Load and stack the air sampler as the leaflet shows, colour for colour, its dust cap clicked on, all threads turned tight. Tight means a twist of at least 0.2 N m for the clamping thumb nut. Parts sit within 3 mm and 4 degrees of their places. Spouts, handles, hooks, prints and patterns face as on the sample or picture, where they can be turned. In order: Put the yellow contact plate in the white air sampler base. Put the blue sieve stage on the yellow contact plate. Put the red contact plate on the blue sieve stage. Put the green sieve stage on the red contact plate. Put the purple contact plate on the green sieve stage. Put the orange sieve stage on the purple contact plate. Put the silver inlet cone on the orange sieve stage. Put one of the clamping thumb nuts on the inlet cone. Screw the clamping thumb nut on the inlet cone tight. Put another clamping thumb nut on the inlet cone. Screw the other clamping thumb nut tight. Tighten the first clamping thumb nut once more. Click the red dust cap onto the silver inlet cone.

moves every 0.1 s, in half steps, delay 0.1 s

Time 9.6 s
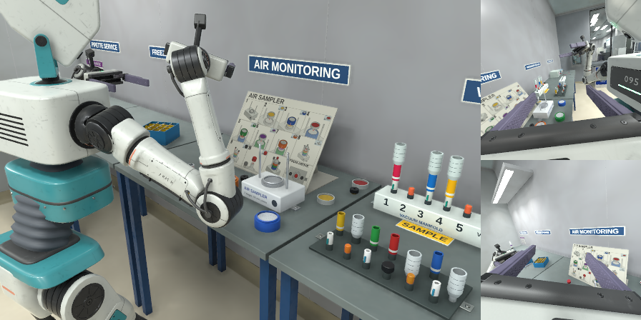C521 R475527505503507600594534495128e486596433 L407556568581507441441498419128e304606588

hold
R500494500 L500494500
R500480500e500480500 L500480500e500482500
R500464500e500464500 L500464500e500464500
R498454500e502452498 L500454500e500454502
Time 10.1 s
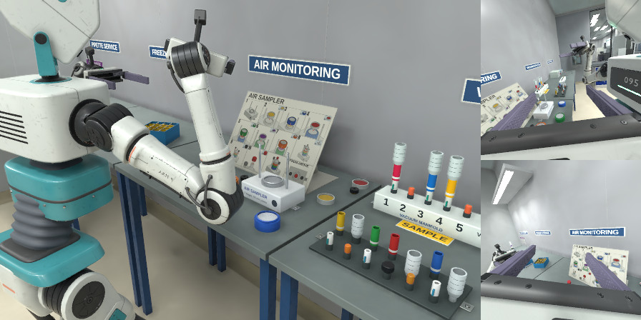C521 R475524505503507600594534495128e486594433 L407553568581507441441498419128e305604589

R500452500e503450496 L500452500e502454504
R500456500e502456500 L500456500e502458502
R500462500e498462502 L500462500e500462498
R500472500e495474507 L500472500e495468493
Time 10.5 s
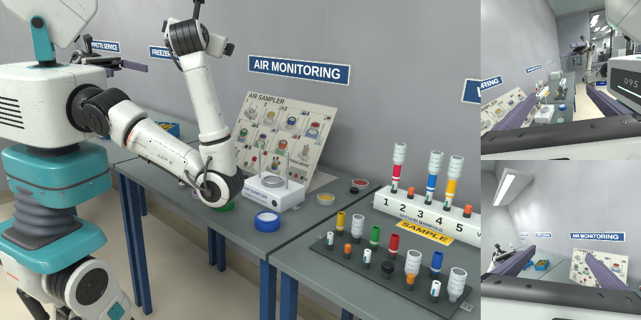C521 R475515505503507600594534495128e487584433 L407544568581507441441498419128e305595589

hold
hold
hold
hold
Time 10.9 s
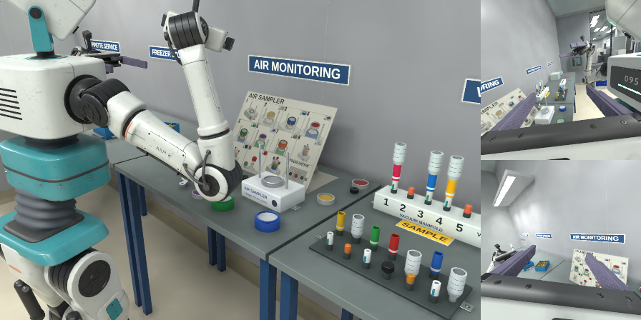C521 R475512505503507600594534495128e486581434 L407540568581507441441498419128e304591588

hold
hold
B500500496
B500500490
B500500483
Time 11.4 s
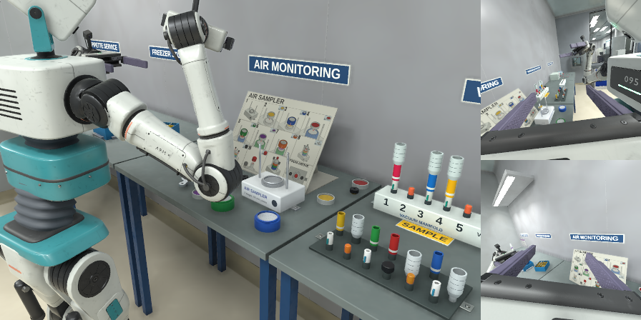C521 R475512505504507600594534494128e486581433 L407540568580507441441498419128e305591589

B500500476
B500500469
R500500498 B500500463
L502500498 B500500457
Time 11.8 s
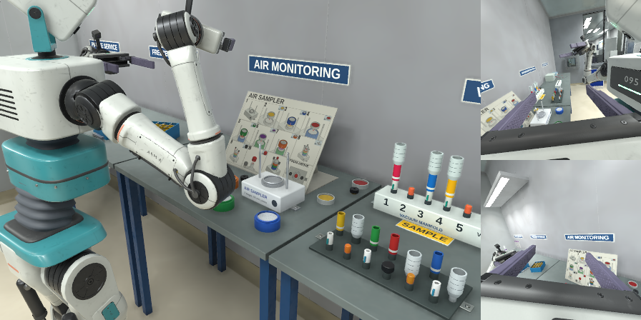C521 R477512497510507599593534488128e482581425 L413540565576507436436498423128e312591593

B500500451
B500500445
B500500440
B500500436
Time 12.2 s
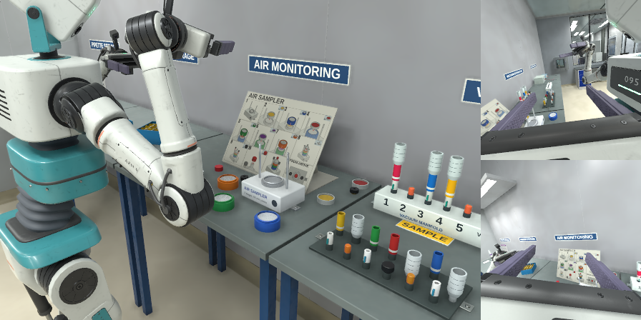C521 R477512481525507597591534474128e472581408 L424540557566507425425498434128e329591599

R500500498 B500500432
B500500428
B500500424
B500500421
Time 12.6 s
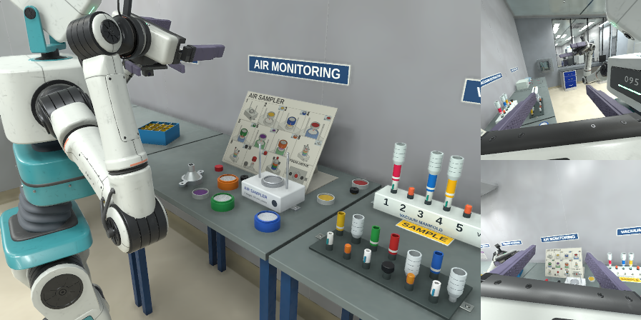C521 R473512454547507588582534454128e455581388 L439540541547507412412498453128e353591604

B500500419
B500500418
B500500417
L500500500500500500500 B500500416
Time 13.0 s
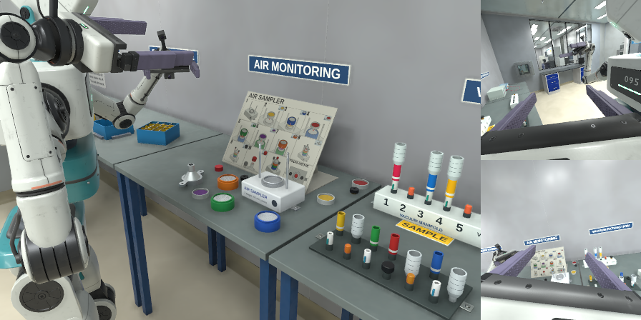C521 R463512428567507574568534435128e429581369 L451540521524507403403498476128e383591603

B500500416
B500500416
B500500417
B500500419
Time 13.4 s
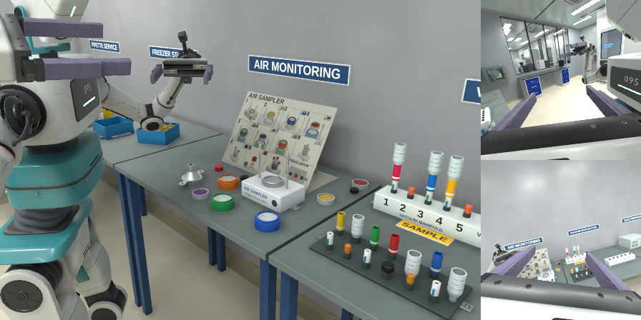C521 R446512405583507555550534420128e398581357 L458540498498507400400498502128e413591594

B500500422
B500500424
B500500427
B500500431
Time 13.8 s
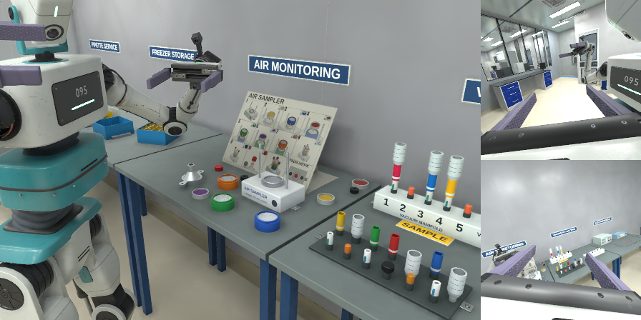C521 R425512389594507534529534411128e366581352 L458540475475507404403498525128e438591580

B500500436
B500500440
B500500445
B500500451
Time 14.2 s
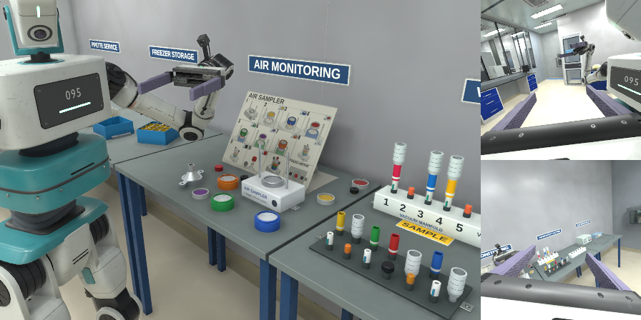C521 R406512379599507515512534407128e340581355 L455540458457507410410498543128e455591563

R502500500 B500500457
B500500462
B500500468
B500500475
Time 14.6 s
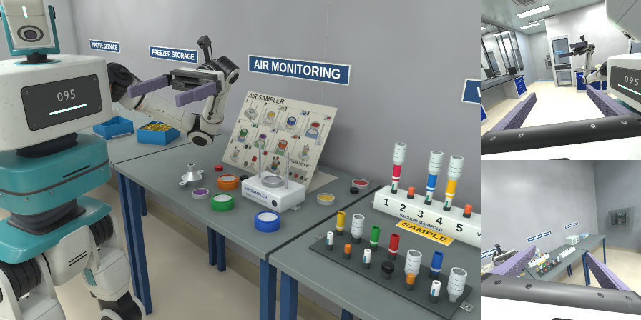C521 R392512374600507502500534406128e323581359 L451540446446507416416498554128e465591550

L500500502 B500500483
R502500502 B500500489
L502500502 B501500496
B506500508
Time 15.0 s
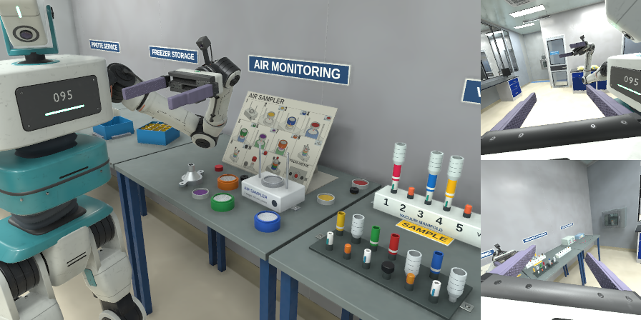C521 R387512373600507498495534406128e316581362 L449540442442507419419498558128e469591545

B516500524
R506500499 B527501540
L506502499 B537502553
B543503563
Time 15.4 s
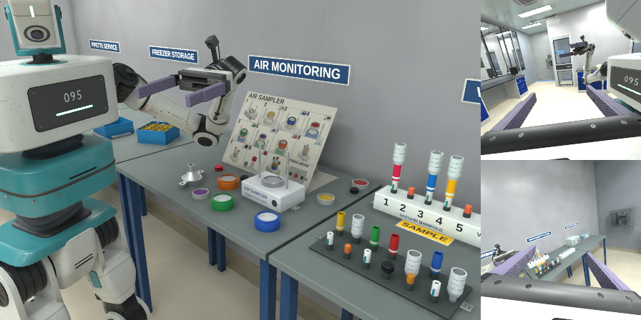C521 R404511372600507506503534406128e329581356 L460540446449507414414498551128e470590548

R504500501 L502500502 B546503568
B546503568
B544502563
B538502555
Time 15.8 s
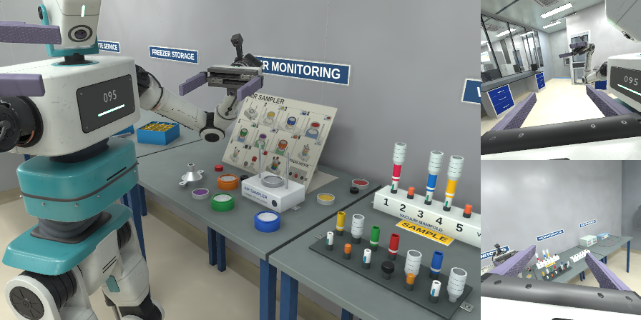C521 R444512373596507526522534409128e372581343 L484540457467507406405498532128e473590559

B529501543
B518501527
R494498499 B507500512
R492498497 L496498497 B500500507
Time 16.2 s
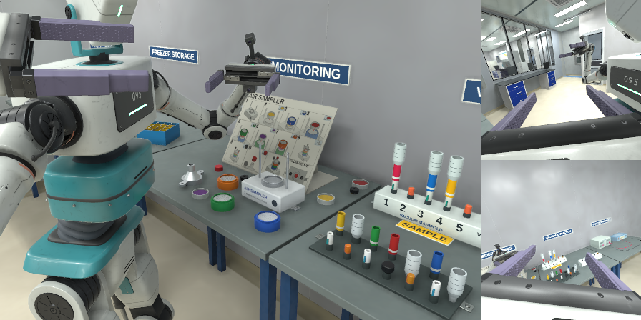C521 R466512378593507537533534412128e403581339 L496540466478507403402497522128e474590567

B499500513
B500500525
L502502504 B501500536
R504500501 B501500546
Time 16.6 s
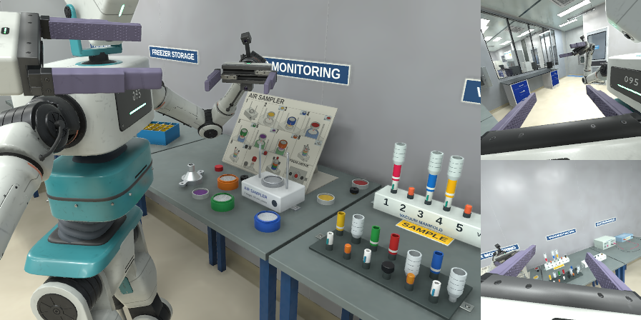C521 R470511381591507542537534414128e409581339 L496540470484507402401498516128e470590570

B501500554
B501500561
B501500568
R500500502 L500500502 B500500573
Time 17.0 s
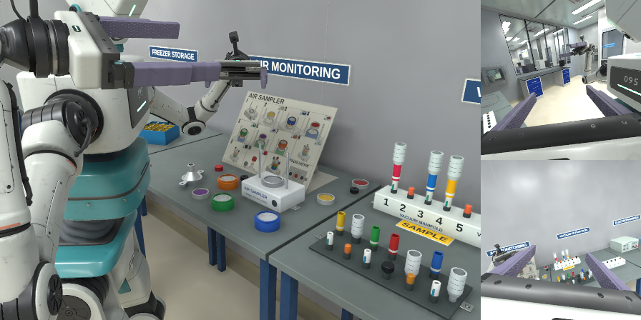C521 R485511394582507557551534421128e430580342 L494540487500507400400498499128e453590579

L500500502500498500500 B500500577
B501500579
B501500579
B501500578
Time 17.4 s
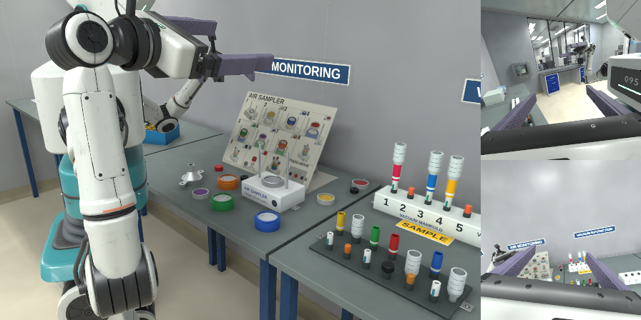C521 R499511413569507572566534433128e459580352 L489540505522507403402498478128e427590589

B501500576
B501500573
B500500568
L500500498 B500500561
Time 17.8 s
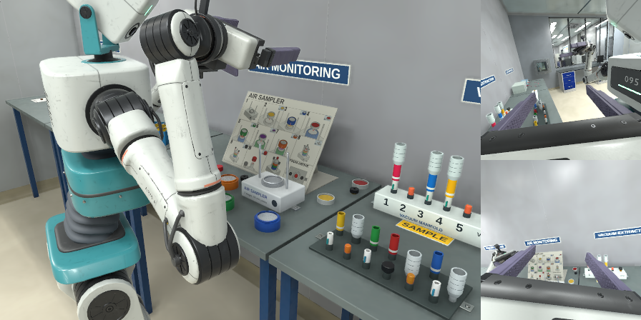C521 R510511437550507586580534450128e485580368 L479540525544507410410498456128e399590591

B500500554
B501500545
L502500500500502500500 B501500536
R500500498 B500500526
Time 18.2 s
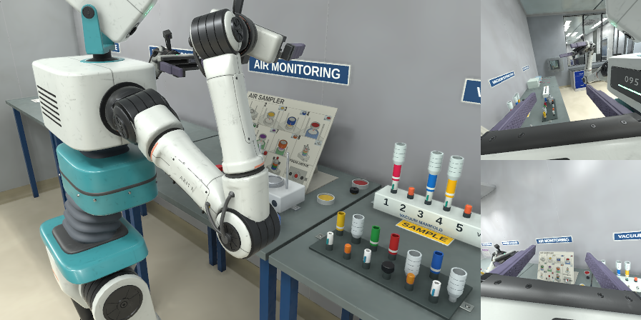C521 R514511457534507594588534466128e501580383 L468540538559507420419498441128e379591589

B500500515
R499500496 L499500496 B502500505
B511500500
B526500500
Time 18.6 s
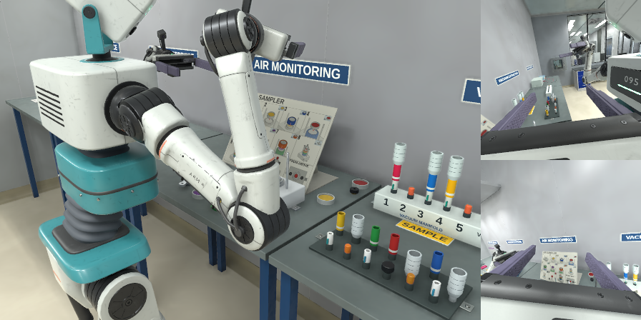C521 R515511461530507595589534469128e506581389 L466540540562507422421498438128e373590588

B541500500
B551500501
B556500501
B554500501
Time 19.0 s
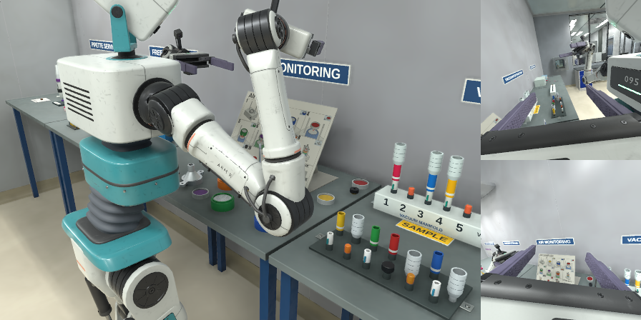C521 R529511474530507595589534469128e517581399 L480540553562507422422498438128e385591598

B548500500
B536500500
B522500500
hold
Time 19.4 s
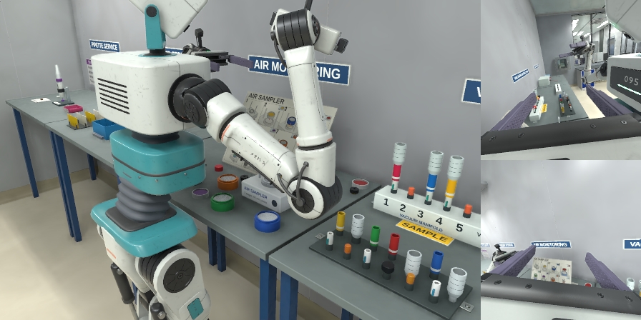C521 R544512487530507595589534469128e533581413 L495541566562507421421497438128e401591612

hold
hold
hold
hold
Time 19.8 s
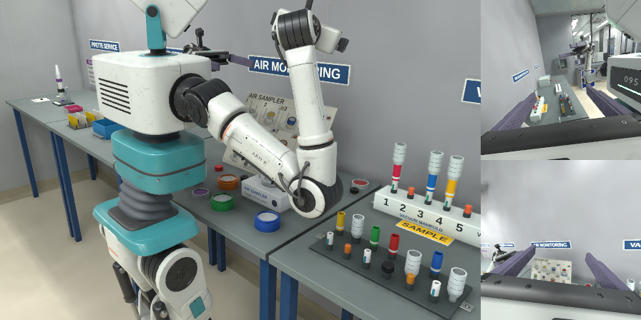C521 R543511487530507595589534469128e534581415 L494540565562507421421498438128e402591613

hold
hold
R524526511492500501500
R549554524482500502500
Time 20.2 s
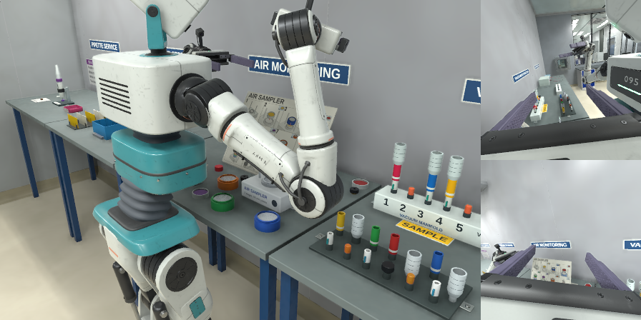C521 R544512487530507595589534469128e534581415 L494540566562507422421498438128e402591613

R566572530476500503500
R572580529472500504460
R572586529472500504460
R570588531470502504460
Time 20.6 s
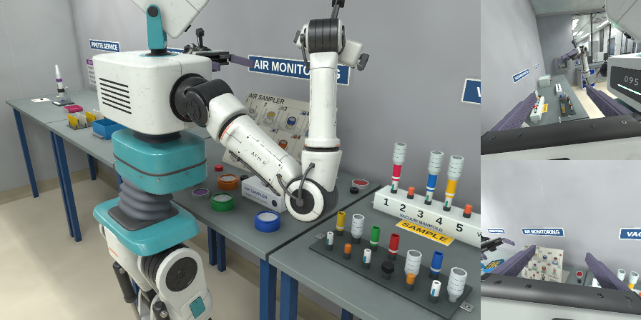C521 R558528493529526592588530464128e532583414 L494540566562507422422498438128e402591613

R567588536470502504500
R561588539470502504500
R552592544469502506467
R542594549469500506500
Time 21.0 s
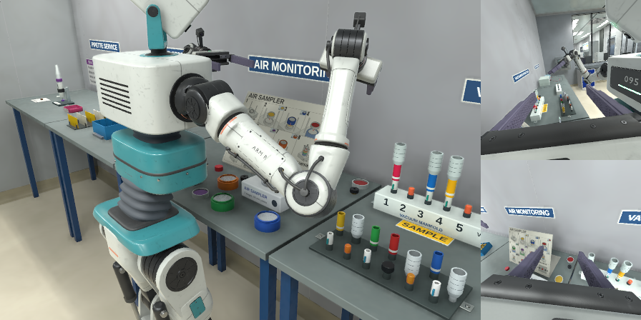C521 R572547502528546584587524458088e531581411 L494540566562507422422498438128e402591613

R531594555467500506500
R519592554467500506500
R506578546470502504500
R497562537476502503500
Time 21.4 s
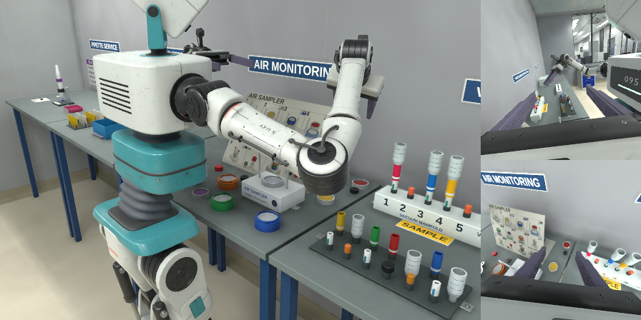C521 R578565512525565572587518453076e535564407 L495540566562507422422498438128e402591613

R494554531480502504500e500328500
R494558533477500507500e507324537
R487568542471500508500
R484572548469500508500
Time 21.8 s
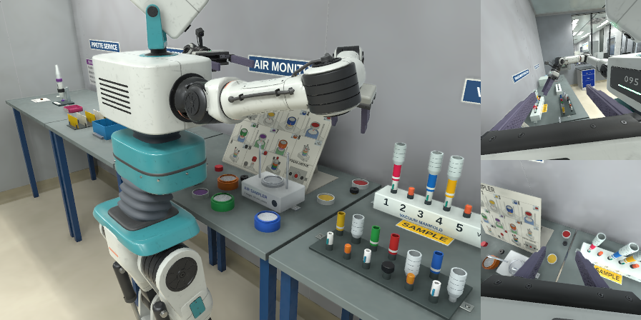C521 R577581520522580556586511449076e537529409 L494540565562507422421498438128e402591613

R480572549467500510500
R477570545465500510500
R475568543465498510500
R477564541469498510500e529500619
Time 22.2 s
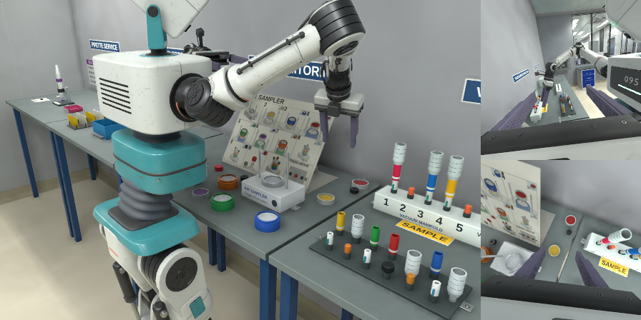C521 R572597530516593533585504447076e543507436 L495540566562507422422498438128e402590613

R480560537475500509500e528524595
R487546528483500506500e520526566
R494522515e510514531
hold
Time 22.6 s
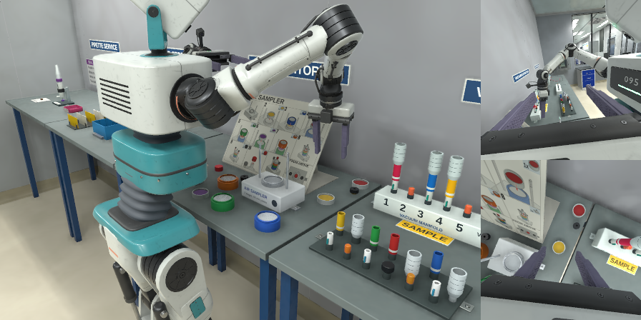C521 R569608537510598516585500447076e549509458 L495540566562507422422498438128e402591614

hold
hold
R500500500e505510493
Re514528484
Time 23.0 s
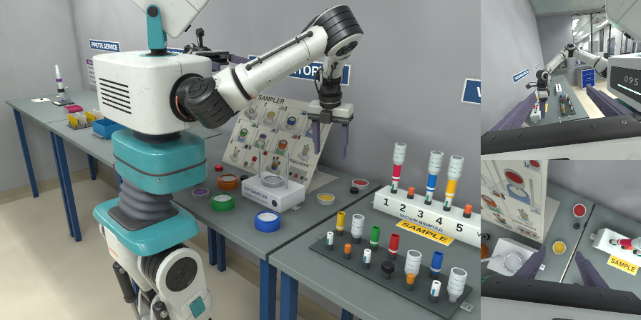C521 R569608537510598517585500448076e549509459 L494540566562507422422498438128e402591613

Re520542479
Re519546477
Re520550479
Re516548484
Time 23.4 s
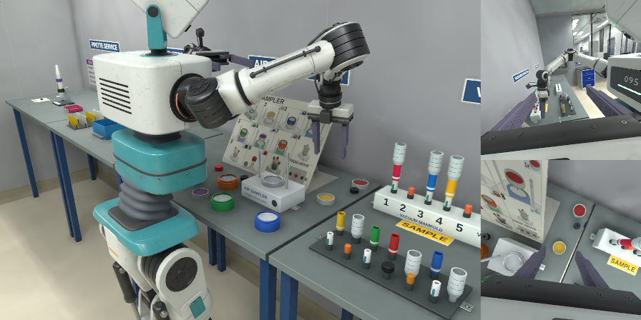C521 R569608537510598517585500448076e552517455 L494540566562507422421498438128e402591613

Re514548486
Re511540489
hold
hold
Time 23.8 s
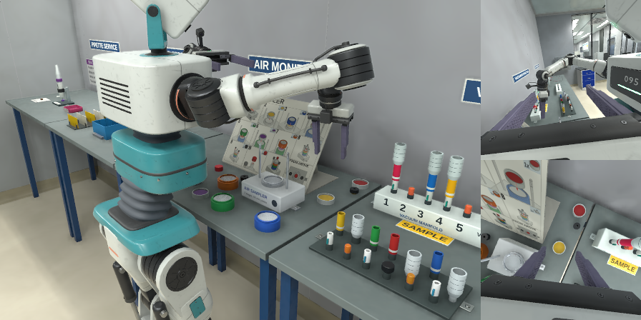C521 R569608537511598517585500447076e556527452 L494540566562507422421498438128e402590613

hold
R524524499504500498500e500502498
R546550498507500495500e500502498
R526566501509500495500e501506496
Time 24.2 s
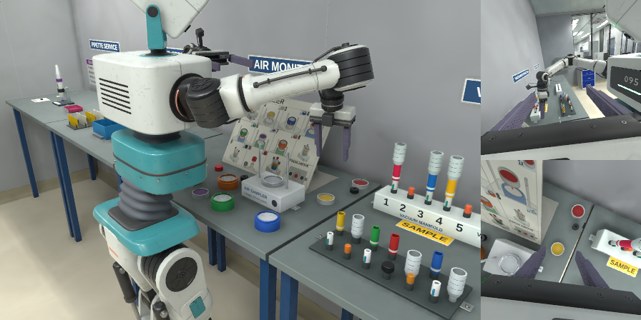C521 R572612536512598518585500447076e556527452 L494540566562507422421498438128e402591613

R490572503511500493500e502506500
R470584502511500493500e502500512
R470588504511500493500e502496528
R480582503509500495500e499488542
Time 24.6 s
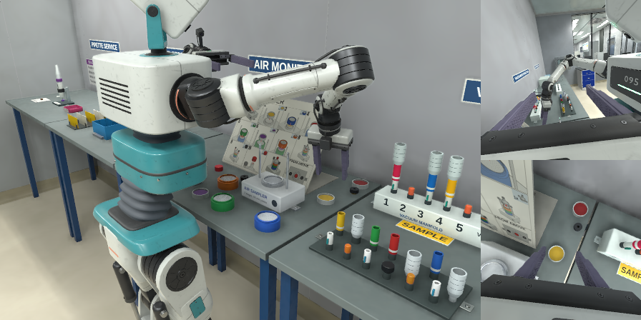C521 R571628537517595526585500447076e556528453 L494540566562507422421498438128e402590613

R490568501506500497500e498488547
R498536500e498492531
R500512498e499498510
Re500498500
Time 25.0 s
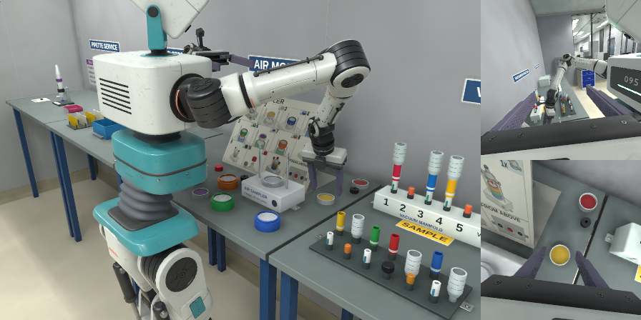C521 R569640537518594529585500447076e556527461 L494540566562507422421498438128e402591614

R500500500
hold
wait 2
R500514500e498496516
R498526500e496492531
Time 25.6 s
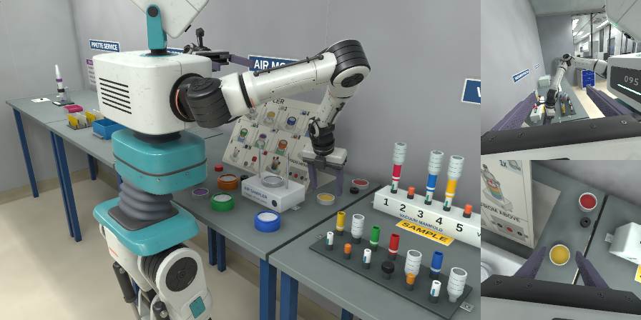C521 R569640537518594529585500447076e556527462 L494540566562507422421498438128e402591613

R498528500e495490537
R498522500e496494531
R498514498e497496521
hold
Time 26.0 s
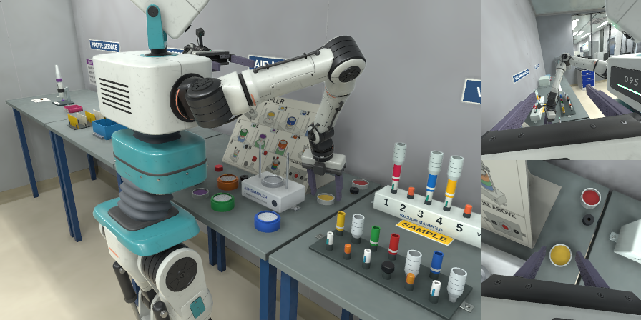C521 R568646537518594529585500447076e555525469 L494540566562507422421498438128e402590613

R500500500
R500498500500500500479
hold
R500500500
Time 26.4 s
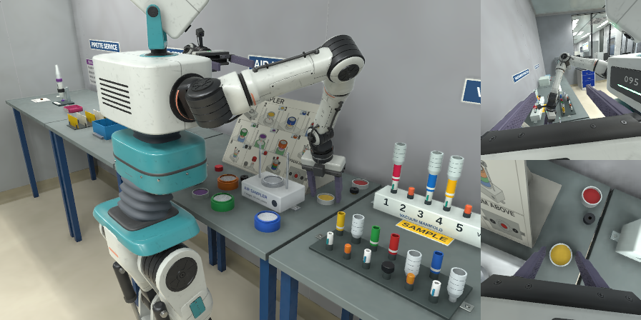C521 R568646537518594529585500447076e555525470 L494540566562507422421498438128e402591613

hold
hold
hold
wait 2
R500464500e500488470
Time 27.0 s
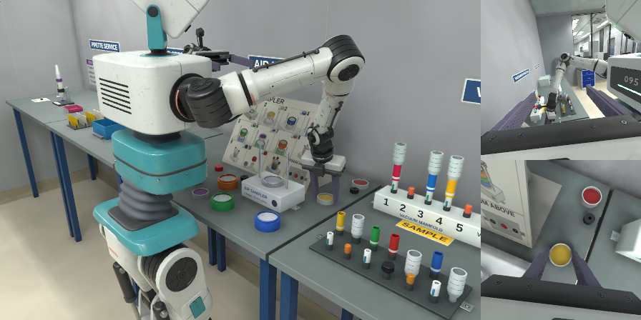C521 R568646537518594529585500447057e555525470 L494540566562507422421498438128e402591613

R500428500500496500500e494468452
R498410502502482500500e488456449
R495412505500470500500e488462449
R491412511500464500500e490476451
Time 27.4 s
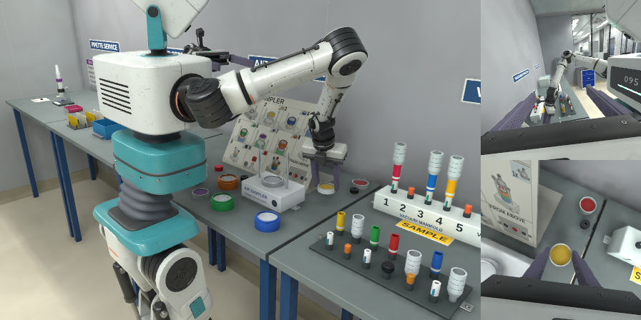C521 R568634537517594531588500452057e553519462 L494540566562507422421498438128e402591613

R484418518500462500500e493488459
R472432532500462500500
R459450543498462500500
R439474544498462500500
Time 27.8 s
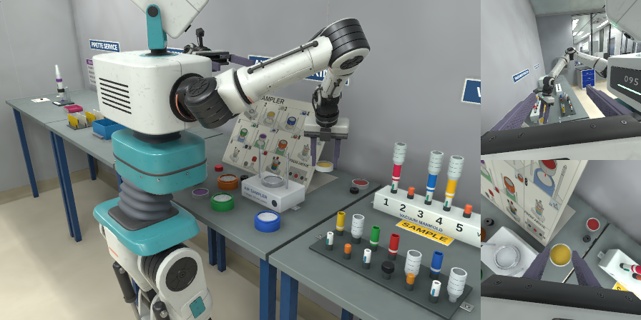C521 R566618540509594534597500474057e552515454 L494540566562507422421498438128e402591613

R424492534500464500500
R415502515500464500500
R413502499500464500500
R412502489500464502500
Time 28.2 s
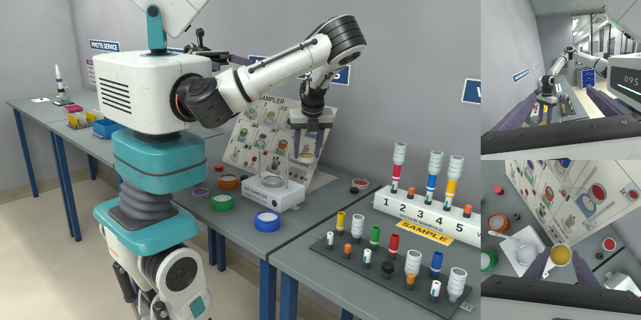C521 R549613548499594534600499505057e551514459 L494540566562507422421498438128e402591613

R413504483500462502500
R417518480500462502500e506512499
R425532481500464500500e507518511
R448550486500472500500
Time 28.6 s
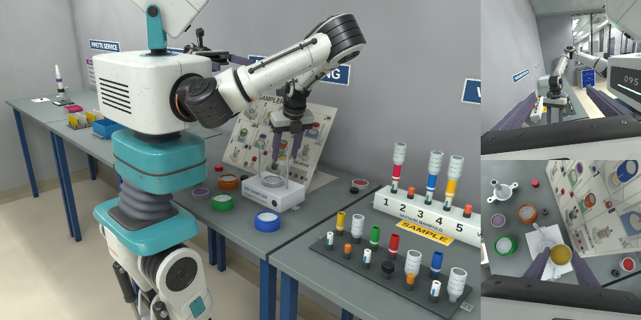C521 R532614545490594533596500530057e551514459 L494540566562507422421498438128e402591613

R471556494500480502500
R489540495500490502500
R498514498
hold
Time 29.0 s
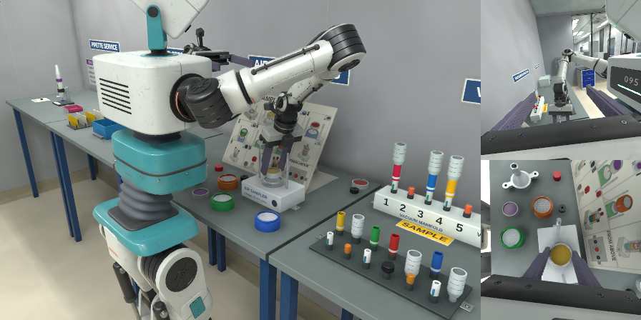C521 R523625543484594530588500547057e553519464 L495540566562507422422498438128e402591614

R500498502500500500500
hold
hold
hold
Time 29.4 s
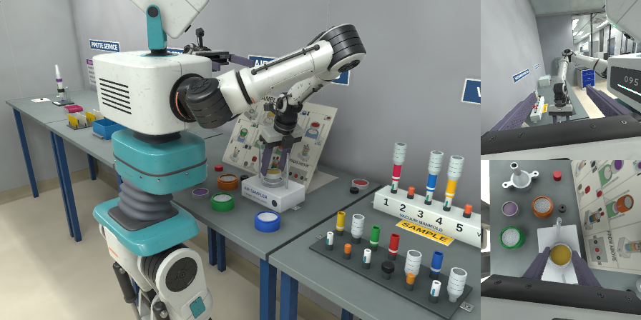C521 R523625543484594531588500548057e553519464 L494540566562507422422498438128e402591614

R502506500
R504514499
R502518500
R500518500
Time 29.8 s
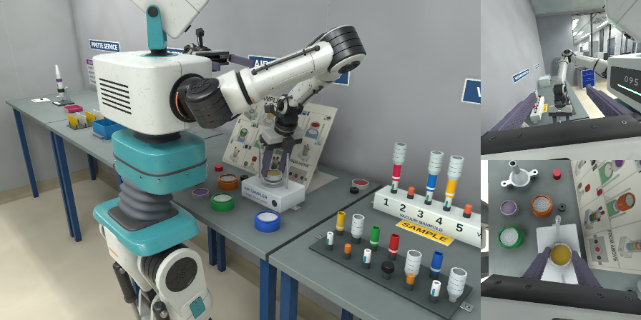C521 R523627543484594531588500547057e553519464 L494540566562507422421498438128e402591614

R500516500
R500512500
R500508500
hold
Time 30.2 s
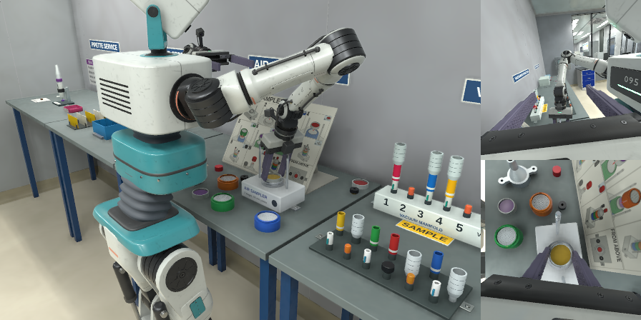C521 R523629543484594531588500547057e554521466 L494540566562507422421498438128e402591614

hold
R500500500
hold
hold
hold
R500500500500500500509
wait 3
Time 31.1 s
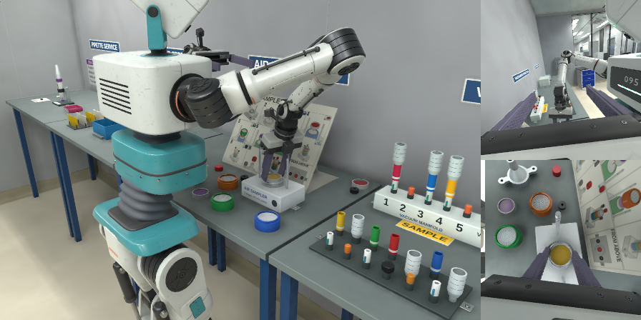C521 R523629543484594531588500547057e554521466 L494540566562507422421498438128e402591614

hold
hold
R504470499 L507528477507500505500
R510440501500504500500 L514558454516498512500
R527424505500512500500 L517574441520498516500
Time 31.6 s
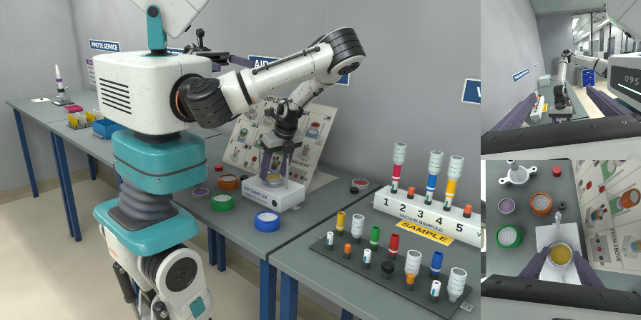C521 R523627543484594531588500547066e553520465 L495543564561510422422498438128e402591613

R545424508500518500500 L519582439522498517471
R564434514500524500500 L522584439522498517500
R577446517498524500500 L522584437522498517500
R585458519498524500500 L520582437522498517500
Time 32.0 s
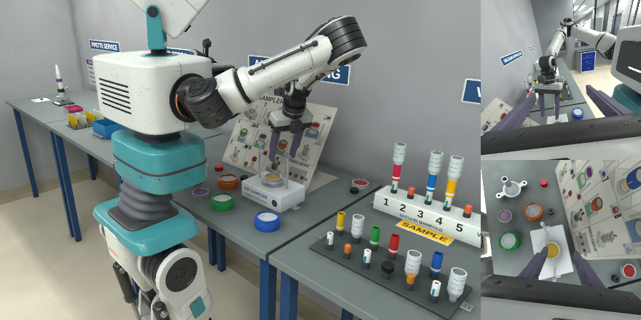C521 R533611545488594533593500536066e551514457 L499560551560529426423498437128e404590614

R589464521500524500500e501504496 L519582439522498517500
R591470519500524500500e504508501 L519582439522498517500
R589476519500524498500e503504510 L521582439523498519500
R579480516500520498500 L521582439522498517500
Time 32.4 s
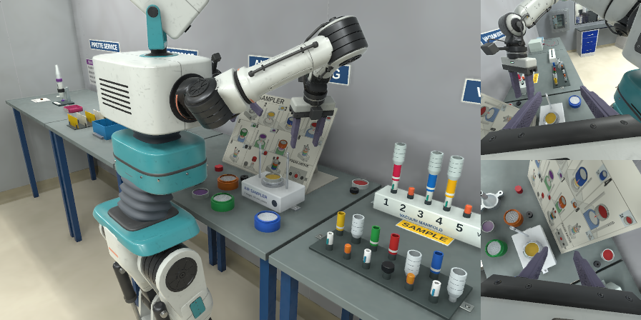C521 R552603549493594534598501518066e551514456 L504578537556549433424499435099e413589613

R562484514500516500500 L521582439520498518500
R535490508500510500500 L521580439520498518500
L521580439522498517500e577510454
L519580439522498517500
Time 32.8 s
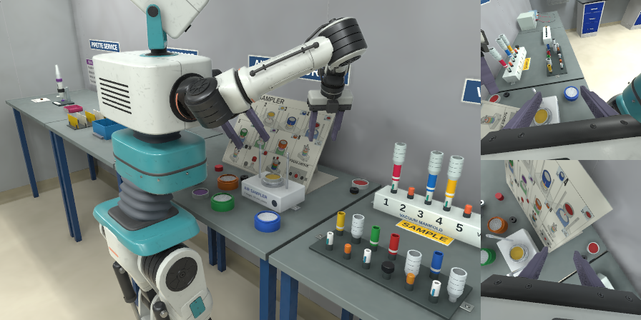C521 R565599552497594534600501507066e552515459 L508596523549566443425499434099e429590607

L519578439520498518500
L519578441520498518500
L519580441520498518500
L519580441520498518500
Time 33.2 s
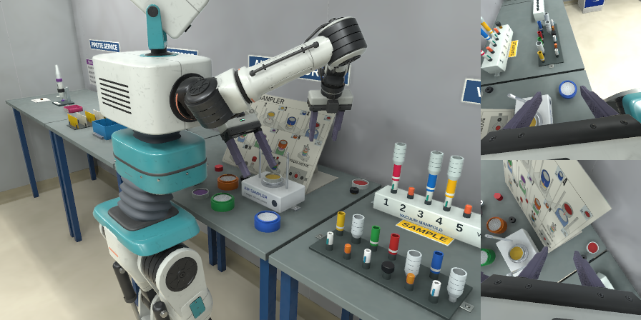C521 R565599552497594534600500506066e552515458 L513613510540580455426500433099e445591595

L517576445518498516500
L515568456514498512500
L510558468509498507500
R500500502 L506534483504498503500
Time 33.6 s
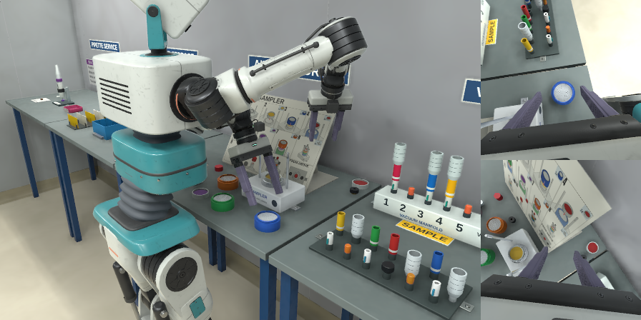C521 R565599552498594534600500506066e552515458 L517630498530590467427500432099e456591581

hold
hold
hold
hold
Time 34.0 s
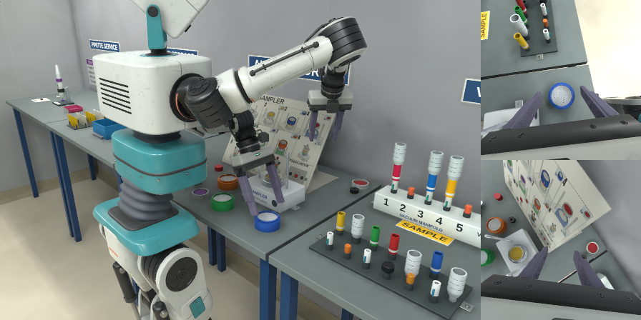C521 R565599552498594534600500506066e552515459 L517634496529591470427500431099e457591578

hold
hold
L500526500
L500550500
L500554500
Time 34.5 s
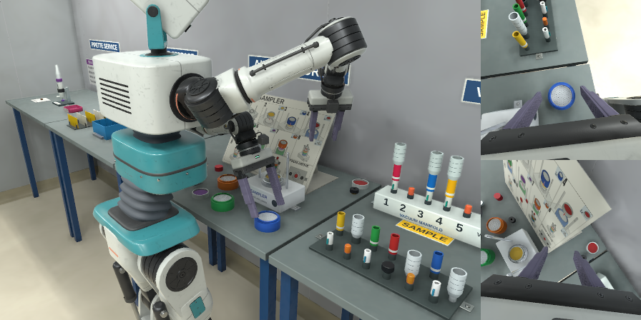C521 R565599552498594534600500506066e552515459 L517636496529591469427500431099e457592578

L500544500
L500524500
hold
L500500500
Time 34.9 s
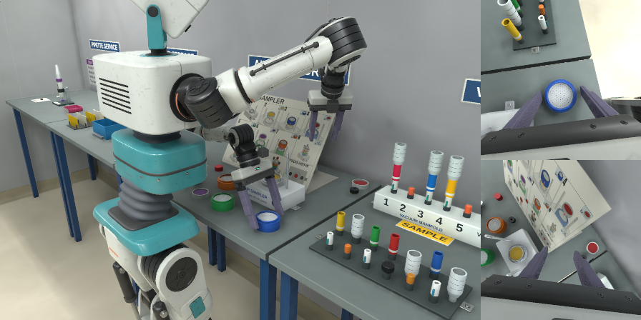C521 R565600552498594534600500506066e552515459 L517645496529591469427500431099e454595577

L500500500500500500475
hold
hold
hold
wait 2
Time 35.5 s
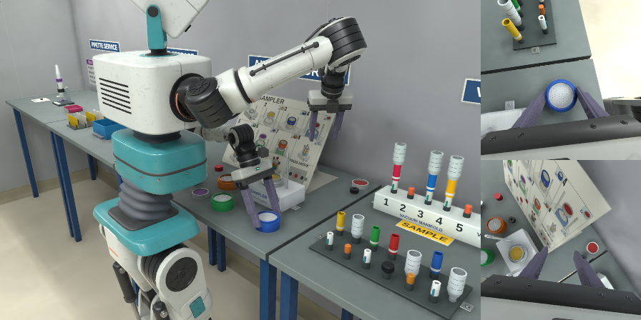C521 R565600552498594534600500506066e552515459 L517646496529591469427500431077e454595577

hold
L500500500500500500496
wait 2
L497468504
L492438513
L480430533500496500500e498486529
L468436552500490500500
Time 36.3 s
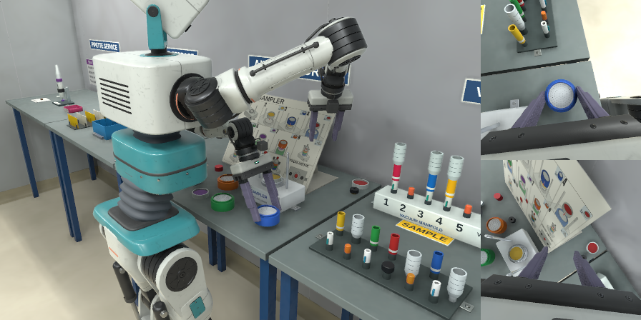C521 R565600552497594534600500506066e552515459 L516639497529591469427500431077e455593579

L471446570500488500500
L484452581500488500500
L503456584500486502500
L521458584500486502500
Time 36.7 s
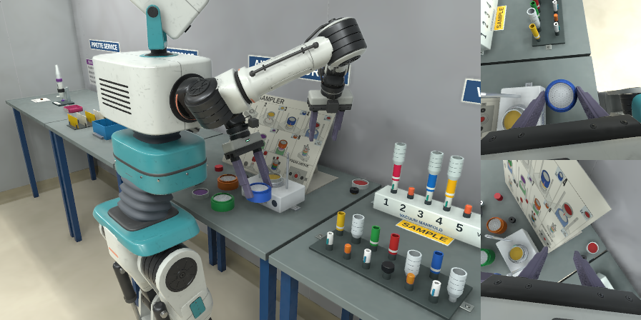C521 R565599552497594534600500506066e552515459 L511628509532590471432501426077e450591590

L535458582500488500500
L543460581500488500500
L547472581500486500500
L546492575502486500500
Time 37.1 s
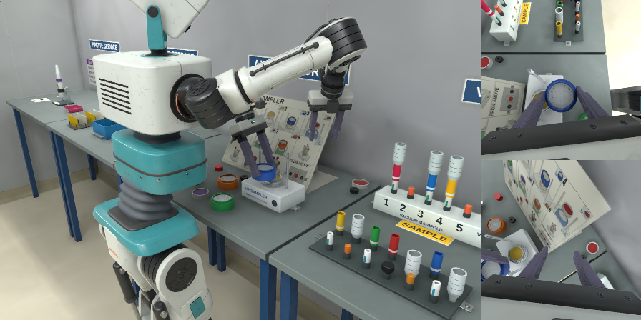C521 R565599552498594534600500506066e552515459 L516619527534590474440500420077e447585598

L533522552502490500500
L516540528
L505532509500498498500
L500512502
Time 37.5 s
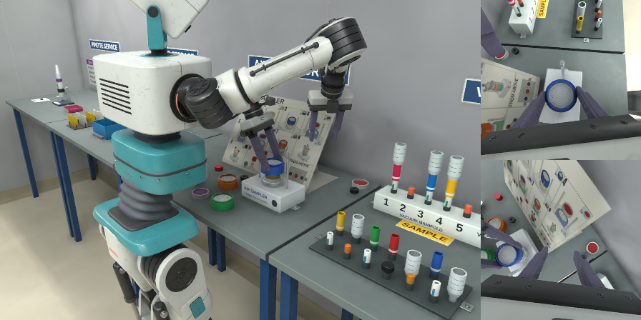C521 R565600552498594534600500506066e552515459 L525621541535591477446500416077e445584601

hold
hold
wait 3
L500504498
L502510498
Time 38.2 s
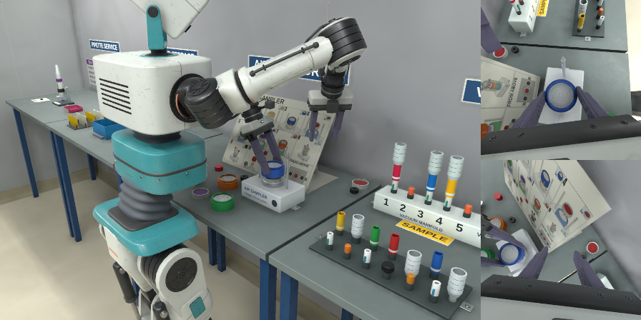C521 R565600552498594534600500506066e552515459 L525622542536590477447500415077e444585601

L502514498
L500516500
L498516500
L500516500e495514493
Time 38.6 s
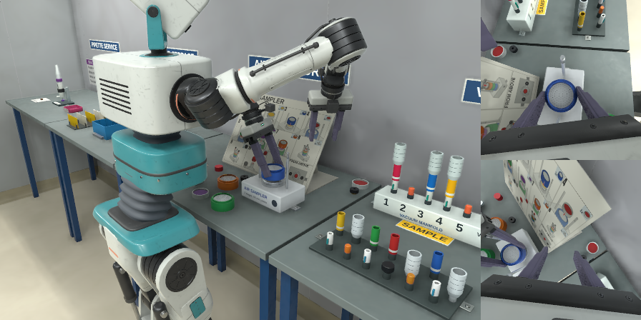C521 R565600552498594534600500506066e552515459 L525625541536590477447500415077e444586601

L500516500
L500516500
hold
hold
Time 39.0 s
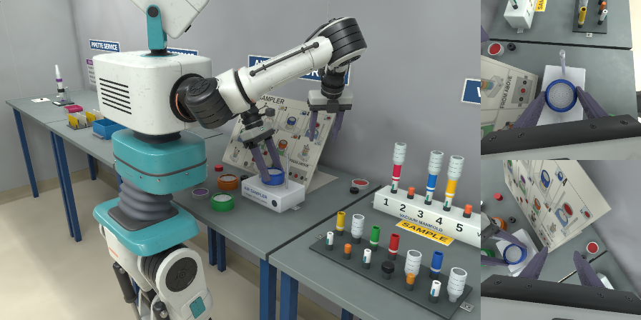C521 R565599552498594534600500506066e552515459 L525628541536590477447500415077e442588600

L500502500500500500510
hold
hold
hold
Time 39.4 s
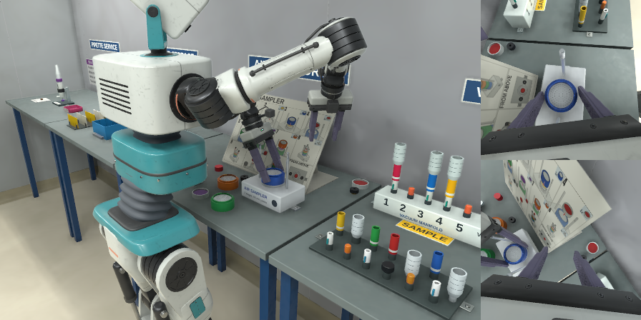C521 R565600552498594534600500506066e552515459 L525629541536590477447500415087e442588600

hold
hold
R500500500500500500510 L493470505
L485438510500496502500
L470428520500486502500
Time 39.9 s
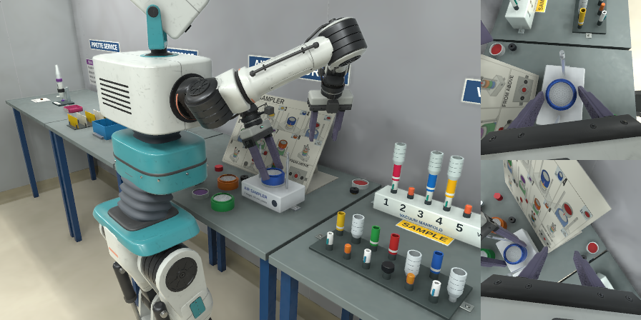C521 R565600552497594534600500506066e552515459 L524625542536590478447500415087e442588600

L454436532502474504500
L441448542503468506500
L437456546503466506500
L442460554501466506500e470472536
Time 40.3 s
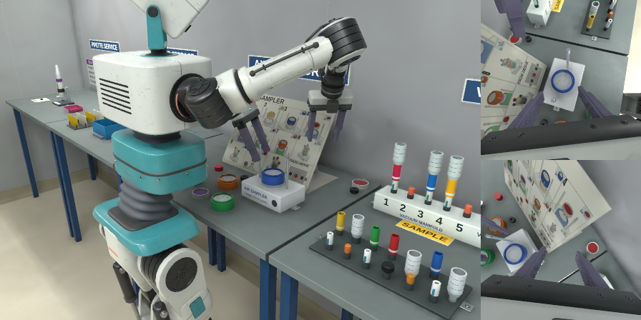C521 R565600552497594534600500506076e552515459 L513612549537592486464500407087e440583605

L451462563501468506500e467454544
L467464573501468506500e468438546
L483464577501466506500e475440537
L501470572501470506500e481442529
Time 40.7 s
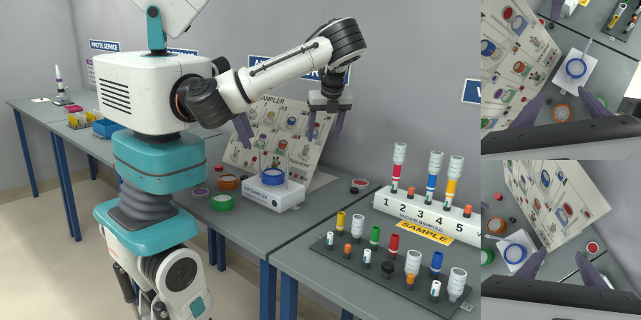C521 R565600552497594534600500506076e552515459 L505604561537593495485500401087e433574614

L510476561501476506500e488454520
L509488537501486504500e497474508
L503496512
hold
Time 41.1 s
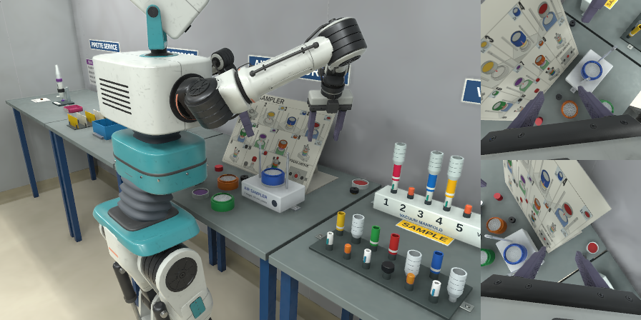C521 R565600552497594534600500506076e552515459 L505599574534594501503500400087e430564619

R500498500
hold
Re507514493
Re513528488
Re515538488
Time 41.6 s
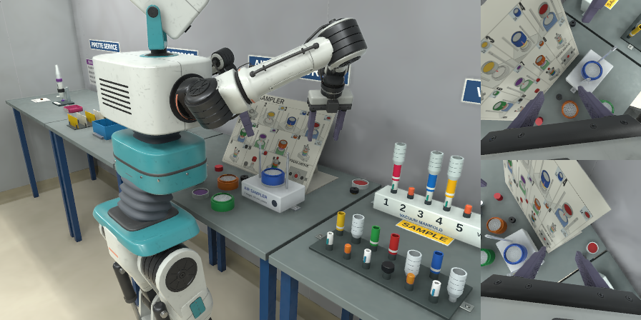C521 R565599552498594534600500506076e552516458 L505599574534594501503500400087e430564619

Re513536488
Re509528491
hold
hold
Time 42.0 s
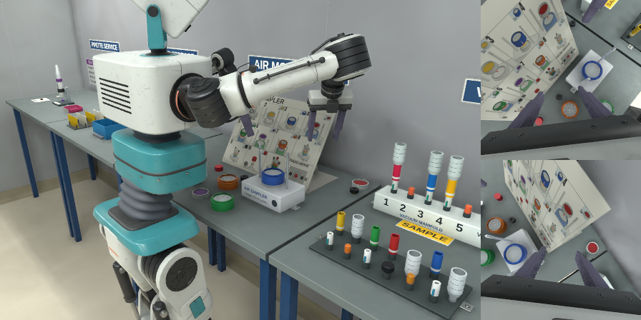C521 R565599552498594534600500506076e555523456 L506599574534594501503500400087e430564619

hold
R489500473502500500500e492484469
R479500444504502499500e484474438
R472498423506502499500e477472416
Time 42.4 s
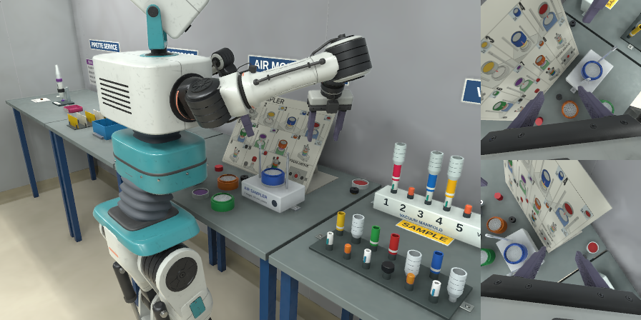C521 R564600550498594534600500506076e554522454 L506599574534594501503500400087e430564619

R469498415506502499500e472482407
R467500413506502501500e473512399
R467502413504502501500
R467502413504502501500
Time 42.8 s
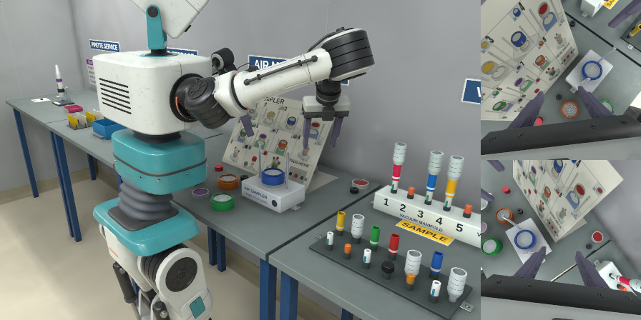C521 R559599535499592539600499505076e549520433 L506599574534594501503500400087e430564619

R467502413504500501500
R467502413504500501500
R469502417504502499500
R475502429502502500500
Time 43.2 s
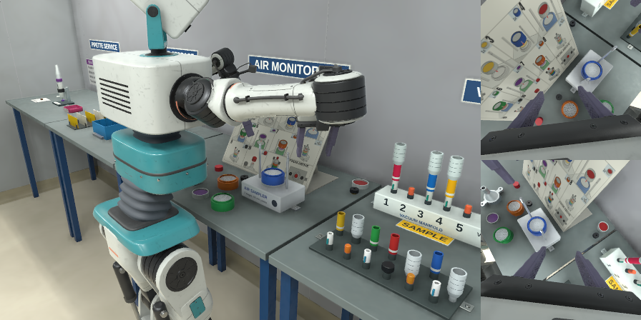C521 R550599514499590544600499503076e540538410 L506599574534594501503500400087e430564619

R481502442500502500500
R490502465
R498502486498500502500
hold
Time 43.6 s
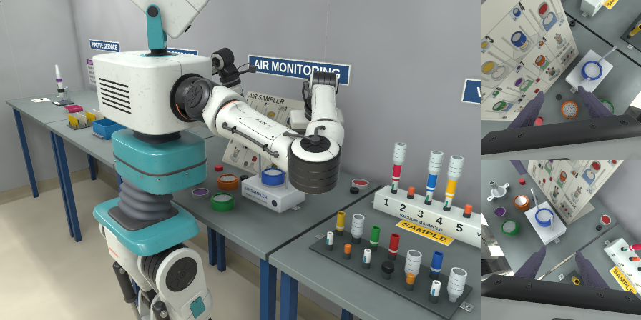C521 R545599502500589546600499502076e530561401 L505599574534594501503500400087e430564619

hold
hold
hold
hold
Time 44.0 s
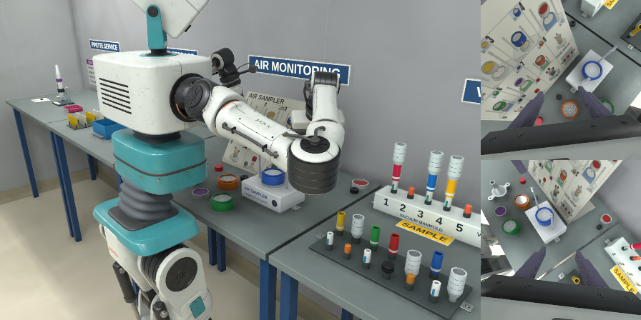C521 R546600502499589546600500502076e530561401 L506599574534594501503500400087e430564619

Re500512502
Re501524506
Re501532510
Re502538512
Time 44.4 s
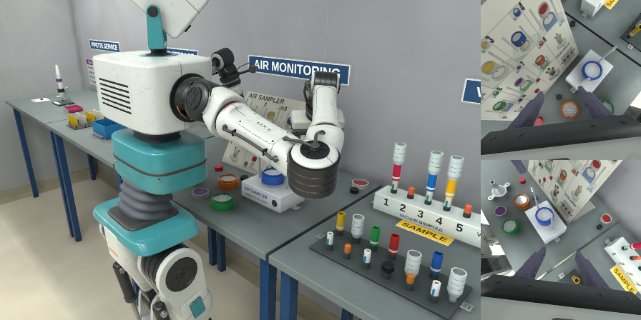C521 R546600502499589546600500502076e530563402 L506599574534594501503500400087e430564619

R500500498e502540518
Re500546518
R500500500e501546522
Re502530518
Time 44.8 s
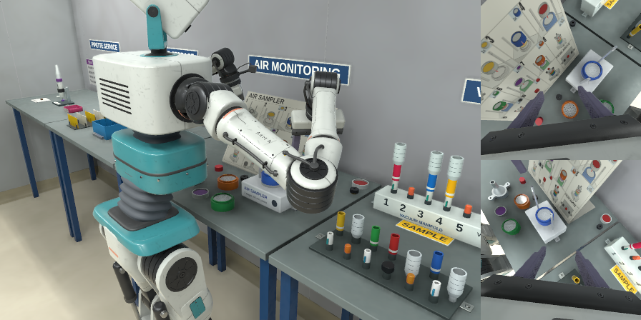C521 R546599502499589546600500502076e530572405 L506599574534594501503500400087e430564619

hold
hold
R521512526500506500500
R544526549498512500500e540444511
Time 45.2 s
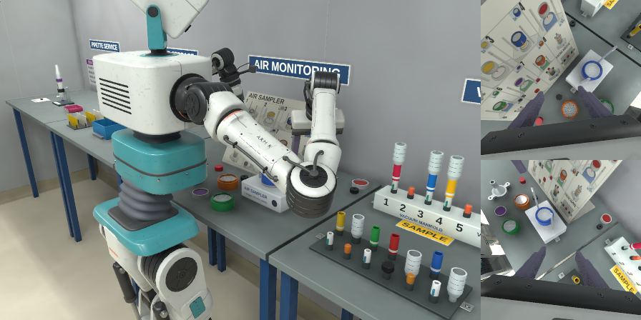C521 R546600502499589546600500502076e530576407 L505599574534594501503500400087e430564619

R553532554498516498500e542474533
R553530552500516498500e533526552
R551530556500514500500e532540562
R558534563498516500500
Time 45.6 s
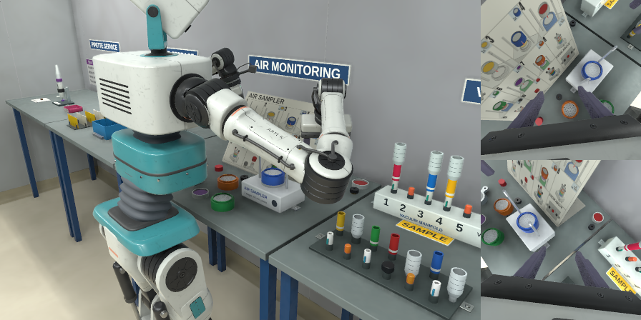C521 R556606512504590544600500492076e538572414 L505599574534594501503500400087e430564619

R563538569498518500500
R566540572498518500500
R568540572498520498500
R568540572498520498500
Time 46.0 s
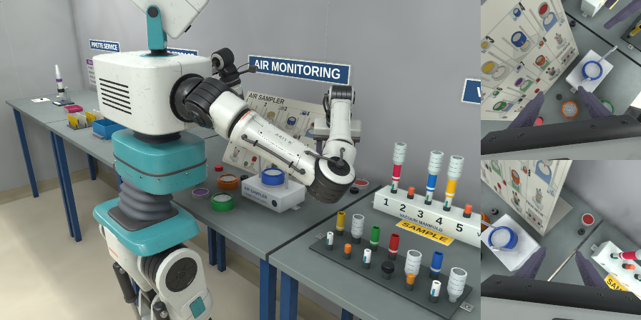C521 R571615529509591541598500479076e545581432 L506599574534594501503500400087e431564619

R566540572500520498500
R568540572500520498500
R568540572498520500500
R567542570498520500500
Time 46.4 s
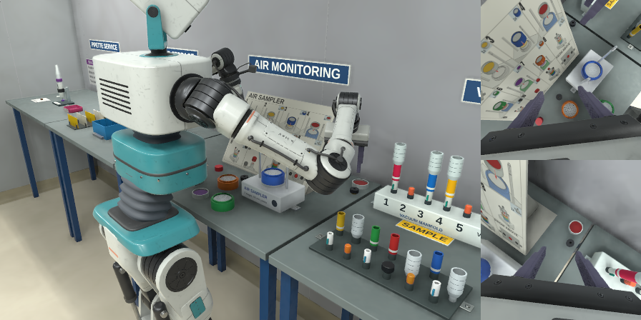C521 R585623544514592538594500465076e547586451 L506599574534594501503500400087e431564619

R567542570500520498500
R565544568500518498500
R561544565500518498500
R551544554500514500500
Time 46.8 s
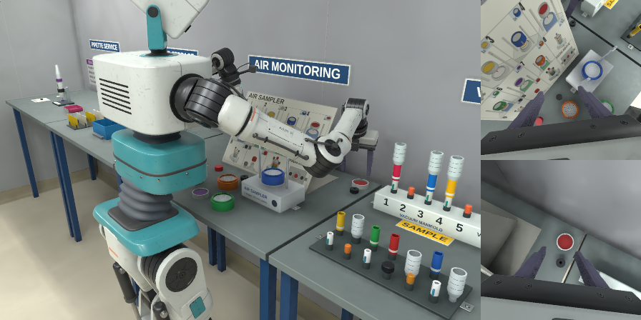C521 R599633559518592534588500452076e548584471 L506599574534594501503500400087e431564619

R537538538500508500500
R518522518500504498500
hold
hold
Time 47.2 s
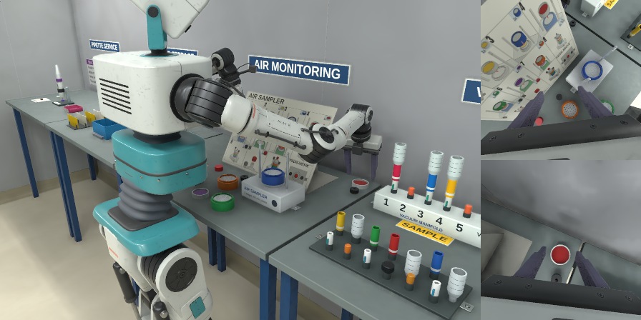C521 R606639566520593532585500448076e546580485 L506599574534594501503500400087e430564619

R502502498
hold
hold
hold
R500516500
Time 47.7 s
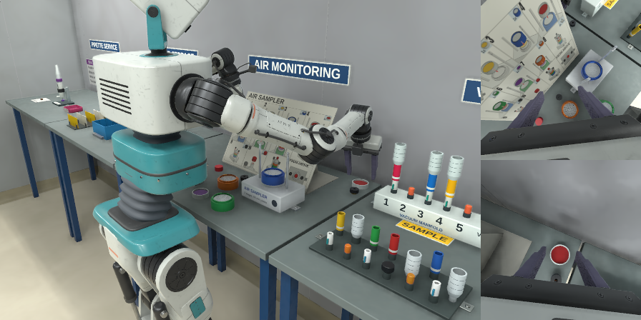C521 R606639566521592532585499448076e546581484 L506599574534594501503500400087e430564619

R500532500
R500536500
R500528500
R500516500
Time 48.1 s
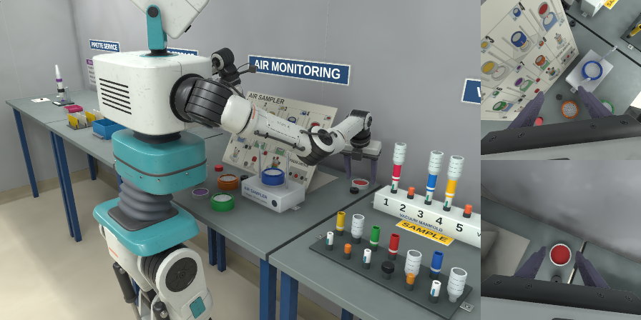C521 R606644566520592532585500448076e545582485 L506599574534594501503500400087e430564619

hold
hold
R502500500500500500479
hold
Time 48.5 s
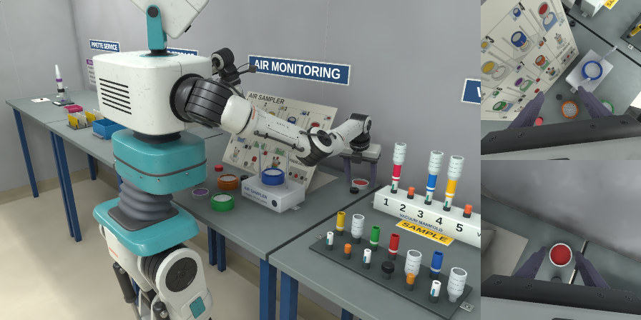C521 R606646566521592532585499448076e545583485 L506599574534594501503500400087e430564619

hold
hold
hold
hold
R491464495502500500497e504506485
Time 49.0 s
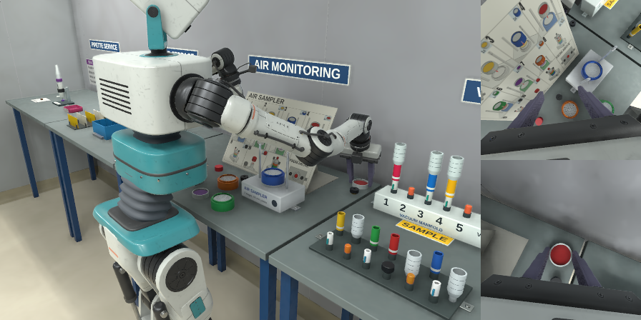C521 R606646566520592532585499448057e545582485 L506599574534594501503500400087e430564619

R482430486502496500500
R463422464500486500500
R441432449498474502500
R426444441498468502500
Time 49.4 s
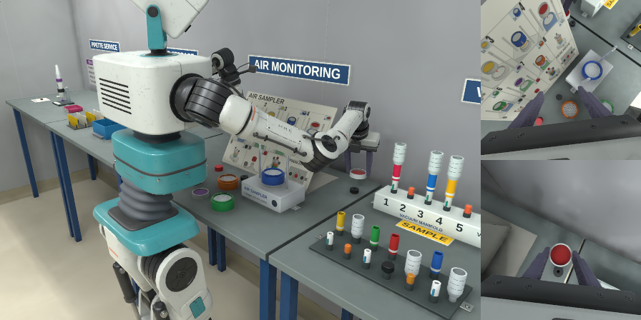C521 R600633561519592534589499454057e547584478 L506599574534594501503500400087e430564619

R418452442500466502500
R409454451500466502500
R404454462498466502500
R400454472499466504500e500500468
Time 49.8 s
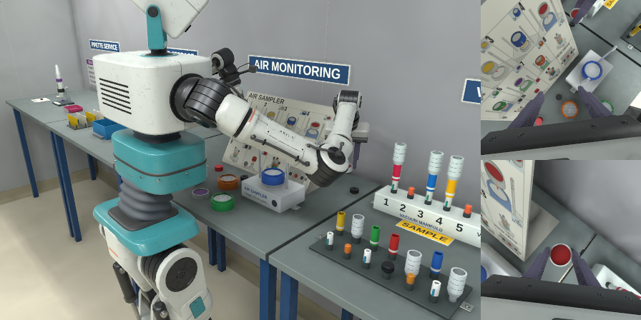C521 R585623551512592538596499474057e548585460 L506599574534594501503500400087e430564619

R397454481499466504500
R396454487498466502500
R396452489498466502500
R394452491498466502500
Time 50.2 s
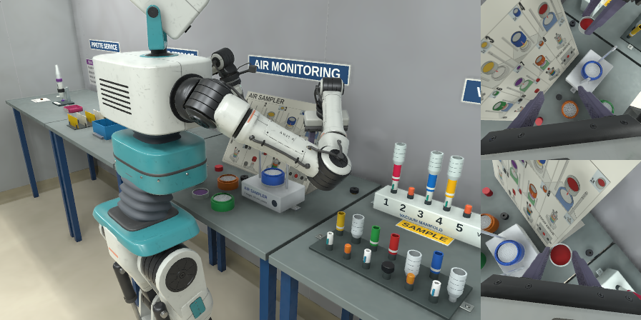C521 R560612546501592539600499501057e548585454 L506599574534594501503500400087e430564619

R394456493500466502500e511478507
R393466495500466502500e516468502
R392480493498466502500e513472506
R403516494498466502500e501500504
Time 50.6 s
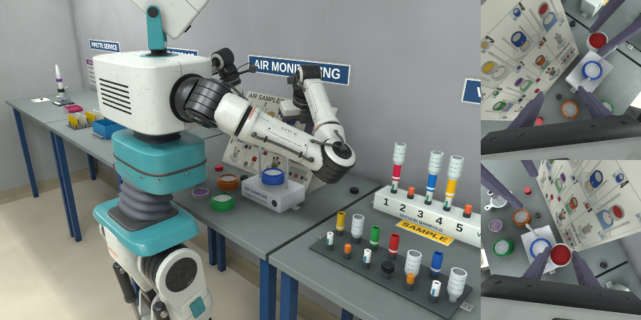C521 R538603544492592537597498525057e551581454 L506599574534594501503500400087e430564619

R419552496501468504500
R451572498501474504500
R482568500500482502500
R496544499
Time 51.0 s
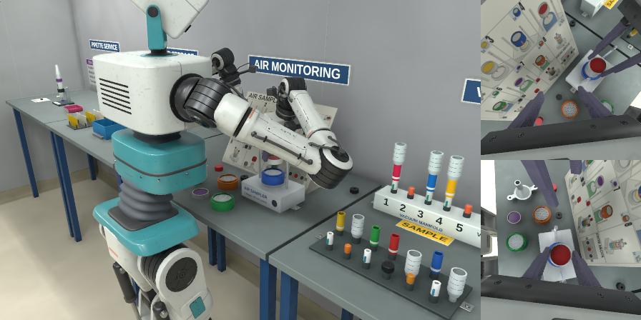C521 R523614543483592535589500545057e549583454 L506599574534594501503500400087e430564619

hold
R500500500
hold
hold
hold
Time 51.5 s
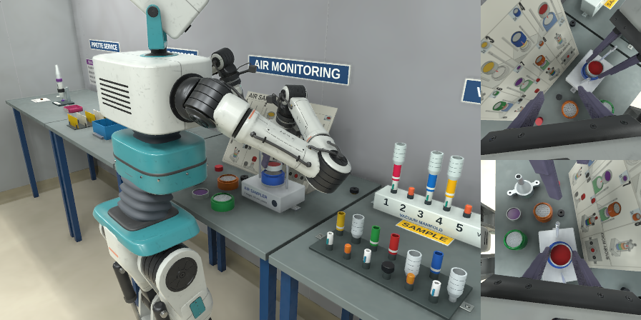C521 R523618543482592534588500547057e548585452 L506599574534594501503500400087e430564619

R500506500
R498514500
R498516500
R500516500
R502516498
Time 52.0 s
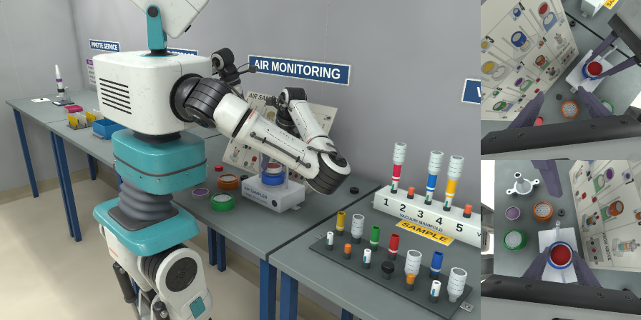C521 R523620543482592534588500547057e547586451 L506599574534594501503500400087e430564619

R500514498
R500508500
hold
hold
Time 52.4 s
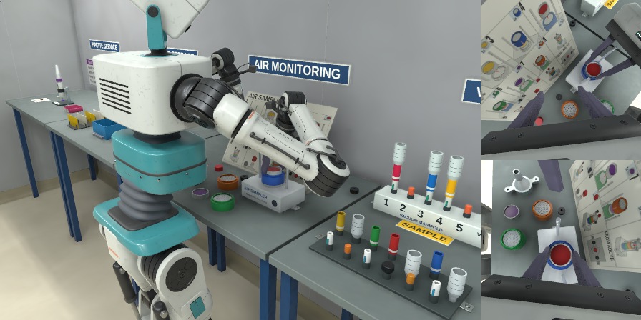C521 R523623543482592534588500547057e547587450 L505599574534594501503500400087e430564619

R500502500500500500509
hold
hold
hold
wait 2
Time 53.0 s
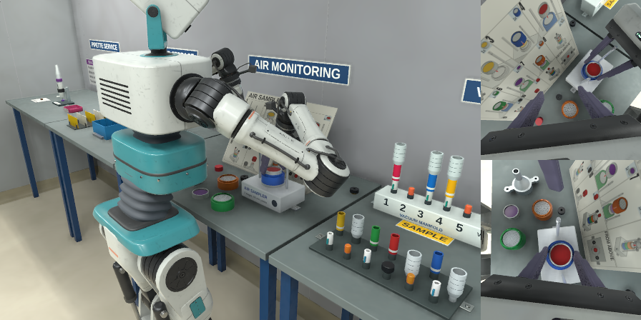C521 R523623543482592534588500547066e547587450 L506599574534594501503500400087e430564619

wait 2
R502466500500502500500
R502432500498506500500 L498504496500502500500
R503416496498518500500 L487518475500512500500
R507418491498528498500 L476534453500526502500
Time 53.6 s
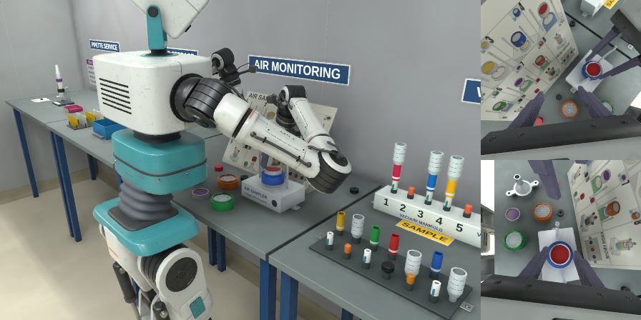C521 R523616543483592534589500545066e548585452 L505599573534594501503500400087e430564619

R514422482498534498500e523452505 L470542439500532502500
R521428475498536500500e525442491 L467546434500534502511
R530438464498536500500e522436469 L465546434500536502500
R537448455498534500500e514442454 L465546434500536502500
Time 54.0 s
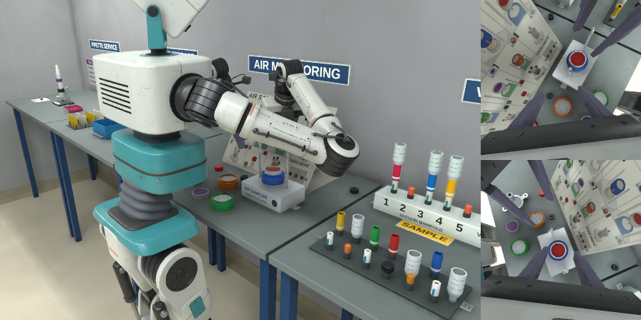C521 R526600540491593536597499526066e553575454 L500606564533594495484501401087e430569618

R546464446498534500500 L468546436500536502500
R549482439498536500500 L468546436501534504500
R551496437498536500500 L468546436501534504500
R553502437498534500500 L468548436500536502500
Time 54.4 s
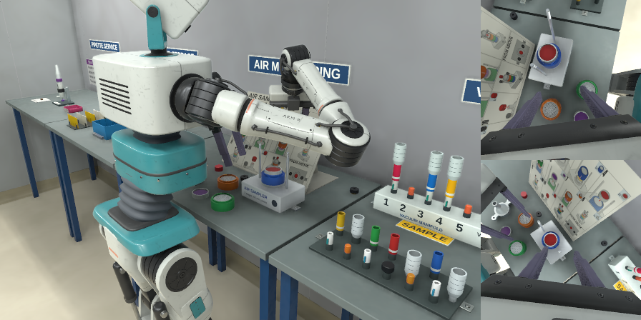C521 R534591530501593536600500499066e554565441 L493617549529595488458501409098e431575615

R553510437498534500500 L466550436500536502500
R549520439498536500500 L468548440500532502500
R539536455498534500500 L473548447500526502500
R525546471498528500500 L479546458500520502500
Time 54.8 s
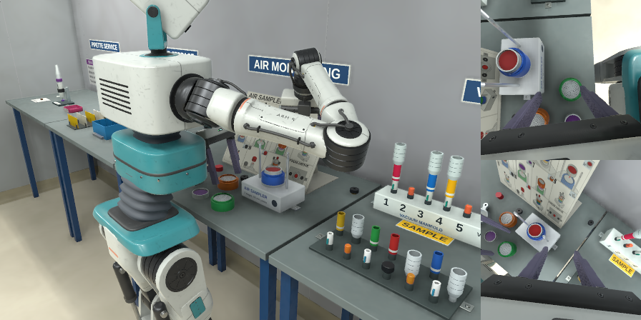C521 R545592516510594534596500473066e548560424 L486627535523596481436500423098e434581610

R512532486498516500500 L489528477
R503510496 L497508492
L500500500498500500500
L500500500
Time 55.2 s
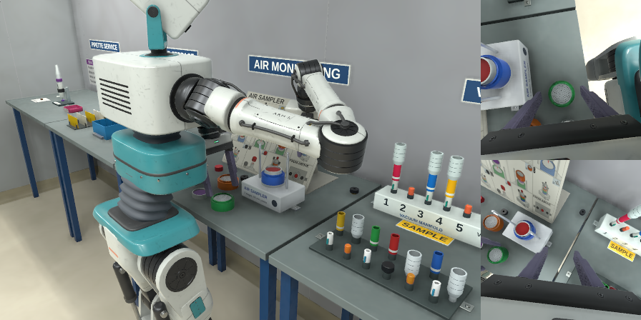C521 R550599510515594531590500457066e545559418 L482635528520596479428500431098e435585607

hold
R500500500
hold
hold
L500526502
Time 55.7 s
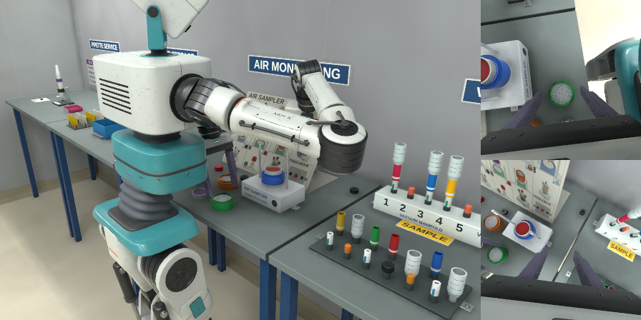C521 R550599510515594531590500457066e545559418 L482635528520596479427500431098e435585608

L500550502
L498552500
L498542500
L500524500
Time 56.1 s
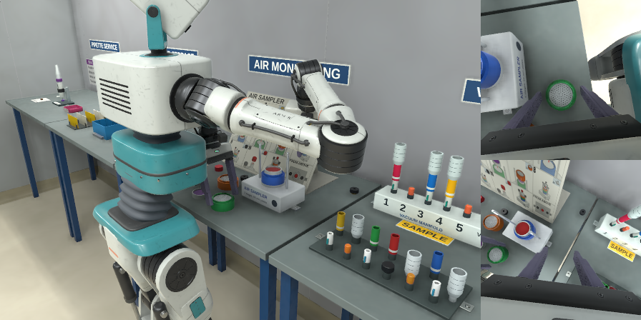C521 R550599510515594531590500457066e545559418 L482644528520596479427500431098e432588607

hold
hold
L500500500500500500475
hold
hold
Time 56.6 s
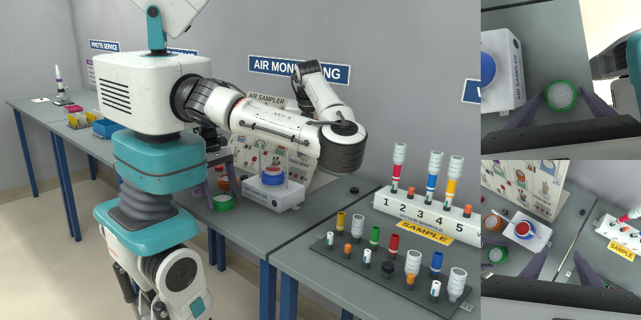C521 R550599510515594531590500457066e545559418 L482646528520596479427500431098e431589607

hold
hold
hold
L500498500500500500495
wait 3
L500462500
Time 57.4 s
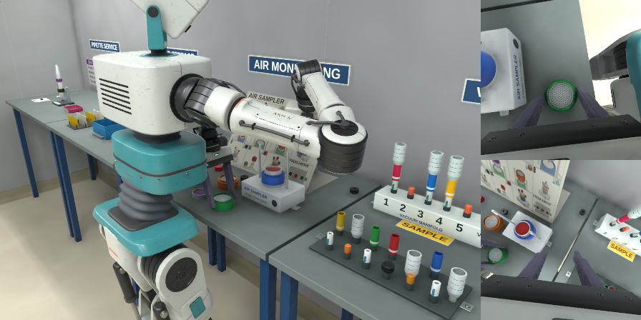C521 R550599510515594531590500457066e545559418 L482646528520596479427500431078e431589607

L502422500
L504400498502496500500
L509394495500490500500
L523396489500488500500
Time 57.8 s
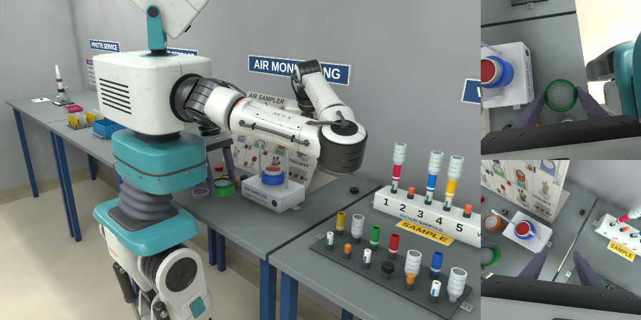C521 R550599510515594531590500457066e545559418 L483629528520596480429500430078e436584607

L540406483500488500500
L568440481500488500500
L593476488500486500500
L602494513500486498500
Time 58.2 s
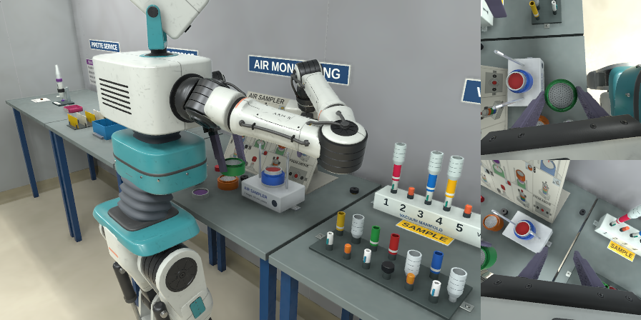C521 R550599510515594531590500457066e546559418 L494613524522596482436500423078e450575602

L600500542500488498500
L595502563500488498500
L587504568500488498500
L572512561500490498500
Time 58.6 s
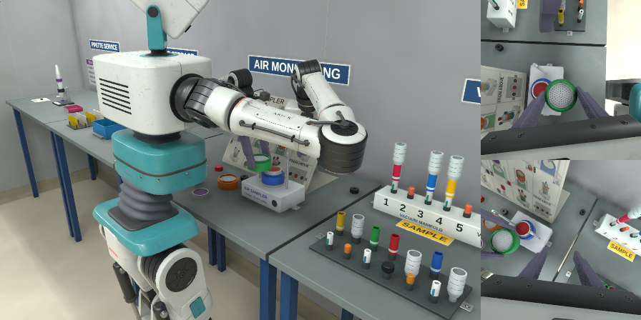C521 R550599510515594531590500457066e546559418 L515613533523596483443499418078e454571600

L555520550502492498500
L530516530
hold
hold
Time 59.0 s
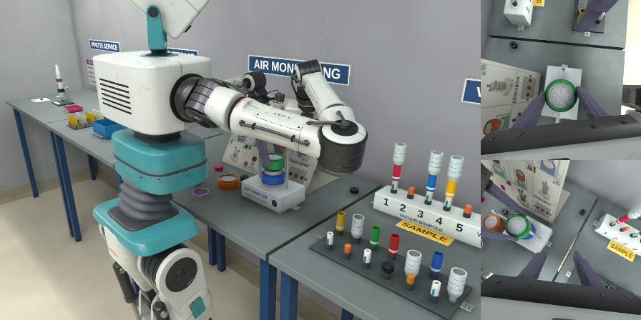C521 R550599510515594531590500457066e545559418 L524616541524596485447500415078e454570600

hold
L500506500
L500512500
L500516500
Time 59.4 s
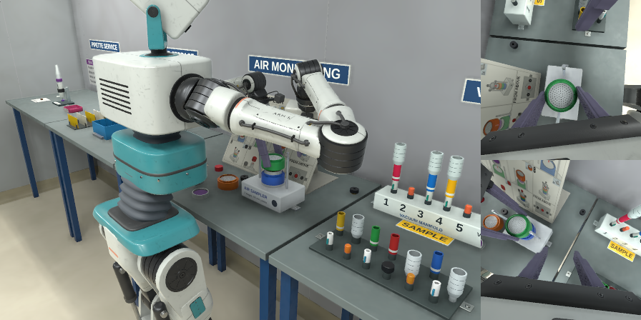C521 R550599510515594531590500457066e545559418 L524617542524596485447500415078e454570600

L500516500
L500516498
L500516500
L500516500
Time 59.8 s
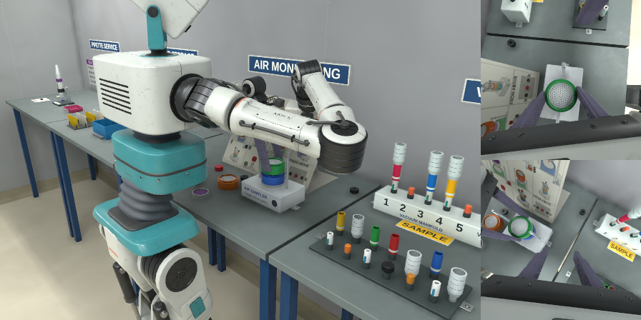C521 R550599510515594531590500457066e545559418 L524620541524596485447500415078e453572600

L500514500
L500508500
hold
hold
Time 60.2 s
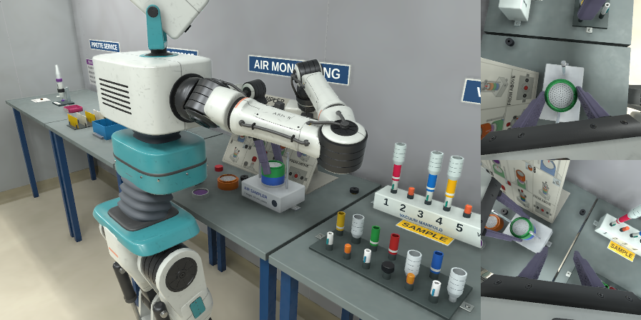C521 R550599510515594531590500457066e545559418 L524622541524596485447500415078e453573600

L500504500500500500510
L500504500500500500509
hold
hold
hold
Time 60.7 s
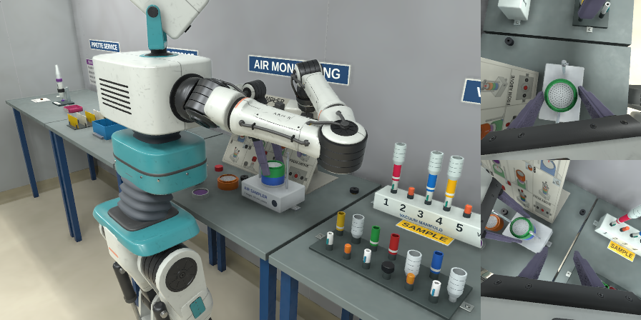C521 R550599510515594531590500457066e545559418 L524623541524596485447500415088e453574600

hold
hold
hold
R496464502500490500500 L491466505
R487430510500478500500 L480436515
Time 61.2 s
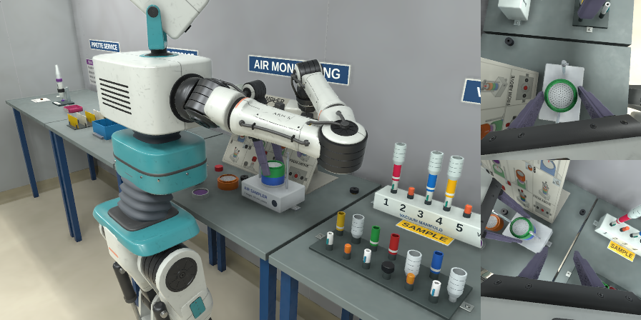C521 R550599510515594531590500457066e545559418 L524623541524596485447500415087e453574600

R459428527498470500500 L456434532500496498500
R431448545498466500510e542508589 L434452549500490498500e447494547
R415478559498464500500e537498586 L423470560500488498500
R409504560498464500500e529496585 L422482566500488500500
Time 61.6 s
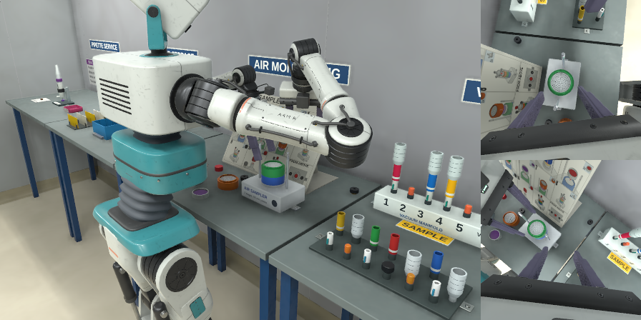C521 R544587514509594533596500473066e552560431 L518611546526595485449500414087e447570607

R409522560498466502500e521506590 L427488574498488500500
R409528560498466502500e517504587 L432490581498488500500
R409532560500466500500e509502590 L441490588500488500500
R409530560500464500500 L447488589500488500500
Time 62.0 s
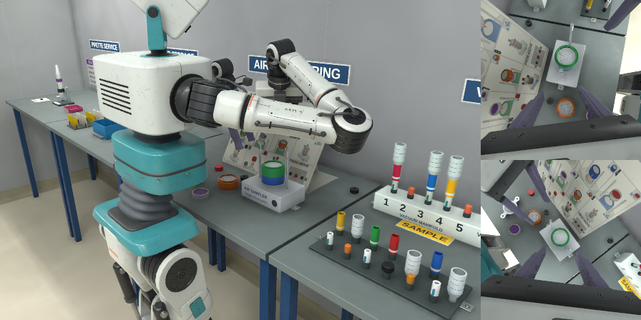C521 R522589529499595532600500502076e557559450 L500607564529595487458500409087e427570618

R408530556500464502500 L451488593500488500500
R408532552500466502500 L458488596500488500500
R405532546500466500500 L460488598500488500500
R400530541500466500500 L462488598500488500500
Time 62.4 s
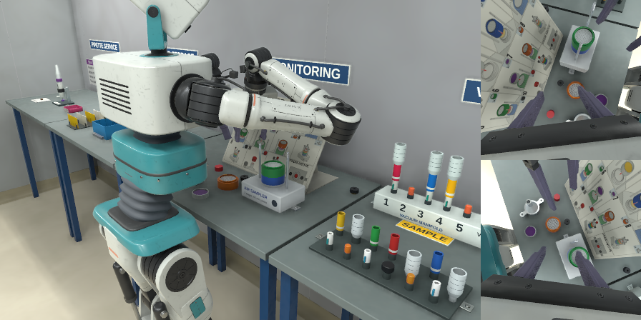C521 R502596541491595530596500529076e556563472 L489604584531595489467500406087e406567624

R397530531500466500500 L462488598500488498500
R396532521498466500500 L462488598500488498500
R399540511498466500500 L462488598500488500500
R406552506500466500500 L464488595500490500500
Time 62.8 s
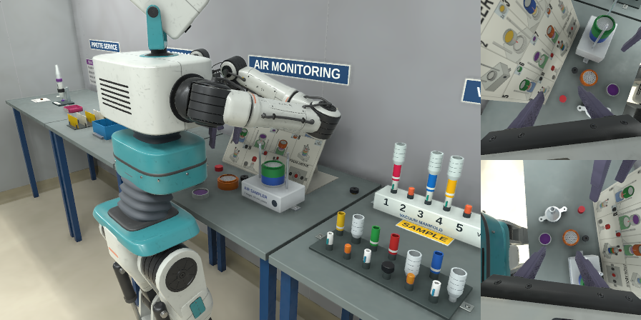C521 R480603548485595525585500552076e548566493 L481601605533594492475500403087e389563624

R426572501500466502500 L468490583500490498500
R445588499500466502500 L472492566502492500500
R466600498500466500500 L485496538502494500500
R482602498500468500500
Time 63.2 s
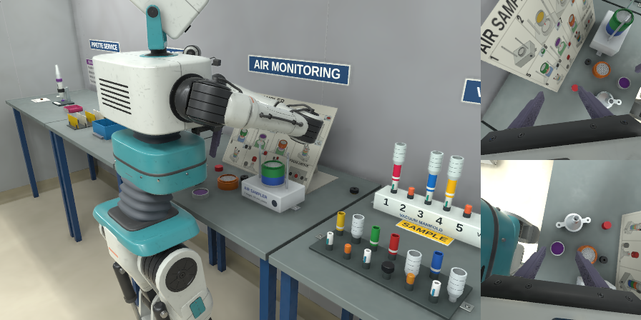C521 R463618549479596520569500572076e541574501 L473599623534594494482500402087e380560623

R492592499500476500500
R498574500500484500500
R502542500500492500500
R502514500 L500500500
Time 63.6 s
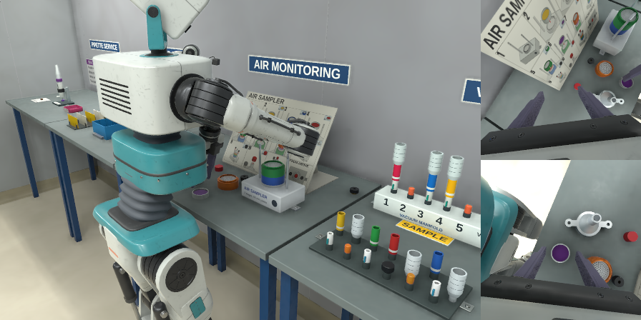C521 R460637549476596515554500584076e539583497 L473599625534594495484500401087e379560623

hold
hold
hold
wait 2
R500516500
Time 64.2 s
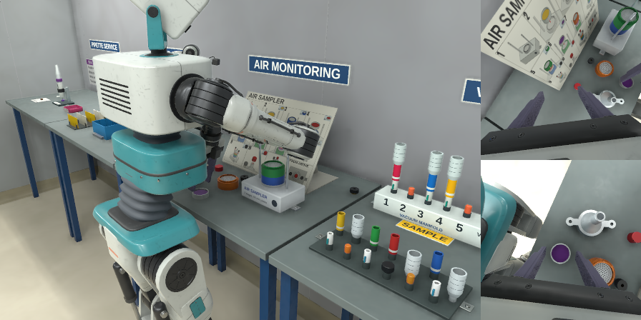C521 R460639549475596515553500585076e539583497 L473599625534594495484500401087e379560623

R500532500502498500500
R500534500
R500528500
R500516500
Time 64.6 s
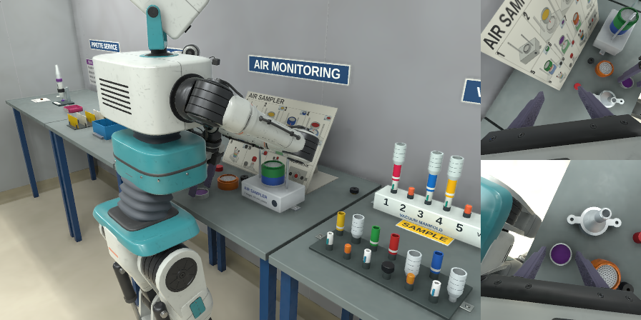C521 R460644549475596515552500585076e538585495 L473599625534594495484500401087e379560623

hold
hold
R498500500500500500479
hold
R500500500
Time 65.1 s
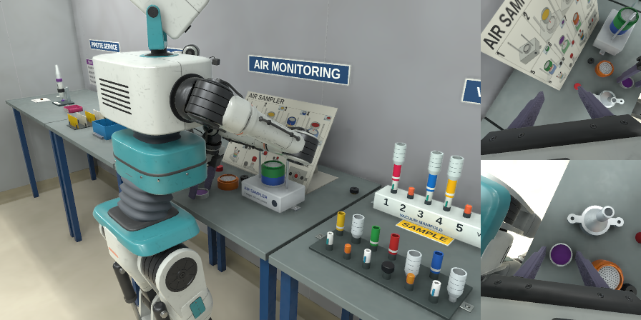C521 R460646549475596516552500585072e538586495 L473599625534594495484500401087e379560623

hold
hold
hold
R512464497
R525430491500504500500
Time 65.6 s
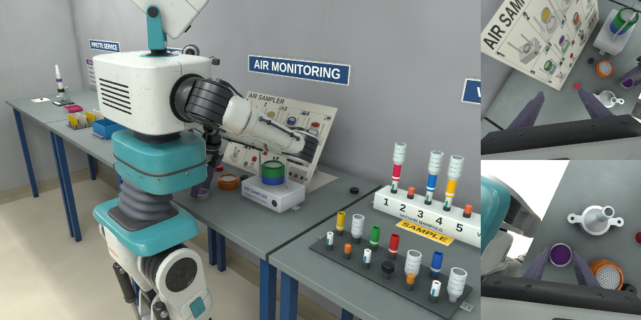C521 R460646549475596516552500585056e538586495 L473599625534594495484500401087e379560623

R546422482500510500500
R567428473498518500500
R581432470498520500500
R585440469500520500500
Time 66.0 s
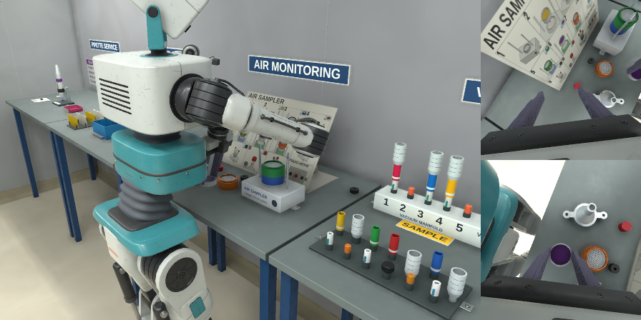C521 R468633546476596517557499582056e545578489 L473599625534594495484500401087e379560623

R589444469500522500500
R591446468498522500500
R593448474498522500500
R594448482500522500500
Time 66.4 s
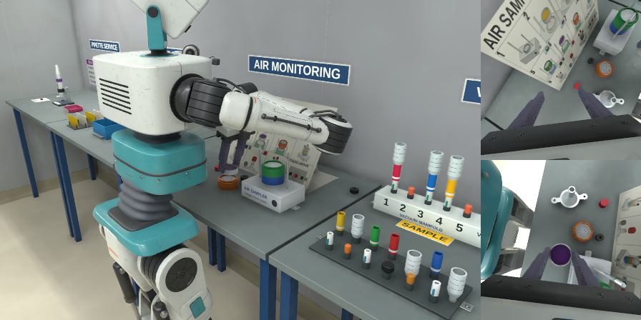C521 R489618538479596521571500570056e554569471 L473599625534594495484500401087e379560623

R594448496500520498500
R594450508498520498500
R594462528498522500500
R590480539500520500500
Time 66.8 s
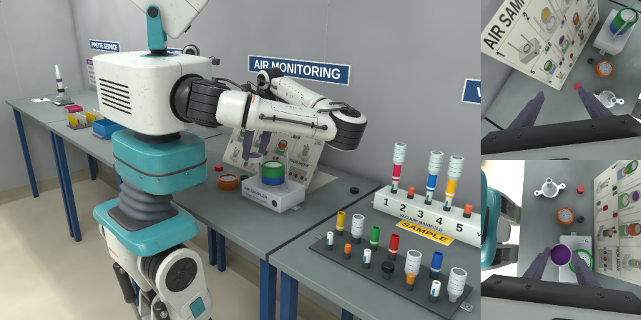C521 R507608536483596524580500560056e557561458 L473599625534594495484500401087e379560623

R560518531500516498500
R530548516500512498500
R509540507
R502514502
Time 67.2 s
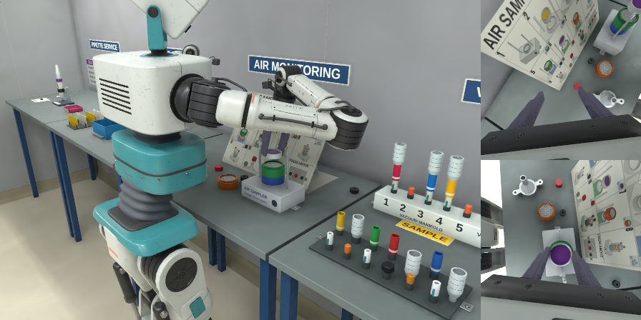C521 R523609543486596525588501548056e557562457 L473599625534594495484500401087e379560623

hold
hold
R498508498
R498516498
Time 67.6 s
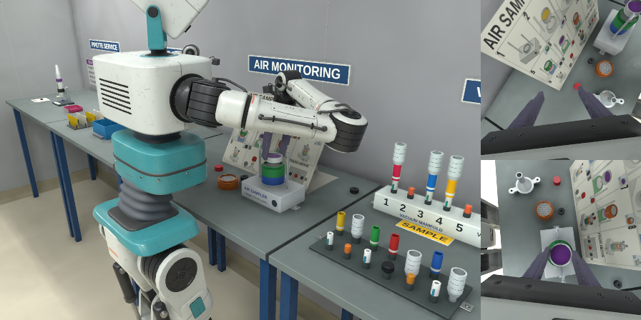C521 R523611543486596525588500547056e557563457 L473599625534594495484500401087e379560623

R498518498
R500516500
R500516500
R500514500
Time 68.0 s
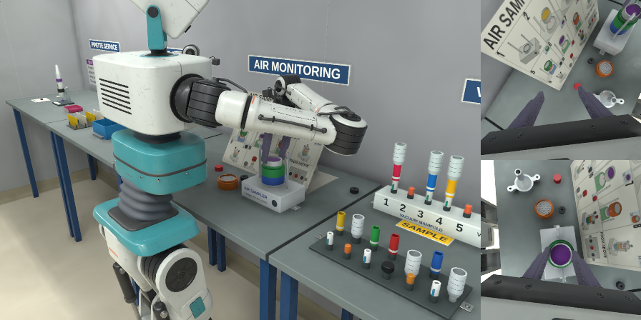C521 R523614543486596525588500547056e556564456 L473599625534594495484500401087e379560623

R500508500
hold
hold
R500500500
hold
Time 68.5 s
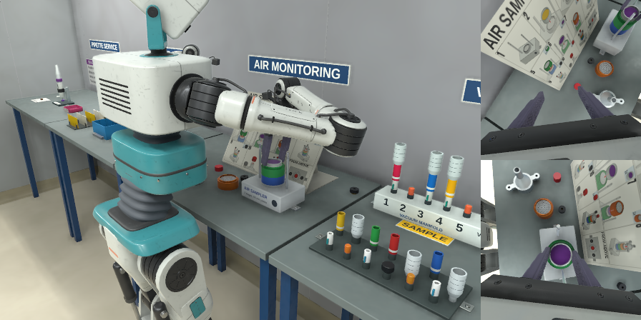C521 R523616543487596526588500547056e556565456 L473599625534594495484500401087e379560623

hold
hold
R500500500500500500510
hold
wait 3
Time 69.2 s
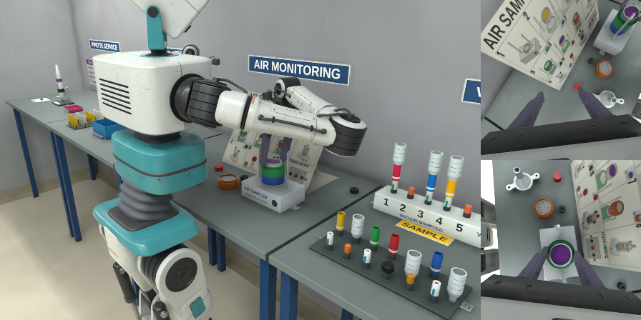C521 R523616543486596525588500547066e556565456 L473599625534594495484500401087e379560623

hold
R500468502
R499436504500504500500
R488420516500512500500
R477424529500518502500
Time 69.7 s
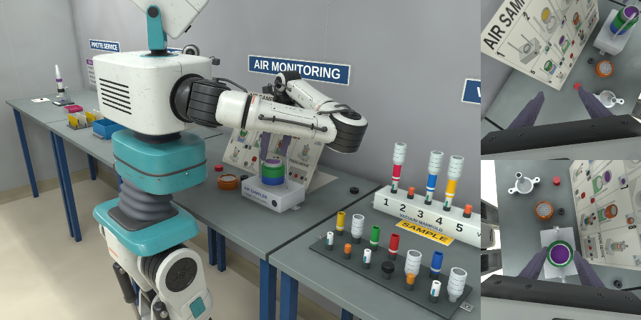C521 R523611543487596526588500547066e557562457 L473599625534594495484500401087e379560623

R464464551502520502500
R454510566502522500533
R452544569500522500500
R454560564502520500500
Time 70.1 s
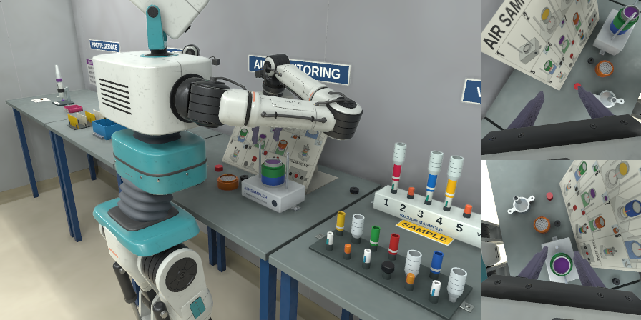C521 R516601553490595528595500533066e557559471 L473599625534594495484500401087e379560623

R451566557502520500500
R448566551502522502500
R441568542502522502500
R435568530502522500500
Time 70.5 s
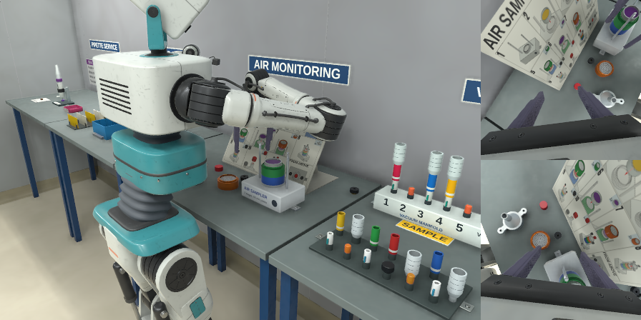C521 R505615566495595529599500517099e551566486 L473599625534594495484500401087e379560623

R429562513504520499500
R429556499504518499500
R441554493502514500500
R459548495500510500500
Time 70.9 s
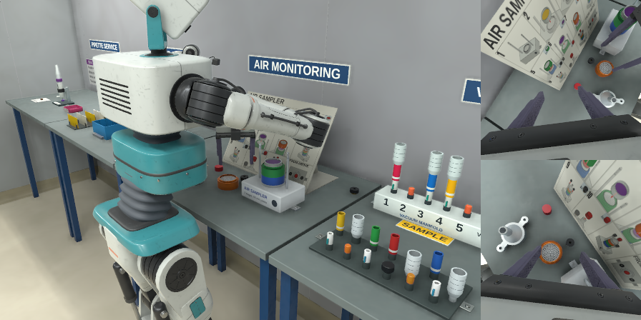C521 R490628569500595531600500502099e543575496 L473599625534594495484500401087e379560623

R479530497500506500500
hold
hold
hold
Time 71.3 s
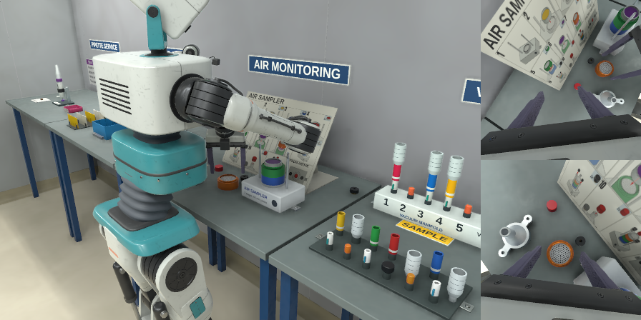C521 R484635569501595531600500497099e540580498 L473599625534594495484500401087e379560623

hold
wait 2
R500524500
R498548502
R498552500500500502500
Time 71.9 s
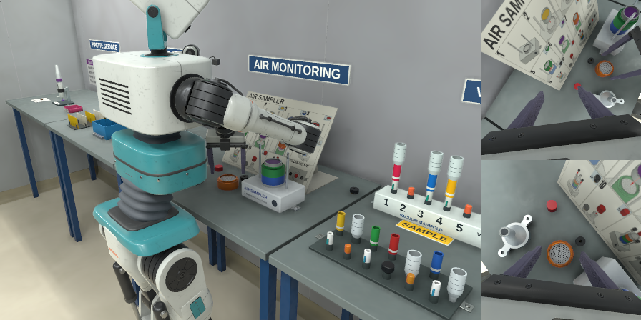C521 R485635569501595532600500497099e540581498 L473599625534594495484500401087e379560623

R498542500
R500524500
R500508500
hold
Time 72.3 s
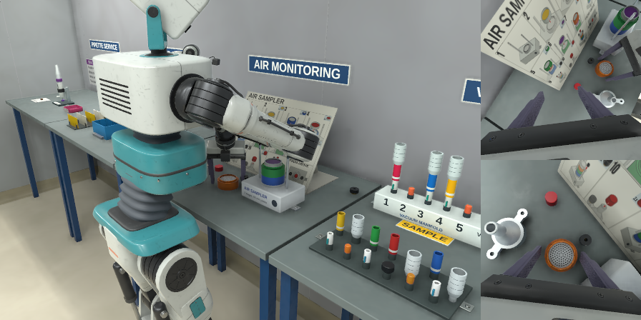C521 R484646569500595532600501497099e538585496 L473599625534594495484500401087e379560623

R500500500500500500475
hold
hold
hold
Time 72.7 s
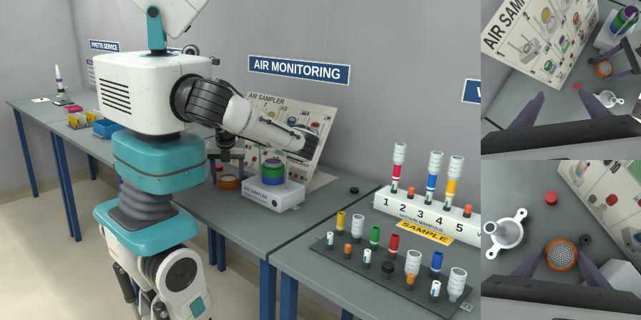C521 R484646569501595532600501497078e538585496 L473599625534594495484500401087e379560623

hold
hold
R500498500500500500495
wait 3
R500462500
R500424500500498500500
R500400500500496500500
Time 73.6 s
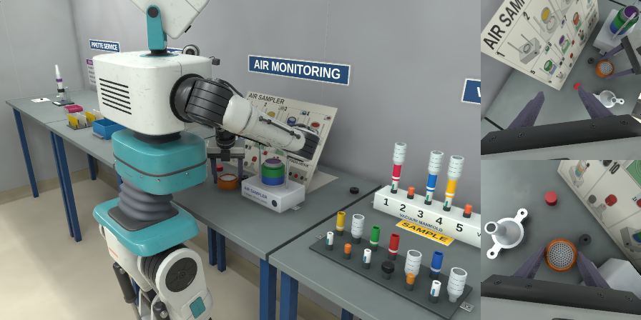C521 R484645569501595531600501497078e539583496 L473599625534594495484500401087e379560623

R500394500500494500500
R500390500500492500500
R502390500500492500500
R506392497500492500500
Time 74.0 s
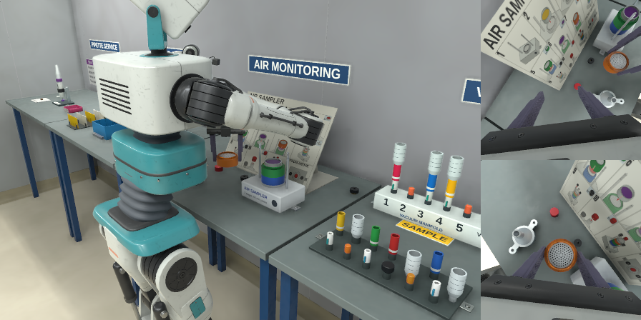C521 R484620569499595532600501501078e542573501 L473599625534594495484500401087e379560623

R511394493500492500500
R526400483500492500500e521438491
R545410472500492500500e538424463
R563430460500492500500e545440438
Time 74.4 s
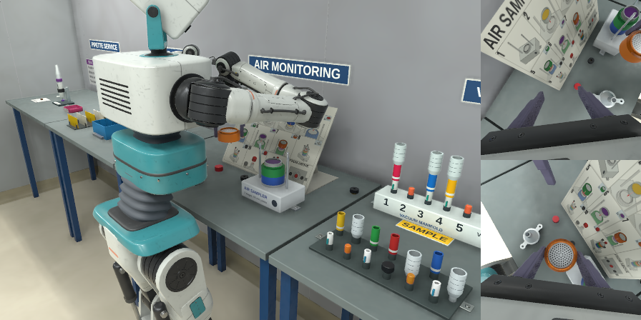C521 R487597567497595532600501507078e545560502 L473599625534594495484500401087e379560623

R576450448500492500500
R584476443500492500500
R589496442500492498500
R587518443498492498500
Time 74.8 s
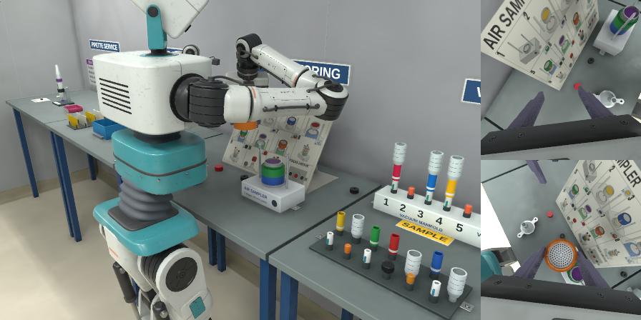C521 R503586556495595532599501514078e554553485 L473599625534594495484500401087e379560623

R580538446498492500500
R565564457500492500500
R549582470500492498500
R526584483
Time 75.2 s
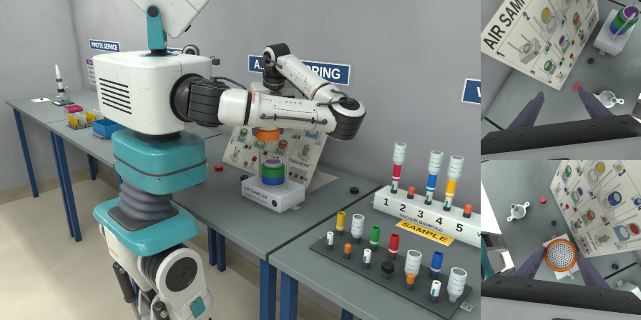C521 R520594545493595532598501520078e558559463 L473599625534594495484500401087e379560623

R509570493500498500500
R502542498500498500500
hold
hold
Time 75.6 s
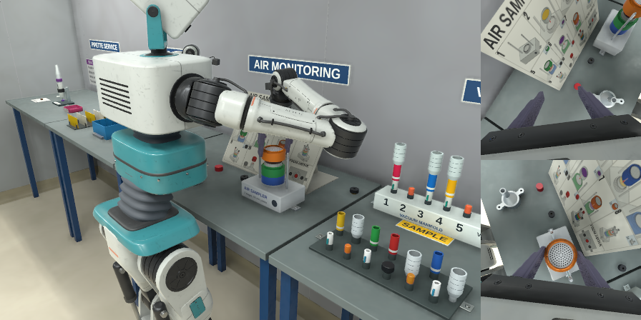C521 R524608543492595531597501523078e556566455 L473599625534594495484500401087e379560623

hold
hold
R498502500
R498508502
R498514500
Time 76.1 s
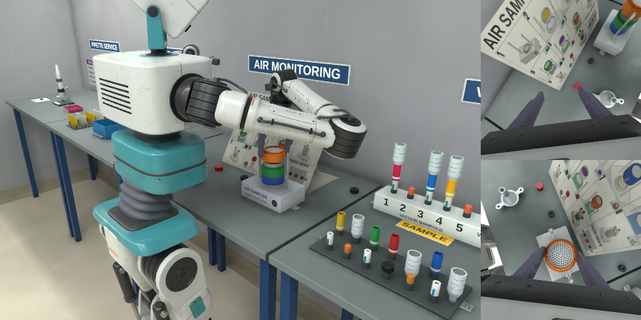C521 R523610543492595531597500523078e556566455 L473599625534594495484500401087e379560623

R500514500
R500514500
R500516500
R500516500
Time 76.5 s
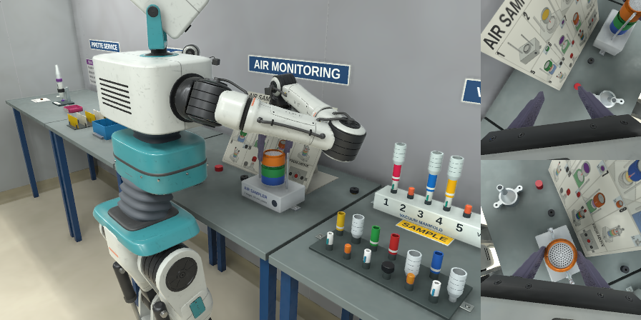C521 R523613543492595531597500523078e556567455 L473599625534594495484500401087e379560623

R500514500
R500510500
hold
hold
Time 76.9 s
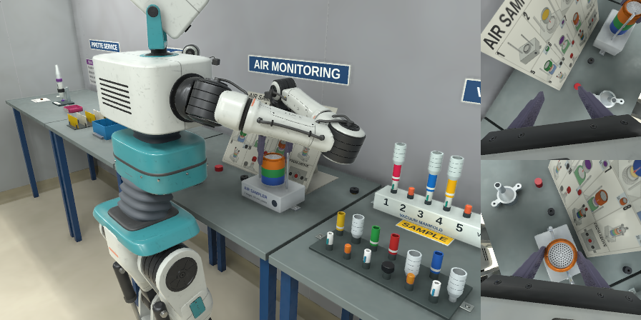C521 R523615543492595531597500523078e555569454 L473599625534594495484500401087e379560623

R500502500500500500510
R500502500500500500509
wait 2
R500500500
hold
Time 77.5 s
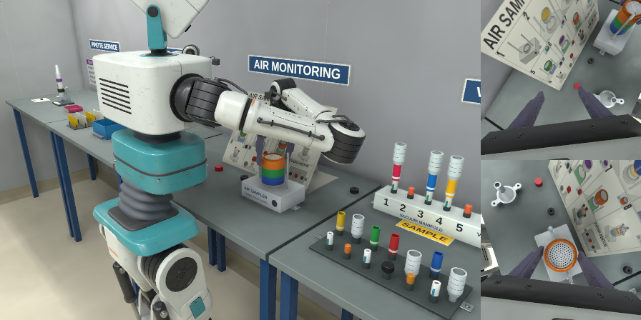C521 R523616543492595531597500523087e555569454 L473599625534594495484500401087e379560623

hold
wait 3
R496464502
R487430510500496500500
R463428529500482500500
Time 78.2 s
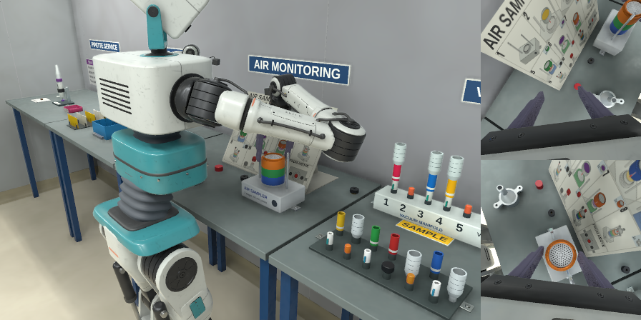C521 R523610543492595531597500523087e556568455 L473599625534594495484500401087e379560623

R439448546500470500464
R423478558498464500500
R417506563498462500500
R416524565500462500500
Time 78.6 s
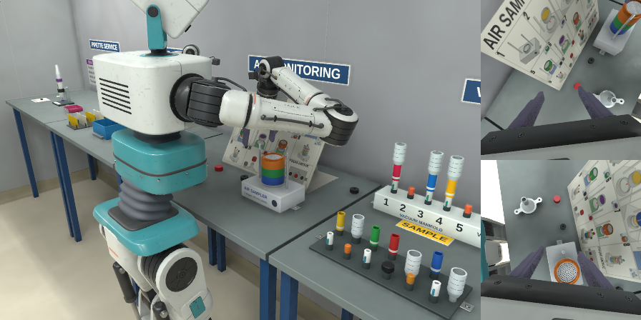C521 R509602554486595527590501544087e556564472 L473599625534594495484500401087e379560623

R417530563502464500500
R415534561502464500500
R415534559502464500500
R412534553502464500500
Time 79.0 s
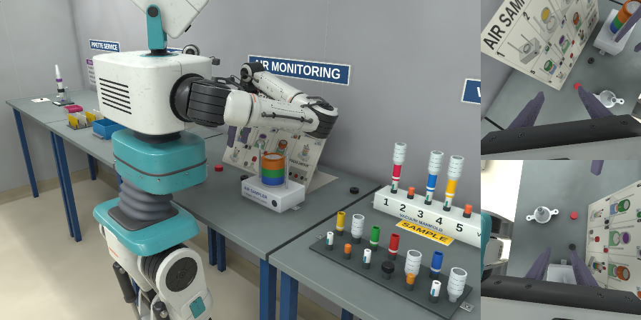C521 R491609567479595522574501568051e549566492 L473599625534594495484500401087e379560623

R409534548502464500500
R406534538500464500500
R403532528500462500500
R399532515502464500500
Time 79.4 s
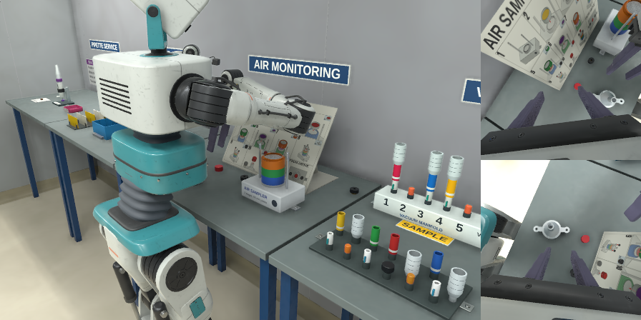C521 R471616577474595515552501585051e537569509 L473599625534594495484500401087e379560623

R402534504502466500500
R419536500502472500500
R439536500502482500500
R468524498500492502500
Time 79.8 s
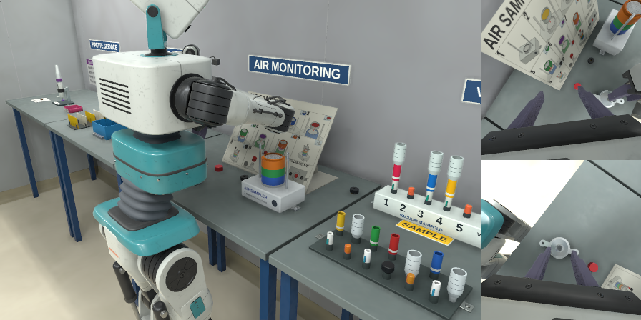C521 R451624578472596509531500595051e524571519 L473599625534594495484500401087e379560623

hold
R500500500500500500500
hold
hold
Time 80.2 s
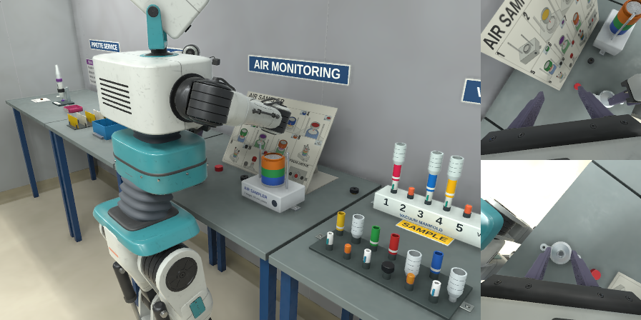C521 R448626578471595508529500596051e522572521 L473599625534594495484500401087e379560623

hold
hold
R502520502
R502540502
R502544502
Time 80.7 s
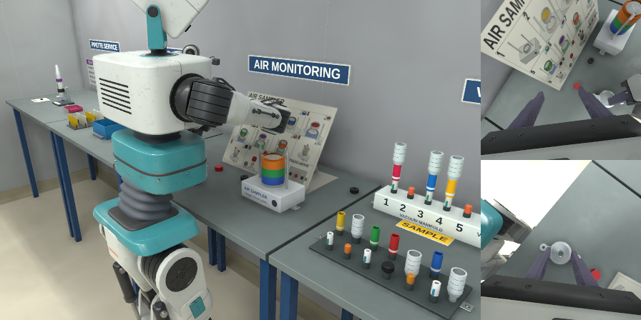C521 R449627578472596508529500596051e522573521 L473599625534594495484500401087e379560623

R502536502
R500520502
hold
hold
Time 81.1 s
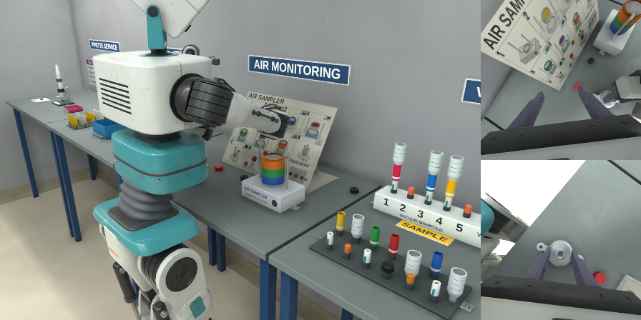C521 R449635578471595508529500596051e521576519 L473599625534594495484500401087e379560623

R500498500502500500468
hold
R500500500
hold
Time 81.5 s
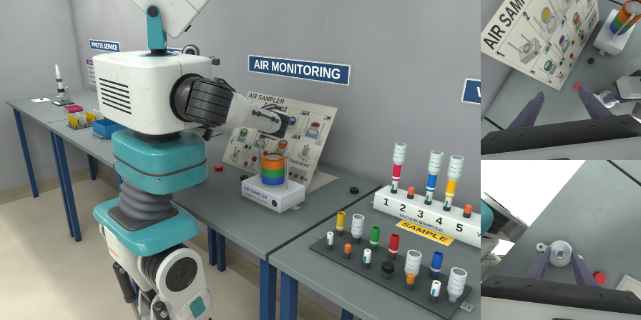C521 R449635578472595509529499596051e521576519 L473599625534594495484500401087e379560623

hold
hold
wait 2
R510466499
R524432499498506500500
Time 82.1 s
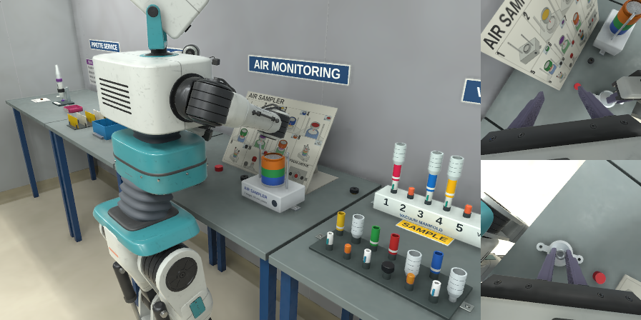C521 R449635578472595509529499596024e521576519 L473599625534594495484500401087e379560623

R540426501500518500500
R550436500500530500500
R558442499500536500500
R563448500498538500500
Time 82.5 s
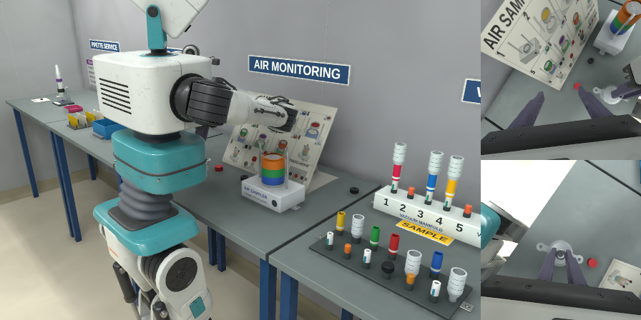C521 R457621578473595513541499591024e528570517 L473599625534594495484500401087e379560623

R564452500498536500500
R566454500500536500500
R568454499500538500500e533484472
R570456499500538500500e529486472
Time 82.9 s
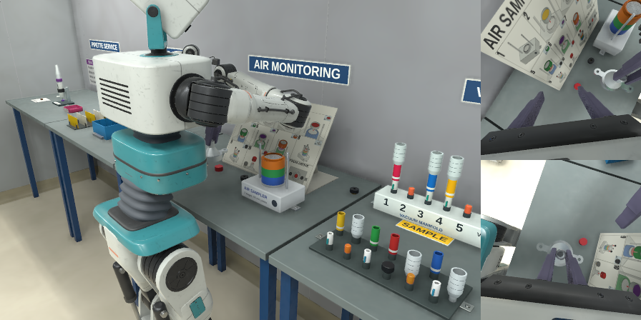C521 R471610578477595520565500576024e536565512 L473599625534594495484500401087e379560623

R568458499500536500500
R569456501500536500500
R568456499500536500500
R568456497500538500500
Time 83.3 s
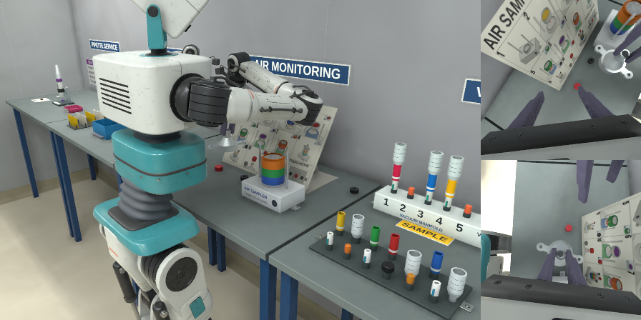C521 R486600578483595525583500555024e542561506 L473599625534594495484500401087e379560623

R568456493500538498500
R567454489500536498500
R564454482500536500500
R561454476500536500500
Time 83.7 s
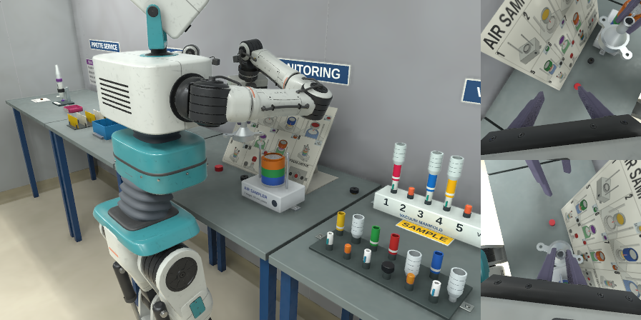C521 R501590577491595529595500530024e547555500 L473599625534594495484500401087e379560623

R556454467500536500500e524456463 Le500502500
R551454459498538500500e524448455 Le500504500
R544456450498538500500e523442447
R539460441500536500500e519444443
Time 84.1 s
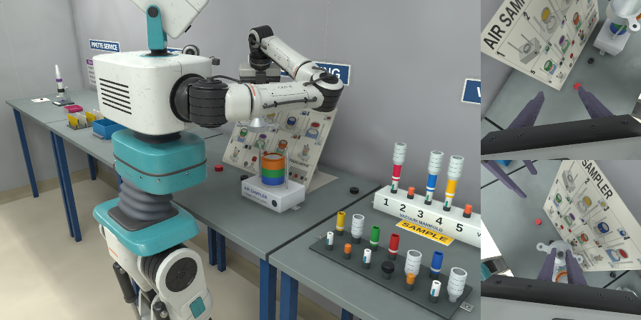C521 R513580570499595530600500502024e552547492 L473599625534594495484500401087e379560623

R530464434500536500500e517450439
R525470428498536500500e511454442
R523486427498538500500
R521504429498538500500e509484442
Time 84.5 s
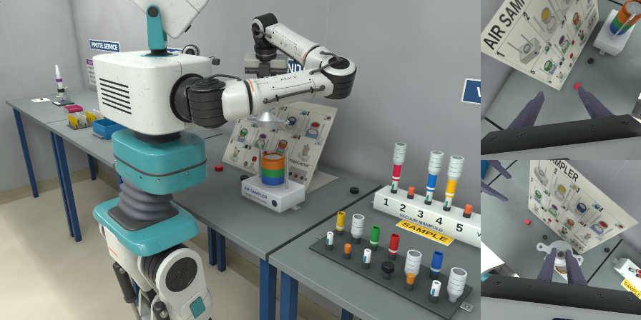C521 R520573558506595530598500478024e555536478 L473599625534594495484500401087e379560623

R517534443498536500500e507488447
R513560462498536500500e506504465
R505570479500530500500
R501566492500522500500
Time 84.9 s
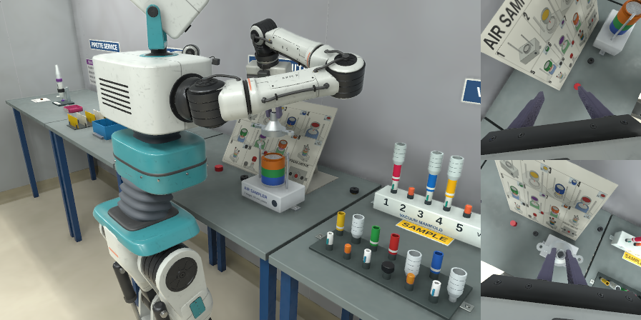C521 R524579543515595526586500449024e557534468 L473599625534594495484500401087e379560623

R500540498
hold
R500500500500500500500
hold
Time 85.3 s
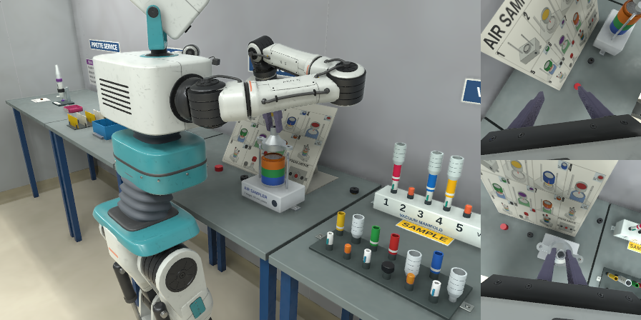C521 R524588542518595524580500440024e558538468 L473599625534594495484500401087e379560623

R500500502
R498508502
R498514502
R500516502
R500518500
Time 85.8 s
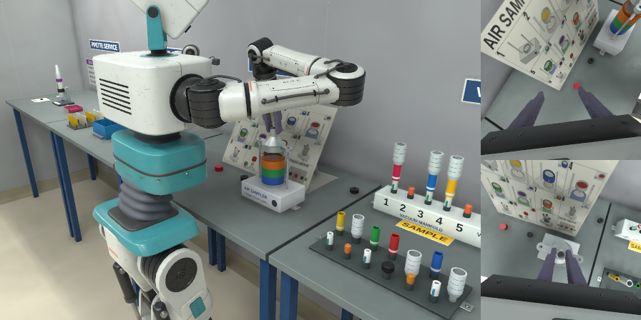C521 R524589542518595524580500440024e558539468 L473599625534594495484500401087e379560623

R500520500
R500522500
R500524500
R500524500
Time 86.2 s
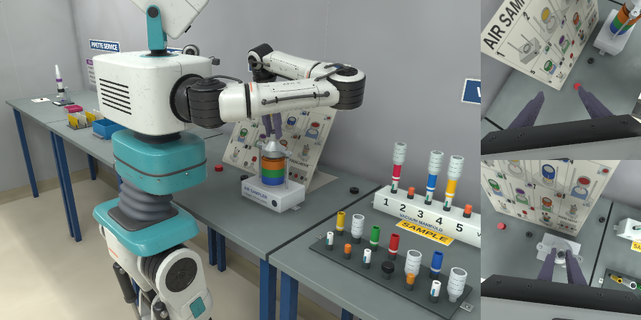C521 R524593543518595524580500440024e558542468 L473599625534594495484500401087e379560623

R500514500
R500504500
hold
hold
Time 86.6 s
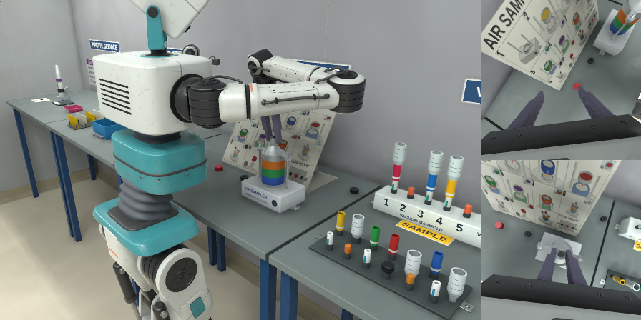C521 R524597543518595524580500440024e558543468 L473599625534594495484500401087e379560623

R500502500500500500515
hold
hold
hold
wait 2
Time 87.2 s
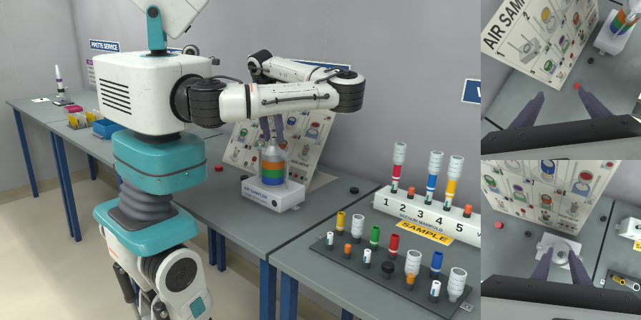C521 R524598543518595524580500440039e558543468 L473599625534594495484500401087e379560623

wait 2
R500464502
R501434510498498502500
R505448538497488504500
R508486563493480505500
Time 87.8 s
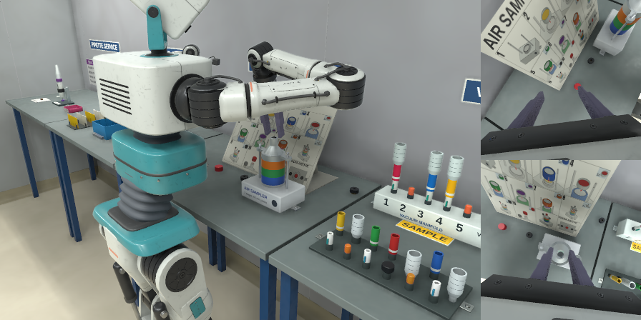C521 R524590543517596524581500441039e558540469 L473599625534594495484500401087e379560623

R503532572489476505500
R490566568489474505513
R475584560491474505500
R464586553491474505500
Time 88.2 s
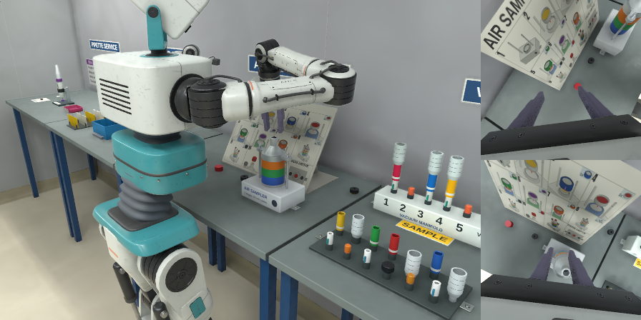C521 R524595557509598519589500455039e555542481 L473599625534594495484500401087e379560623

R456586548490476503500
R449586545490476503500e470532564
R445584541488474503500
R444582537488474502500
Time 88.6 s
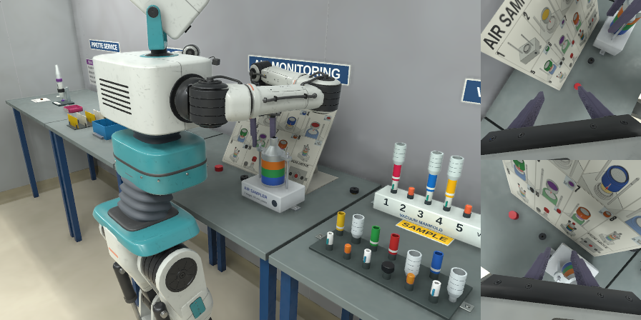C521 R515613568503599511596500472052e550550495 L473599625534594495484500401087e379560623

R444584535490476501500
R448582533490476501500
R459574527492480501500
R470560520496488501500
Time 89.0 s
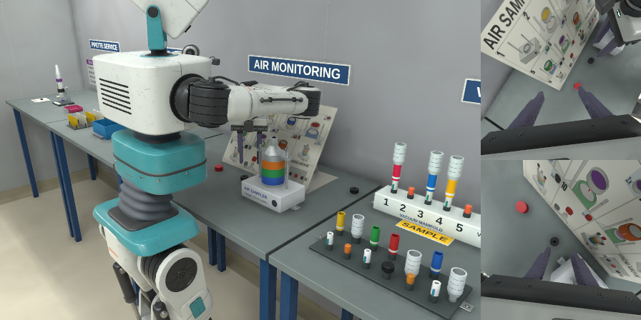C521 R505629575501600503599500489052e540559509 L473599625534594495484500401087e379560623

R483534512
hold
hold
hold
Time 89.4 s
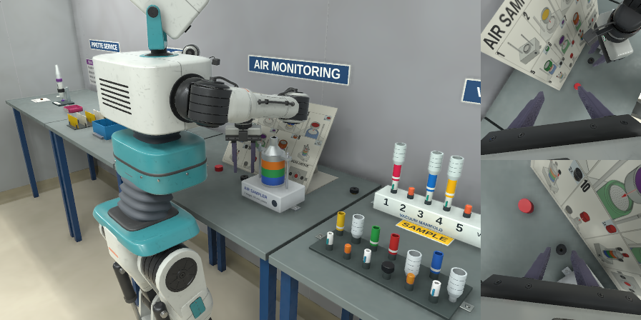C521 R499640579500600500600500497052e535563513 L473599625534594495484500401087e379560623

hold
R500500500
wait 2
R500518500
R500536500500498500500
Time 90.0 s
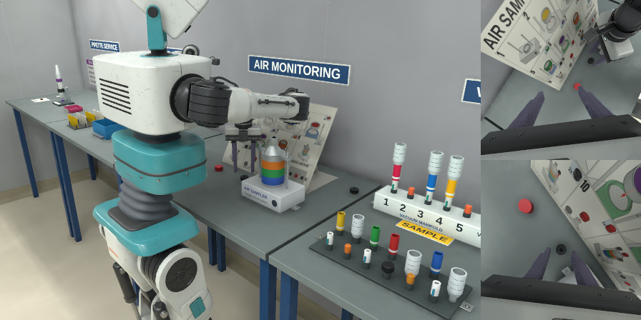C521 R499640579500600500600500496052e535563513 L473599625534594495484500401087e379560623

R500540500
R500532500
R500518500
hold
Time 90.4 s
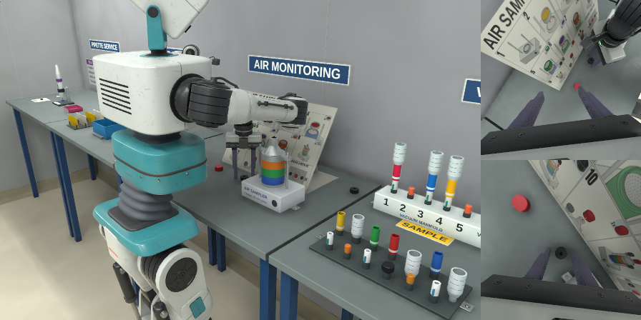C521 R499647579500600500600500497052e534566513 L473599625534594495484500401087e379560623

hold
R500498500500500500470
hold
hold
hold
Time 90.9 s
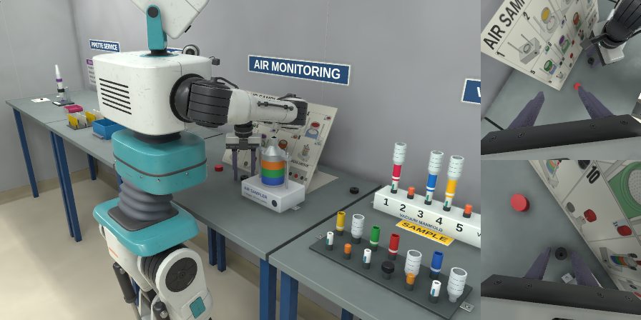C521 R499648579500600500600500497052e534567513 L473599625534594495484500401087e379560623

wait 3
R500500500500500500492
hold
hold
R500468500
R500434500500498500500
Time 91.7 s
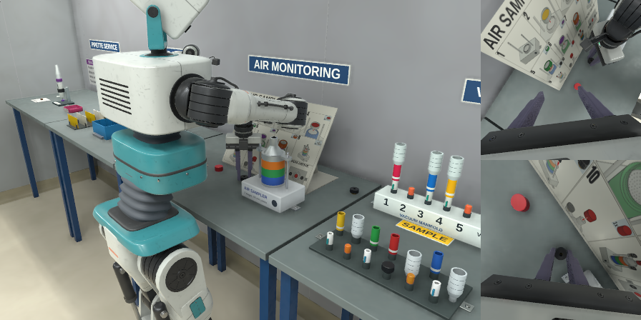C521 R499648579500600500600500497028e534567513 L473599625534594495484500401087e379560623

R500416500498488500500
R500412500498474500500
R502410500500468500500
R502410498500466500500
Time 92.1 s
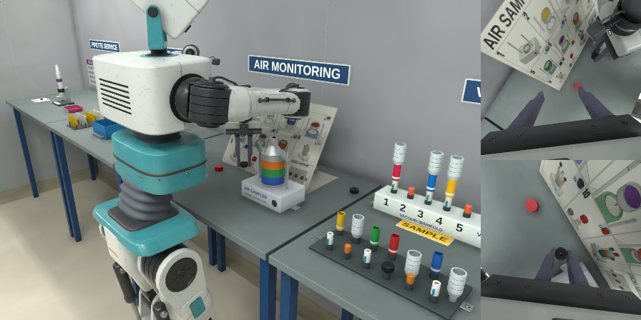C521 R499631579500600500600500507028e536558513 L473599625534594495484500401087e379560623

R501410496498466500500
R505410491498468500500
R510414483500468500500
R516420470500466500500
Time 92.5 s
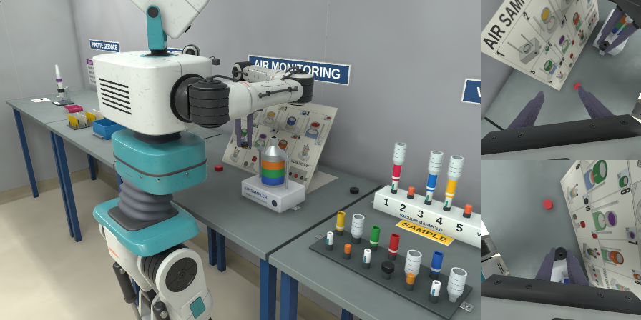C521 R500611578500600500595500532028e537548513 L473599625534594495484500401087e379560623

R524436453498466500500
R532456437498468500500
R539478428498468500500
R541496424498468500500
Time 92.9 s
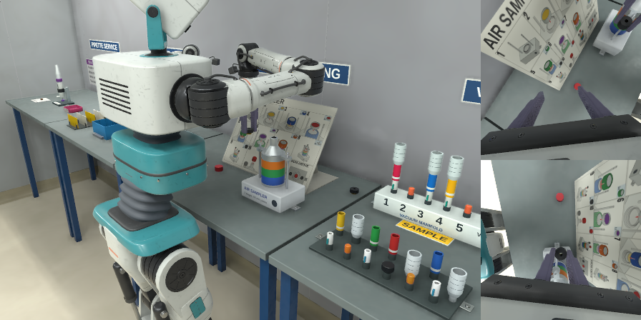C521 R505597568500600501584499555028e544541505 L473599625534594495484500401087e379560623

R536512433498476500500
R526520450498476500500
R513514474498448500500
R505506491498414500500
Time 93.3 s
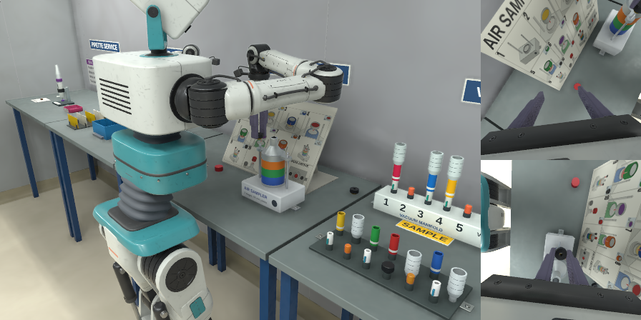C521 R513598554500600500570500571028e552543491 L473599625534594495484500401087e379560623

R502502500500398500500
R500500500500396500500
R500498500500396500500
R498500500500396500500
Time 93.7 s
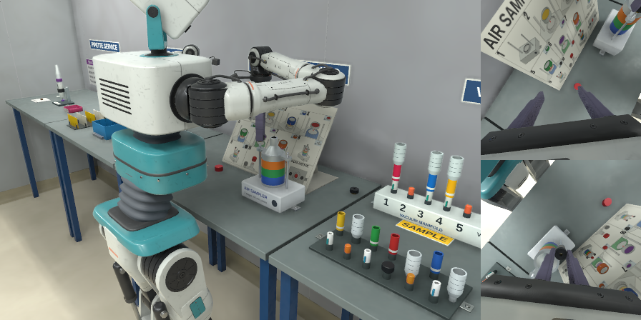C521 R513599553500600500508500600028e552545490 L473599625534594495484500401087e379560623

R500500500500394500500
R500500500500394500500
R500500500500394500500
R500500500500396500500
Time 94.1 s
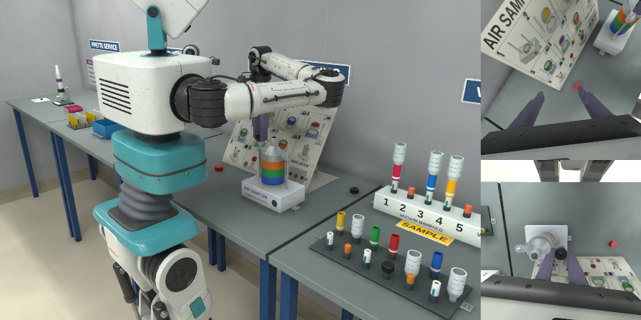C521 R513599553500600500443500582028e552546490 L473599625534594495484500401087e379560623

R500500500500396500500e498494502
R500500502500394500500e500474498
R500500500500394500500
R500498500500402500500
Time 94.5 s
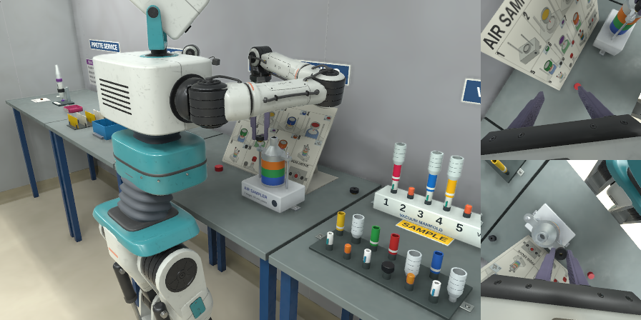C521 R513599553500600500400500507028e552544490 L473599625534594495484500401087e379560623

R500500500500438500500
hold
hold
R500500500500500500500
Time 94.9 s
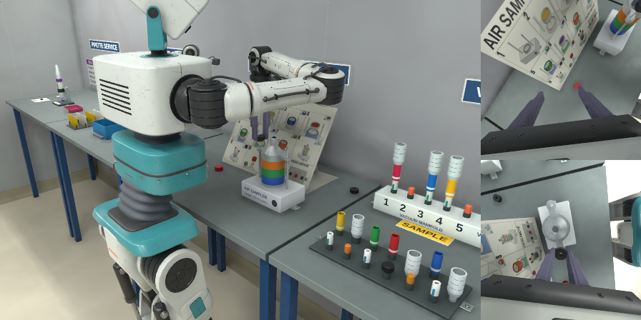C521 R513599553500600500408500461028e552544490 L473599625534594495484500401087e379560623

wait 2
R498504500
R498508500
R498512500
R500516500
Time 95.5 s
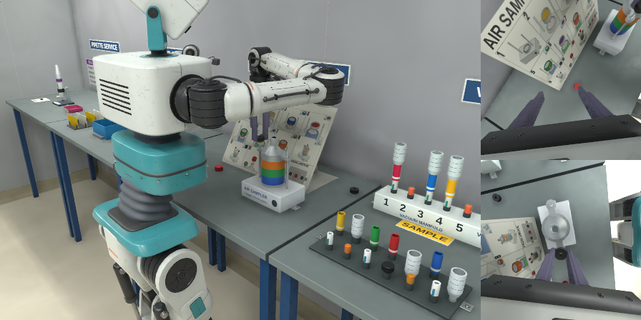C521 R513600553500600500408500461028e552544490 L473599625534594495484500401087e379561623

R500520500
R500520500
R500514500
hold
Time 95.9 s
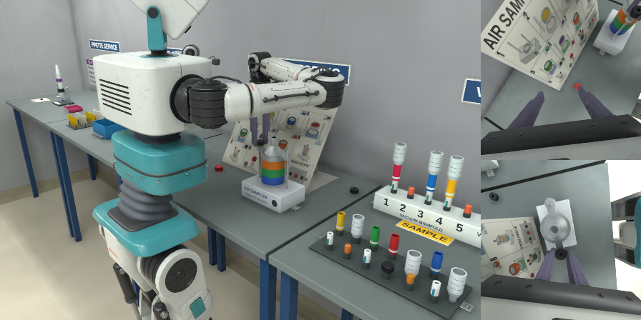C521 R513604553500600500408500461028e552546490 L473599625534594495484500401087e379561623

R498502500500498500500
hold
hold
R498502500500546500500
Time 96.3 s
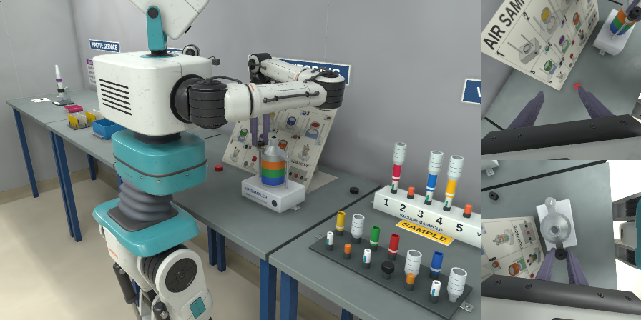C521 R513604553500600500408500461028e552547490 L473599625534594495484500401087e379560623

R498502500500594500500
R498502500500612500500
R498502500500612500500
R498502500500612500500
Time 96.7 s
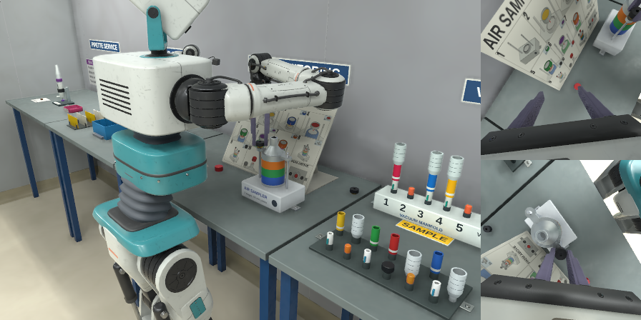C521 R513604553500600500400500503028e552547490 L473599625534594495484500401087e379561623

R498502500500612500500
R498502500500612500500e498490502
R498502500500614500500
R498502500500614500500
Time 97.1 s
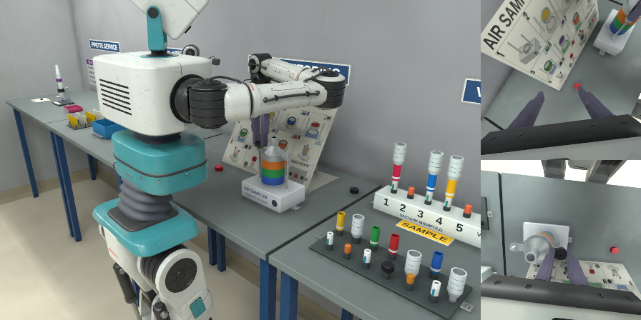C521 R513604553500600500435500576028e552546490 L473599625534594495484500401087e379560623

R496502501500612500500
R496502501500612500500
R496502501500612500500
R496502501500612500500
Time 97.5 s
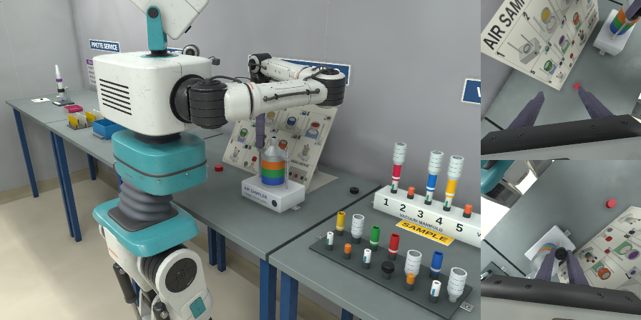C521 R513605553500600500513500599028e553545490 L473599625534594495484500401087e379560623

R496502501498614500500
R496502502500614500500
R496502502500612500500
R498502502500612500500
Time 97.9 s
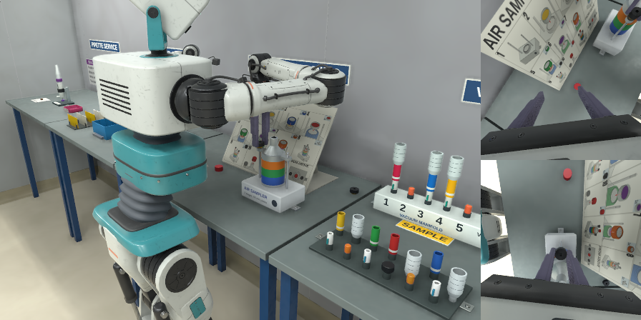C521 R513605553500600500588500547028e552544490 L473599625534594495484500401087e379560623

R498502502500612500500e500492500
R498502502500614500500
R498502502500614500500
R498502502500612500500
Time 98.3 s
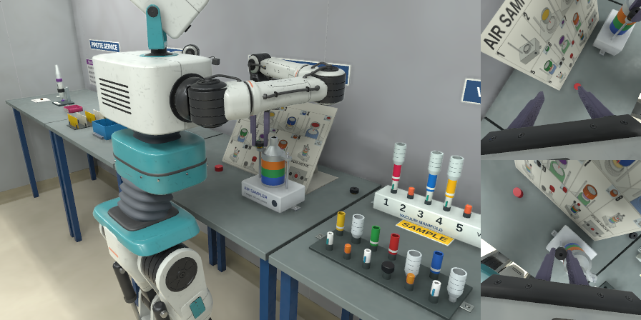C521 R513605553500600500594500467028e552543490 L473599625534594495484500401087e379560623

R498502502500612500500
R498502502500612500500
R498502502500612500500e498490502
R500502502500612500500
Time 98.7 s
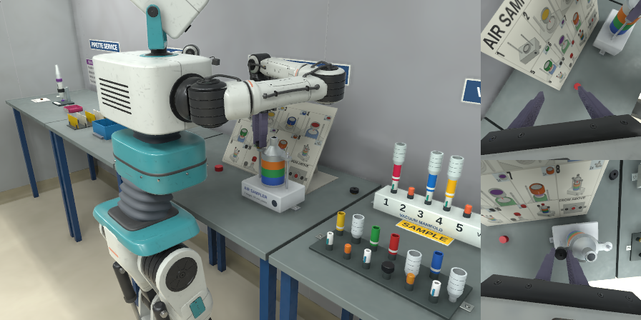C521 R513605553500600500538500408028e552543490 L473599625534594495484500401087e379560623

R500502500500612500500
R500502500500612500500
R500502500500604500510
R500502500500566500507
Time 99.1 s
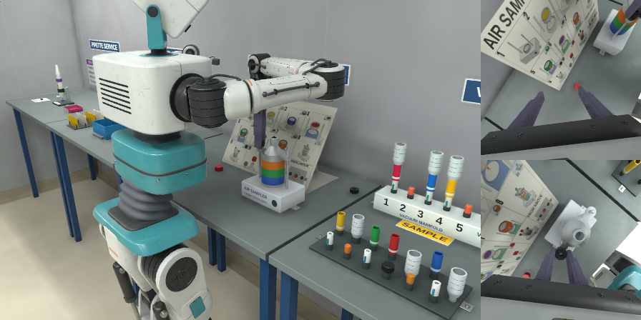C521 R513605553500600500457500410028e552541489 L473599625534594495484500401087e379560623

R498502500500526500500
hold
hold
hold
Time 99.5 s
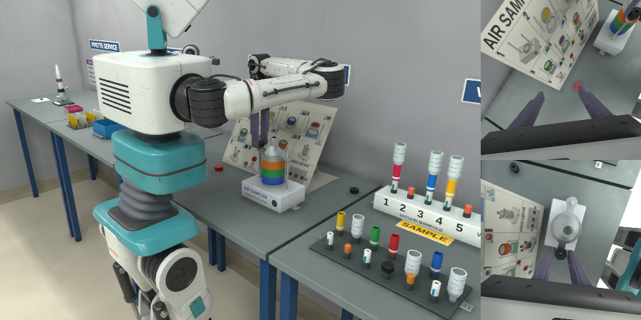C521 R513605553500600500432500426035e552541490 L473599625534594495484500401087e379560623

R500498500500492500500
R502500500500452500500
R500500500500412500500
R500500500500392500500
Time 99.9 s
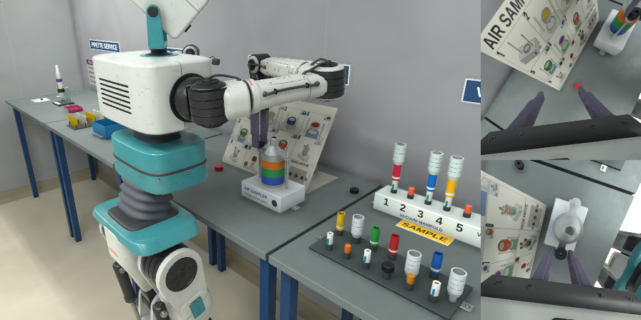C521 R513605553500600500444500417035e552541490 L473599625534594495484500401087e379560623

R500500500500388500500
R500500500500388500500
R500500500500388500500
R500500500500388500500
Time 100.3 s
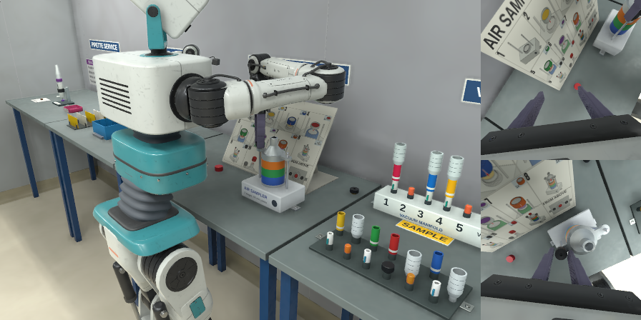C521 R513605553500600500523500403035e552542490 L473599625534594495484500401087e379560623

R500500500500388500500
R500500500500388502500
R500500500500388502500e501496496
R500500500500390500500
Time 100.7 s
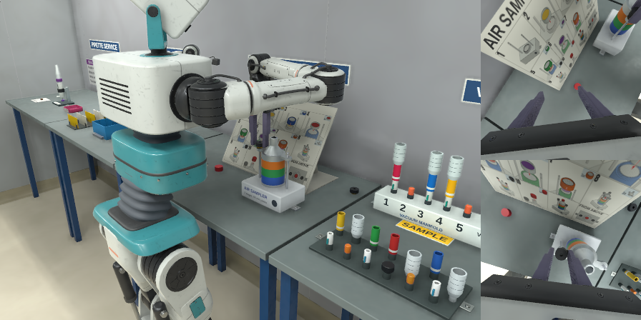C521 R513605553500600500588500452035e552544490 L473599625534594495484500401087e379560623

R500500500500390500500
R500500500500388500500
R500500500500388500500
R500500500500388500500
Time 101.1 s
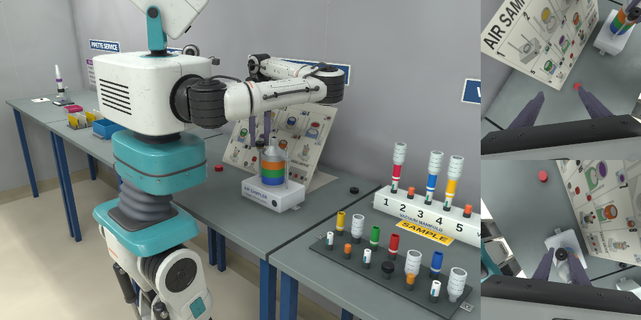C521 R513605553500600500595500532035e552544490 L473599625534594495484500401087e379560623

R500500500500388502500
R500500500500388502500
R500500500500388500500
R500500500500388500500
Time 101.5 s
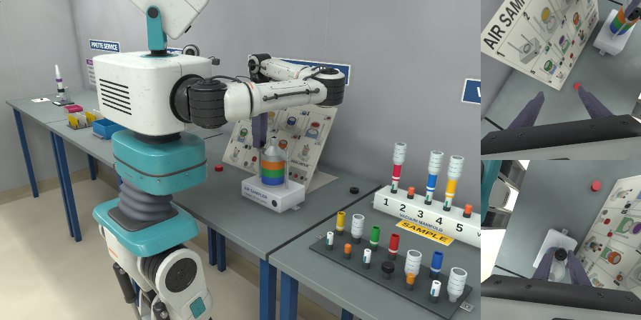C521 R513605553500600500539500592035e552545490 L473599625534594495484500401087e379560623

R500500500500388500500
R500500500500390500500
R500500500500388500500
R500500500500388500500
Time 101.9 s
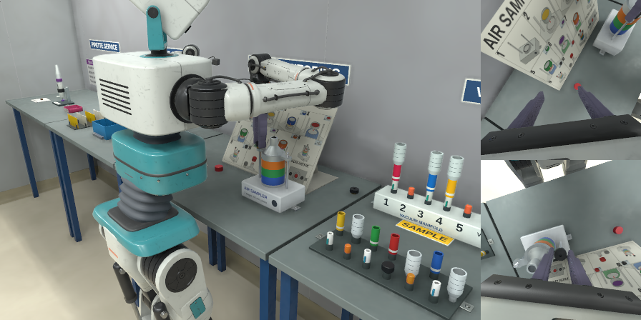C521 R513605553500600500468500595035e552546490 L473599625534594495484500401087e379560623

R500500500500388500500
R500500500500388500500e500496500
R500500500500388500500
R500500500500388500500
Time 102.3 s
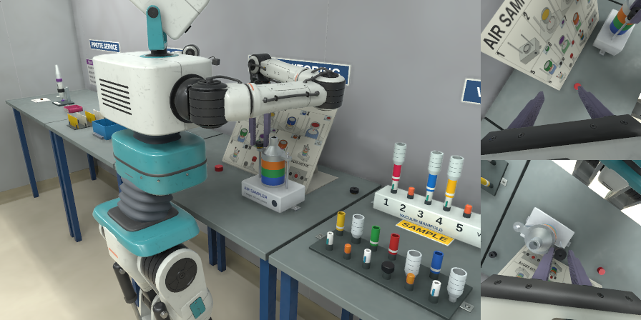C521 R513605553500600500404500529035e552546490 L473599625534594495484500401087e379560623

R500502500500396500500
R500500500500436500500
R500500500500478500500
R500500500500496500500
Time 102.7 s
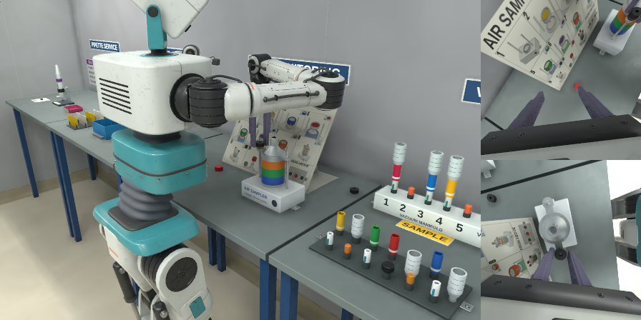C521 R513605553500600500408500461035e552547490 L473599625534594495484500401087e379560623

R500500500500500500487
hold
hold
hold
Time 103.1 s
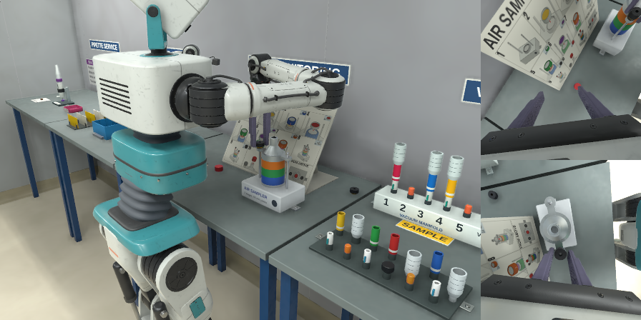C521 R513605553500600500408500460035e552547490 L473599625534594495484500401087e379560623

hold
hold
R500500498500500500494
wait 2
R498500498500546500500
R498500498500592500500
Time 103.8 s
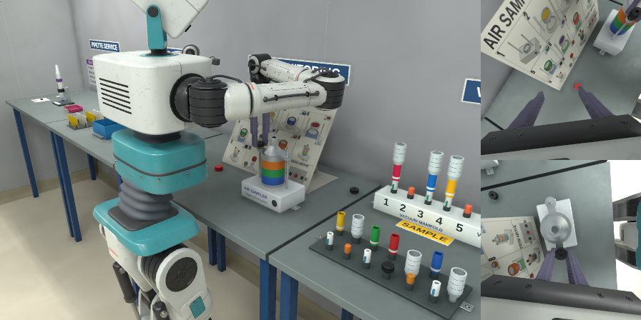C521 R513605553500600500407500464027e552547490 L473599625534594495484500401087e379560623

R498500498500610500500
R498500498500612500500
R498500498500614500500
R498500498500614500500
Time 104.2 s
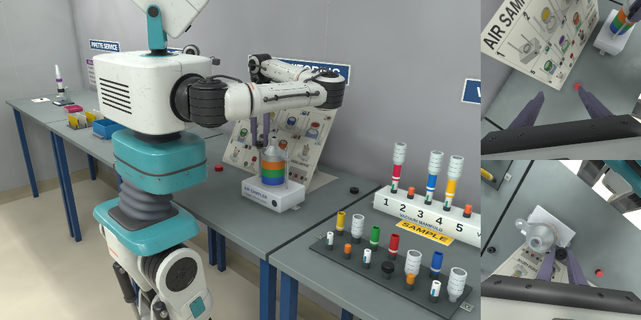C521 R513605553500600500406500533027e552547490 L473599625534594495484500401087e379560623

R498500498500612500500e498490502
R496500499500612500500
R496500499500614500500
R496500501500614500500
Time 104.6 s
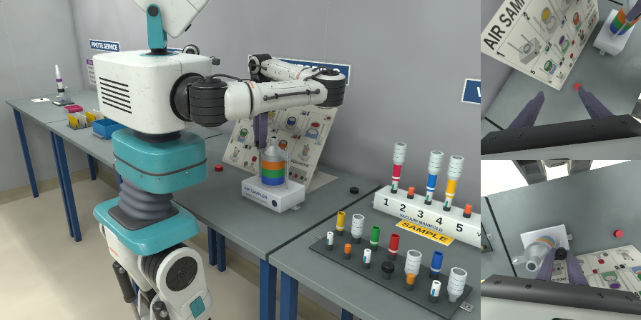C521 R513605553500600500461500592027e553546490 L473599625534594495484500401087e379560623

R496500501498612500500
R496500501498612500500
R496500501498612500500
R496500501498612500500
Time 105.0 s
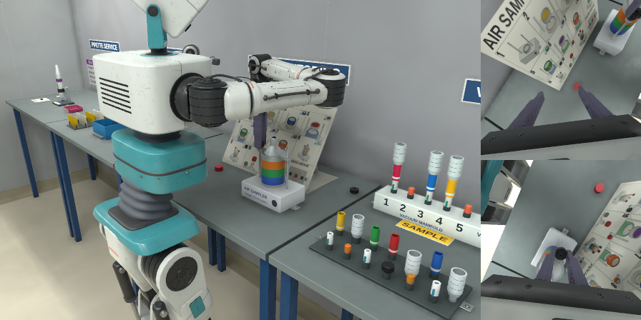C521 R513605553500600500543500590027e553545489 L473599625534594495484500401087e379560623

R496500502498614500500e500490500
R496500502500614500500
R496500502500612500500
R498500502500612500500
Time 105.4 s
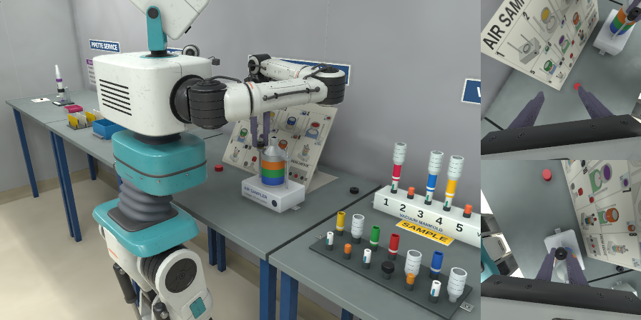C521 R513605553500600500598500519027e553544489 L473599625534594495484500401087e379561623

R498500502500614500500
R498500502500614500500
R498500502500612500500
R498500502500612500500
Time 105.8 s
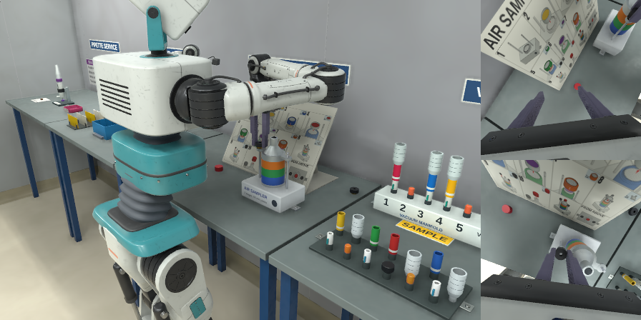C521 R513605553500600500579500439027e552543490 L473599625534594495484500401087e379561623

R500500502500612500500
R500500502500610500500
R500500502500612500500
R500500502500612500500
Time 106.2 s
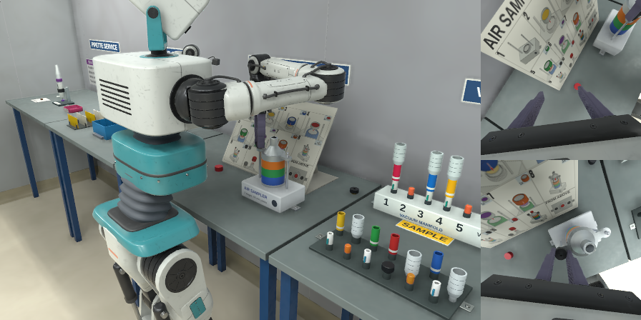C521 R513605553500600500519500402027e552542490 L473599625534594495484500401087e379561623

R500500500500612500500
R500500500500604500510e501488496
R500500500500566500508
hold
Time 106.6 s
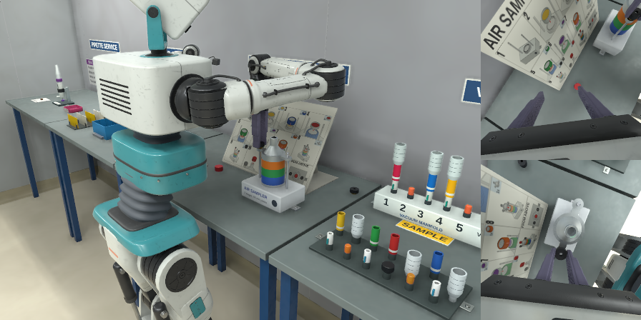C521 R513605553500600500436500423027e552541490 L473599625534594495484500401087e379560623

hold
hold
hold
R500500500500492500500
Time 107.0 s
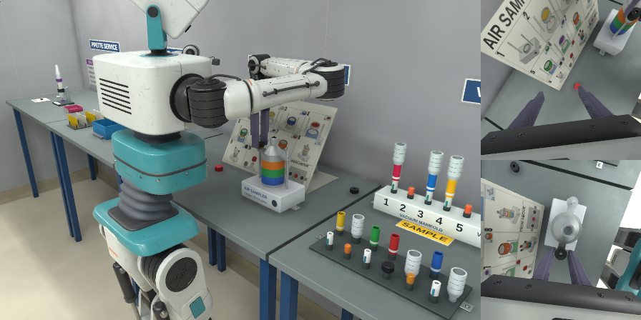C521 R513605553500600500433500426035e552541490 L473599625534594495484500401087e379560623

R500500500500456500500
R500500500500416500500
R500500500500398500500
R500500500500394500500
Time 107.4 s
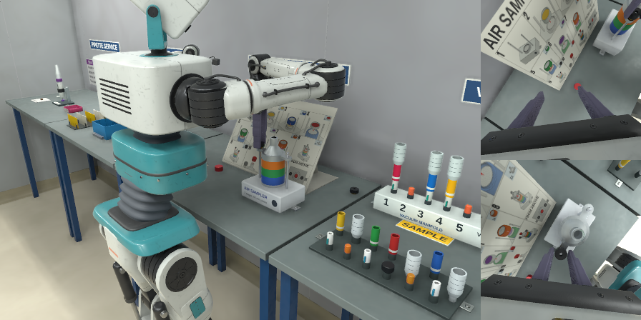C521 R513605553500600500460500408035e552541490 L473599625534594495484500401087e379560623

R500500500500394500500
R500500500500394500500
R500500500500394500500
R500500500500392500500
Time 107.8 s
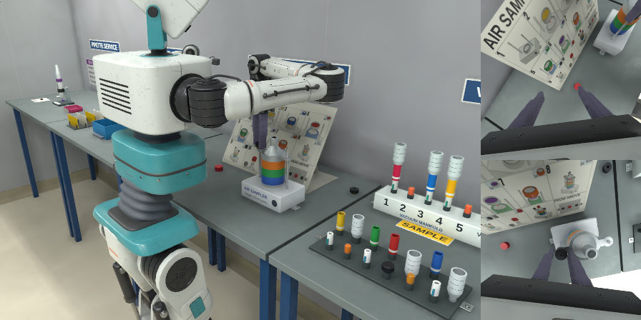C521 R513605553500600500546500411035e552543490 L473599625534594495484500401087e379560623

R500500500500392502500
R500500500500394502500
R500500500500394500500
R500500500500394500500
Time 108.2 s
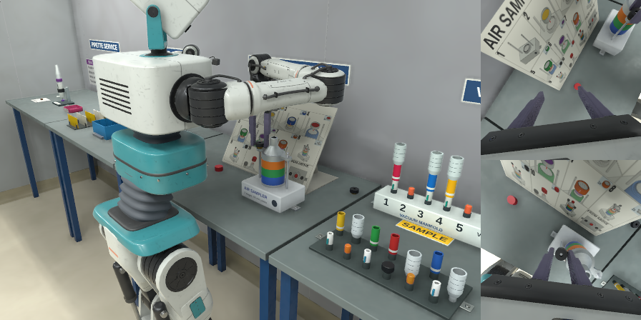C521 R513605553500600500593500462035e552544490 L473599625534594495484500401087e379560623

R500500500500394500500
R500500500500394500500
R500500500500394500500
R500500500500392502500e501496496
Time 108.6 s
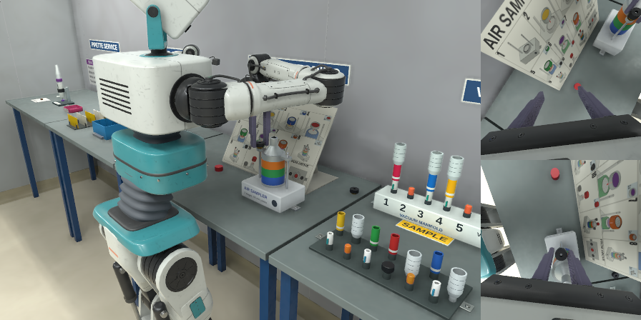C521 R513605553500600500587500549035e552545490 L473599625534594495484500401087e379560623

R500500500500392502500
R502500500500394500500
R500500500500394500500
R498500500500394500500
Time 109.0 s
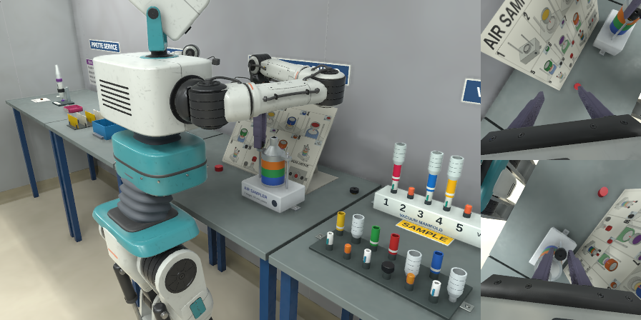C521 R513605553500600500526500597035e552545490 L473599625534594495484500401087e379561623

R500500500500394500500
R500500500500394500500
R500500500500394500500
R500500500500400500500
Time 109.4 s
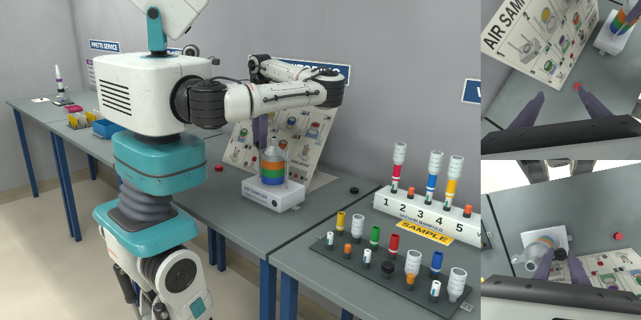C521 R513605553500600500449500586035e552546490 L473599625534594495484500401087e379561623

R500500500500438500500
R500500500500478500500
hold
R500500500500500500487
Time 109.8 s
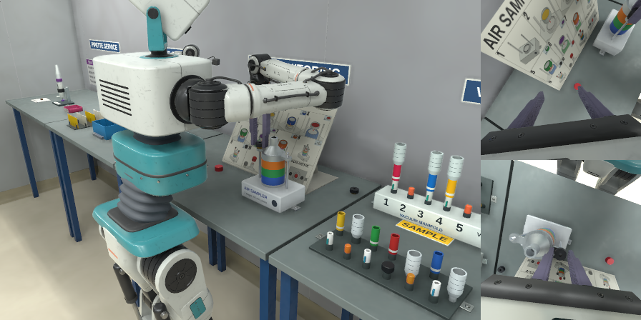C521 R513605553500600500421500561035e552547490 L473599625534594495484500401087e379561623

hold
hold
hold
hold
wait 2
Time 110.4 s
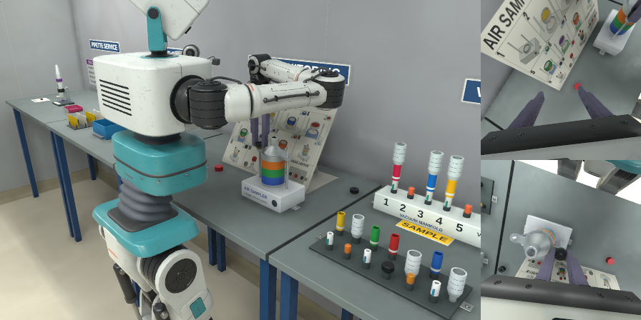C521 R513605553500600500421500561027e552546490 L473599625534594495484500401087e379561623

R498500500500500500493
R498500500500500500504
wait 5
R498500500500544500500
R498500500500586500500
R498500500500602500500
R498500500500604500500e500492500
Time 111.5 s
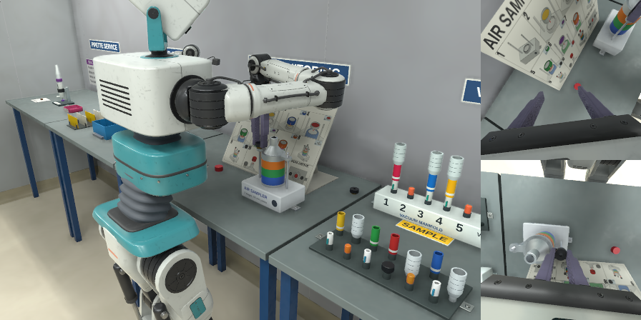C521 R513605553500600500443500582028e552546490 L473599625534594495484500401087e379561623

R498500500500606500500
R498500500500606500500
R498500500500604500500
R498500500500604500500
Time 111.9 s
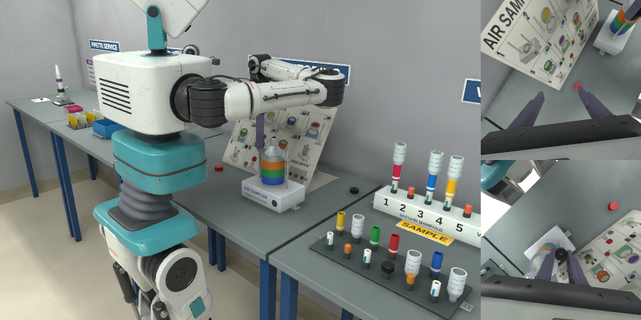C521 R513605553500600500518500598028e552545490 L473599625534594495484500401087e379560623

R498500500500604500500
R498500500500604500500
R498500500500604500500
R498500500500604500500
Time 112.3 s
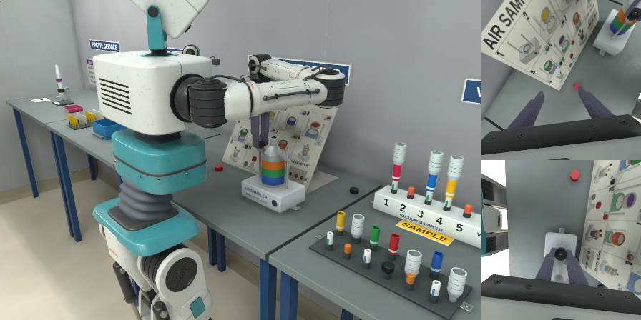C521 R513605553500600500582500557028e552545490 L473599625534594495484500401087e379560623

R498500500500604500500e498490502
R498500500500604500500
R498500500500604500500
R498500500500604500500
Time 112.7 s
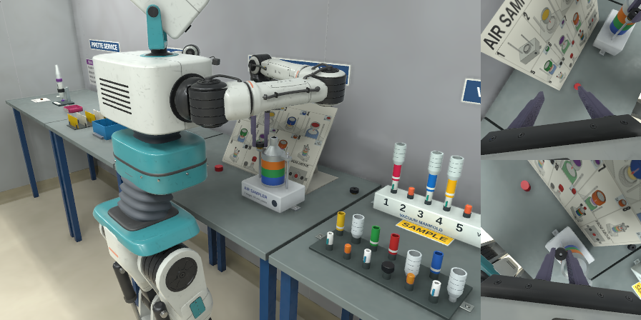C521 R513605553500600500599500483028e553544489 L473599625534594495484500401087e379560623

R498500500500604500500
R498500500498604500500
R498500500498604500500
R498500500498604500500
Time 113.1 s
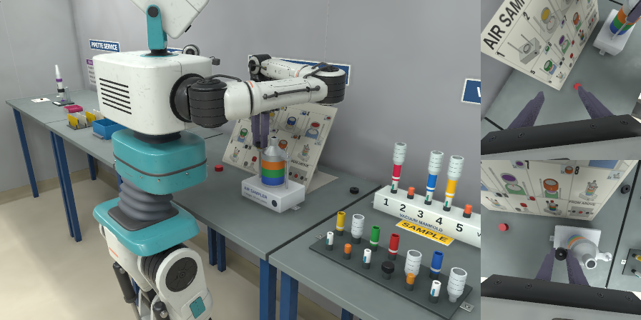C521 R513605553500600500558500419028e553543489 L473599625534594495484500401087e379560623

R498500500498604500500
R498500500498606500500
R498500500498606500500e498488502
R498500500498596500500
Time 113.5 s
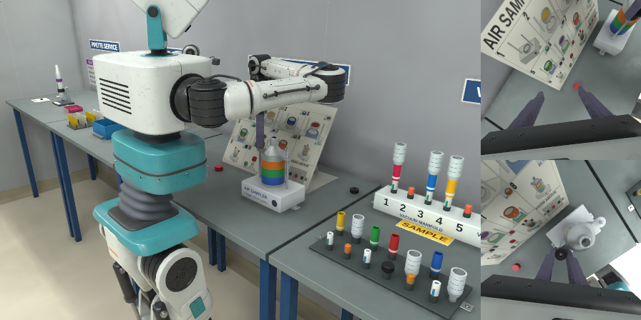C521 R513605553500600500483500401028e553543489 L473599625534594495484500401087e379560623

R498500500498560500500
R498500500498522500500
hold
hold
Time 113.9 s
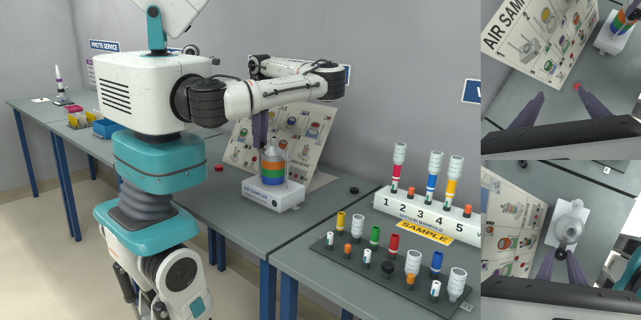C521 R513605553500600500441500419028e552541489 L473599625534594495484500401087e379560623

R498500500498498500511
hold
hold
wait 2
R500500500500500500500
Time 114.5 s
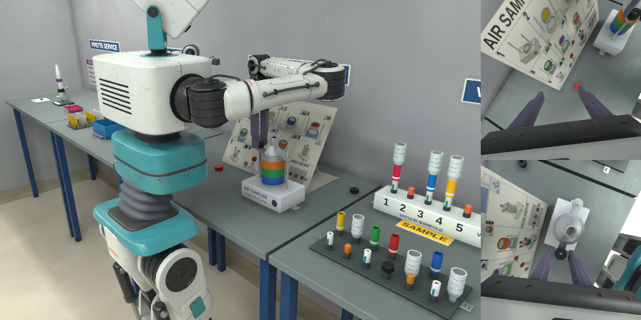C521 R513605553500600500441500419039e552541489 L473599625534594495484500401087e379560623

hold
hold
R504462499
R511426495500498500500
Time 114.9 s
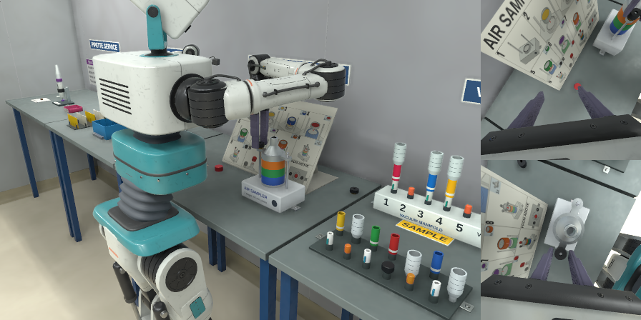C521 R513605553500600500441500419039e552541489 L473599625534594495484500401087e379560623

R534418482500492500500
R560432468498488500513
R586458459500486500500
R598484459500484500500
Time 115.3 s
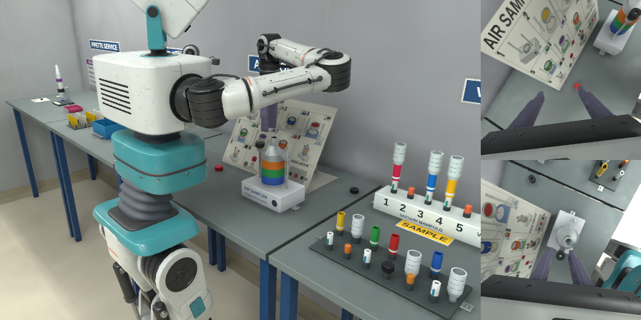C521 R522589549500600500446500416039e554534483 L473599625534594495484500401087e379560623

R605498471500484500500
R609500484498484500500
R612500496498484498500
R612500506500486498500
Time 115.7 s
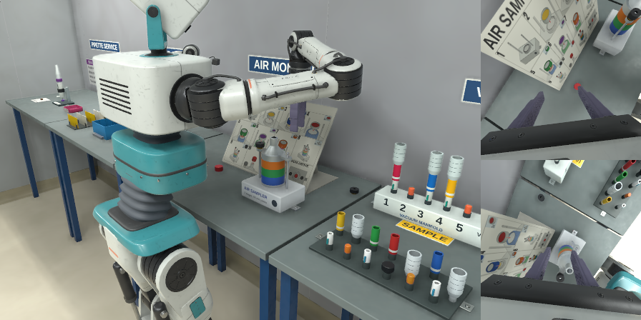C521 R545588543499600500457499410052e557536471 L473599625534594495484500401087e379560623

R610502512500486498500
R611504518500484498500
R611508520502484498500
R608516523502484498500
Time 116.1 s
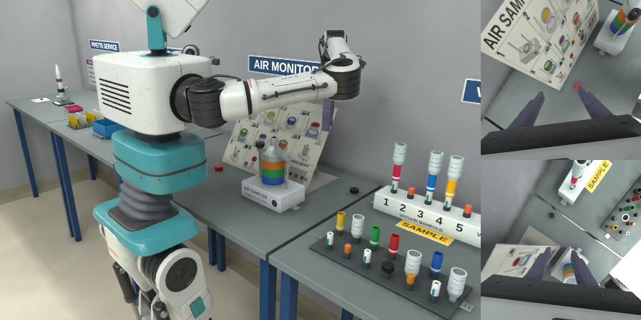C521 R569588546499600499467499406052e557537473 L473599625534594495484500401087e379560623

R601536521500484498500
R589556519499484496500
R570580515501486496500
R552596512501486496500
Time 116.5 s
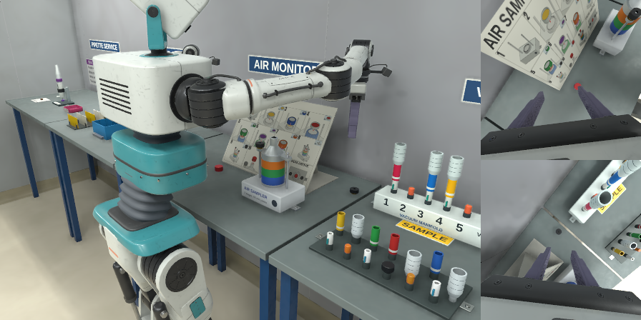C521 R590597549499600499478499402052e554539484 L473599625534594495484500401087e379560623

R529608508502484498500
R513612508502484498500
R505612505500484498500
R501608504500486498500
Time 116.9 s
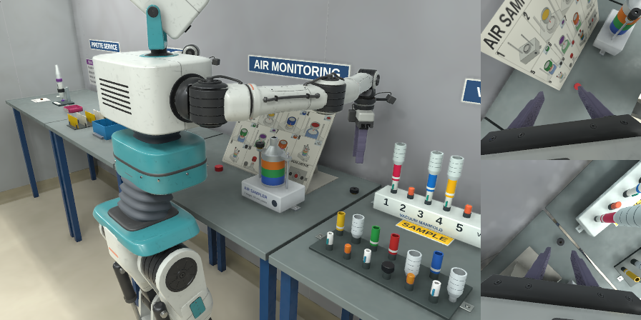C521 R596620550499600500489500401052e553549489 L473599625534594495484500401087e379560623

R498596502502488498500
R500578500502492498500
R500544500
hold
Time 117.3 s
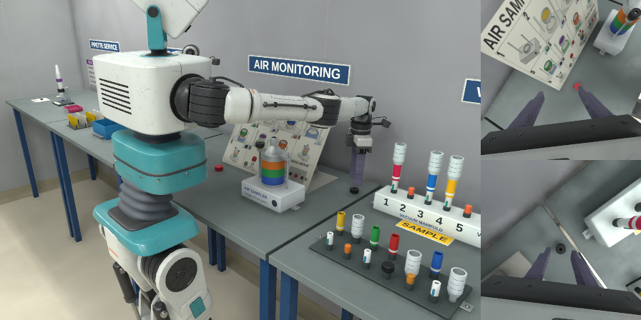C521 R595639550500600500497500400052e551559491 L473599625534594495484500401087e379560623

R500500500500500500500
hold
hold
hold
hold
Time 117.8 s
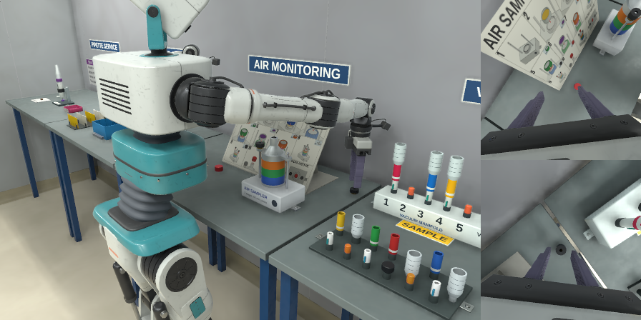C521 R596640551500600500497500400052e550560492 L473599625534594495484500401087e379560623

R500518500
R500534500
R500538500
R502528502
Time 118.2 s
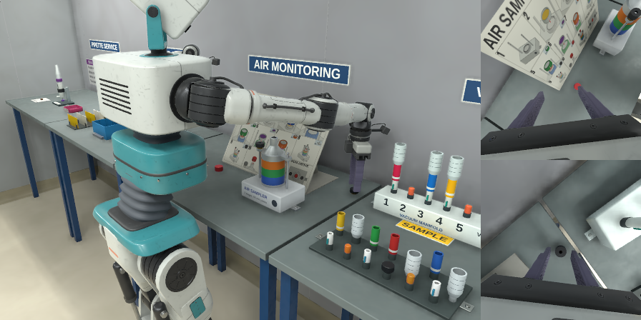C521 R595645550500600500497500400052e549562493 L473599625534594495484500401087e379560623

R500518500
hold
hold
R502498500500500500470
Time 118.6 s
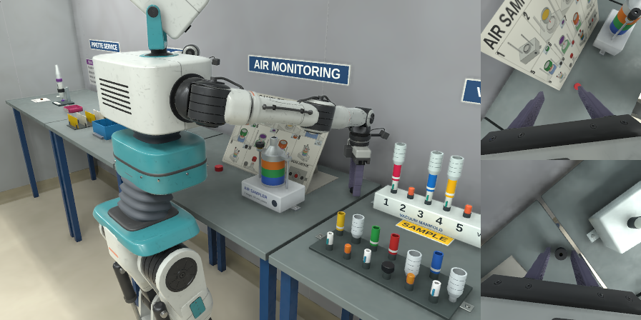C521 R595648551500600500497500400052e548564495 L473599625534594495484500401087e379560623

hold
hold
hold
hold
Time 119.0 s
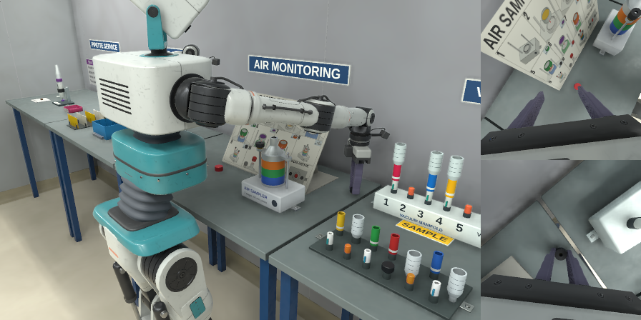C521 R596648551500600500497500400027e548564495 L473599625534594495484500401087e379560623

hold
R500500500500500500494
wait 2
R497468492
R494436481500498500500
R488426455500486500500
R480434434500472500500
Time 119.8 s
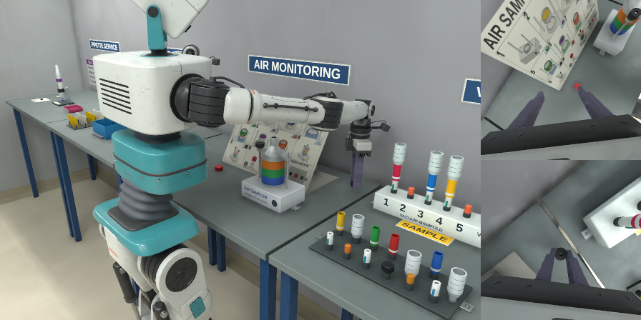C521 R595639548501600500499500400027e552561489 L473599625534594495484500401087e379560623

R474442421500466502500
R467450417499466504500
R458450425498464502500
R446446436498464502500
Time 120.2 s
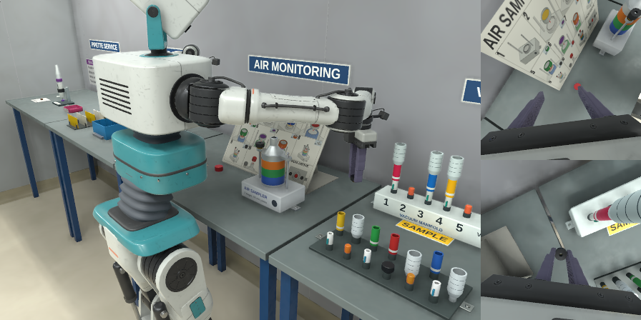C521 R589627531501600500523500403027e558554465 L473599625534594494484500401087e379560623

R432442456498464502500e498472434
R424440475498466502500e496472454
R420440492498466502500e499476478
R418442504498464502500e499480494
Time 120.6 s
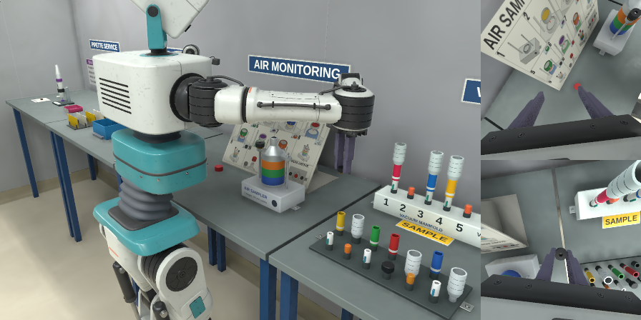C521 R576616523501600500545500411027e558549450 L473599625534594495484500401087e379560623

R415444513498464502500e501482506
R414444519500464502500e502480516
R414446521500464502500e502474528
R414450521498466502500
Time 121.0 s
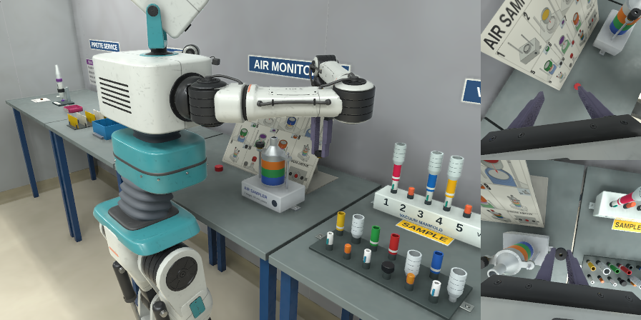C521 R556602525501600500569500428027e558544450 L473599625534594495484500401087e379560623

R412458521498466502500
R414472523500468502500
R436504516500474502500
R463532509500476502500
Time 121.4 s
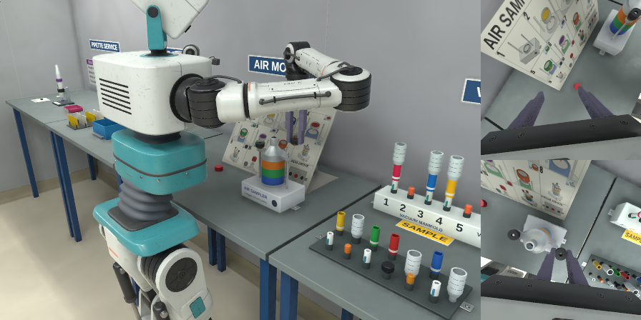C521 R539594529501600500584499445027e558540458 L473599625534594495484500401087e379560623

R484530504500450502500
R496512502500418502500
R500502500500402500500
R500500500500398500500
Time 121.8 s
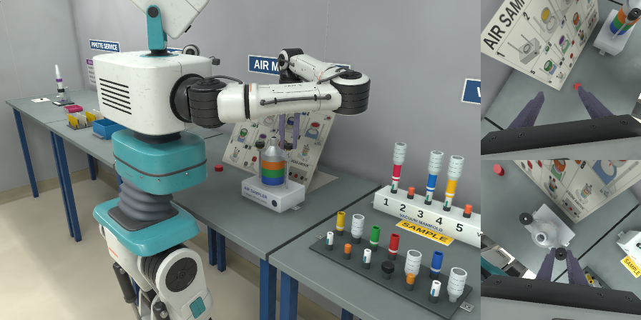C521 R534599531500600500600500490027e558542460 L473599625534594495484500401087e379560623

R500500500500398500500
R500500500500400500500e500500500
R500500500500400500500
R500500500500398500500
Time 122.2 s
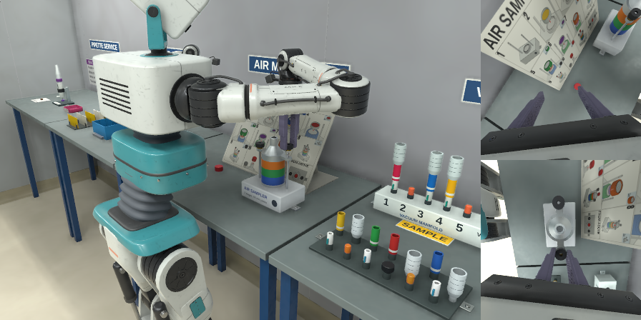C521 R534599531500600500579500561027e558544461 L473599625534594495484500401087e379560623

R500500500500398500500
R500500500500398500500
R500500500500398500500
R500500500500398500500e500496498
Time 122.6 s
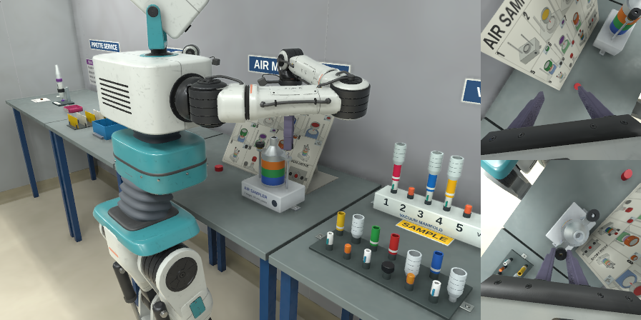C521 R534599531500600500514500599027e559545461 L473599625534594495484500401087e379560623

R500500500498398500500
R500498500498398500500
R500500500500398500500
R500500500500398500500
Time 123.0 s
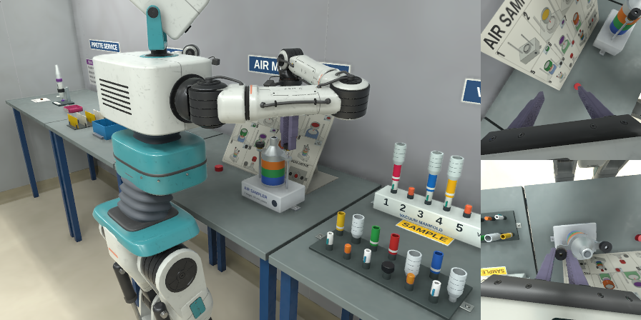C521 R534599531500600500442500581027e558545461 L473599625534594495484500401087e379560623

R500500500500398500500
R500500500500398500500
R500500500500398500500
R500500500500406500500e500496498
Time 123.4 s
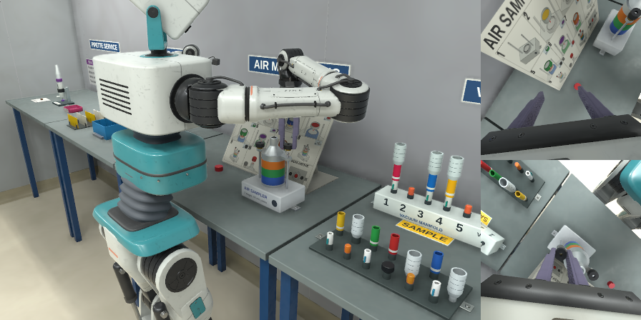C521 R534599531500600500404500528027e559547461 L473599625534594495484500401087e379560623

R500500500500442500500
R502500500500478500500
hold
R500500500
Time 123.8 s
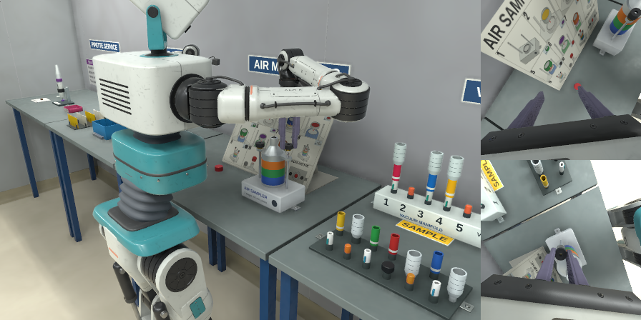C521 R534599531500600500402500482027e559546461 L473599625534594495484500401087e379560623

hold
R498502500
R498506498
R498512498
R500516500
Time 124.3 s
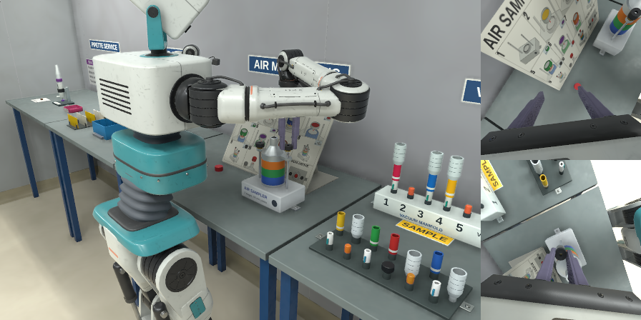C521 R534600531500600500402500482027e559547461 L473599625534594495484500401087e379560623

R500520500
R500520500
R500514500
hold
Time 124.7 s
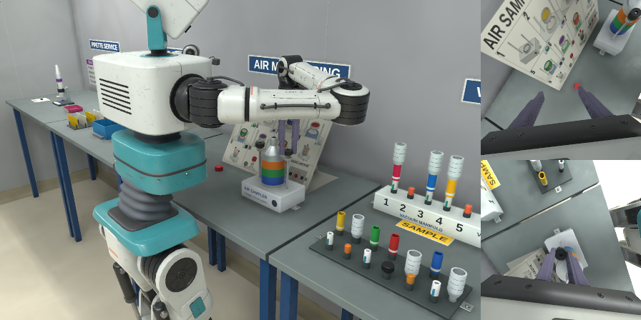C521 R534604531500600500402500482027e559548461 L473599625534594495484500401087e379560623

hold
R498500500500546500490
R498500500500592500500
R498500500500610500500
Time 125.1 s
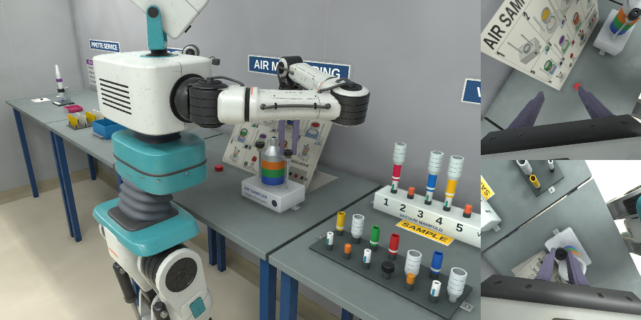C521 R534604531500600500400500496027e559549460 L473599625534594495484500401087e379560623

R500500500500612500500
R500500500500612500500
R500500500500612500500
R500500500500610500500e500492500
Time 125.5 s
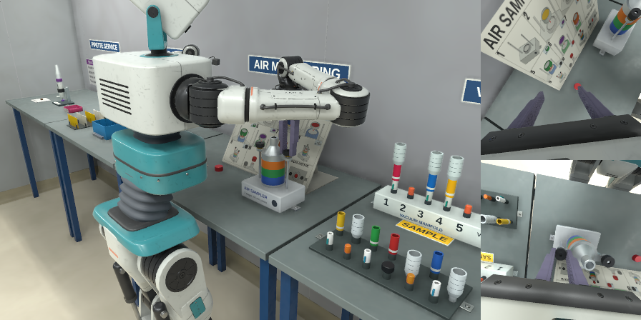C521 R534604531500600500429500571027e559549460 L473599625534594495484500401087e379560623

R500500500500610500500
R500500500500612500500
R500500500500612500500
R500500500500612500500
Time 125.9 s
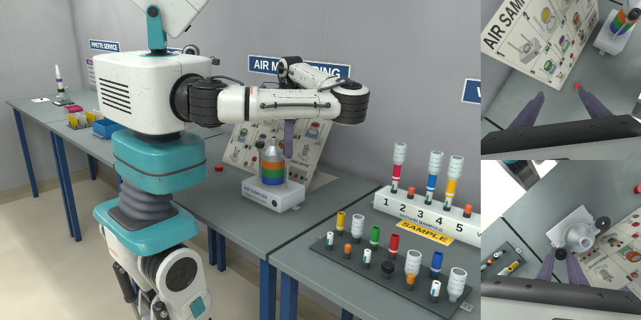C521 R534605531500600500515500599027e559548460 L473599625534594495484500401087e379560623

R500500498500612500500
R500500498500610500500e500494500
R500500498500610500500
R500500498500612500500
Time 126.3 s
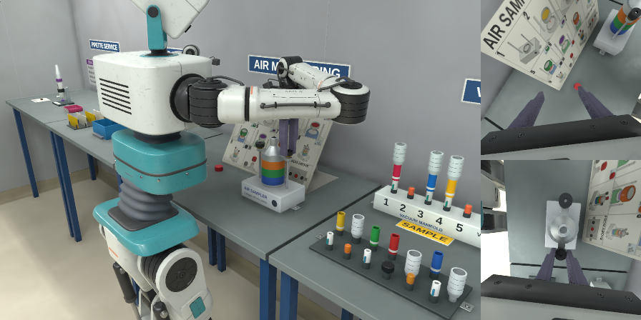C521 R534605531500600500577500564027e559548460 L473599625534594495484500401087e379560623

R500500498500612500500
R500500498500612500500
R498500498500612500500e500494502
R498500498500612500500
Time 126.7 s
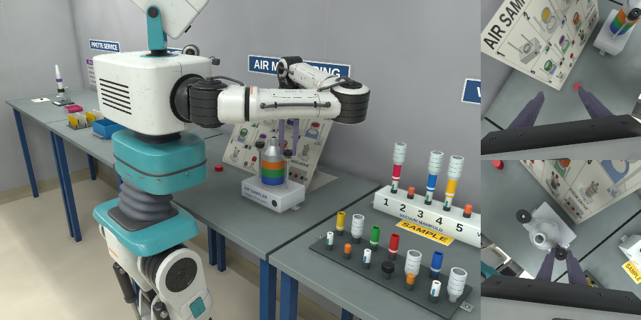C521 R534605531500600500599500486027e559548460 L473599625534594495484500401087e379560623

R498500498500612500500
R498500498500610500500
R498500498500610500500e502496498
R498500498500612500500
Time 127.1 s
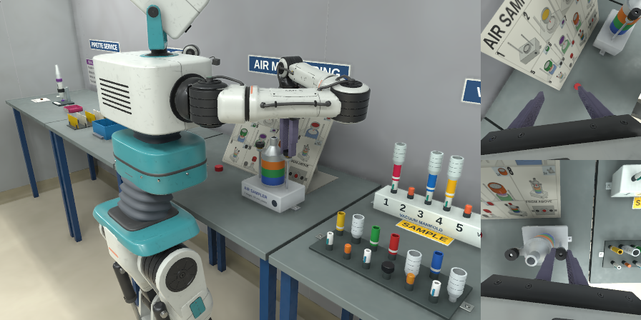C521 R534605531500600500547500412027e559547460 L473599625534594495484500401087e379560623

R498500498500612500500
R498500498500612500500
R498500500500610500500e500492500 Le498500500
R498500500500610500500
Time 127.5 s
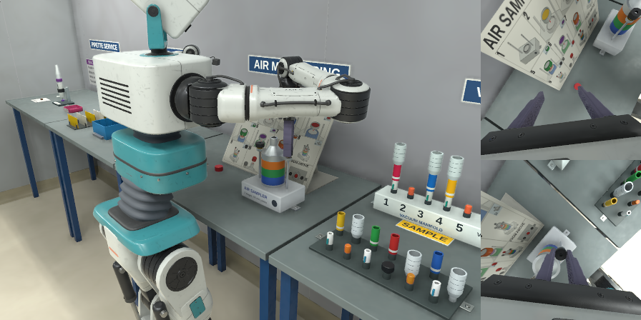C521 R534605531500600500476500403027e559547460 L473599625534594495484500401087e379560623

R498500500500604500510
R498500500500566500508
R498500500500524500500
hold
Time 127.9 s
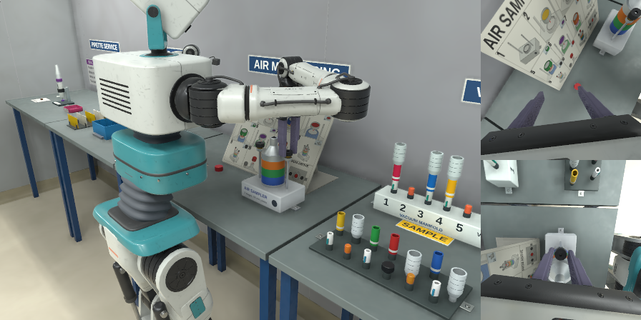C521 R534605531500600500419500442036e559546460 L473599625534594495484500401087e379560623

R500500500500492500500
R502500500500454500500
R500500500500412500500
R500502500500392500500
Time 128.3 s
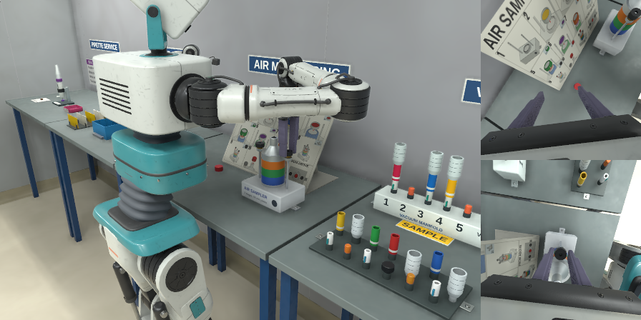C521 R534605531500600500434500425035e559546460 L473599625534594495484500401087e379560623

R500500500500388500500
R500500500500388500500e500498498
R500500500500388500500
R500500500500388500500
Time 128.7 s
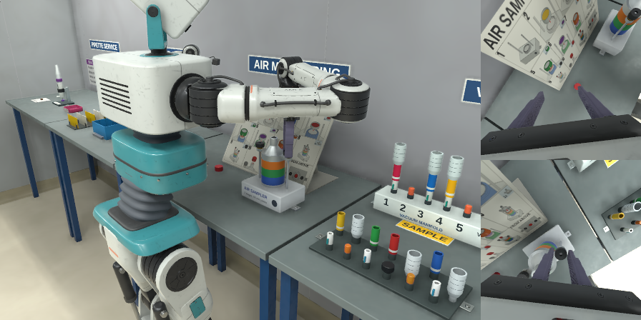C521 R534605531500600500511500401035e559547460 L473599625534594495484500401087e379560623

R502500500500388500500
R502500500500388500500
R500500500500388500500
R498500500500388500500e502498498
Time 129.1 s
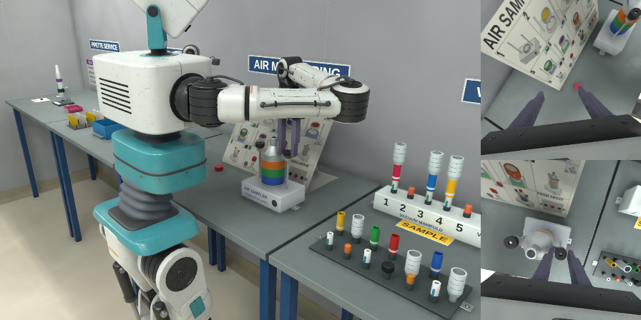C521 R534605531500600499581500442035e559547461 L473599625534594495484500401087e379560623

R500500500500390500500
R500500500500390502500
R500500500500388502500
R500500500500388500500
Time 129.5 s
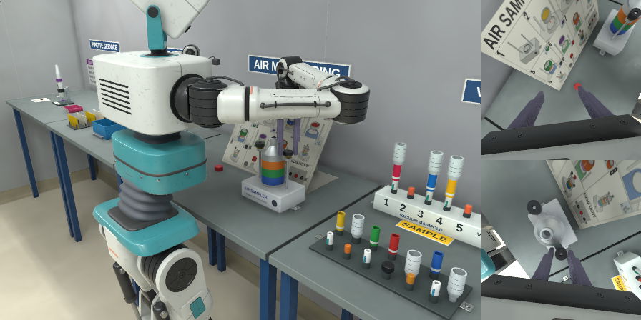C521 R534605531500600500599500511035e559548461 L473599625534594495484500401087e379560623

R500500500500388500500
R500500500500388500500e500496500
R500500500500388500500
R500500500500388500500
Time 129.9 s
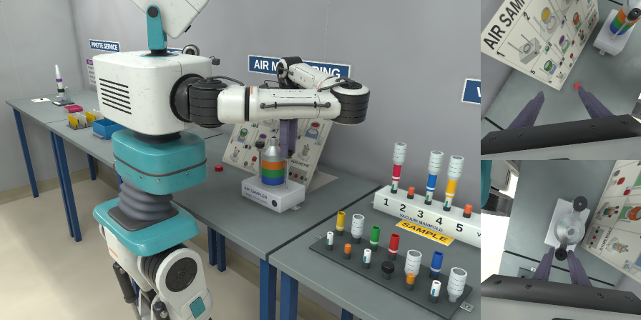C521 R534605531500600500549500587035e559548460 L473599625534594495484500401087e379560623

R500500500500388500500
R500500500500388500500
R500500500500388500500
R500500500500390500500
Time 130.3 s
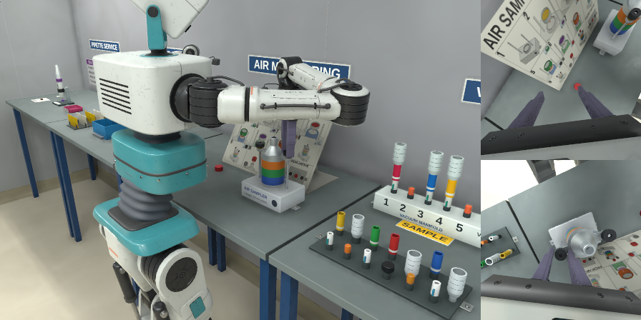C521 R534605531500600500468500595035e559549460 L473599625534594495484500401087e379560623

R500500500498390500500e501494504
R500500500498388500500
R500500500500388500500
R500500500500388500500
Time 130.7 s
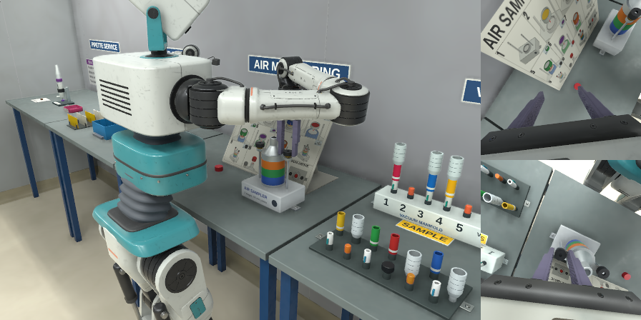C521 R534605531500600500408500540035e559548461 L473599625534594495484500401087e379560623

R500500500500396500500
R500500500500434500500
hold
hold
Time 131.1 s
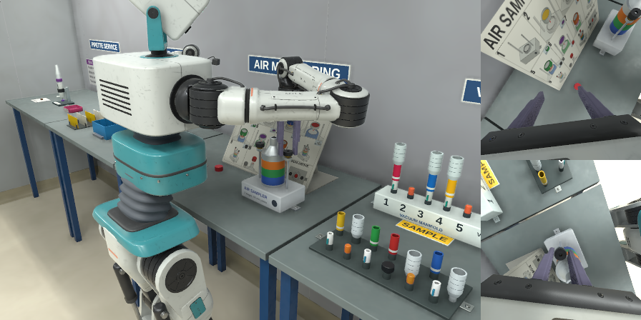C521 R534605531500600500402500482035e559549461 L473599625534594495484500401087e379560623

R500500500500500500465
hold
hold
hold
hold
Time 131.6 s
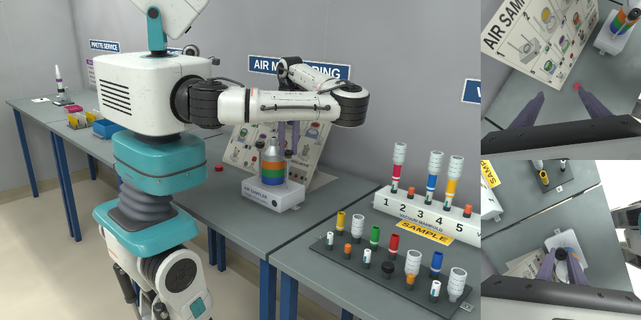C521 R534605531500600500402500481028e559549461 L473599625534594495484500401087e379560623

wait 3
R498500500500546500500
R498500500500594500500
R498500500500610500500e500492500
R498500500500612500500
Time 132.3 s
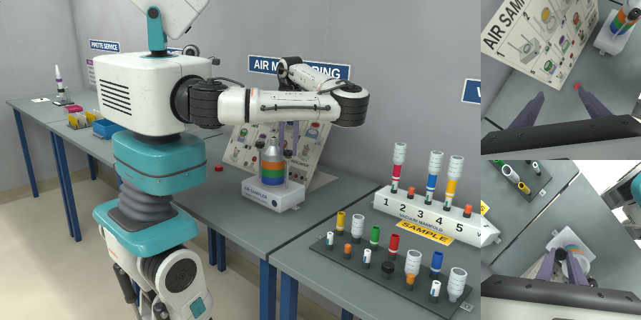C521 R534605531500600500403500525028e559550461 L473599625534594495484500401087e379560623

R500500500500612500500
R500500500500612500500
R500500500500612500500
R500500500500612500500
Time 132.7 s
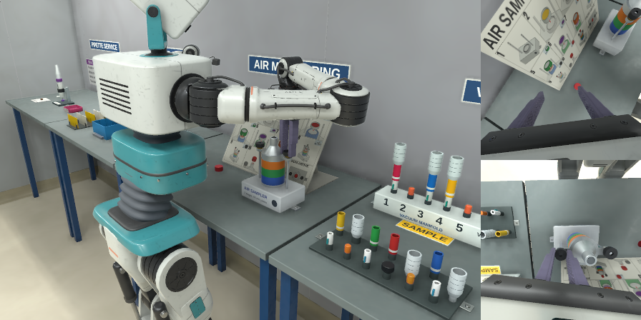C521 R534605531500600500453500589028e559549461 L473599625534594495484500401087e379560623

R500500500500612500500
R500500500500612500500e500490500
R500500500500612500500
R500500500500612498500
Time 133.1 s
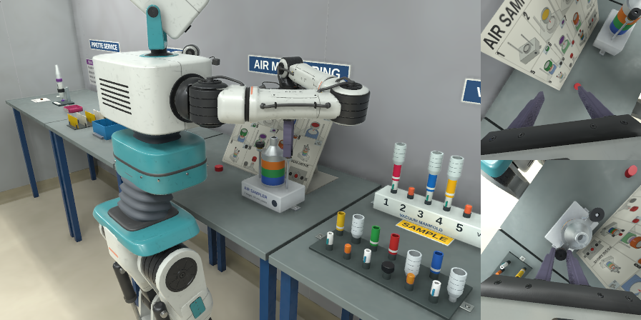C521 R534605531500600500525500597028e559548460 L473599625534594495484500401087e379560623

R500500498500612498500
R500500498500612500500
R500500498500610500500
R500500498500610500500
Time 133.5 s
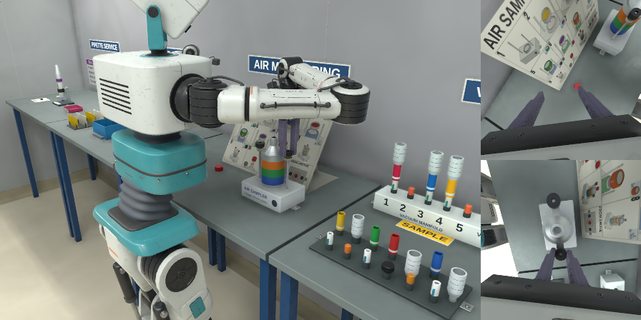C521 R534605531500600500589500546028e559548460 L473599625534594495484500401087e379560623

R500500498500612500500e500492502
R500500498498612500500
R498500498498612500500
R498500498500612500500
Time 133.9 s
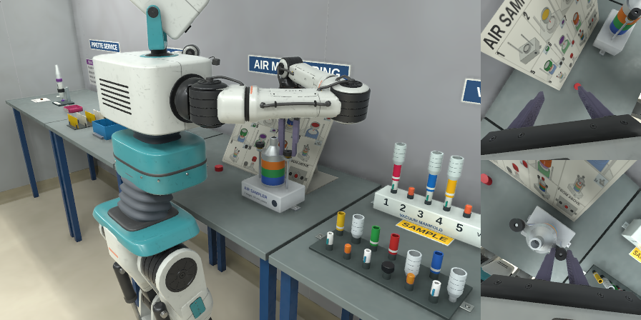C521 R534605531500600500594500466028e559547460 L473599625534594495484500401087e379560623

R498500498498612500500
R498500498498612500500
R498500498500612500500
R498500498500612500500e500494502
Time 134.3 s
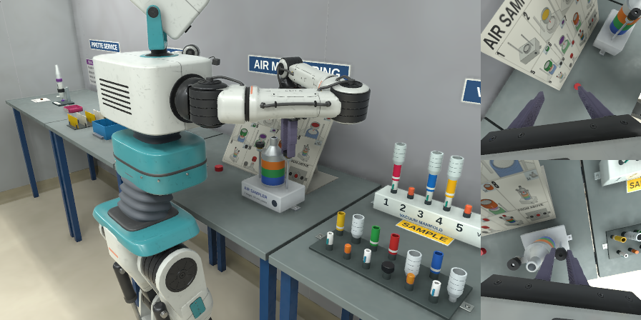C521 R534605531500600500527500404028e559547460 L473599625534594495484500401087e379560623

R498500498500612500500
R498500500500612500500
R498500500500610500500
R498500500500604500510e498492498
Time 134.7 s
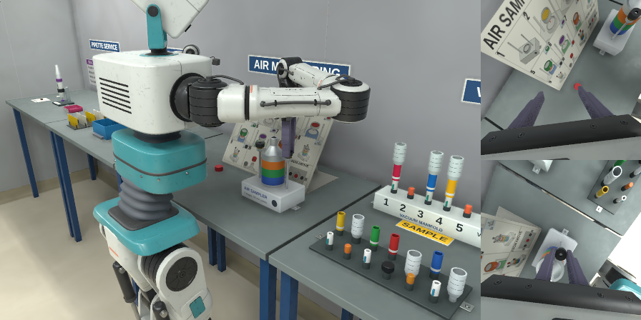C521 R534605531500600500447500415028e559547460 L473599625534594495484500401087e379560623

R498500500500566500507
hold
hold
hold
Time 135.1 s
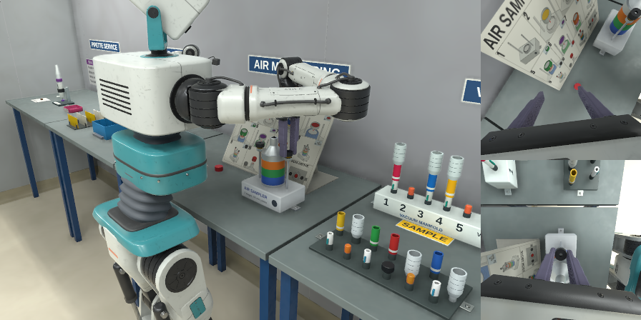C521 R534605531500600500418500442030e559546460 L473599625534594495484500401087e379560623

R500500500500500500500
R500500500500492500500
R500500500500454500500
R500498500500412500500
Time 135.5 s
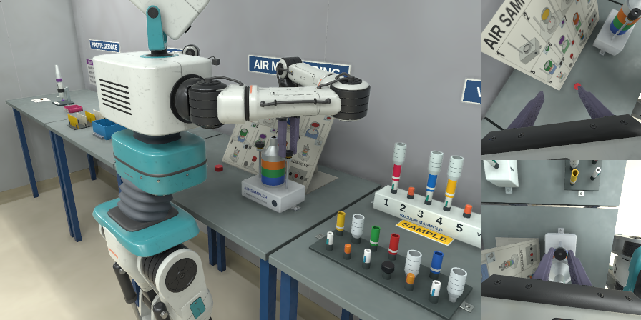C521 R534605531500600500420500440035e559546460 L473599625534594495484500401087e379560623

R500500500500392500500
R500500500500388500500
R500500500500388500500
R502500500500388500500
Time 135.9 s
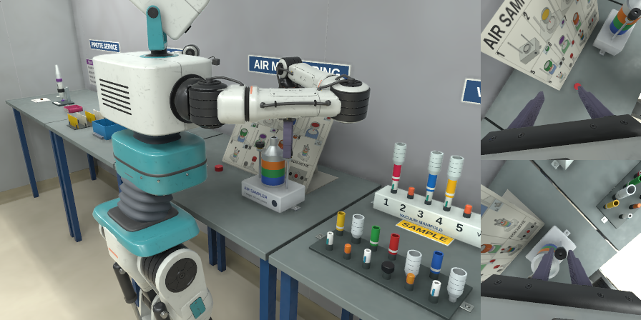C521 R534605531500600500491500400035e559547460 L473599625534594495484500401087e379560623

R502500500500388500500e500498500
R500500500500388500500
R500500500500390500500
R500500500500390500500
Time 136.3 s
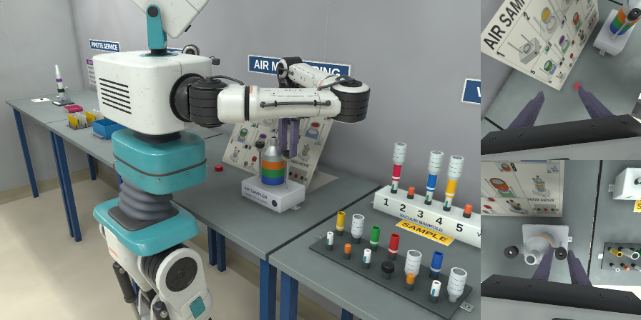C521 R534605531500600500568500426035e559547460 L473599625534594495484500401087e379560623

R500500500500388500500
R500500500500388500500
R500500500500388500500e500494502
R500500500500388500500
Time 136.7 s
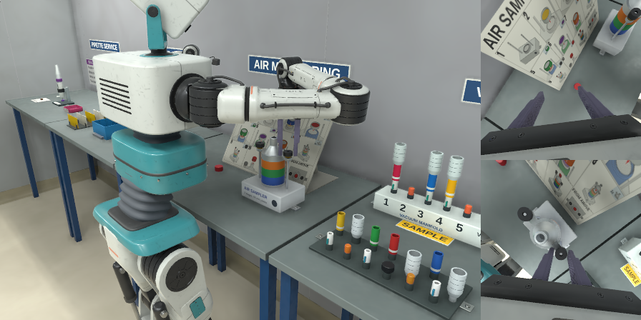C521 R534605531500600500600500501035e559548460 L473599625534594495484500401087e379560623

R500500500500388500500
R500500500500388500500
R500500500500388500500
R500500500500388500500
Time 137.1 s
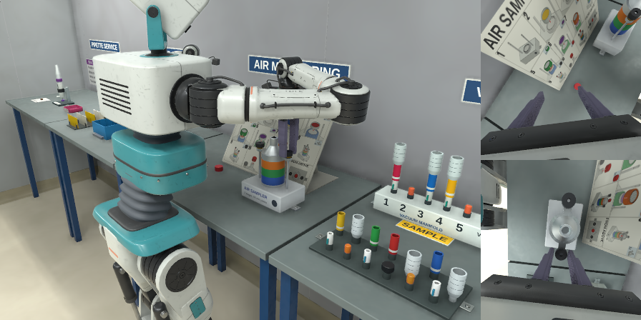C521 R534605531500600500566500575035e559548460 L473599625534594495484500401087e379560623

R500500500498388500500
R500500500498388500500
R500500500500388500500e500494500
R500500500500390500500
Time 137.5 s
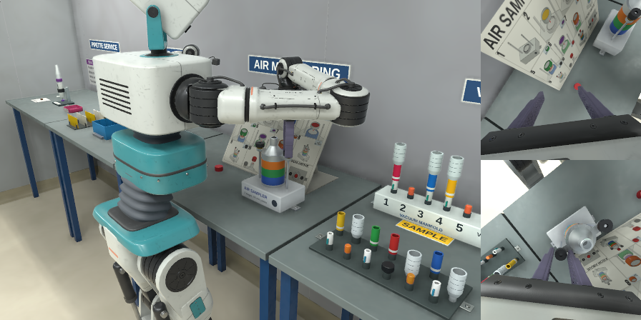C521 R534605531500600500489500599035e559549461 L473599625534594495484500401087e379560623

R500500500500390500500
R500500500500388500500
R500500500500388500500
R500500500500388500500
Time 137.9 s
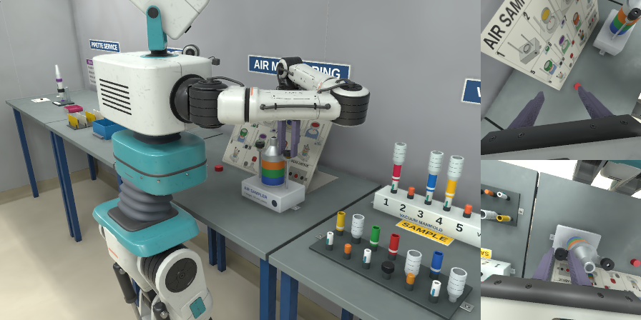C521 R534605531500600500419500558035e559549460 L473599625534594495484500401087e379560623

R500500500500388500500
R500500500498396500500
R500500500500434500500e500494500
R500500500500476500500
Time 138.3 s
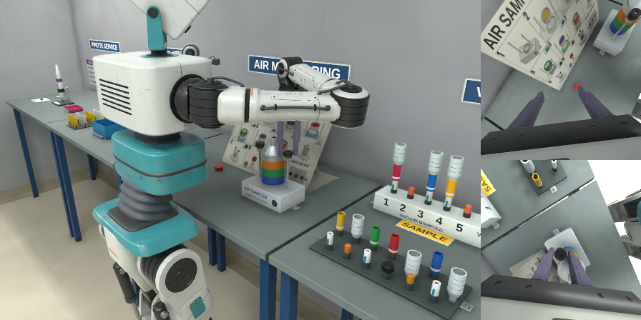C521 R534605531500600500401500485035e558550461 L473599625534594495484500401087e379560623

hold
R500500500500502500465
hold
hold
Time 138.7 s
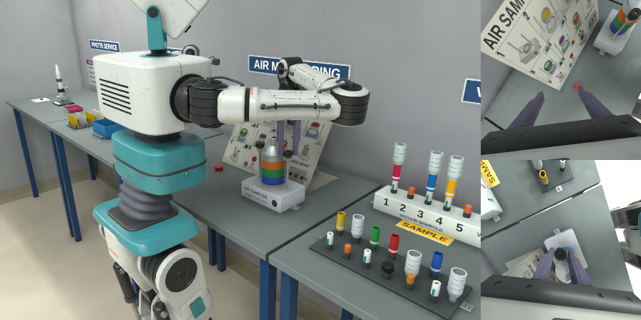C521 R534605531500600500402500481035e559549460 L473599625534594495484500401087e379560623

hold
hold
hold
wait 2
R498500500500544500500
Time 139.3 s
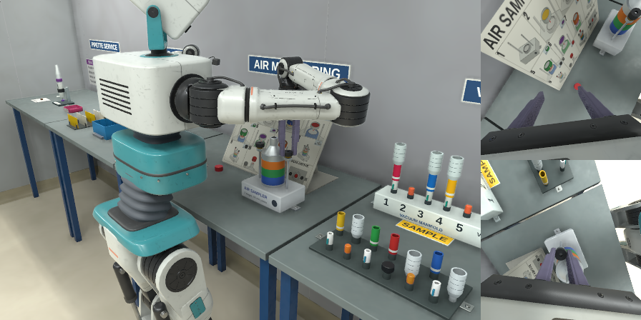C521 R534605531500600500402500481028e559549460 L473599625534594495484500401087e379560623

R498502500500588500500
R498502500500606500500
R498502500500606500500
R500502500500606500500
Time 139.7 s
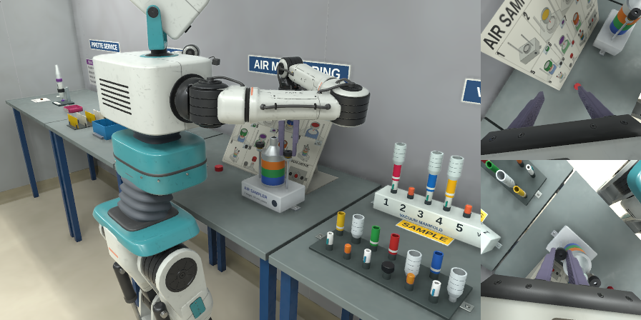C521 R534605531500600500406500533028e559549460 L473599625534594495484500401087e379560623

R500502500500608500500
R500502500500608500500e500494500
R500500500500608500500
R500500500500608500500
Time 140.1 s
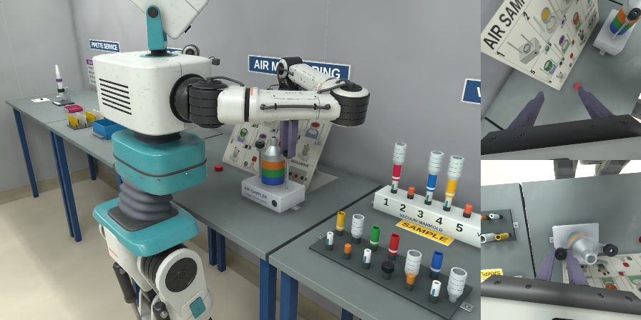C521 R534605531500600500458500591028e559549460 L473599625534594495484500401087e379560623

R500500500500608500500
R500500500500606500500
R500502500500606500500
R500502498500608500500e500492500
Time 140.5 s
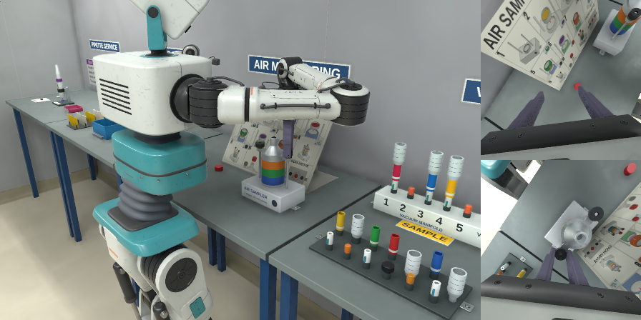C521 R534605531500600500536500593028e559549460 L473599625534594495484500401087e379560623

R500502498500608500500
R500502498500608500500
R500502498500608500500
R500502498500608500500
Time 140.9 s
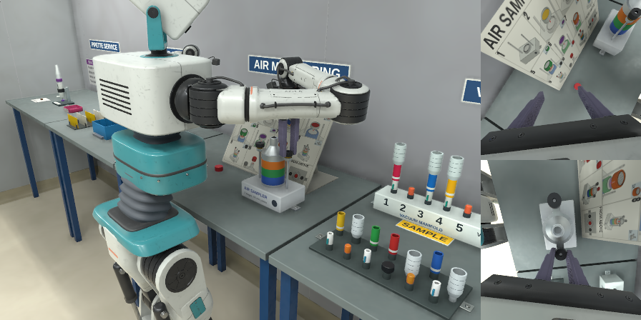C521 R534605531500600500592500539028e559548460 L473599625534594495484500401087e379560623

R500502498500606500500
R498502498500606500500
R498502498500608500500
R498502498500608500500e500492500
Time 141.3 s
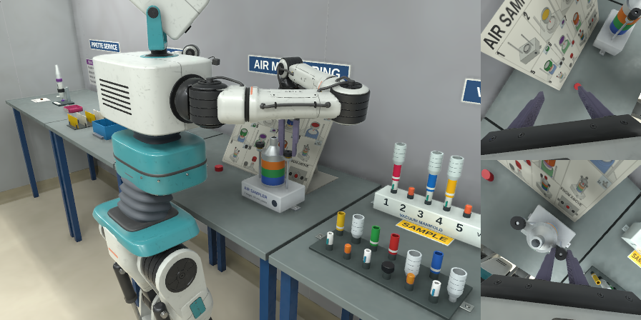C521 R534605531500600500592500460028e559548460 L473599625534594495484500401087e379560623

R498500498500600500500
R498500498500562500500
R498500498500522500500
hold
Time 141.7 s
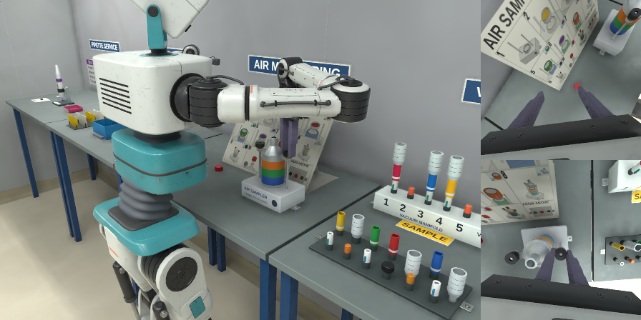C521 R534605531500600500550500413028e559547460 L473599625534594495484500401087e379560623

hold
R498500498500526500500
R498500498500552500500
R498500498500560500500
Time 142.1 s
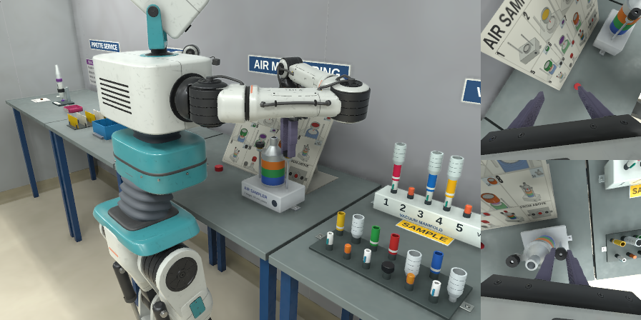C521 R534605531500600500539500408028e559547460 L473599625534594495484500401087e379560623

R498500498500560500500
R498500498500562500500
R498500498500562500500
R498500500500562500500
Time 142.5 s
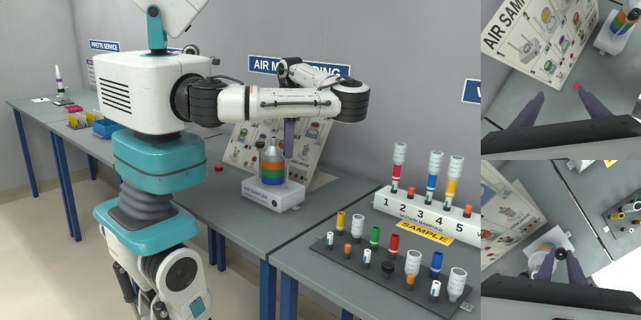C521 R534605531500600500494500400028e559547460 L473599625534594495484500401087e379560623

R498500500500558500500
R498500500500536500500
hold
hold
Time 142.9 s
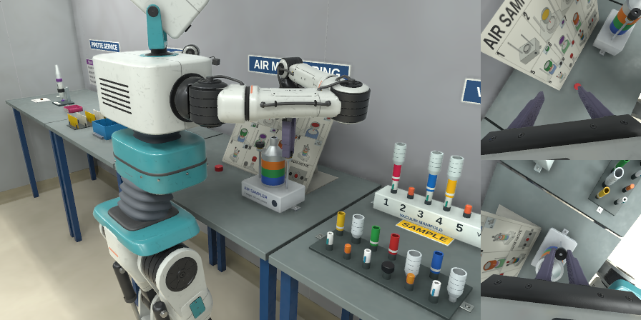C521 R534605531500600500457500410028e559547460 L473599625534594495484500401087e379560623

R498500500500528500500e502494500
R498500500500558500500
R498500500500568500500
R498500500500564500500
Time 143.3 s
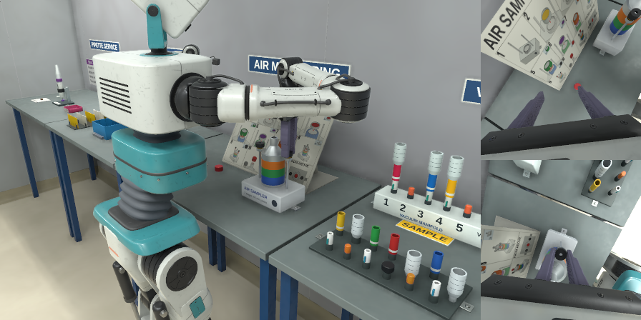C521 R534605531500600500438500421028e559546460 L473599625534594495484500401087e379559623

R498500500500540500500
R498500500500516500500
hold
hold
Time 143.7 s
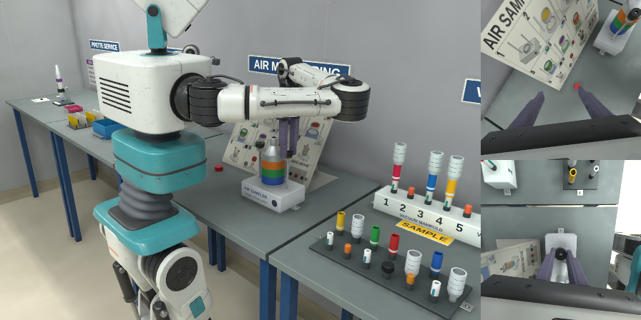C521 R534605531500600500418500443028e559546460 L473599625534594495484500401087e379559623

R500500500500500500500
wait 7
R500500500500500500510
R500500500500500500508
hold
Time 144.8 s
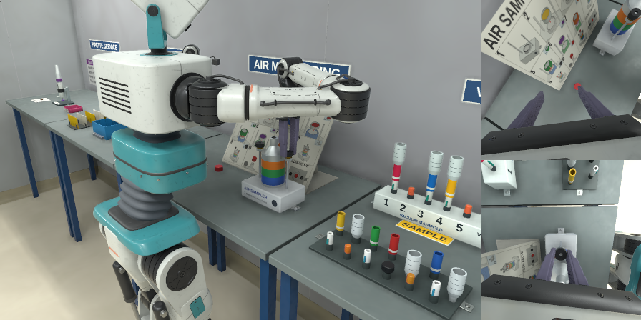C521 R534605531500600500417500444028e559546460 L473599625534594495484500401087e379559623

hold
hold
R500500500500472500500
R500500500500430500500
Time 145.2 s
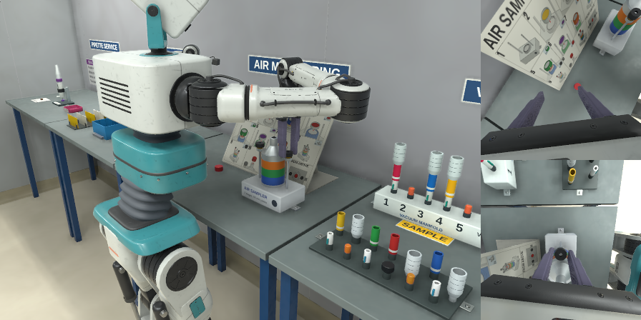C521 R534605531500600500419500442036e559546460 L473599625534594495484500401087e379559623

R498500500500402500500
R500500500500394500500
R500500500500394500500
R500500500500394500500
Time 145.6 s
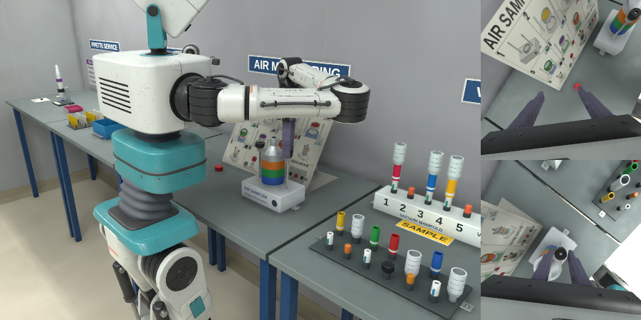C521 R534605531500600500477500403036e559547460 L473599625534594495484500401087e379559623

R500500500500392500500
R500500500500392500500e500498500
R500500500500394500500
R500500500500394500500
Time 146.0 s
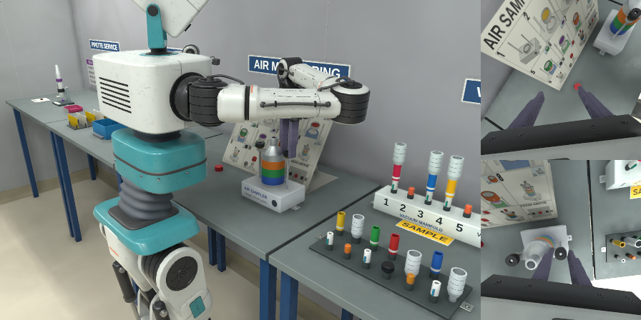C521 R534605531500600500554500416036e559548460 L473599625534594495484500401087e379559623

R500502500500394500500
R500500500500394500500
R498500500500420500500
R500500500500464500500
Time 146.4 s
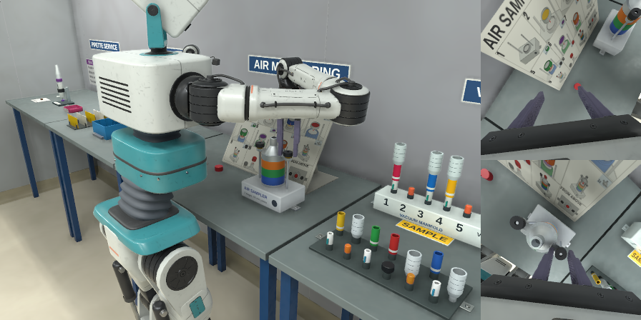C521 R534605531500600500597500477036e558548461 L473599625534594495484500401087e379559623

R500500500
R500500500500500500464
R500500500
hold
hold
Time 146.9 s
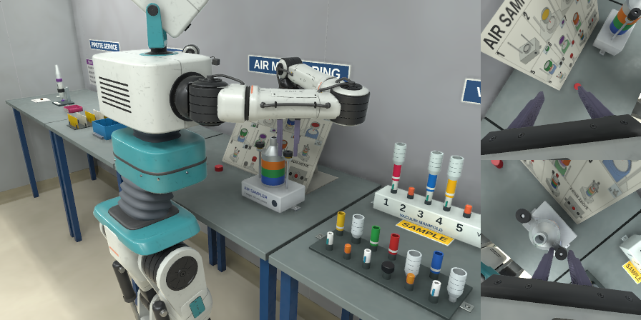C521 R534605531500600500599500486036e558549461 L473599625534594495484500401087e379559623

hold
hold
R498500500500526502500e501492496
R498500500500550502500
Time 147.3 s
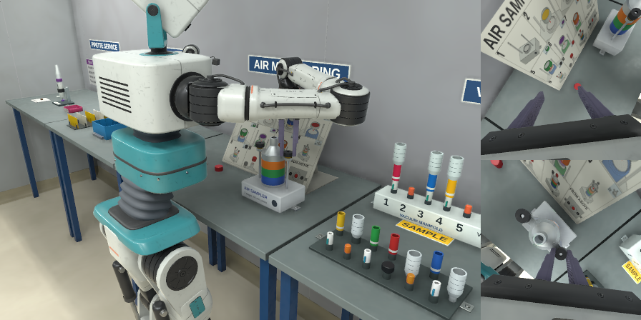C521 R534605531501600500599499486027e559549461 L473599625534594495484500401087e379559623

R500500500500560502500
R500500500500560500500
R500500500502562500500
R500500500502560500500
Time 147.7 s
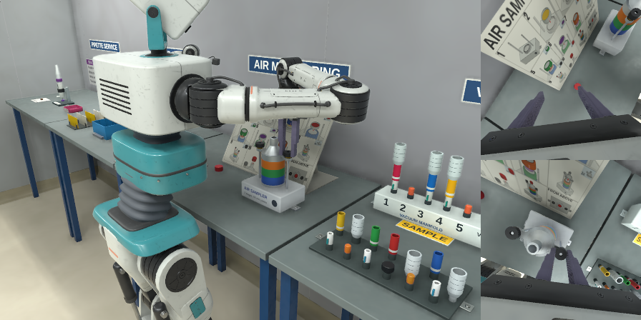C521 R534605531500600500584500446027e559547461 L473599625534594495484500401087e379560623

R500500500500494500500 L500500500
hold
hold
hold
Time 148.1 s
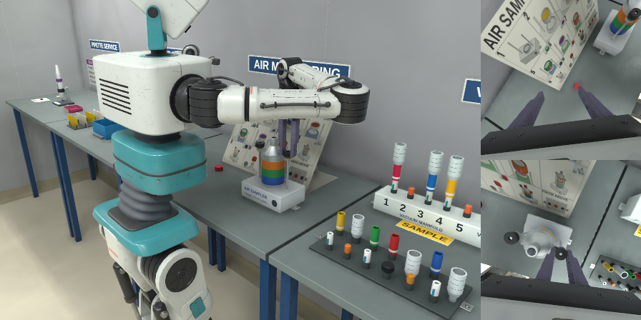C521 R534605531500600500581500441027e559548460 L473599625534594495484500401087e379560623

hold
R500500500500520500500
R500500500500544500500
R500500500500558500500
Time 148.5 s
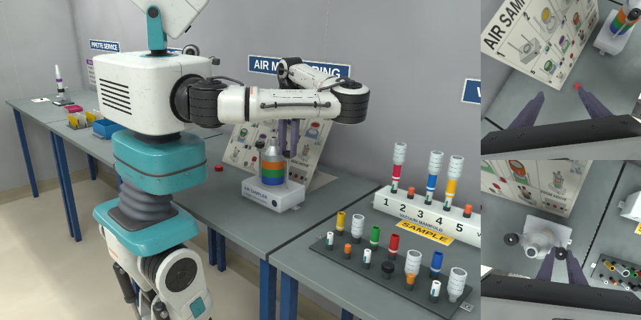C521 R534605531500600500576500436027e559548460 L473599625534594495484500401087e379560623

R500500500500558500500
R500500500500542500500
hold
hold
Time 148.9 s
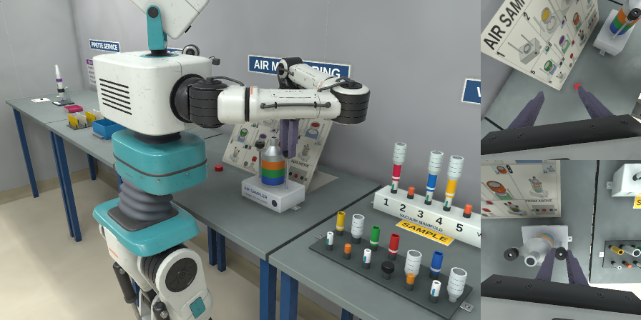C521 R534605531500600500556500417027e559548460 L473599625534594495484500401087e379560623

hold
R500500500500500500500
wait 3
R500500500500500500511
hold
hold
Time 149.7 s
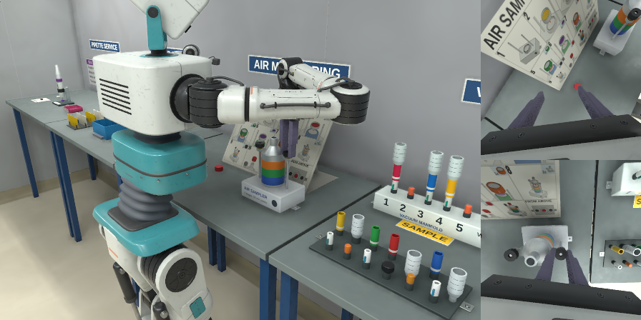C521 R534605531500600500555500417027e559548460 L473599625534594495484500401087e379560623

hold
hold
hold
R500468500500506500500
R498434502500502498500
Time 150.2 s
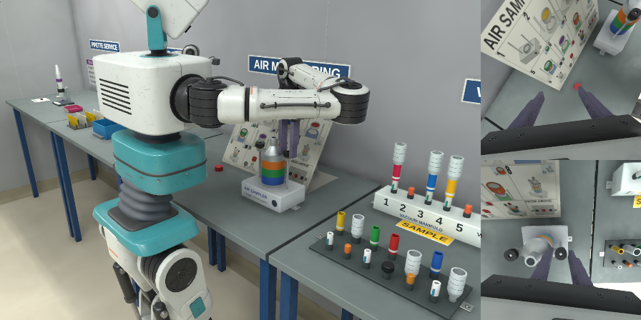C521 R534605530500600500555500416038e559548460 L473599625534594495484500401087e379560623

R489416509500486498500
R480416521498474500500e494440533
R467434538498470500500e490438550
R451460557500470500500e484444565
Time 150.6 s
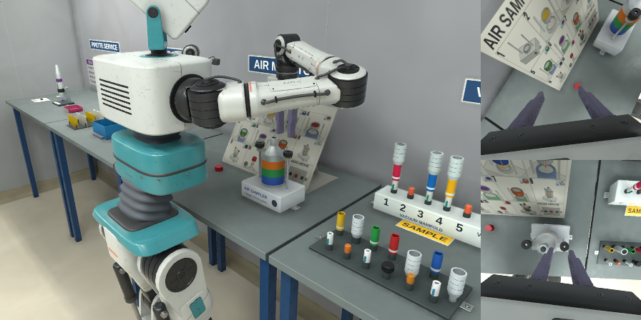C521 R531587534501600500564499423038e558539465 L473599625534594495484500401087e379560623

R442496566500470500500e481468575
R442524568500470500500e482494577
R447546561500468502500
R456558552502470502500
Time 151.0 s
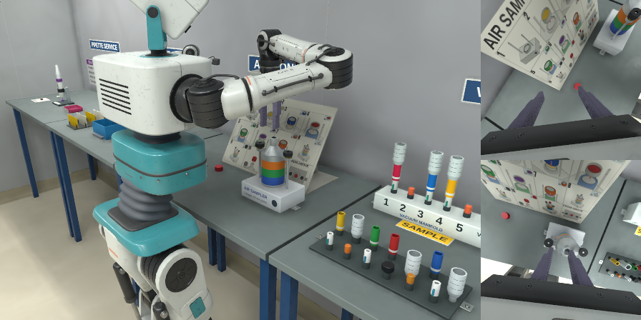C521 R519588548501600499580499440038e554532481 L473599625534594495484500401087e379560623

R472564532502476500500
R488558514502476500500
R497534504502450500500
R500512502500418500500
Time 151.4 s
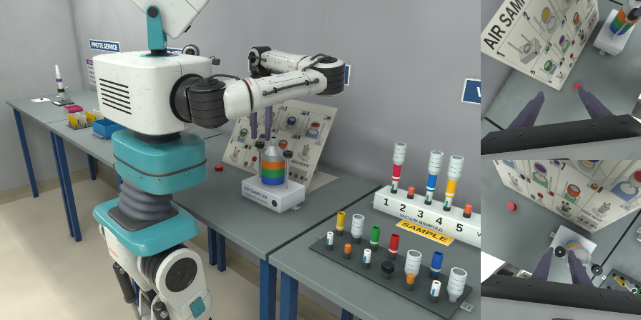C521 R514599554501600499589499455038e552538490 L473599625534594495484500401087e379560623

R500500500500404500500
R500500500500400502500
R500500500500400500500
R502500500500400500500
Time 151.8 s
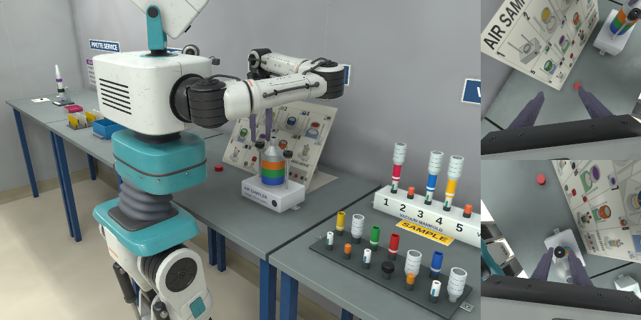C521 R514601554500600500596500529038e552540490 L473599625534594495484500401087e379560623

R500500500498400500500
R500500500498408500500
R500500500500442500500
R500500500500478500500
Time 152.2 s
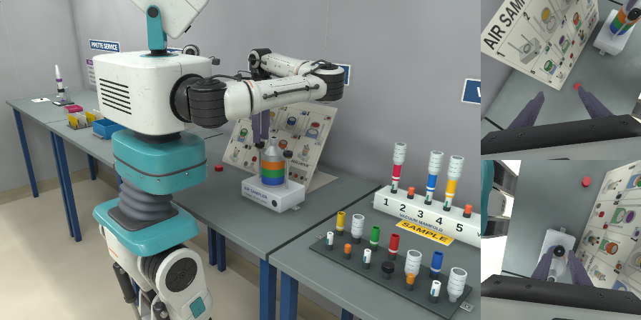C521 R514601554501600500556500583038e552542490 L473599625534594495484500401087e379560623

hold
hold
R496516497
R493530493500502500462
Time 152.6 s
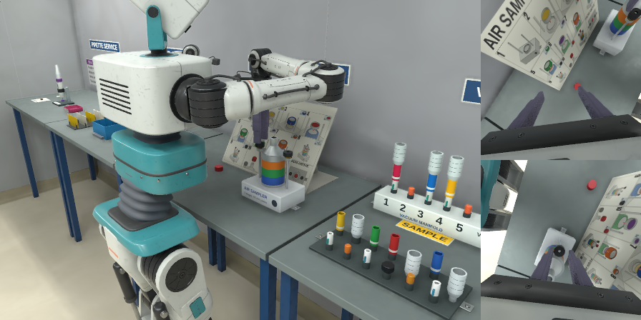C521 R514601554501600500552500585038e552542490 L473599625534594495484500401087e379560623

R495524495
R500508498500500500500
R500502500
hold
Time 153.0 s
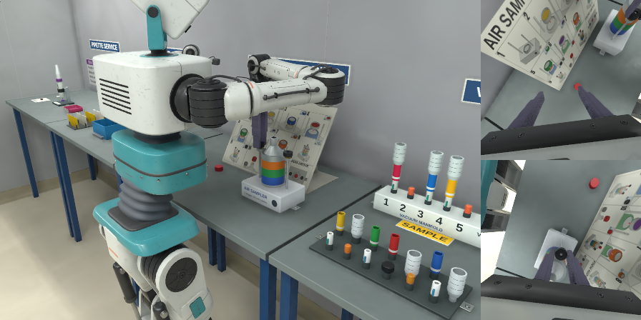C521 R513605553501600500552500585028e552544490 L473599625534594495484500401087e379560623

hold
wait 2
R500500498500526500500
R500500498500552500500
R500500498500564500500e501490496
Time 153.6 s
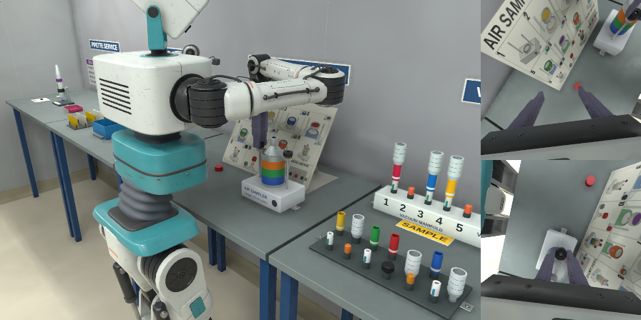C521 R513605553501600500562500578028e552544490 L473599625534594495484500401087e379560623

R500500498500562500500
R500500498500548500500
R500500498500534500500
R500500498500528500500
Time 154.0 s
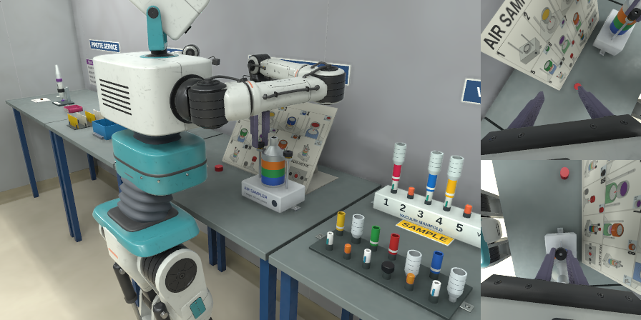C521 R513605553501600500586500551028e552543490 L473599625534594495484500401087e379560623

R500500498500526500500
R500500498500524500500
R500500498500524500500
R500500498500524500500
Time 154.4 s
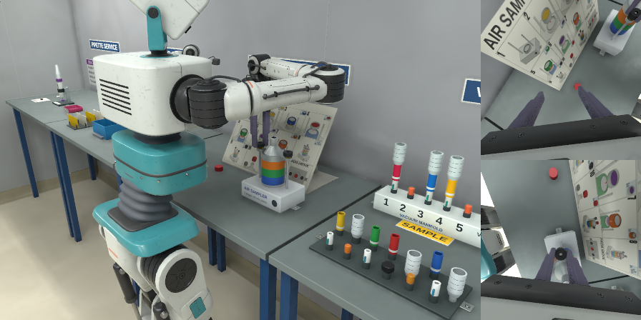C521 R513605553500600500593500536028e552543490 L473599625534594495484500401087e379560623

R500500498500526500500
R500500498500526500500
R500500498500526500500
R500500498500526500500
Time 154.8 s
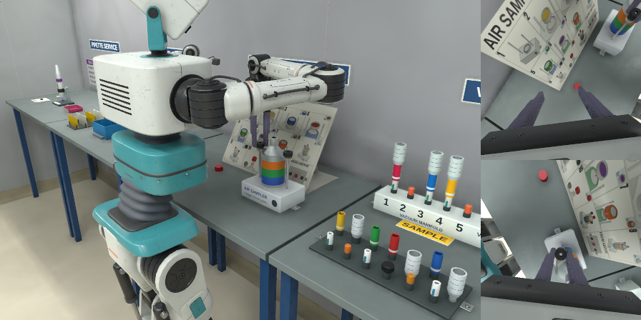C521 R513605553500600500597500523028e552543490 L473599625534594495484500401087e379560623

R500500498500526500500
R500500498500526500500
R500500498500526500500
R500500498500526500500
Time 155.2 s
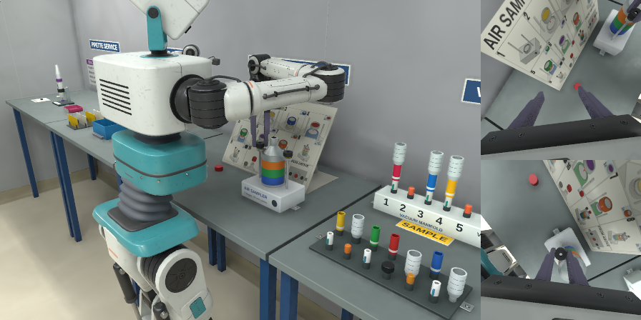C521 R513605553500600500600500506028e552543490 L473599625534594495484500401087e379560623

R500500500500498500500
hold
hold
hold
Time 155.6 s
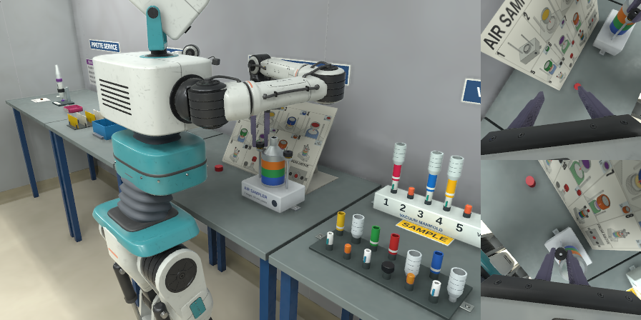C521 R513605553500600500600500503028e552543490 L473599625534594495484500401087e379560623

hold
R500500500500518500500
R500500500500542500500
R500500500500558500500
R500500500500558500500
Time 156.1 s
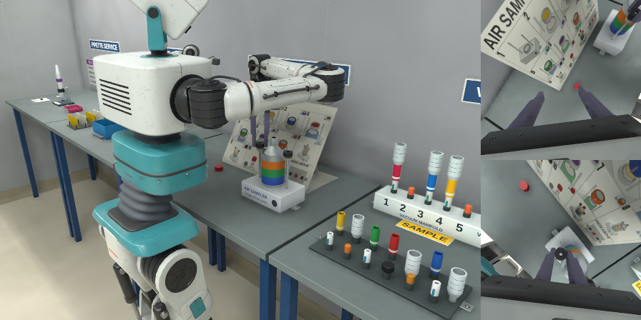C521 R513605553500600500599500486028e552543490 L473599625534594495484500401087e379560623

R500500500500540500500
hold
hold
R500500500500508500511
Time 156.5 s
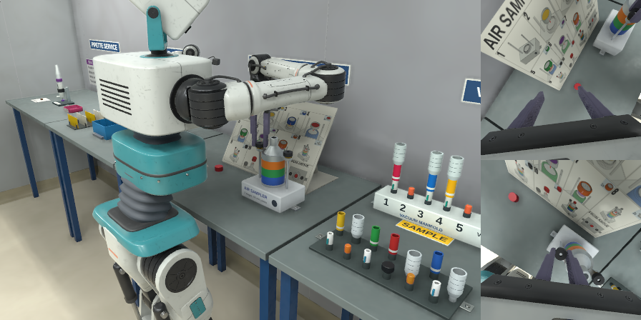C521 R513605553500600499594500467028e552542490 L473599625534594495484500401087e379560623

hold
hold
hold
hold
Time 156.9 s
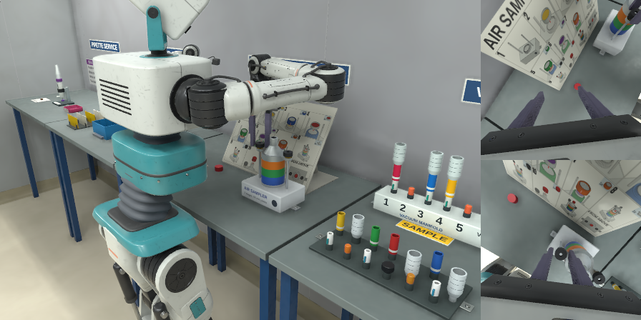C521 R513605553500600499594500465039e552542490 L473599625534594495484500401087e379560623

hold
R504464499 L500526486500498500500
R516432502502500498500 L502556471500494500500
R545430506508500497500 L503572461500492502500
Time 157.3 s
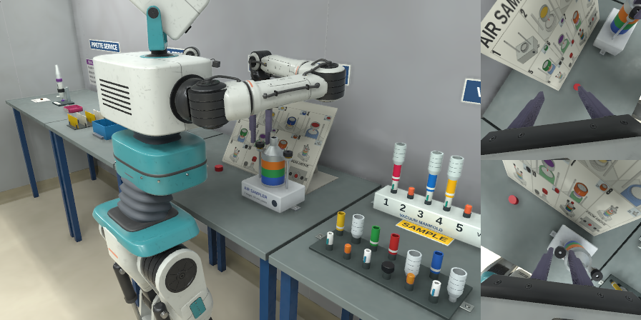C521 R514600553500600500593500464039e552541489 L473603623534594495485500401087e378561623

R574448509512502497500 L503578457500492502469
R594474512515502494500 L504582455500492500500
R602498513515502494500 L505582457500492500500
R604512511515502494500 L503580459498492500500
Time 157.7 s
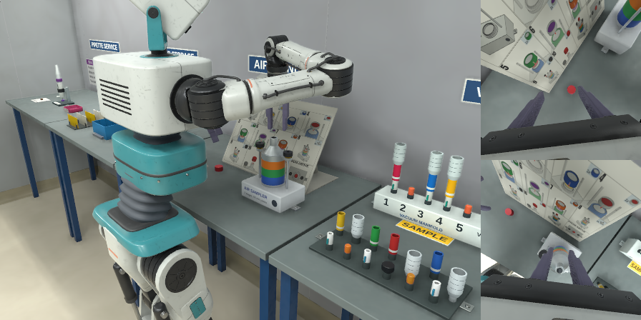C521 R530591555504600509593500463039e555537482 L474620614534594497491500400078e377566621

R605518503515504492500 L503578461498492502500
R604520493515504492500 L502570469500494502500
R602520481515502492500 L501556478500496500500
R597520468515502492500 L500532488
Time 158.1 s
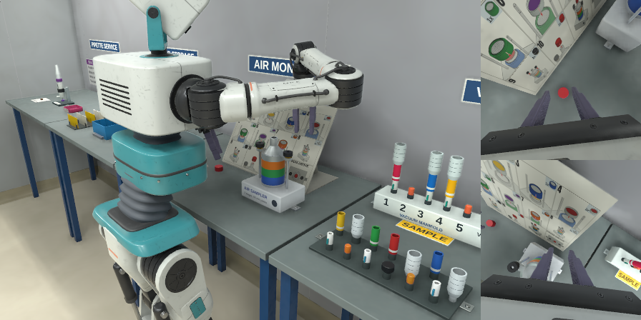C521 R553595555508598520592500461039e558541470 L474636606533595499496500400056e378573619

R587518457515502492500
R571514453513502494500e498512420 L500500500
R553510457511502495500e495508432
R529506474e495504462
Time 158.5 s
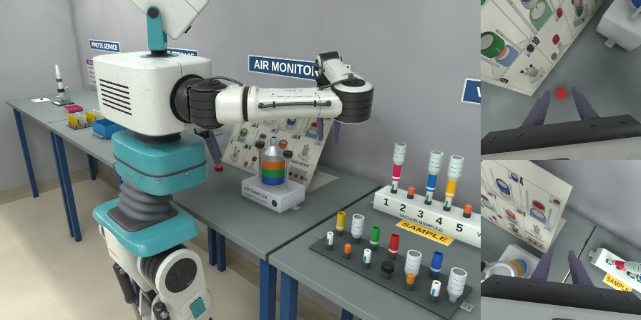C521 R571598546513594530591500460039e558545453 L474639605533594499497500400056e378574619

hold
hold
hold
hold
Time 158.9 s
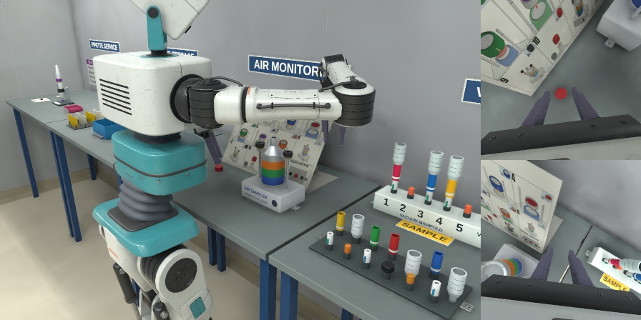C521 R573599544514594531591500459039e558546448 L474639605533594499497500400056e378574619

L502520500
L502540502
L502542502
L502532502
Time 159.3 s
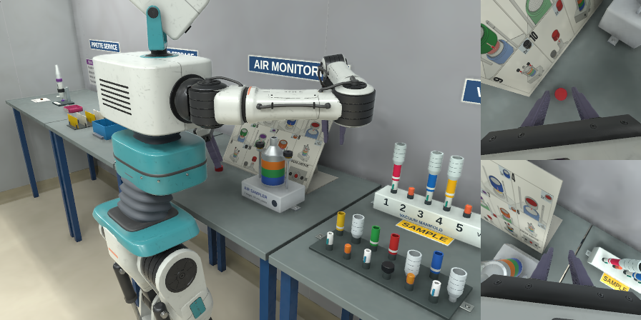C521 R573599544514594531591500459039e558546449 L475644605533595499497500400056e378576618

L500518500
hold
L500500500
L500500500502500500470
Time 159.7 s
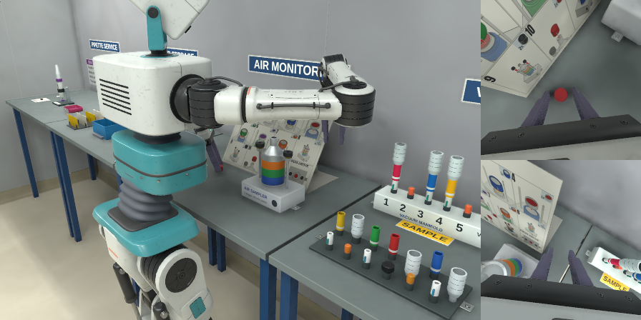C521 R573599544514594531591500459039e558546449 L475647605533594498497500400056e379577618

hold
L500500500500500500500
hold
hold
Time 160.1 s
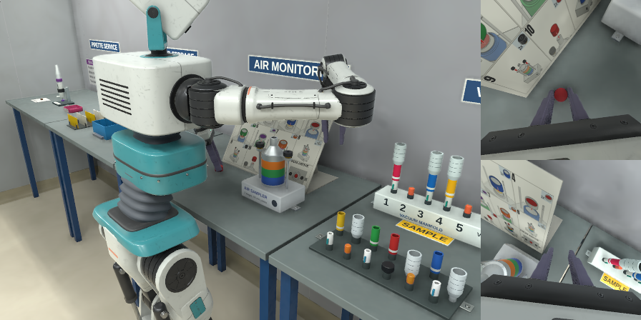C521 R573599544514594531591500459039e558546449 L475647605533594499497500400033e379578618

hold
L500500500500500500492
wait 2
L509464493
L520428483
L536416469
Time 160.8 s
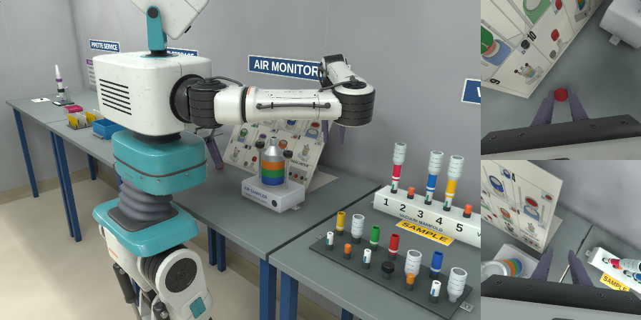C521 R573599544514594531591499459039e558546449 L476642605533594499497500400032e379577618

L551420457
L560424450e591500515
L566428445
L569434443
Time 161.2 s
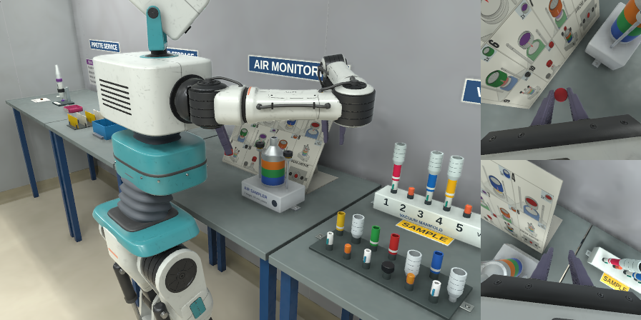C521 R573599544514594531591499459039e558546449 L487625595533594499497500400032e393577621

L569436443
L569436443
L569436441
L567436439
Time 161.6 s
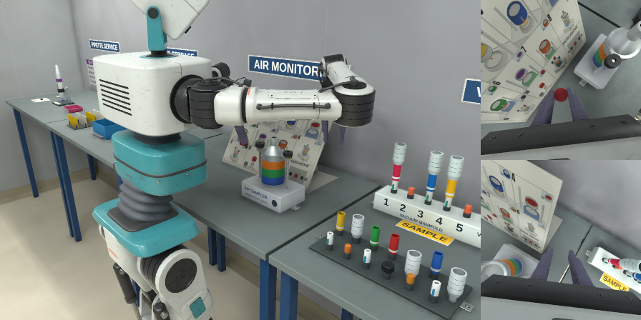C521 R573599544514594531591499459039e558546449 L503611583533595499497500400032e418575620

L564436435500500498500
L558436432e589440471
L553436427e577420474
L545436422e572418467
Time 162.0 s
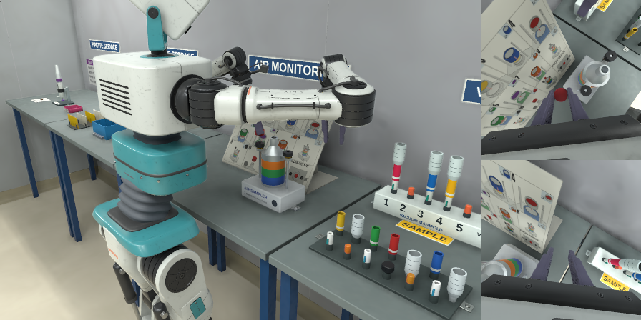C521 R573599544514594531591499459039e558546449 L514599570533595499497500400032e439566614

L536438417e565432459
L527448410e561432454
L519466409e554446449
L512506432
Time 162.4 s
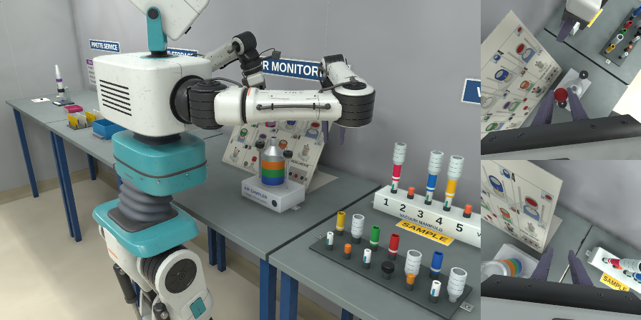C521 R573599544514594531591499459039e558546449 L523585550533594500497501400032e454549605

L507538461
L502536486
hold
L500502500
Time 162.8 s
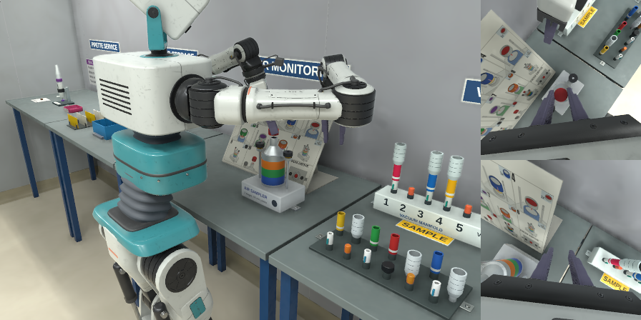C521 R573599544514594531591500459039e558546449 L524590542533594499497500400032e459549600

hold
hold
hold
L500504502
L500508502
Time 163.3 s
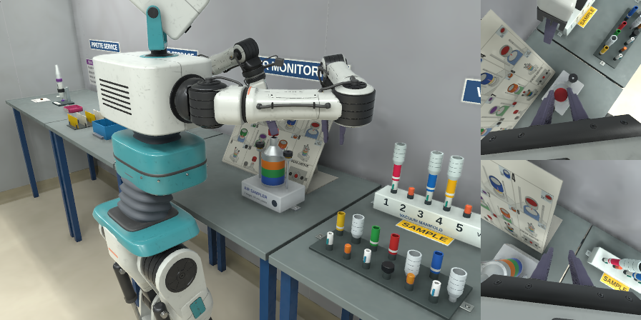C521 R573599544514594531591500459039e558546449 L524590542533594499497500400032e459549600

L500512502
L500514500
L500516500
L500514500
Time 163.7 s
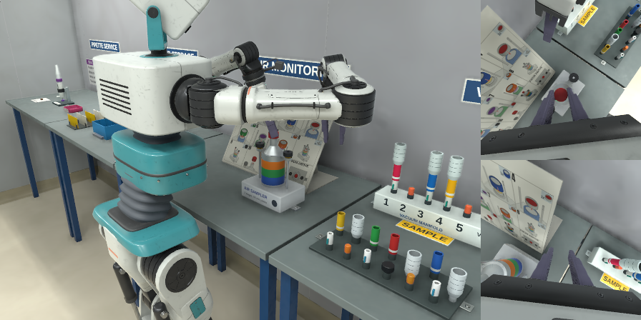C521 R573599544514594531591500459039e558546449 L524592542533594499497500400032e459550600

L500514502
L500512502
L498508500
hold
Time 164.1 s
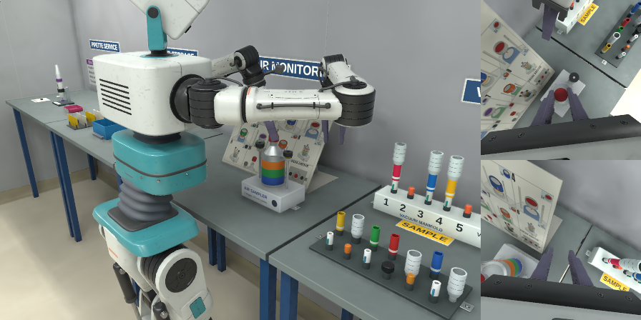C521 R573599544514594531591500459039e558546449 L525595542533594499497500400032e458552601

L498502502500500502500
hold
hold
L498510502500500500490
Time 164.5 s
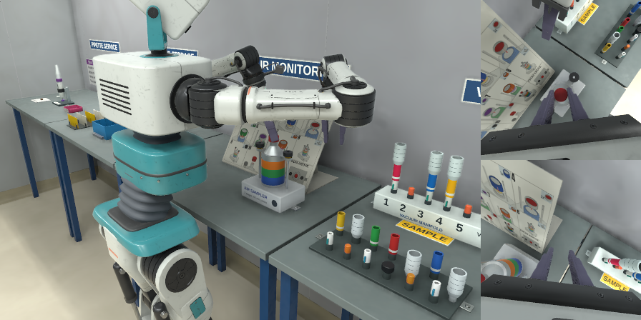C521 R573599544514594531591500459039e558546449 L525595542533594499497500400032e458552601

L498518502
L498528502
L498536502
L498542502
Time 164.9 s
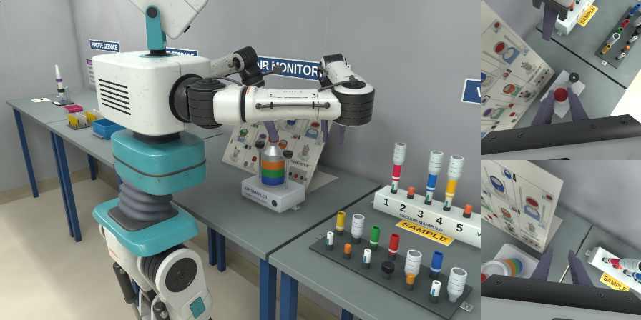C521 R572599544515594531591499459039e558546449 L525596542535594498497500400032e458553601

L498548502
L498550502
hold
hold
L498538502
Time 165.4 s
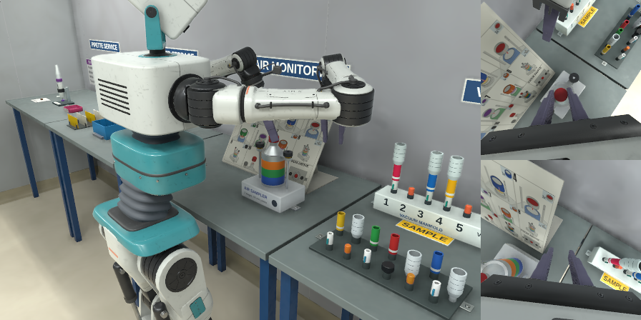C521 R572599544515594531591499459039e558546449 L525596542536593499497500400032e458553601

L498526502
L498510502
L498498502
L498494502
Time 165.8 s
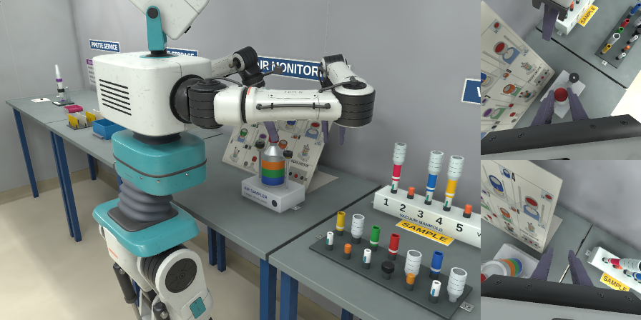C521 R573599544514594531591500459039e558546449 L525596542535594499497500400032e458553601

hold
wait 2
L498496502
L498500502500500502518
hold
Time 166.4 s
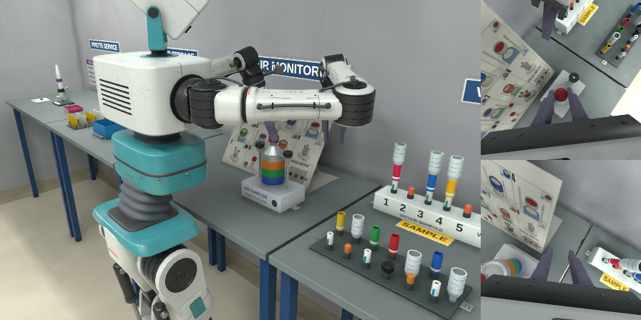C521 R573599544514594531591500459039e558546449 L525596542534594499497500400032e458552601

hold
hold
hold
hold
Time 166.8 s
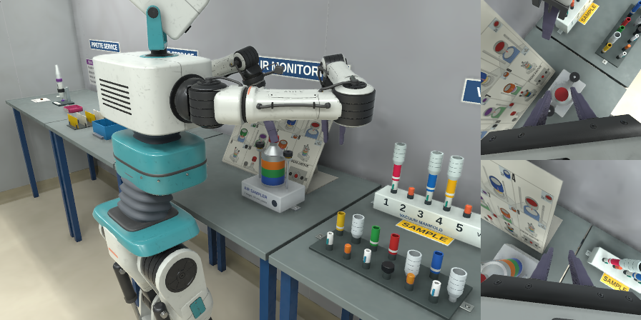C521 R573599544514594531591500459039e558546449 L524596542533594499497500400050e458552601

hold
hold
L492472499
L480444501500500500520
L462432501
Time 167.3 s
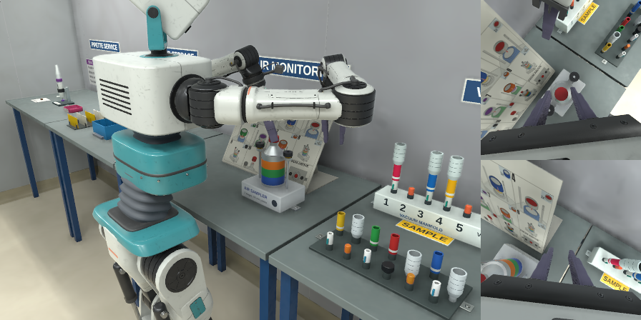C521 R573599544514594531591500459039e558546449 L524593542533594499497500400050e458551601

L448436503e482442516
L446446503e478446519
L454460502e480456515
L474478499e487470508
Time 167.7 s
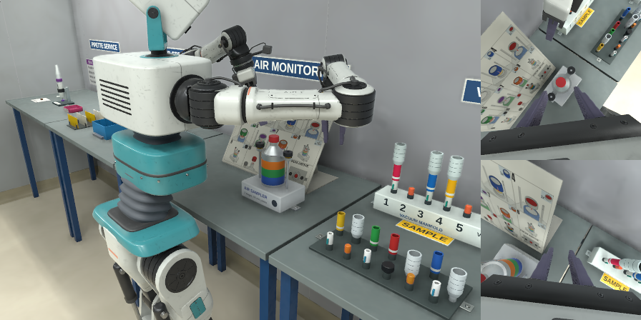C521 R573599544514594531591500459039e558546449 L516581543534594499497500400067e455541604

hold
hold
hold
hold
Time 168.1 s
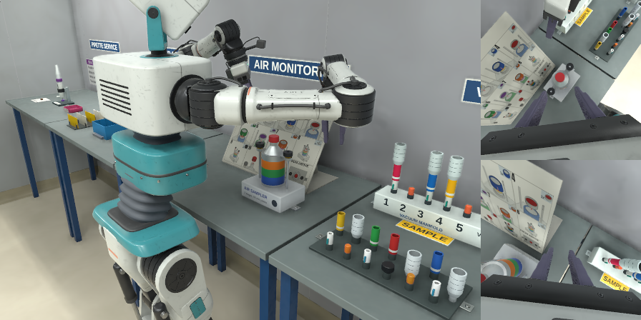C521 R573599544514594531591500459039e558546449 L511577543533594499497500400070e453537605

hold
hold
hold
hold
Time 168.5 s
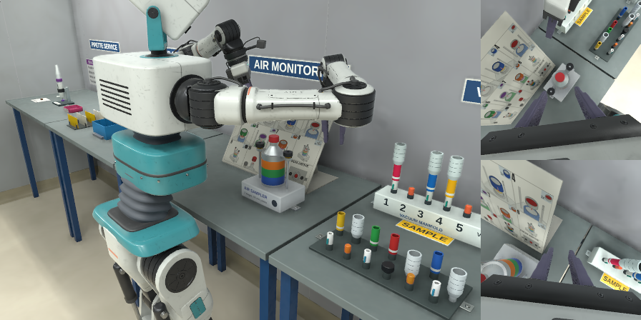C521 R573599544514594531591500459039e558546449 L511577543533594499497500400070e453537605

hold
hold
hold
hold
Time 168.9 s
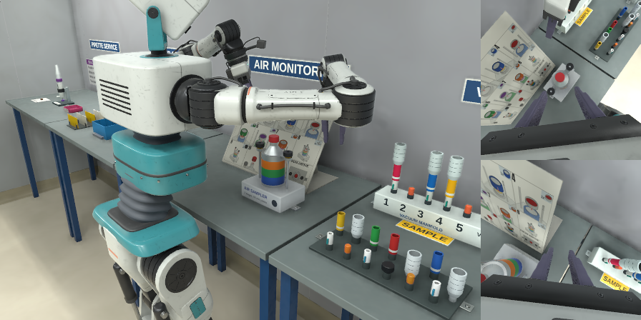C521 R573599544514594531591500459039e558546449 L511577543533594499497500400070e453537605

done
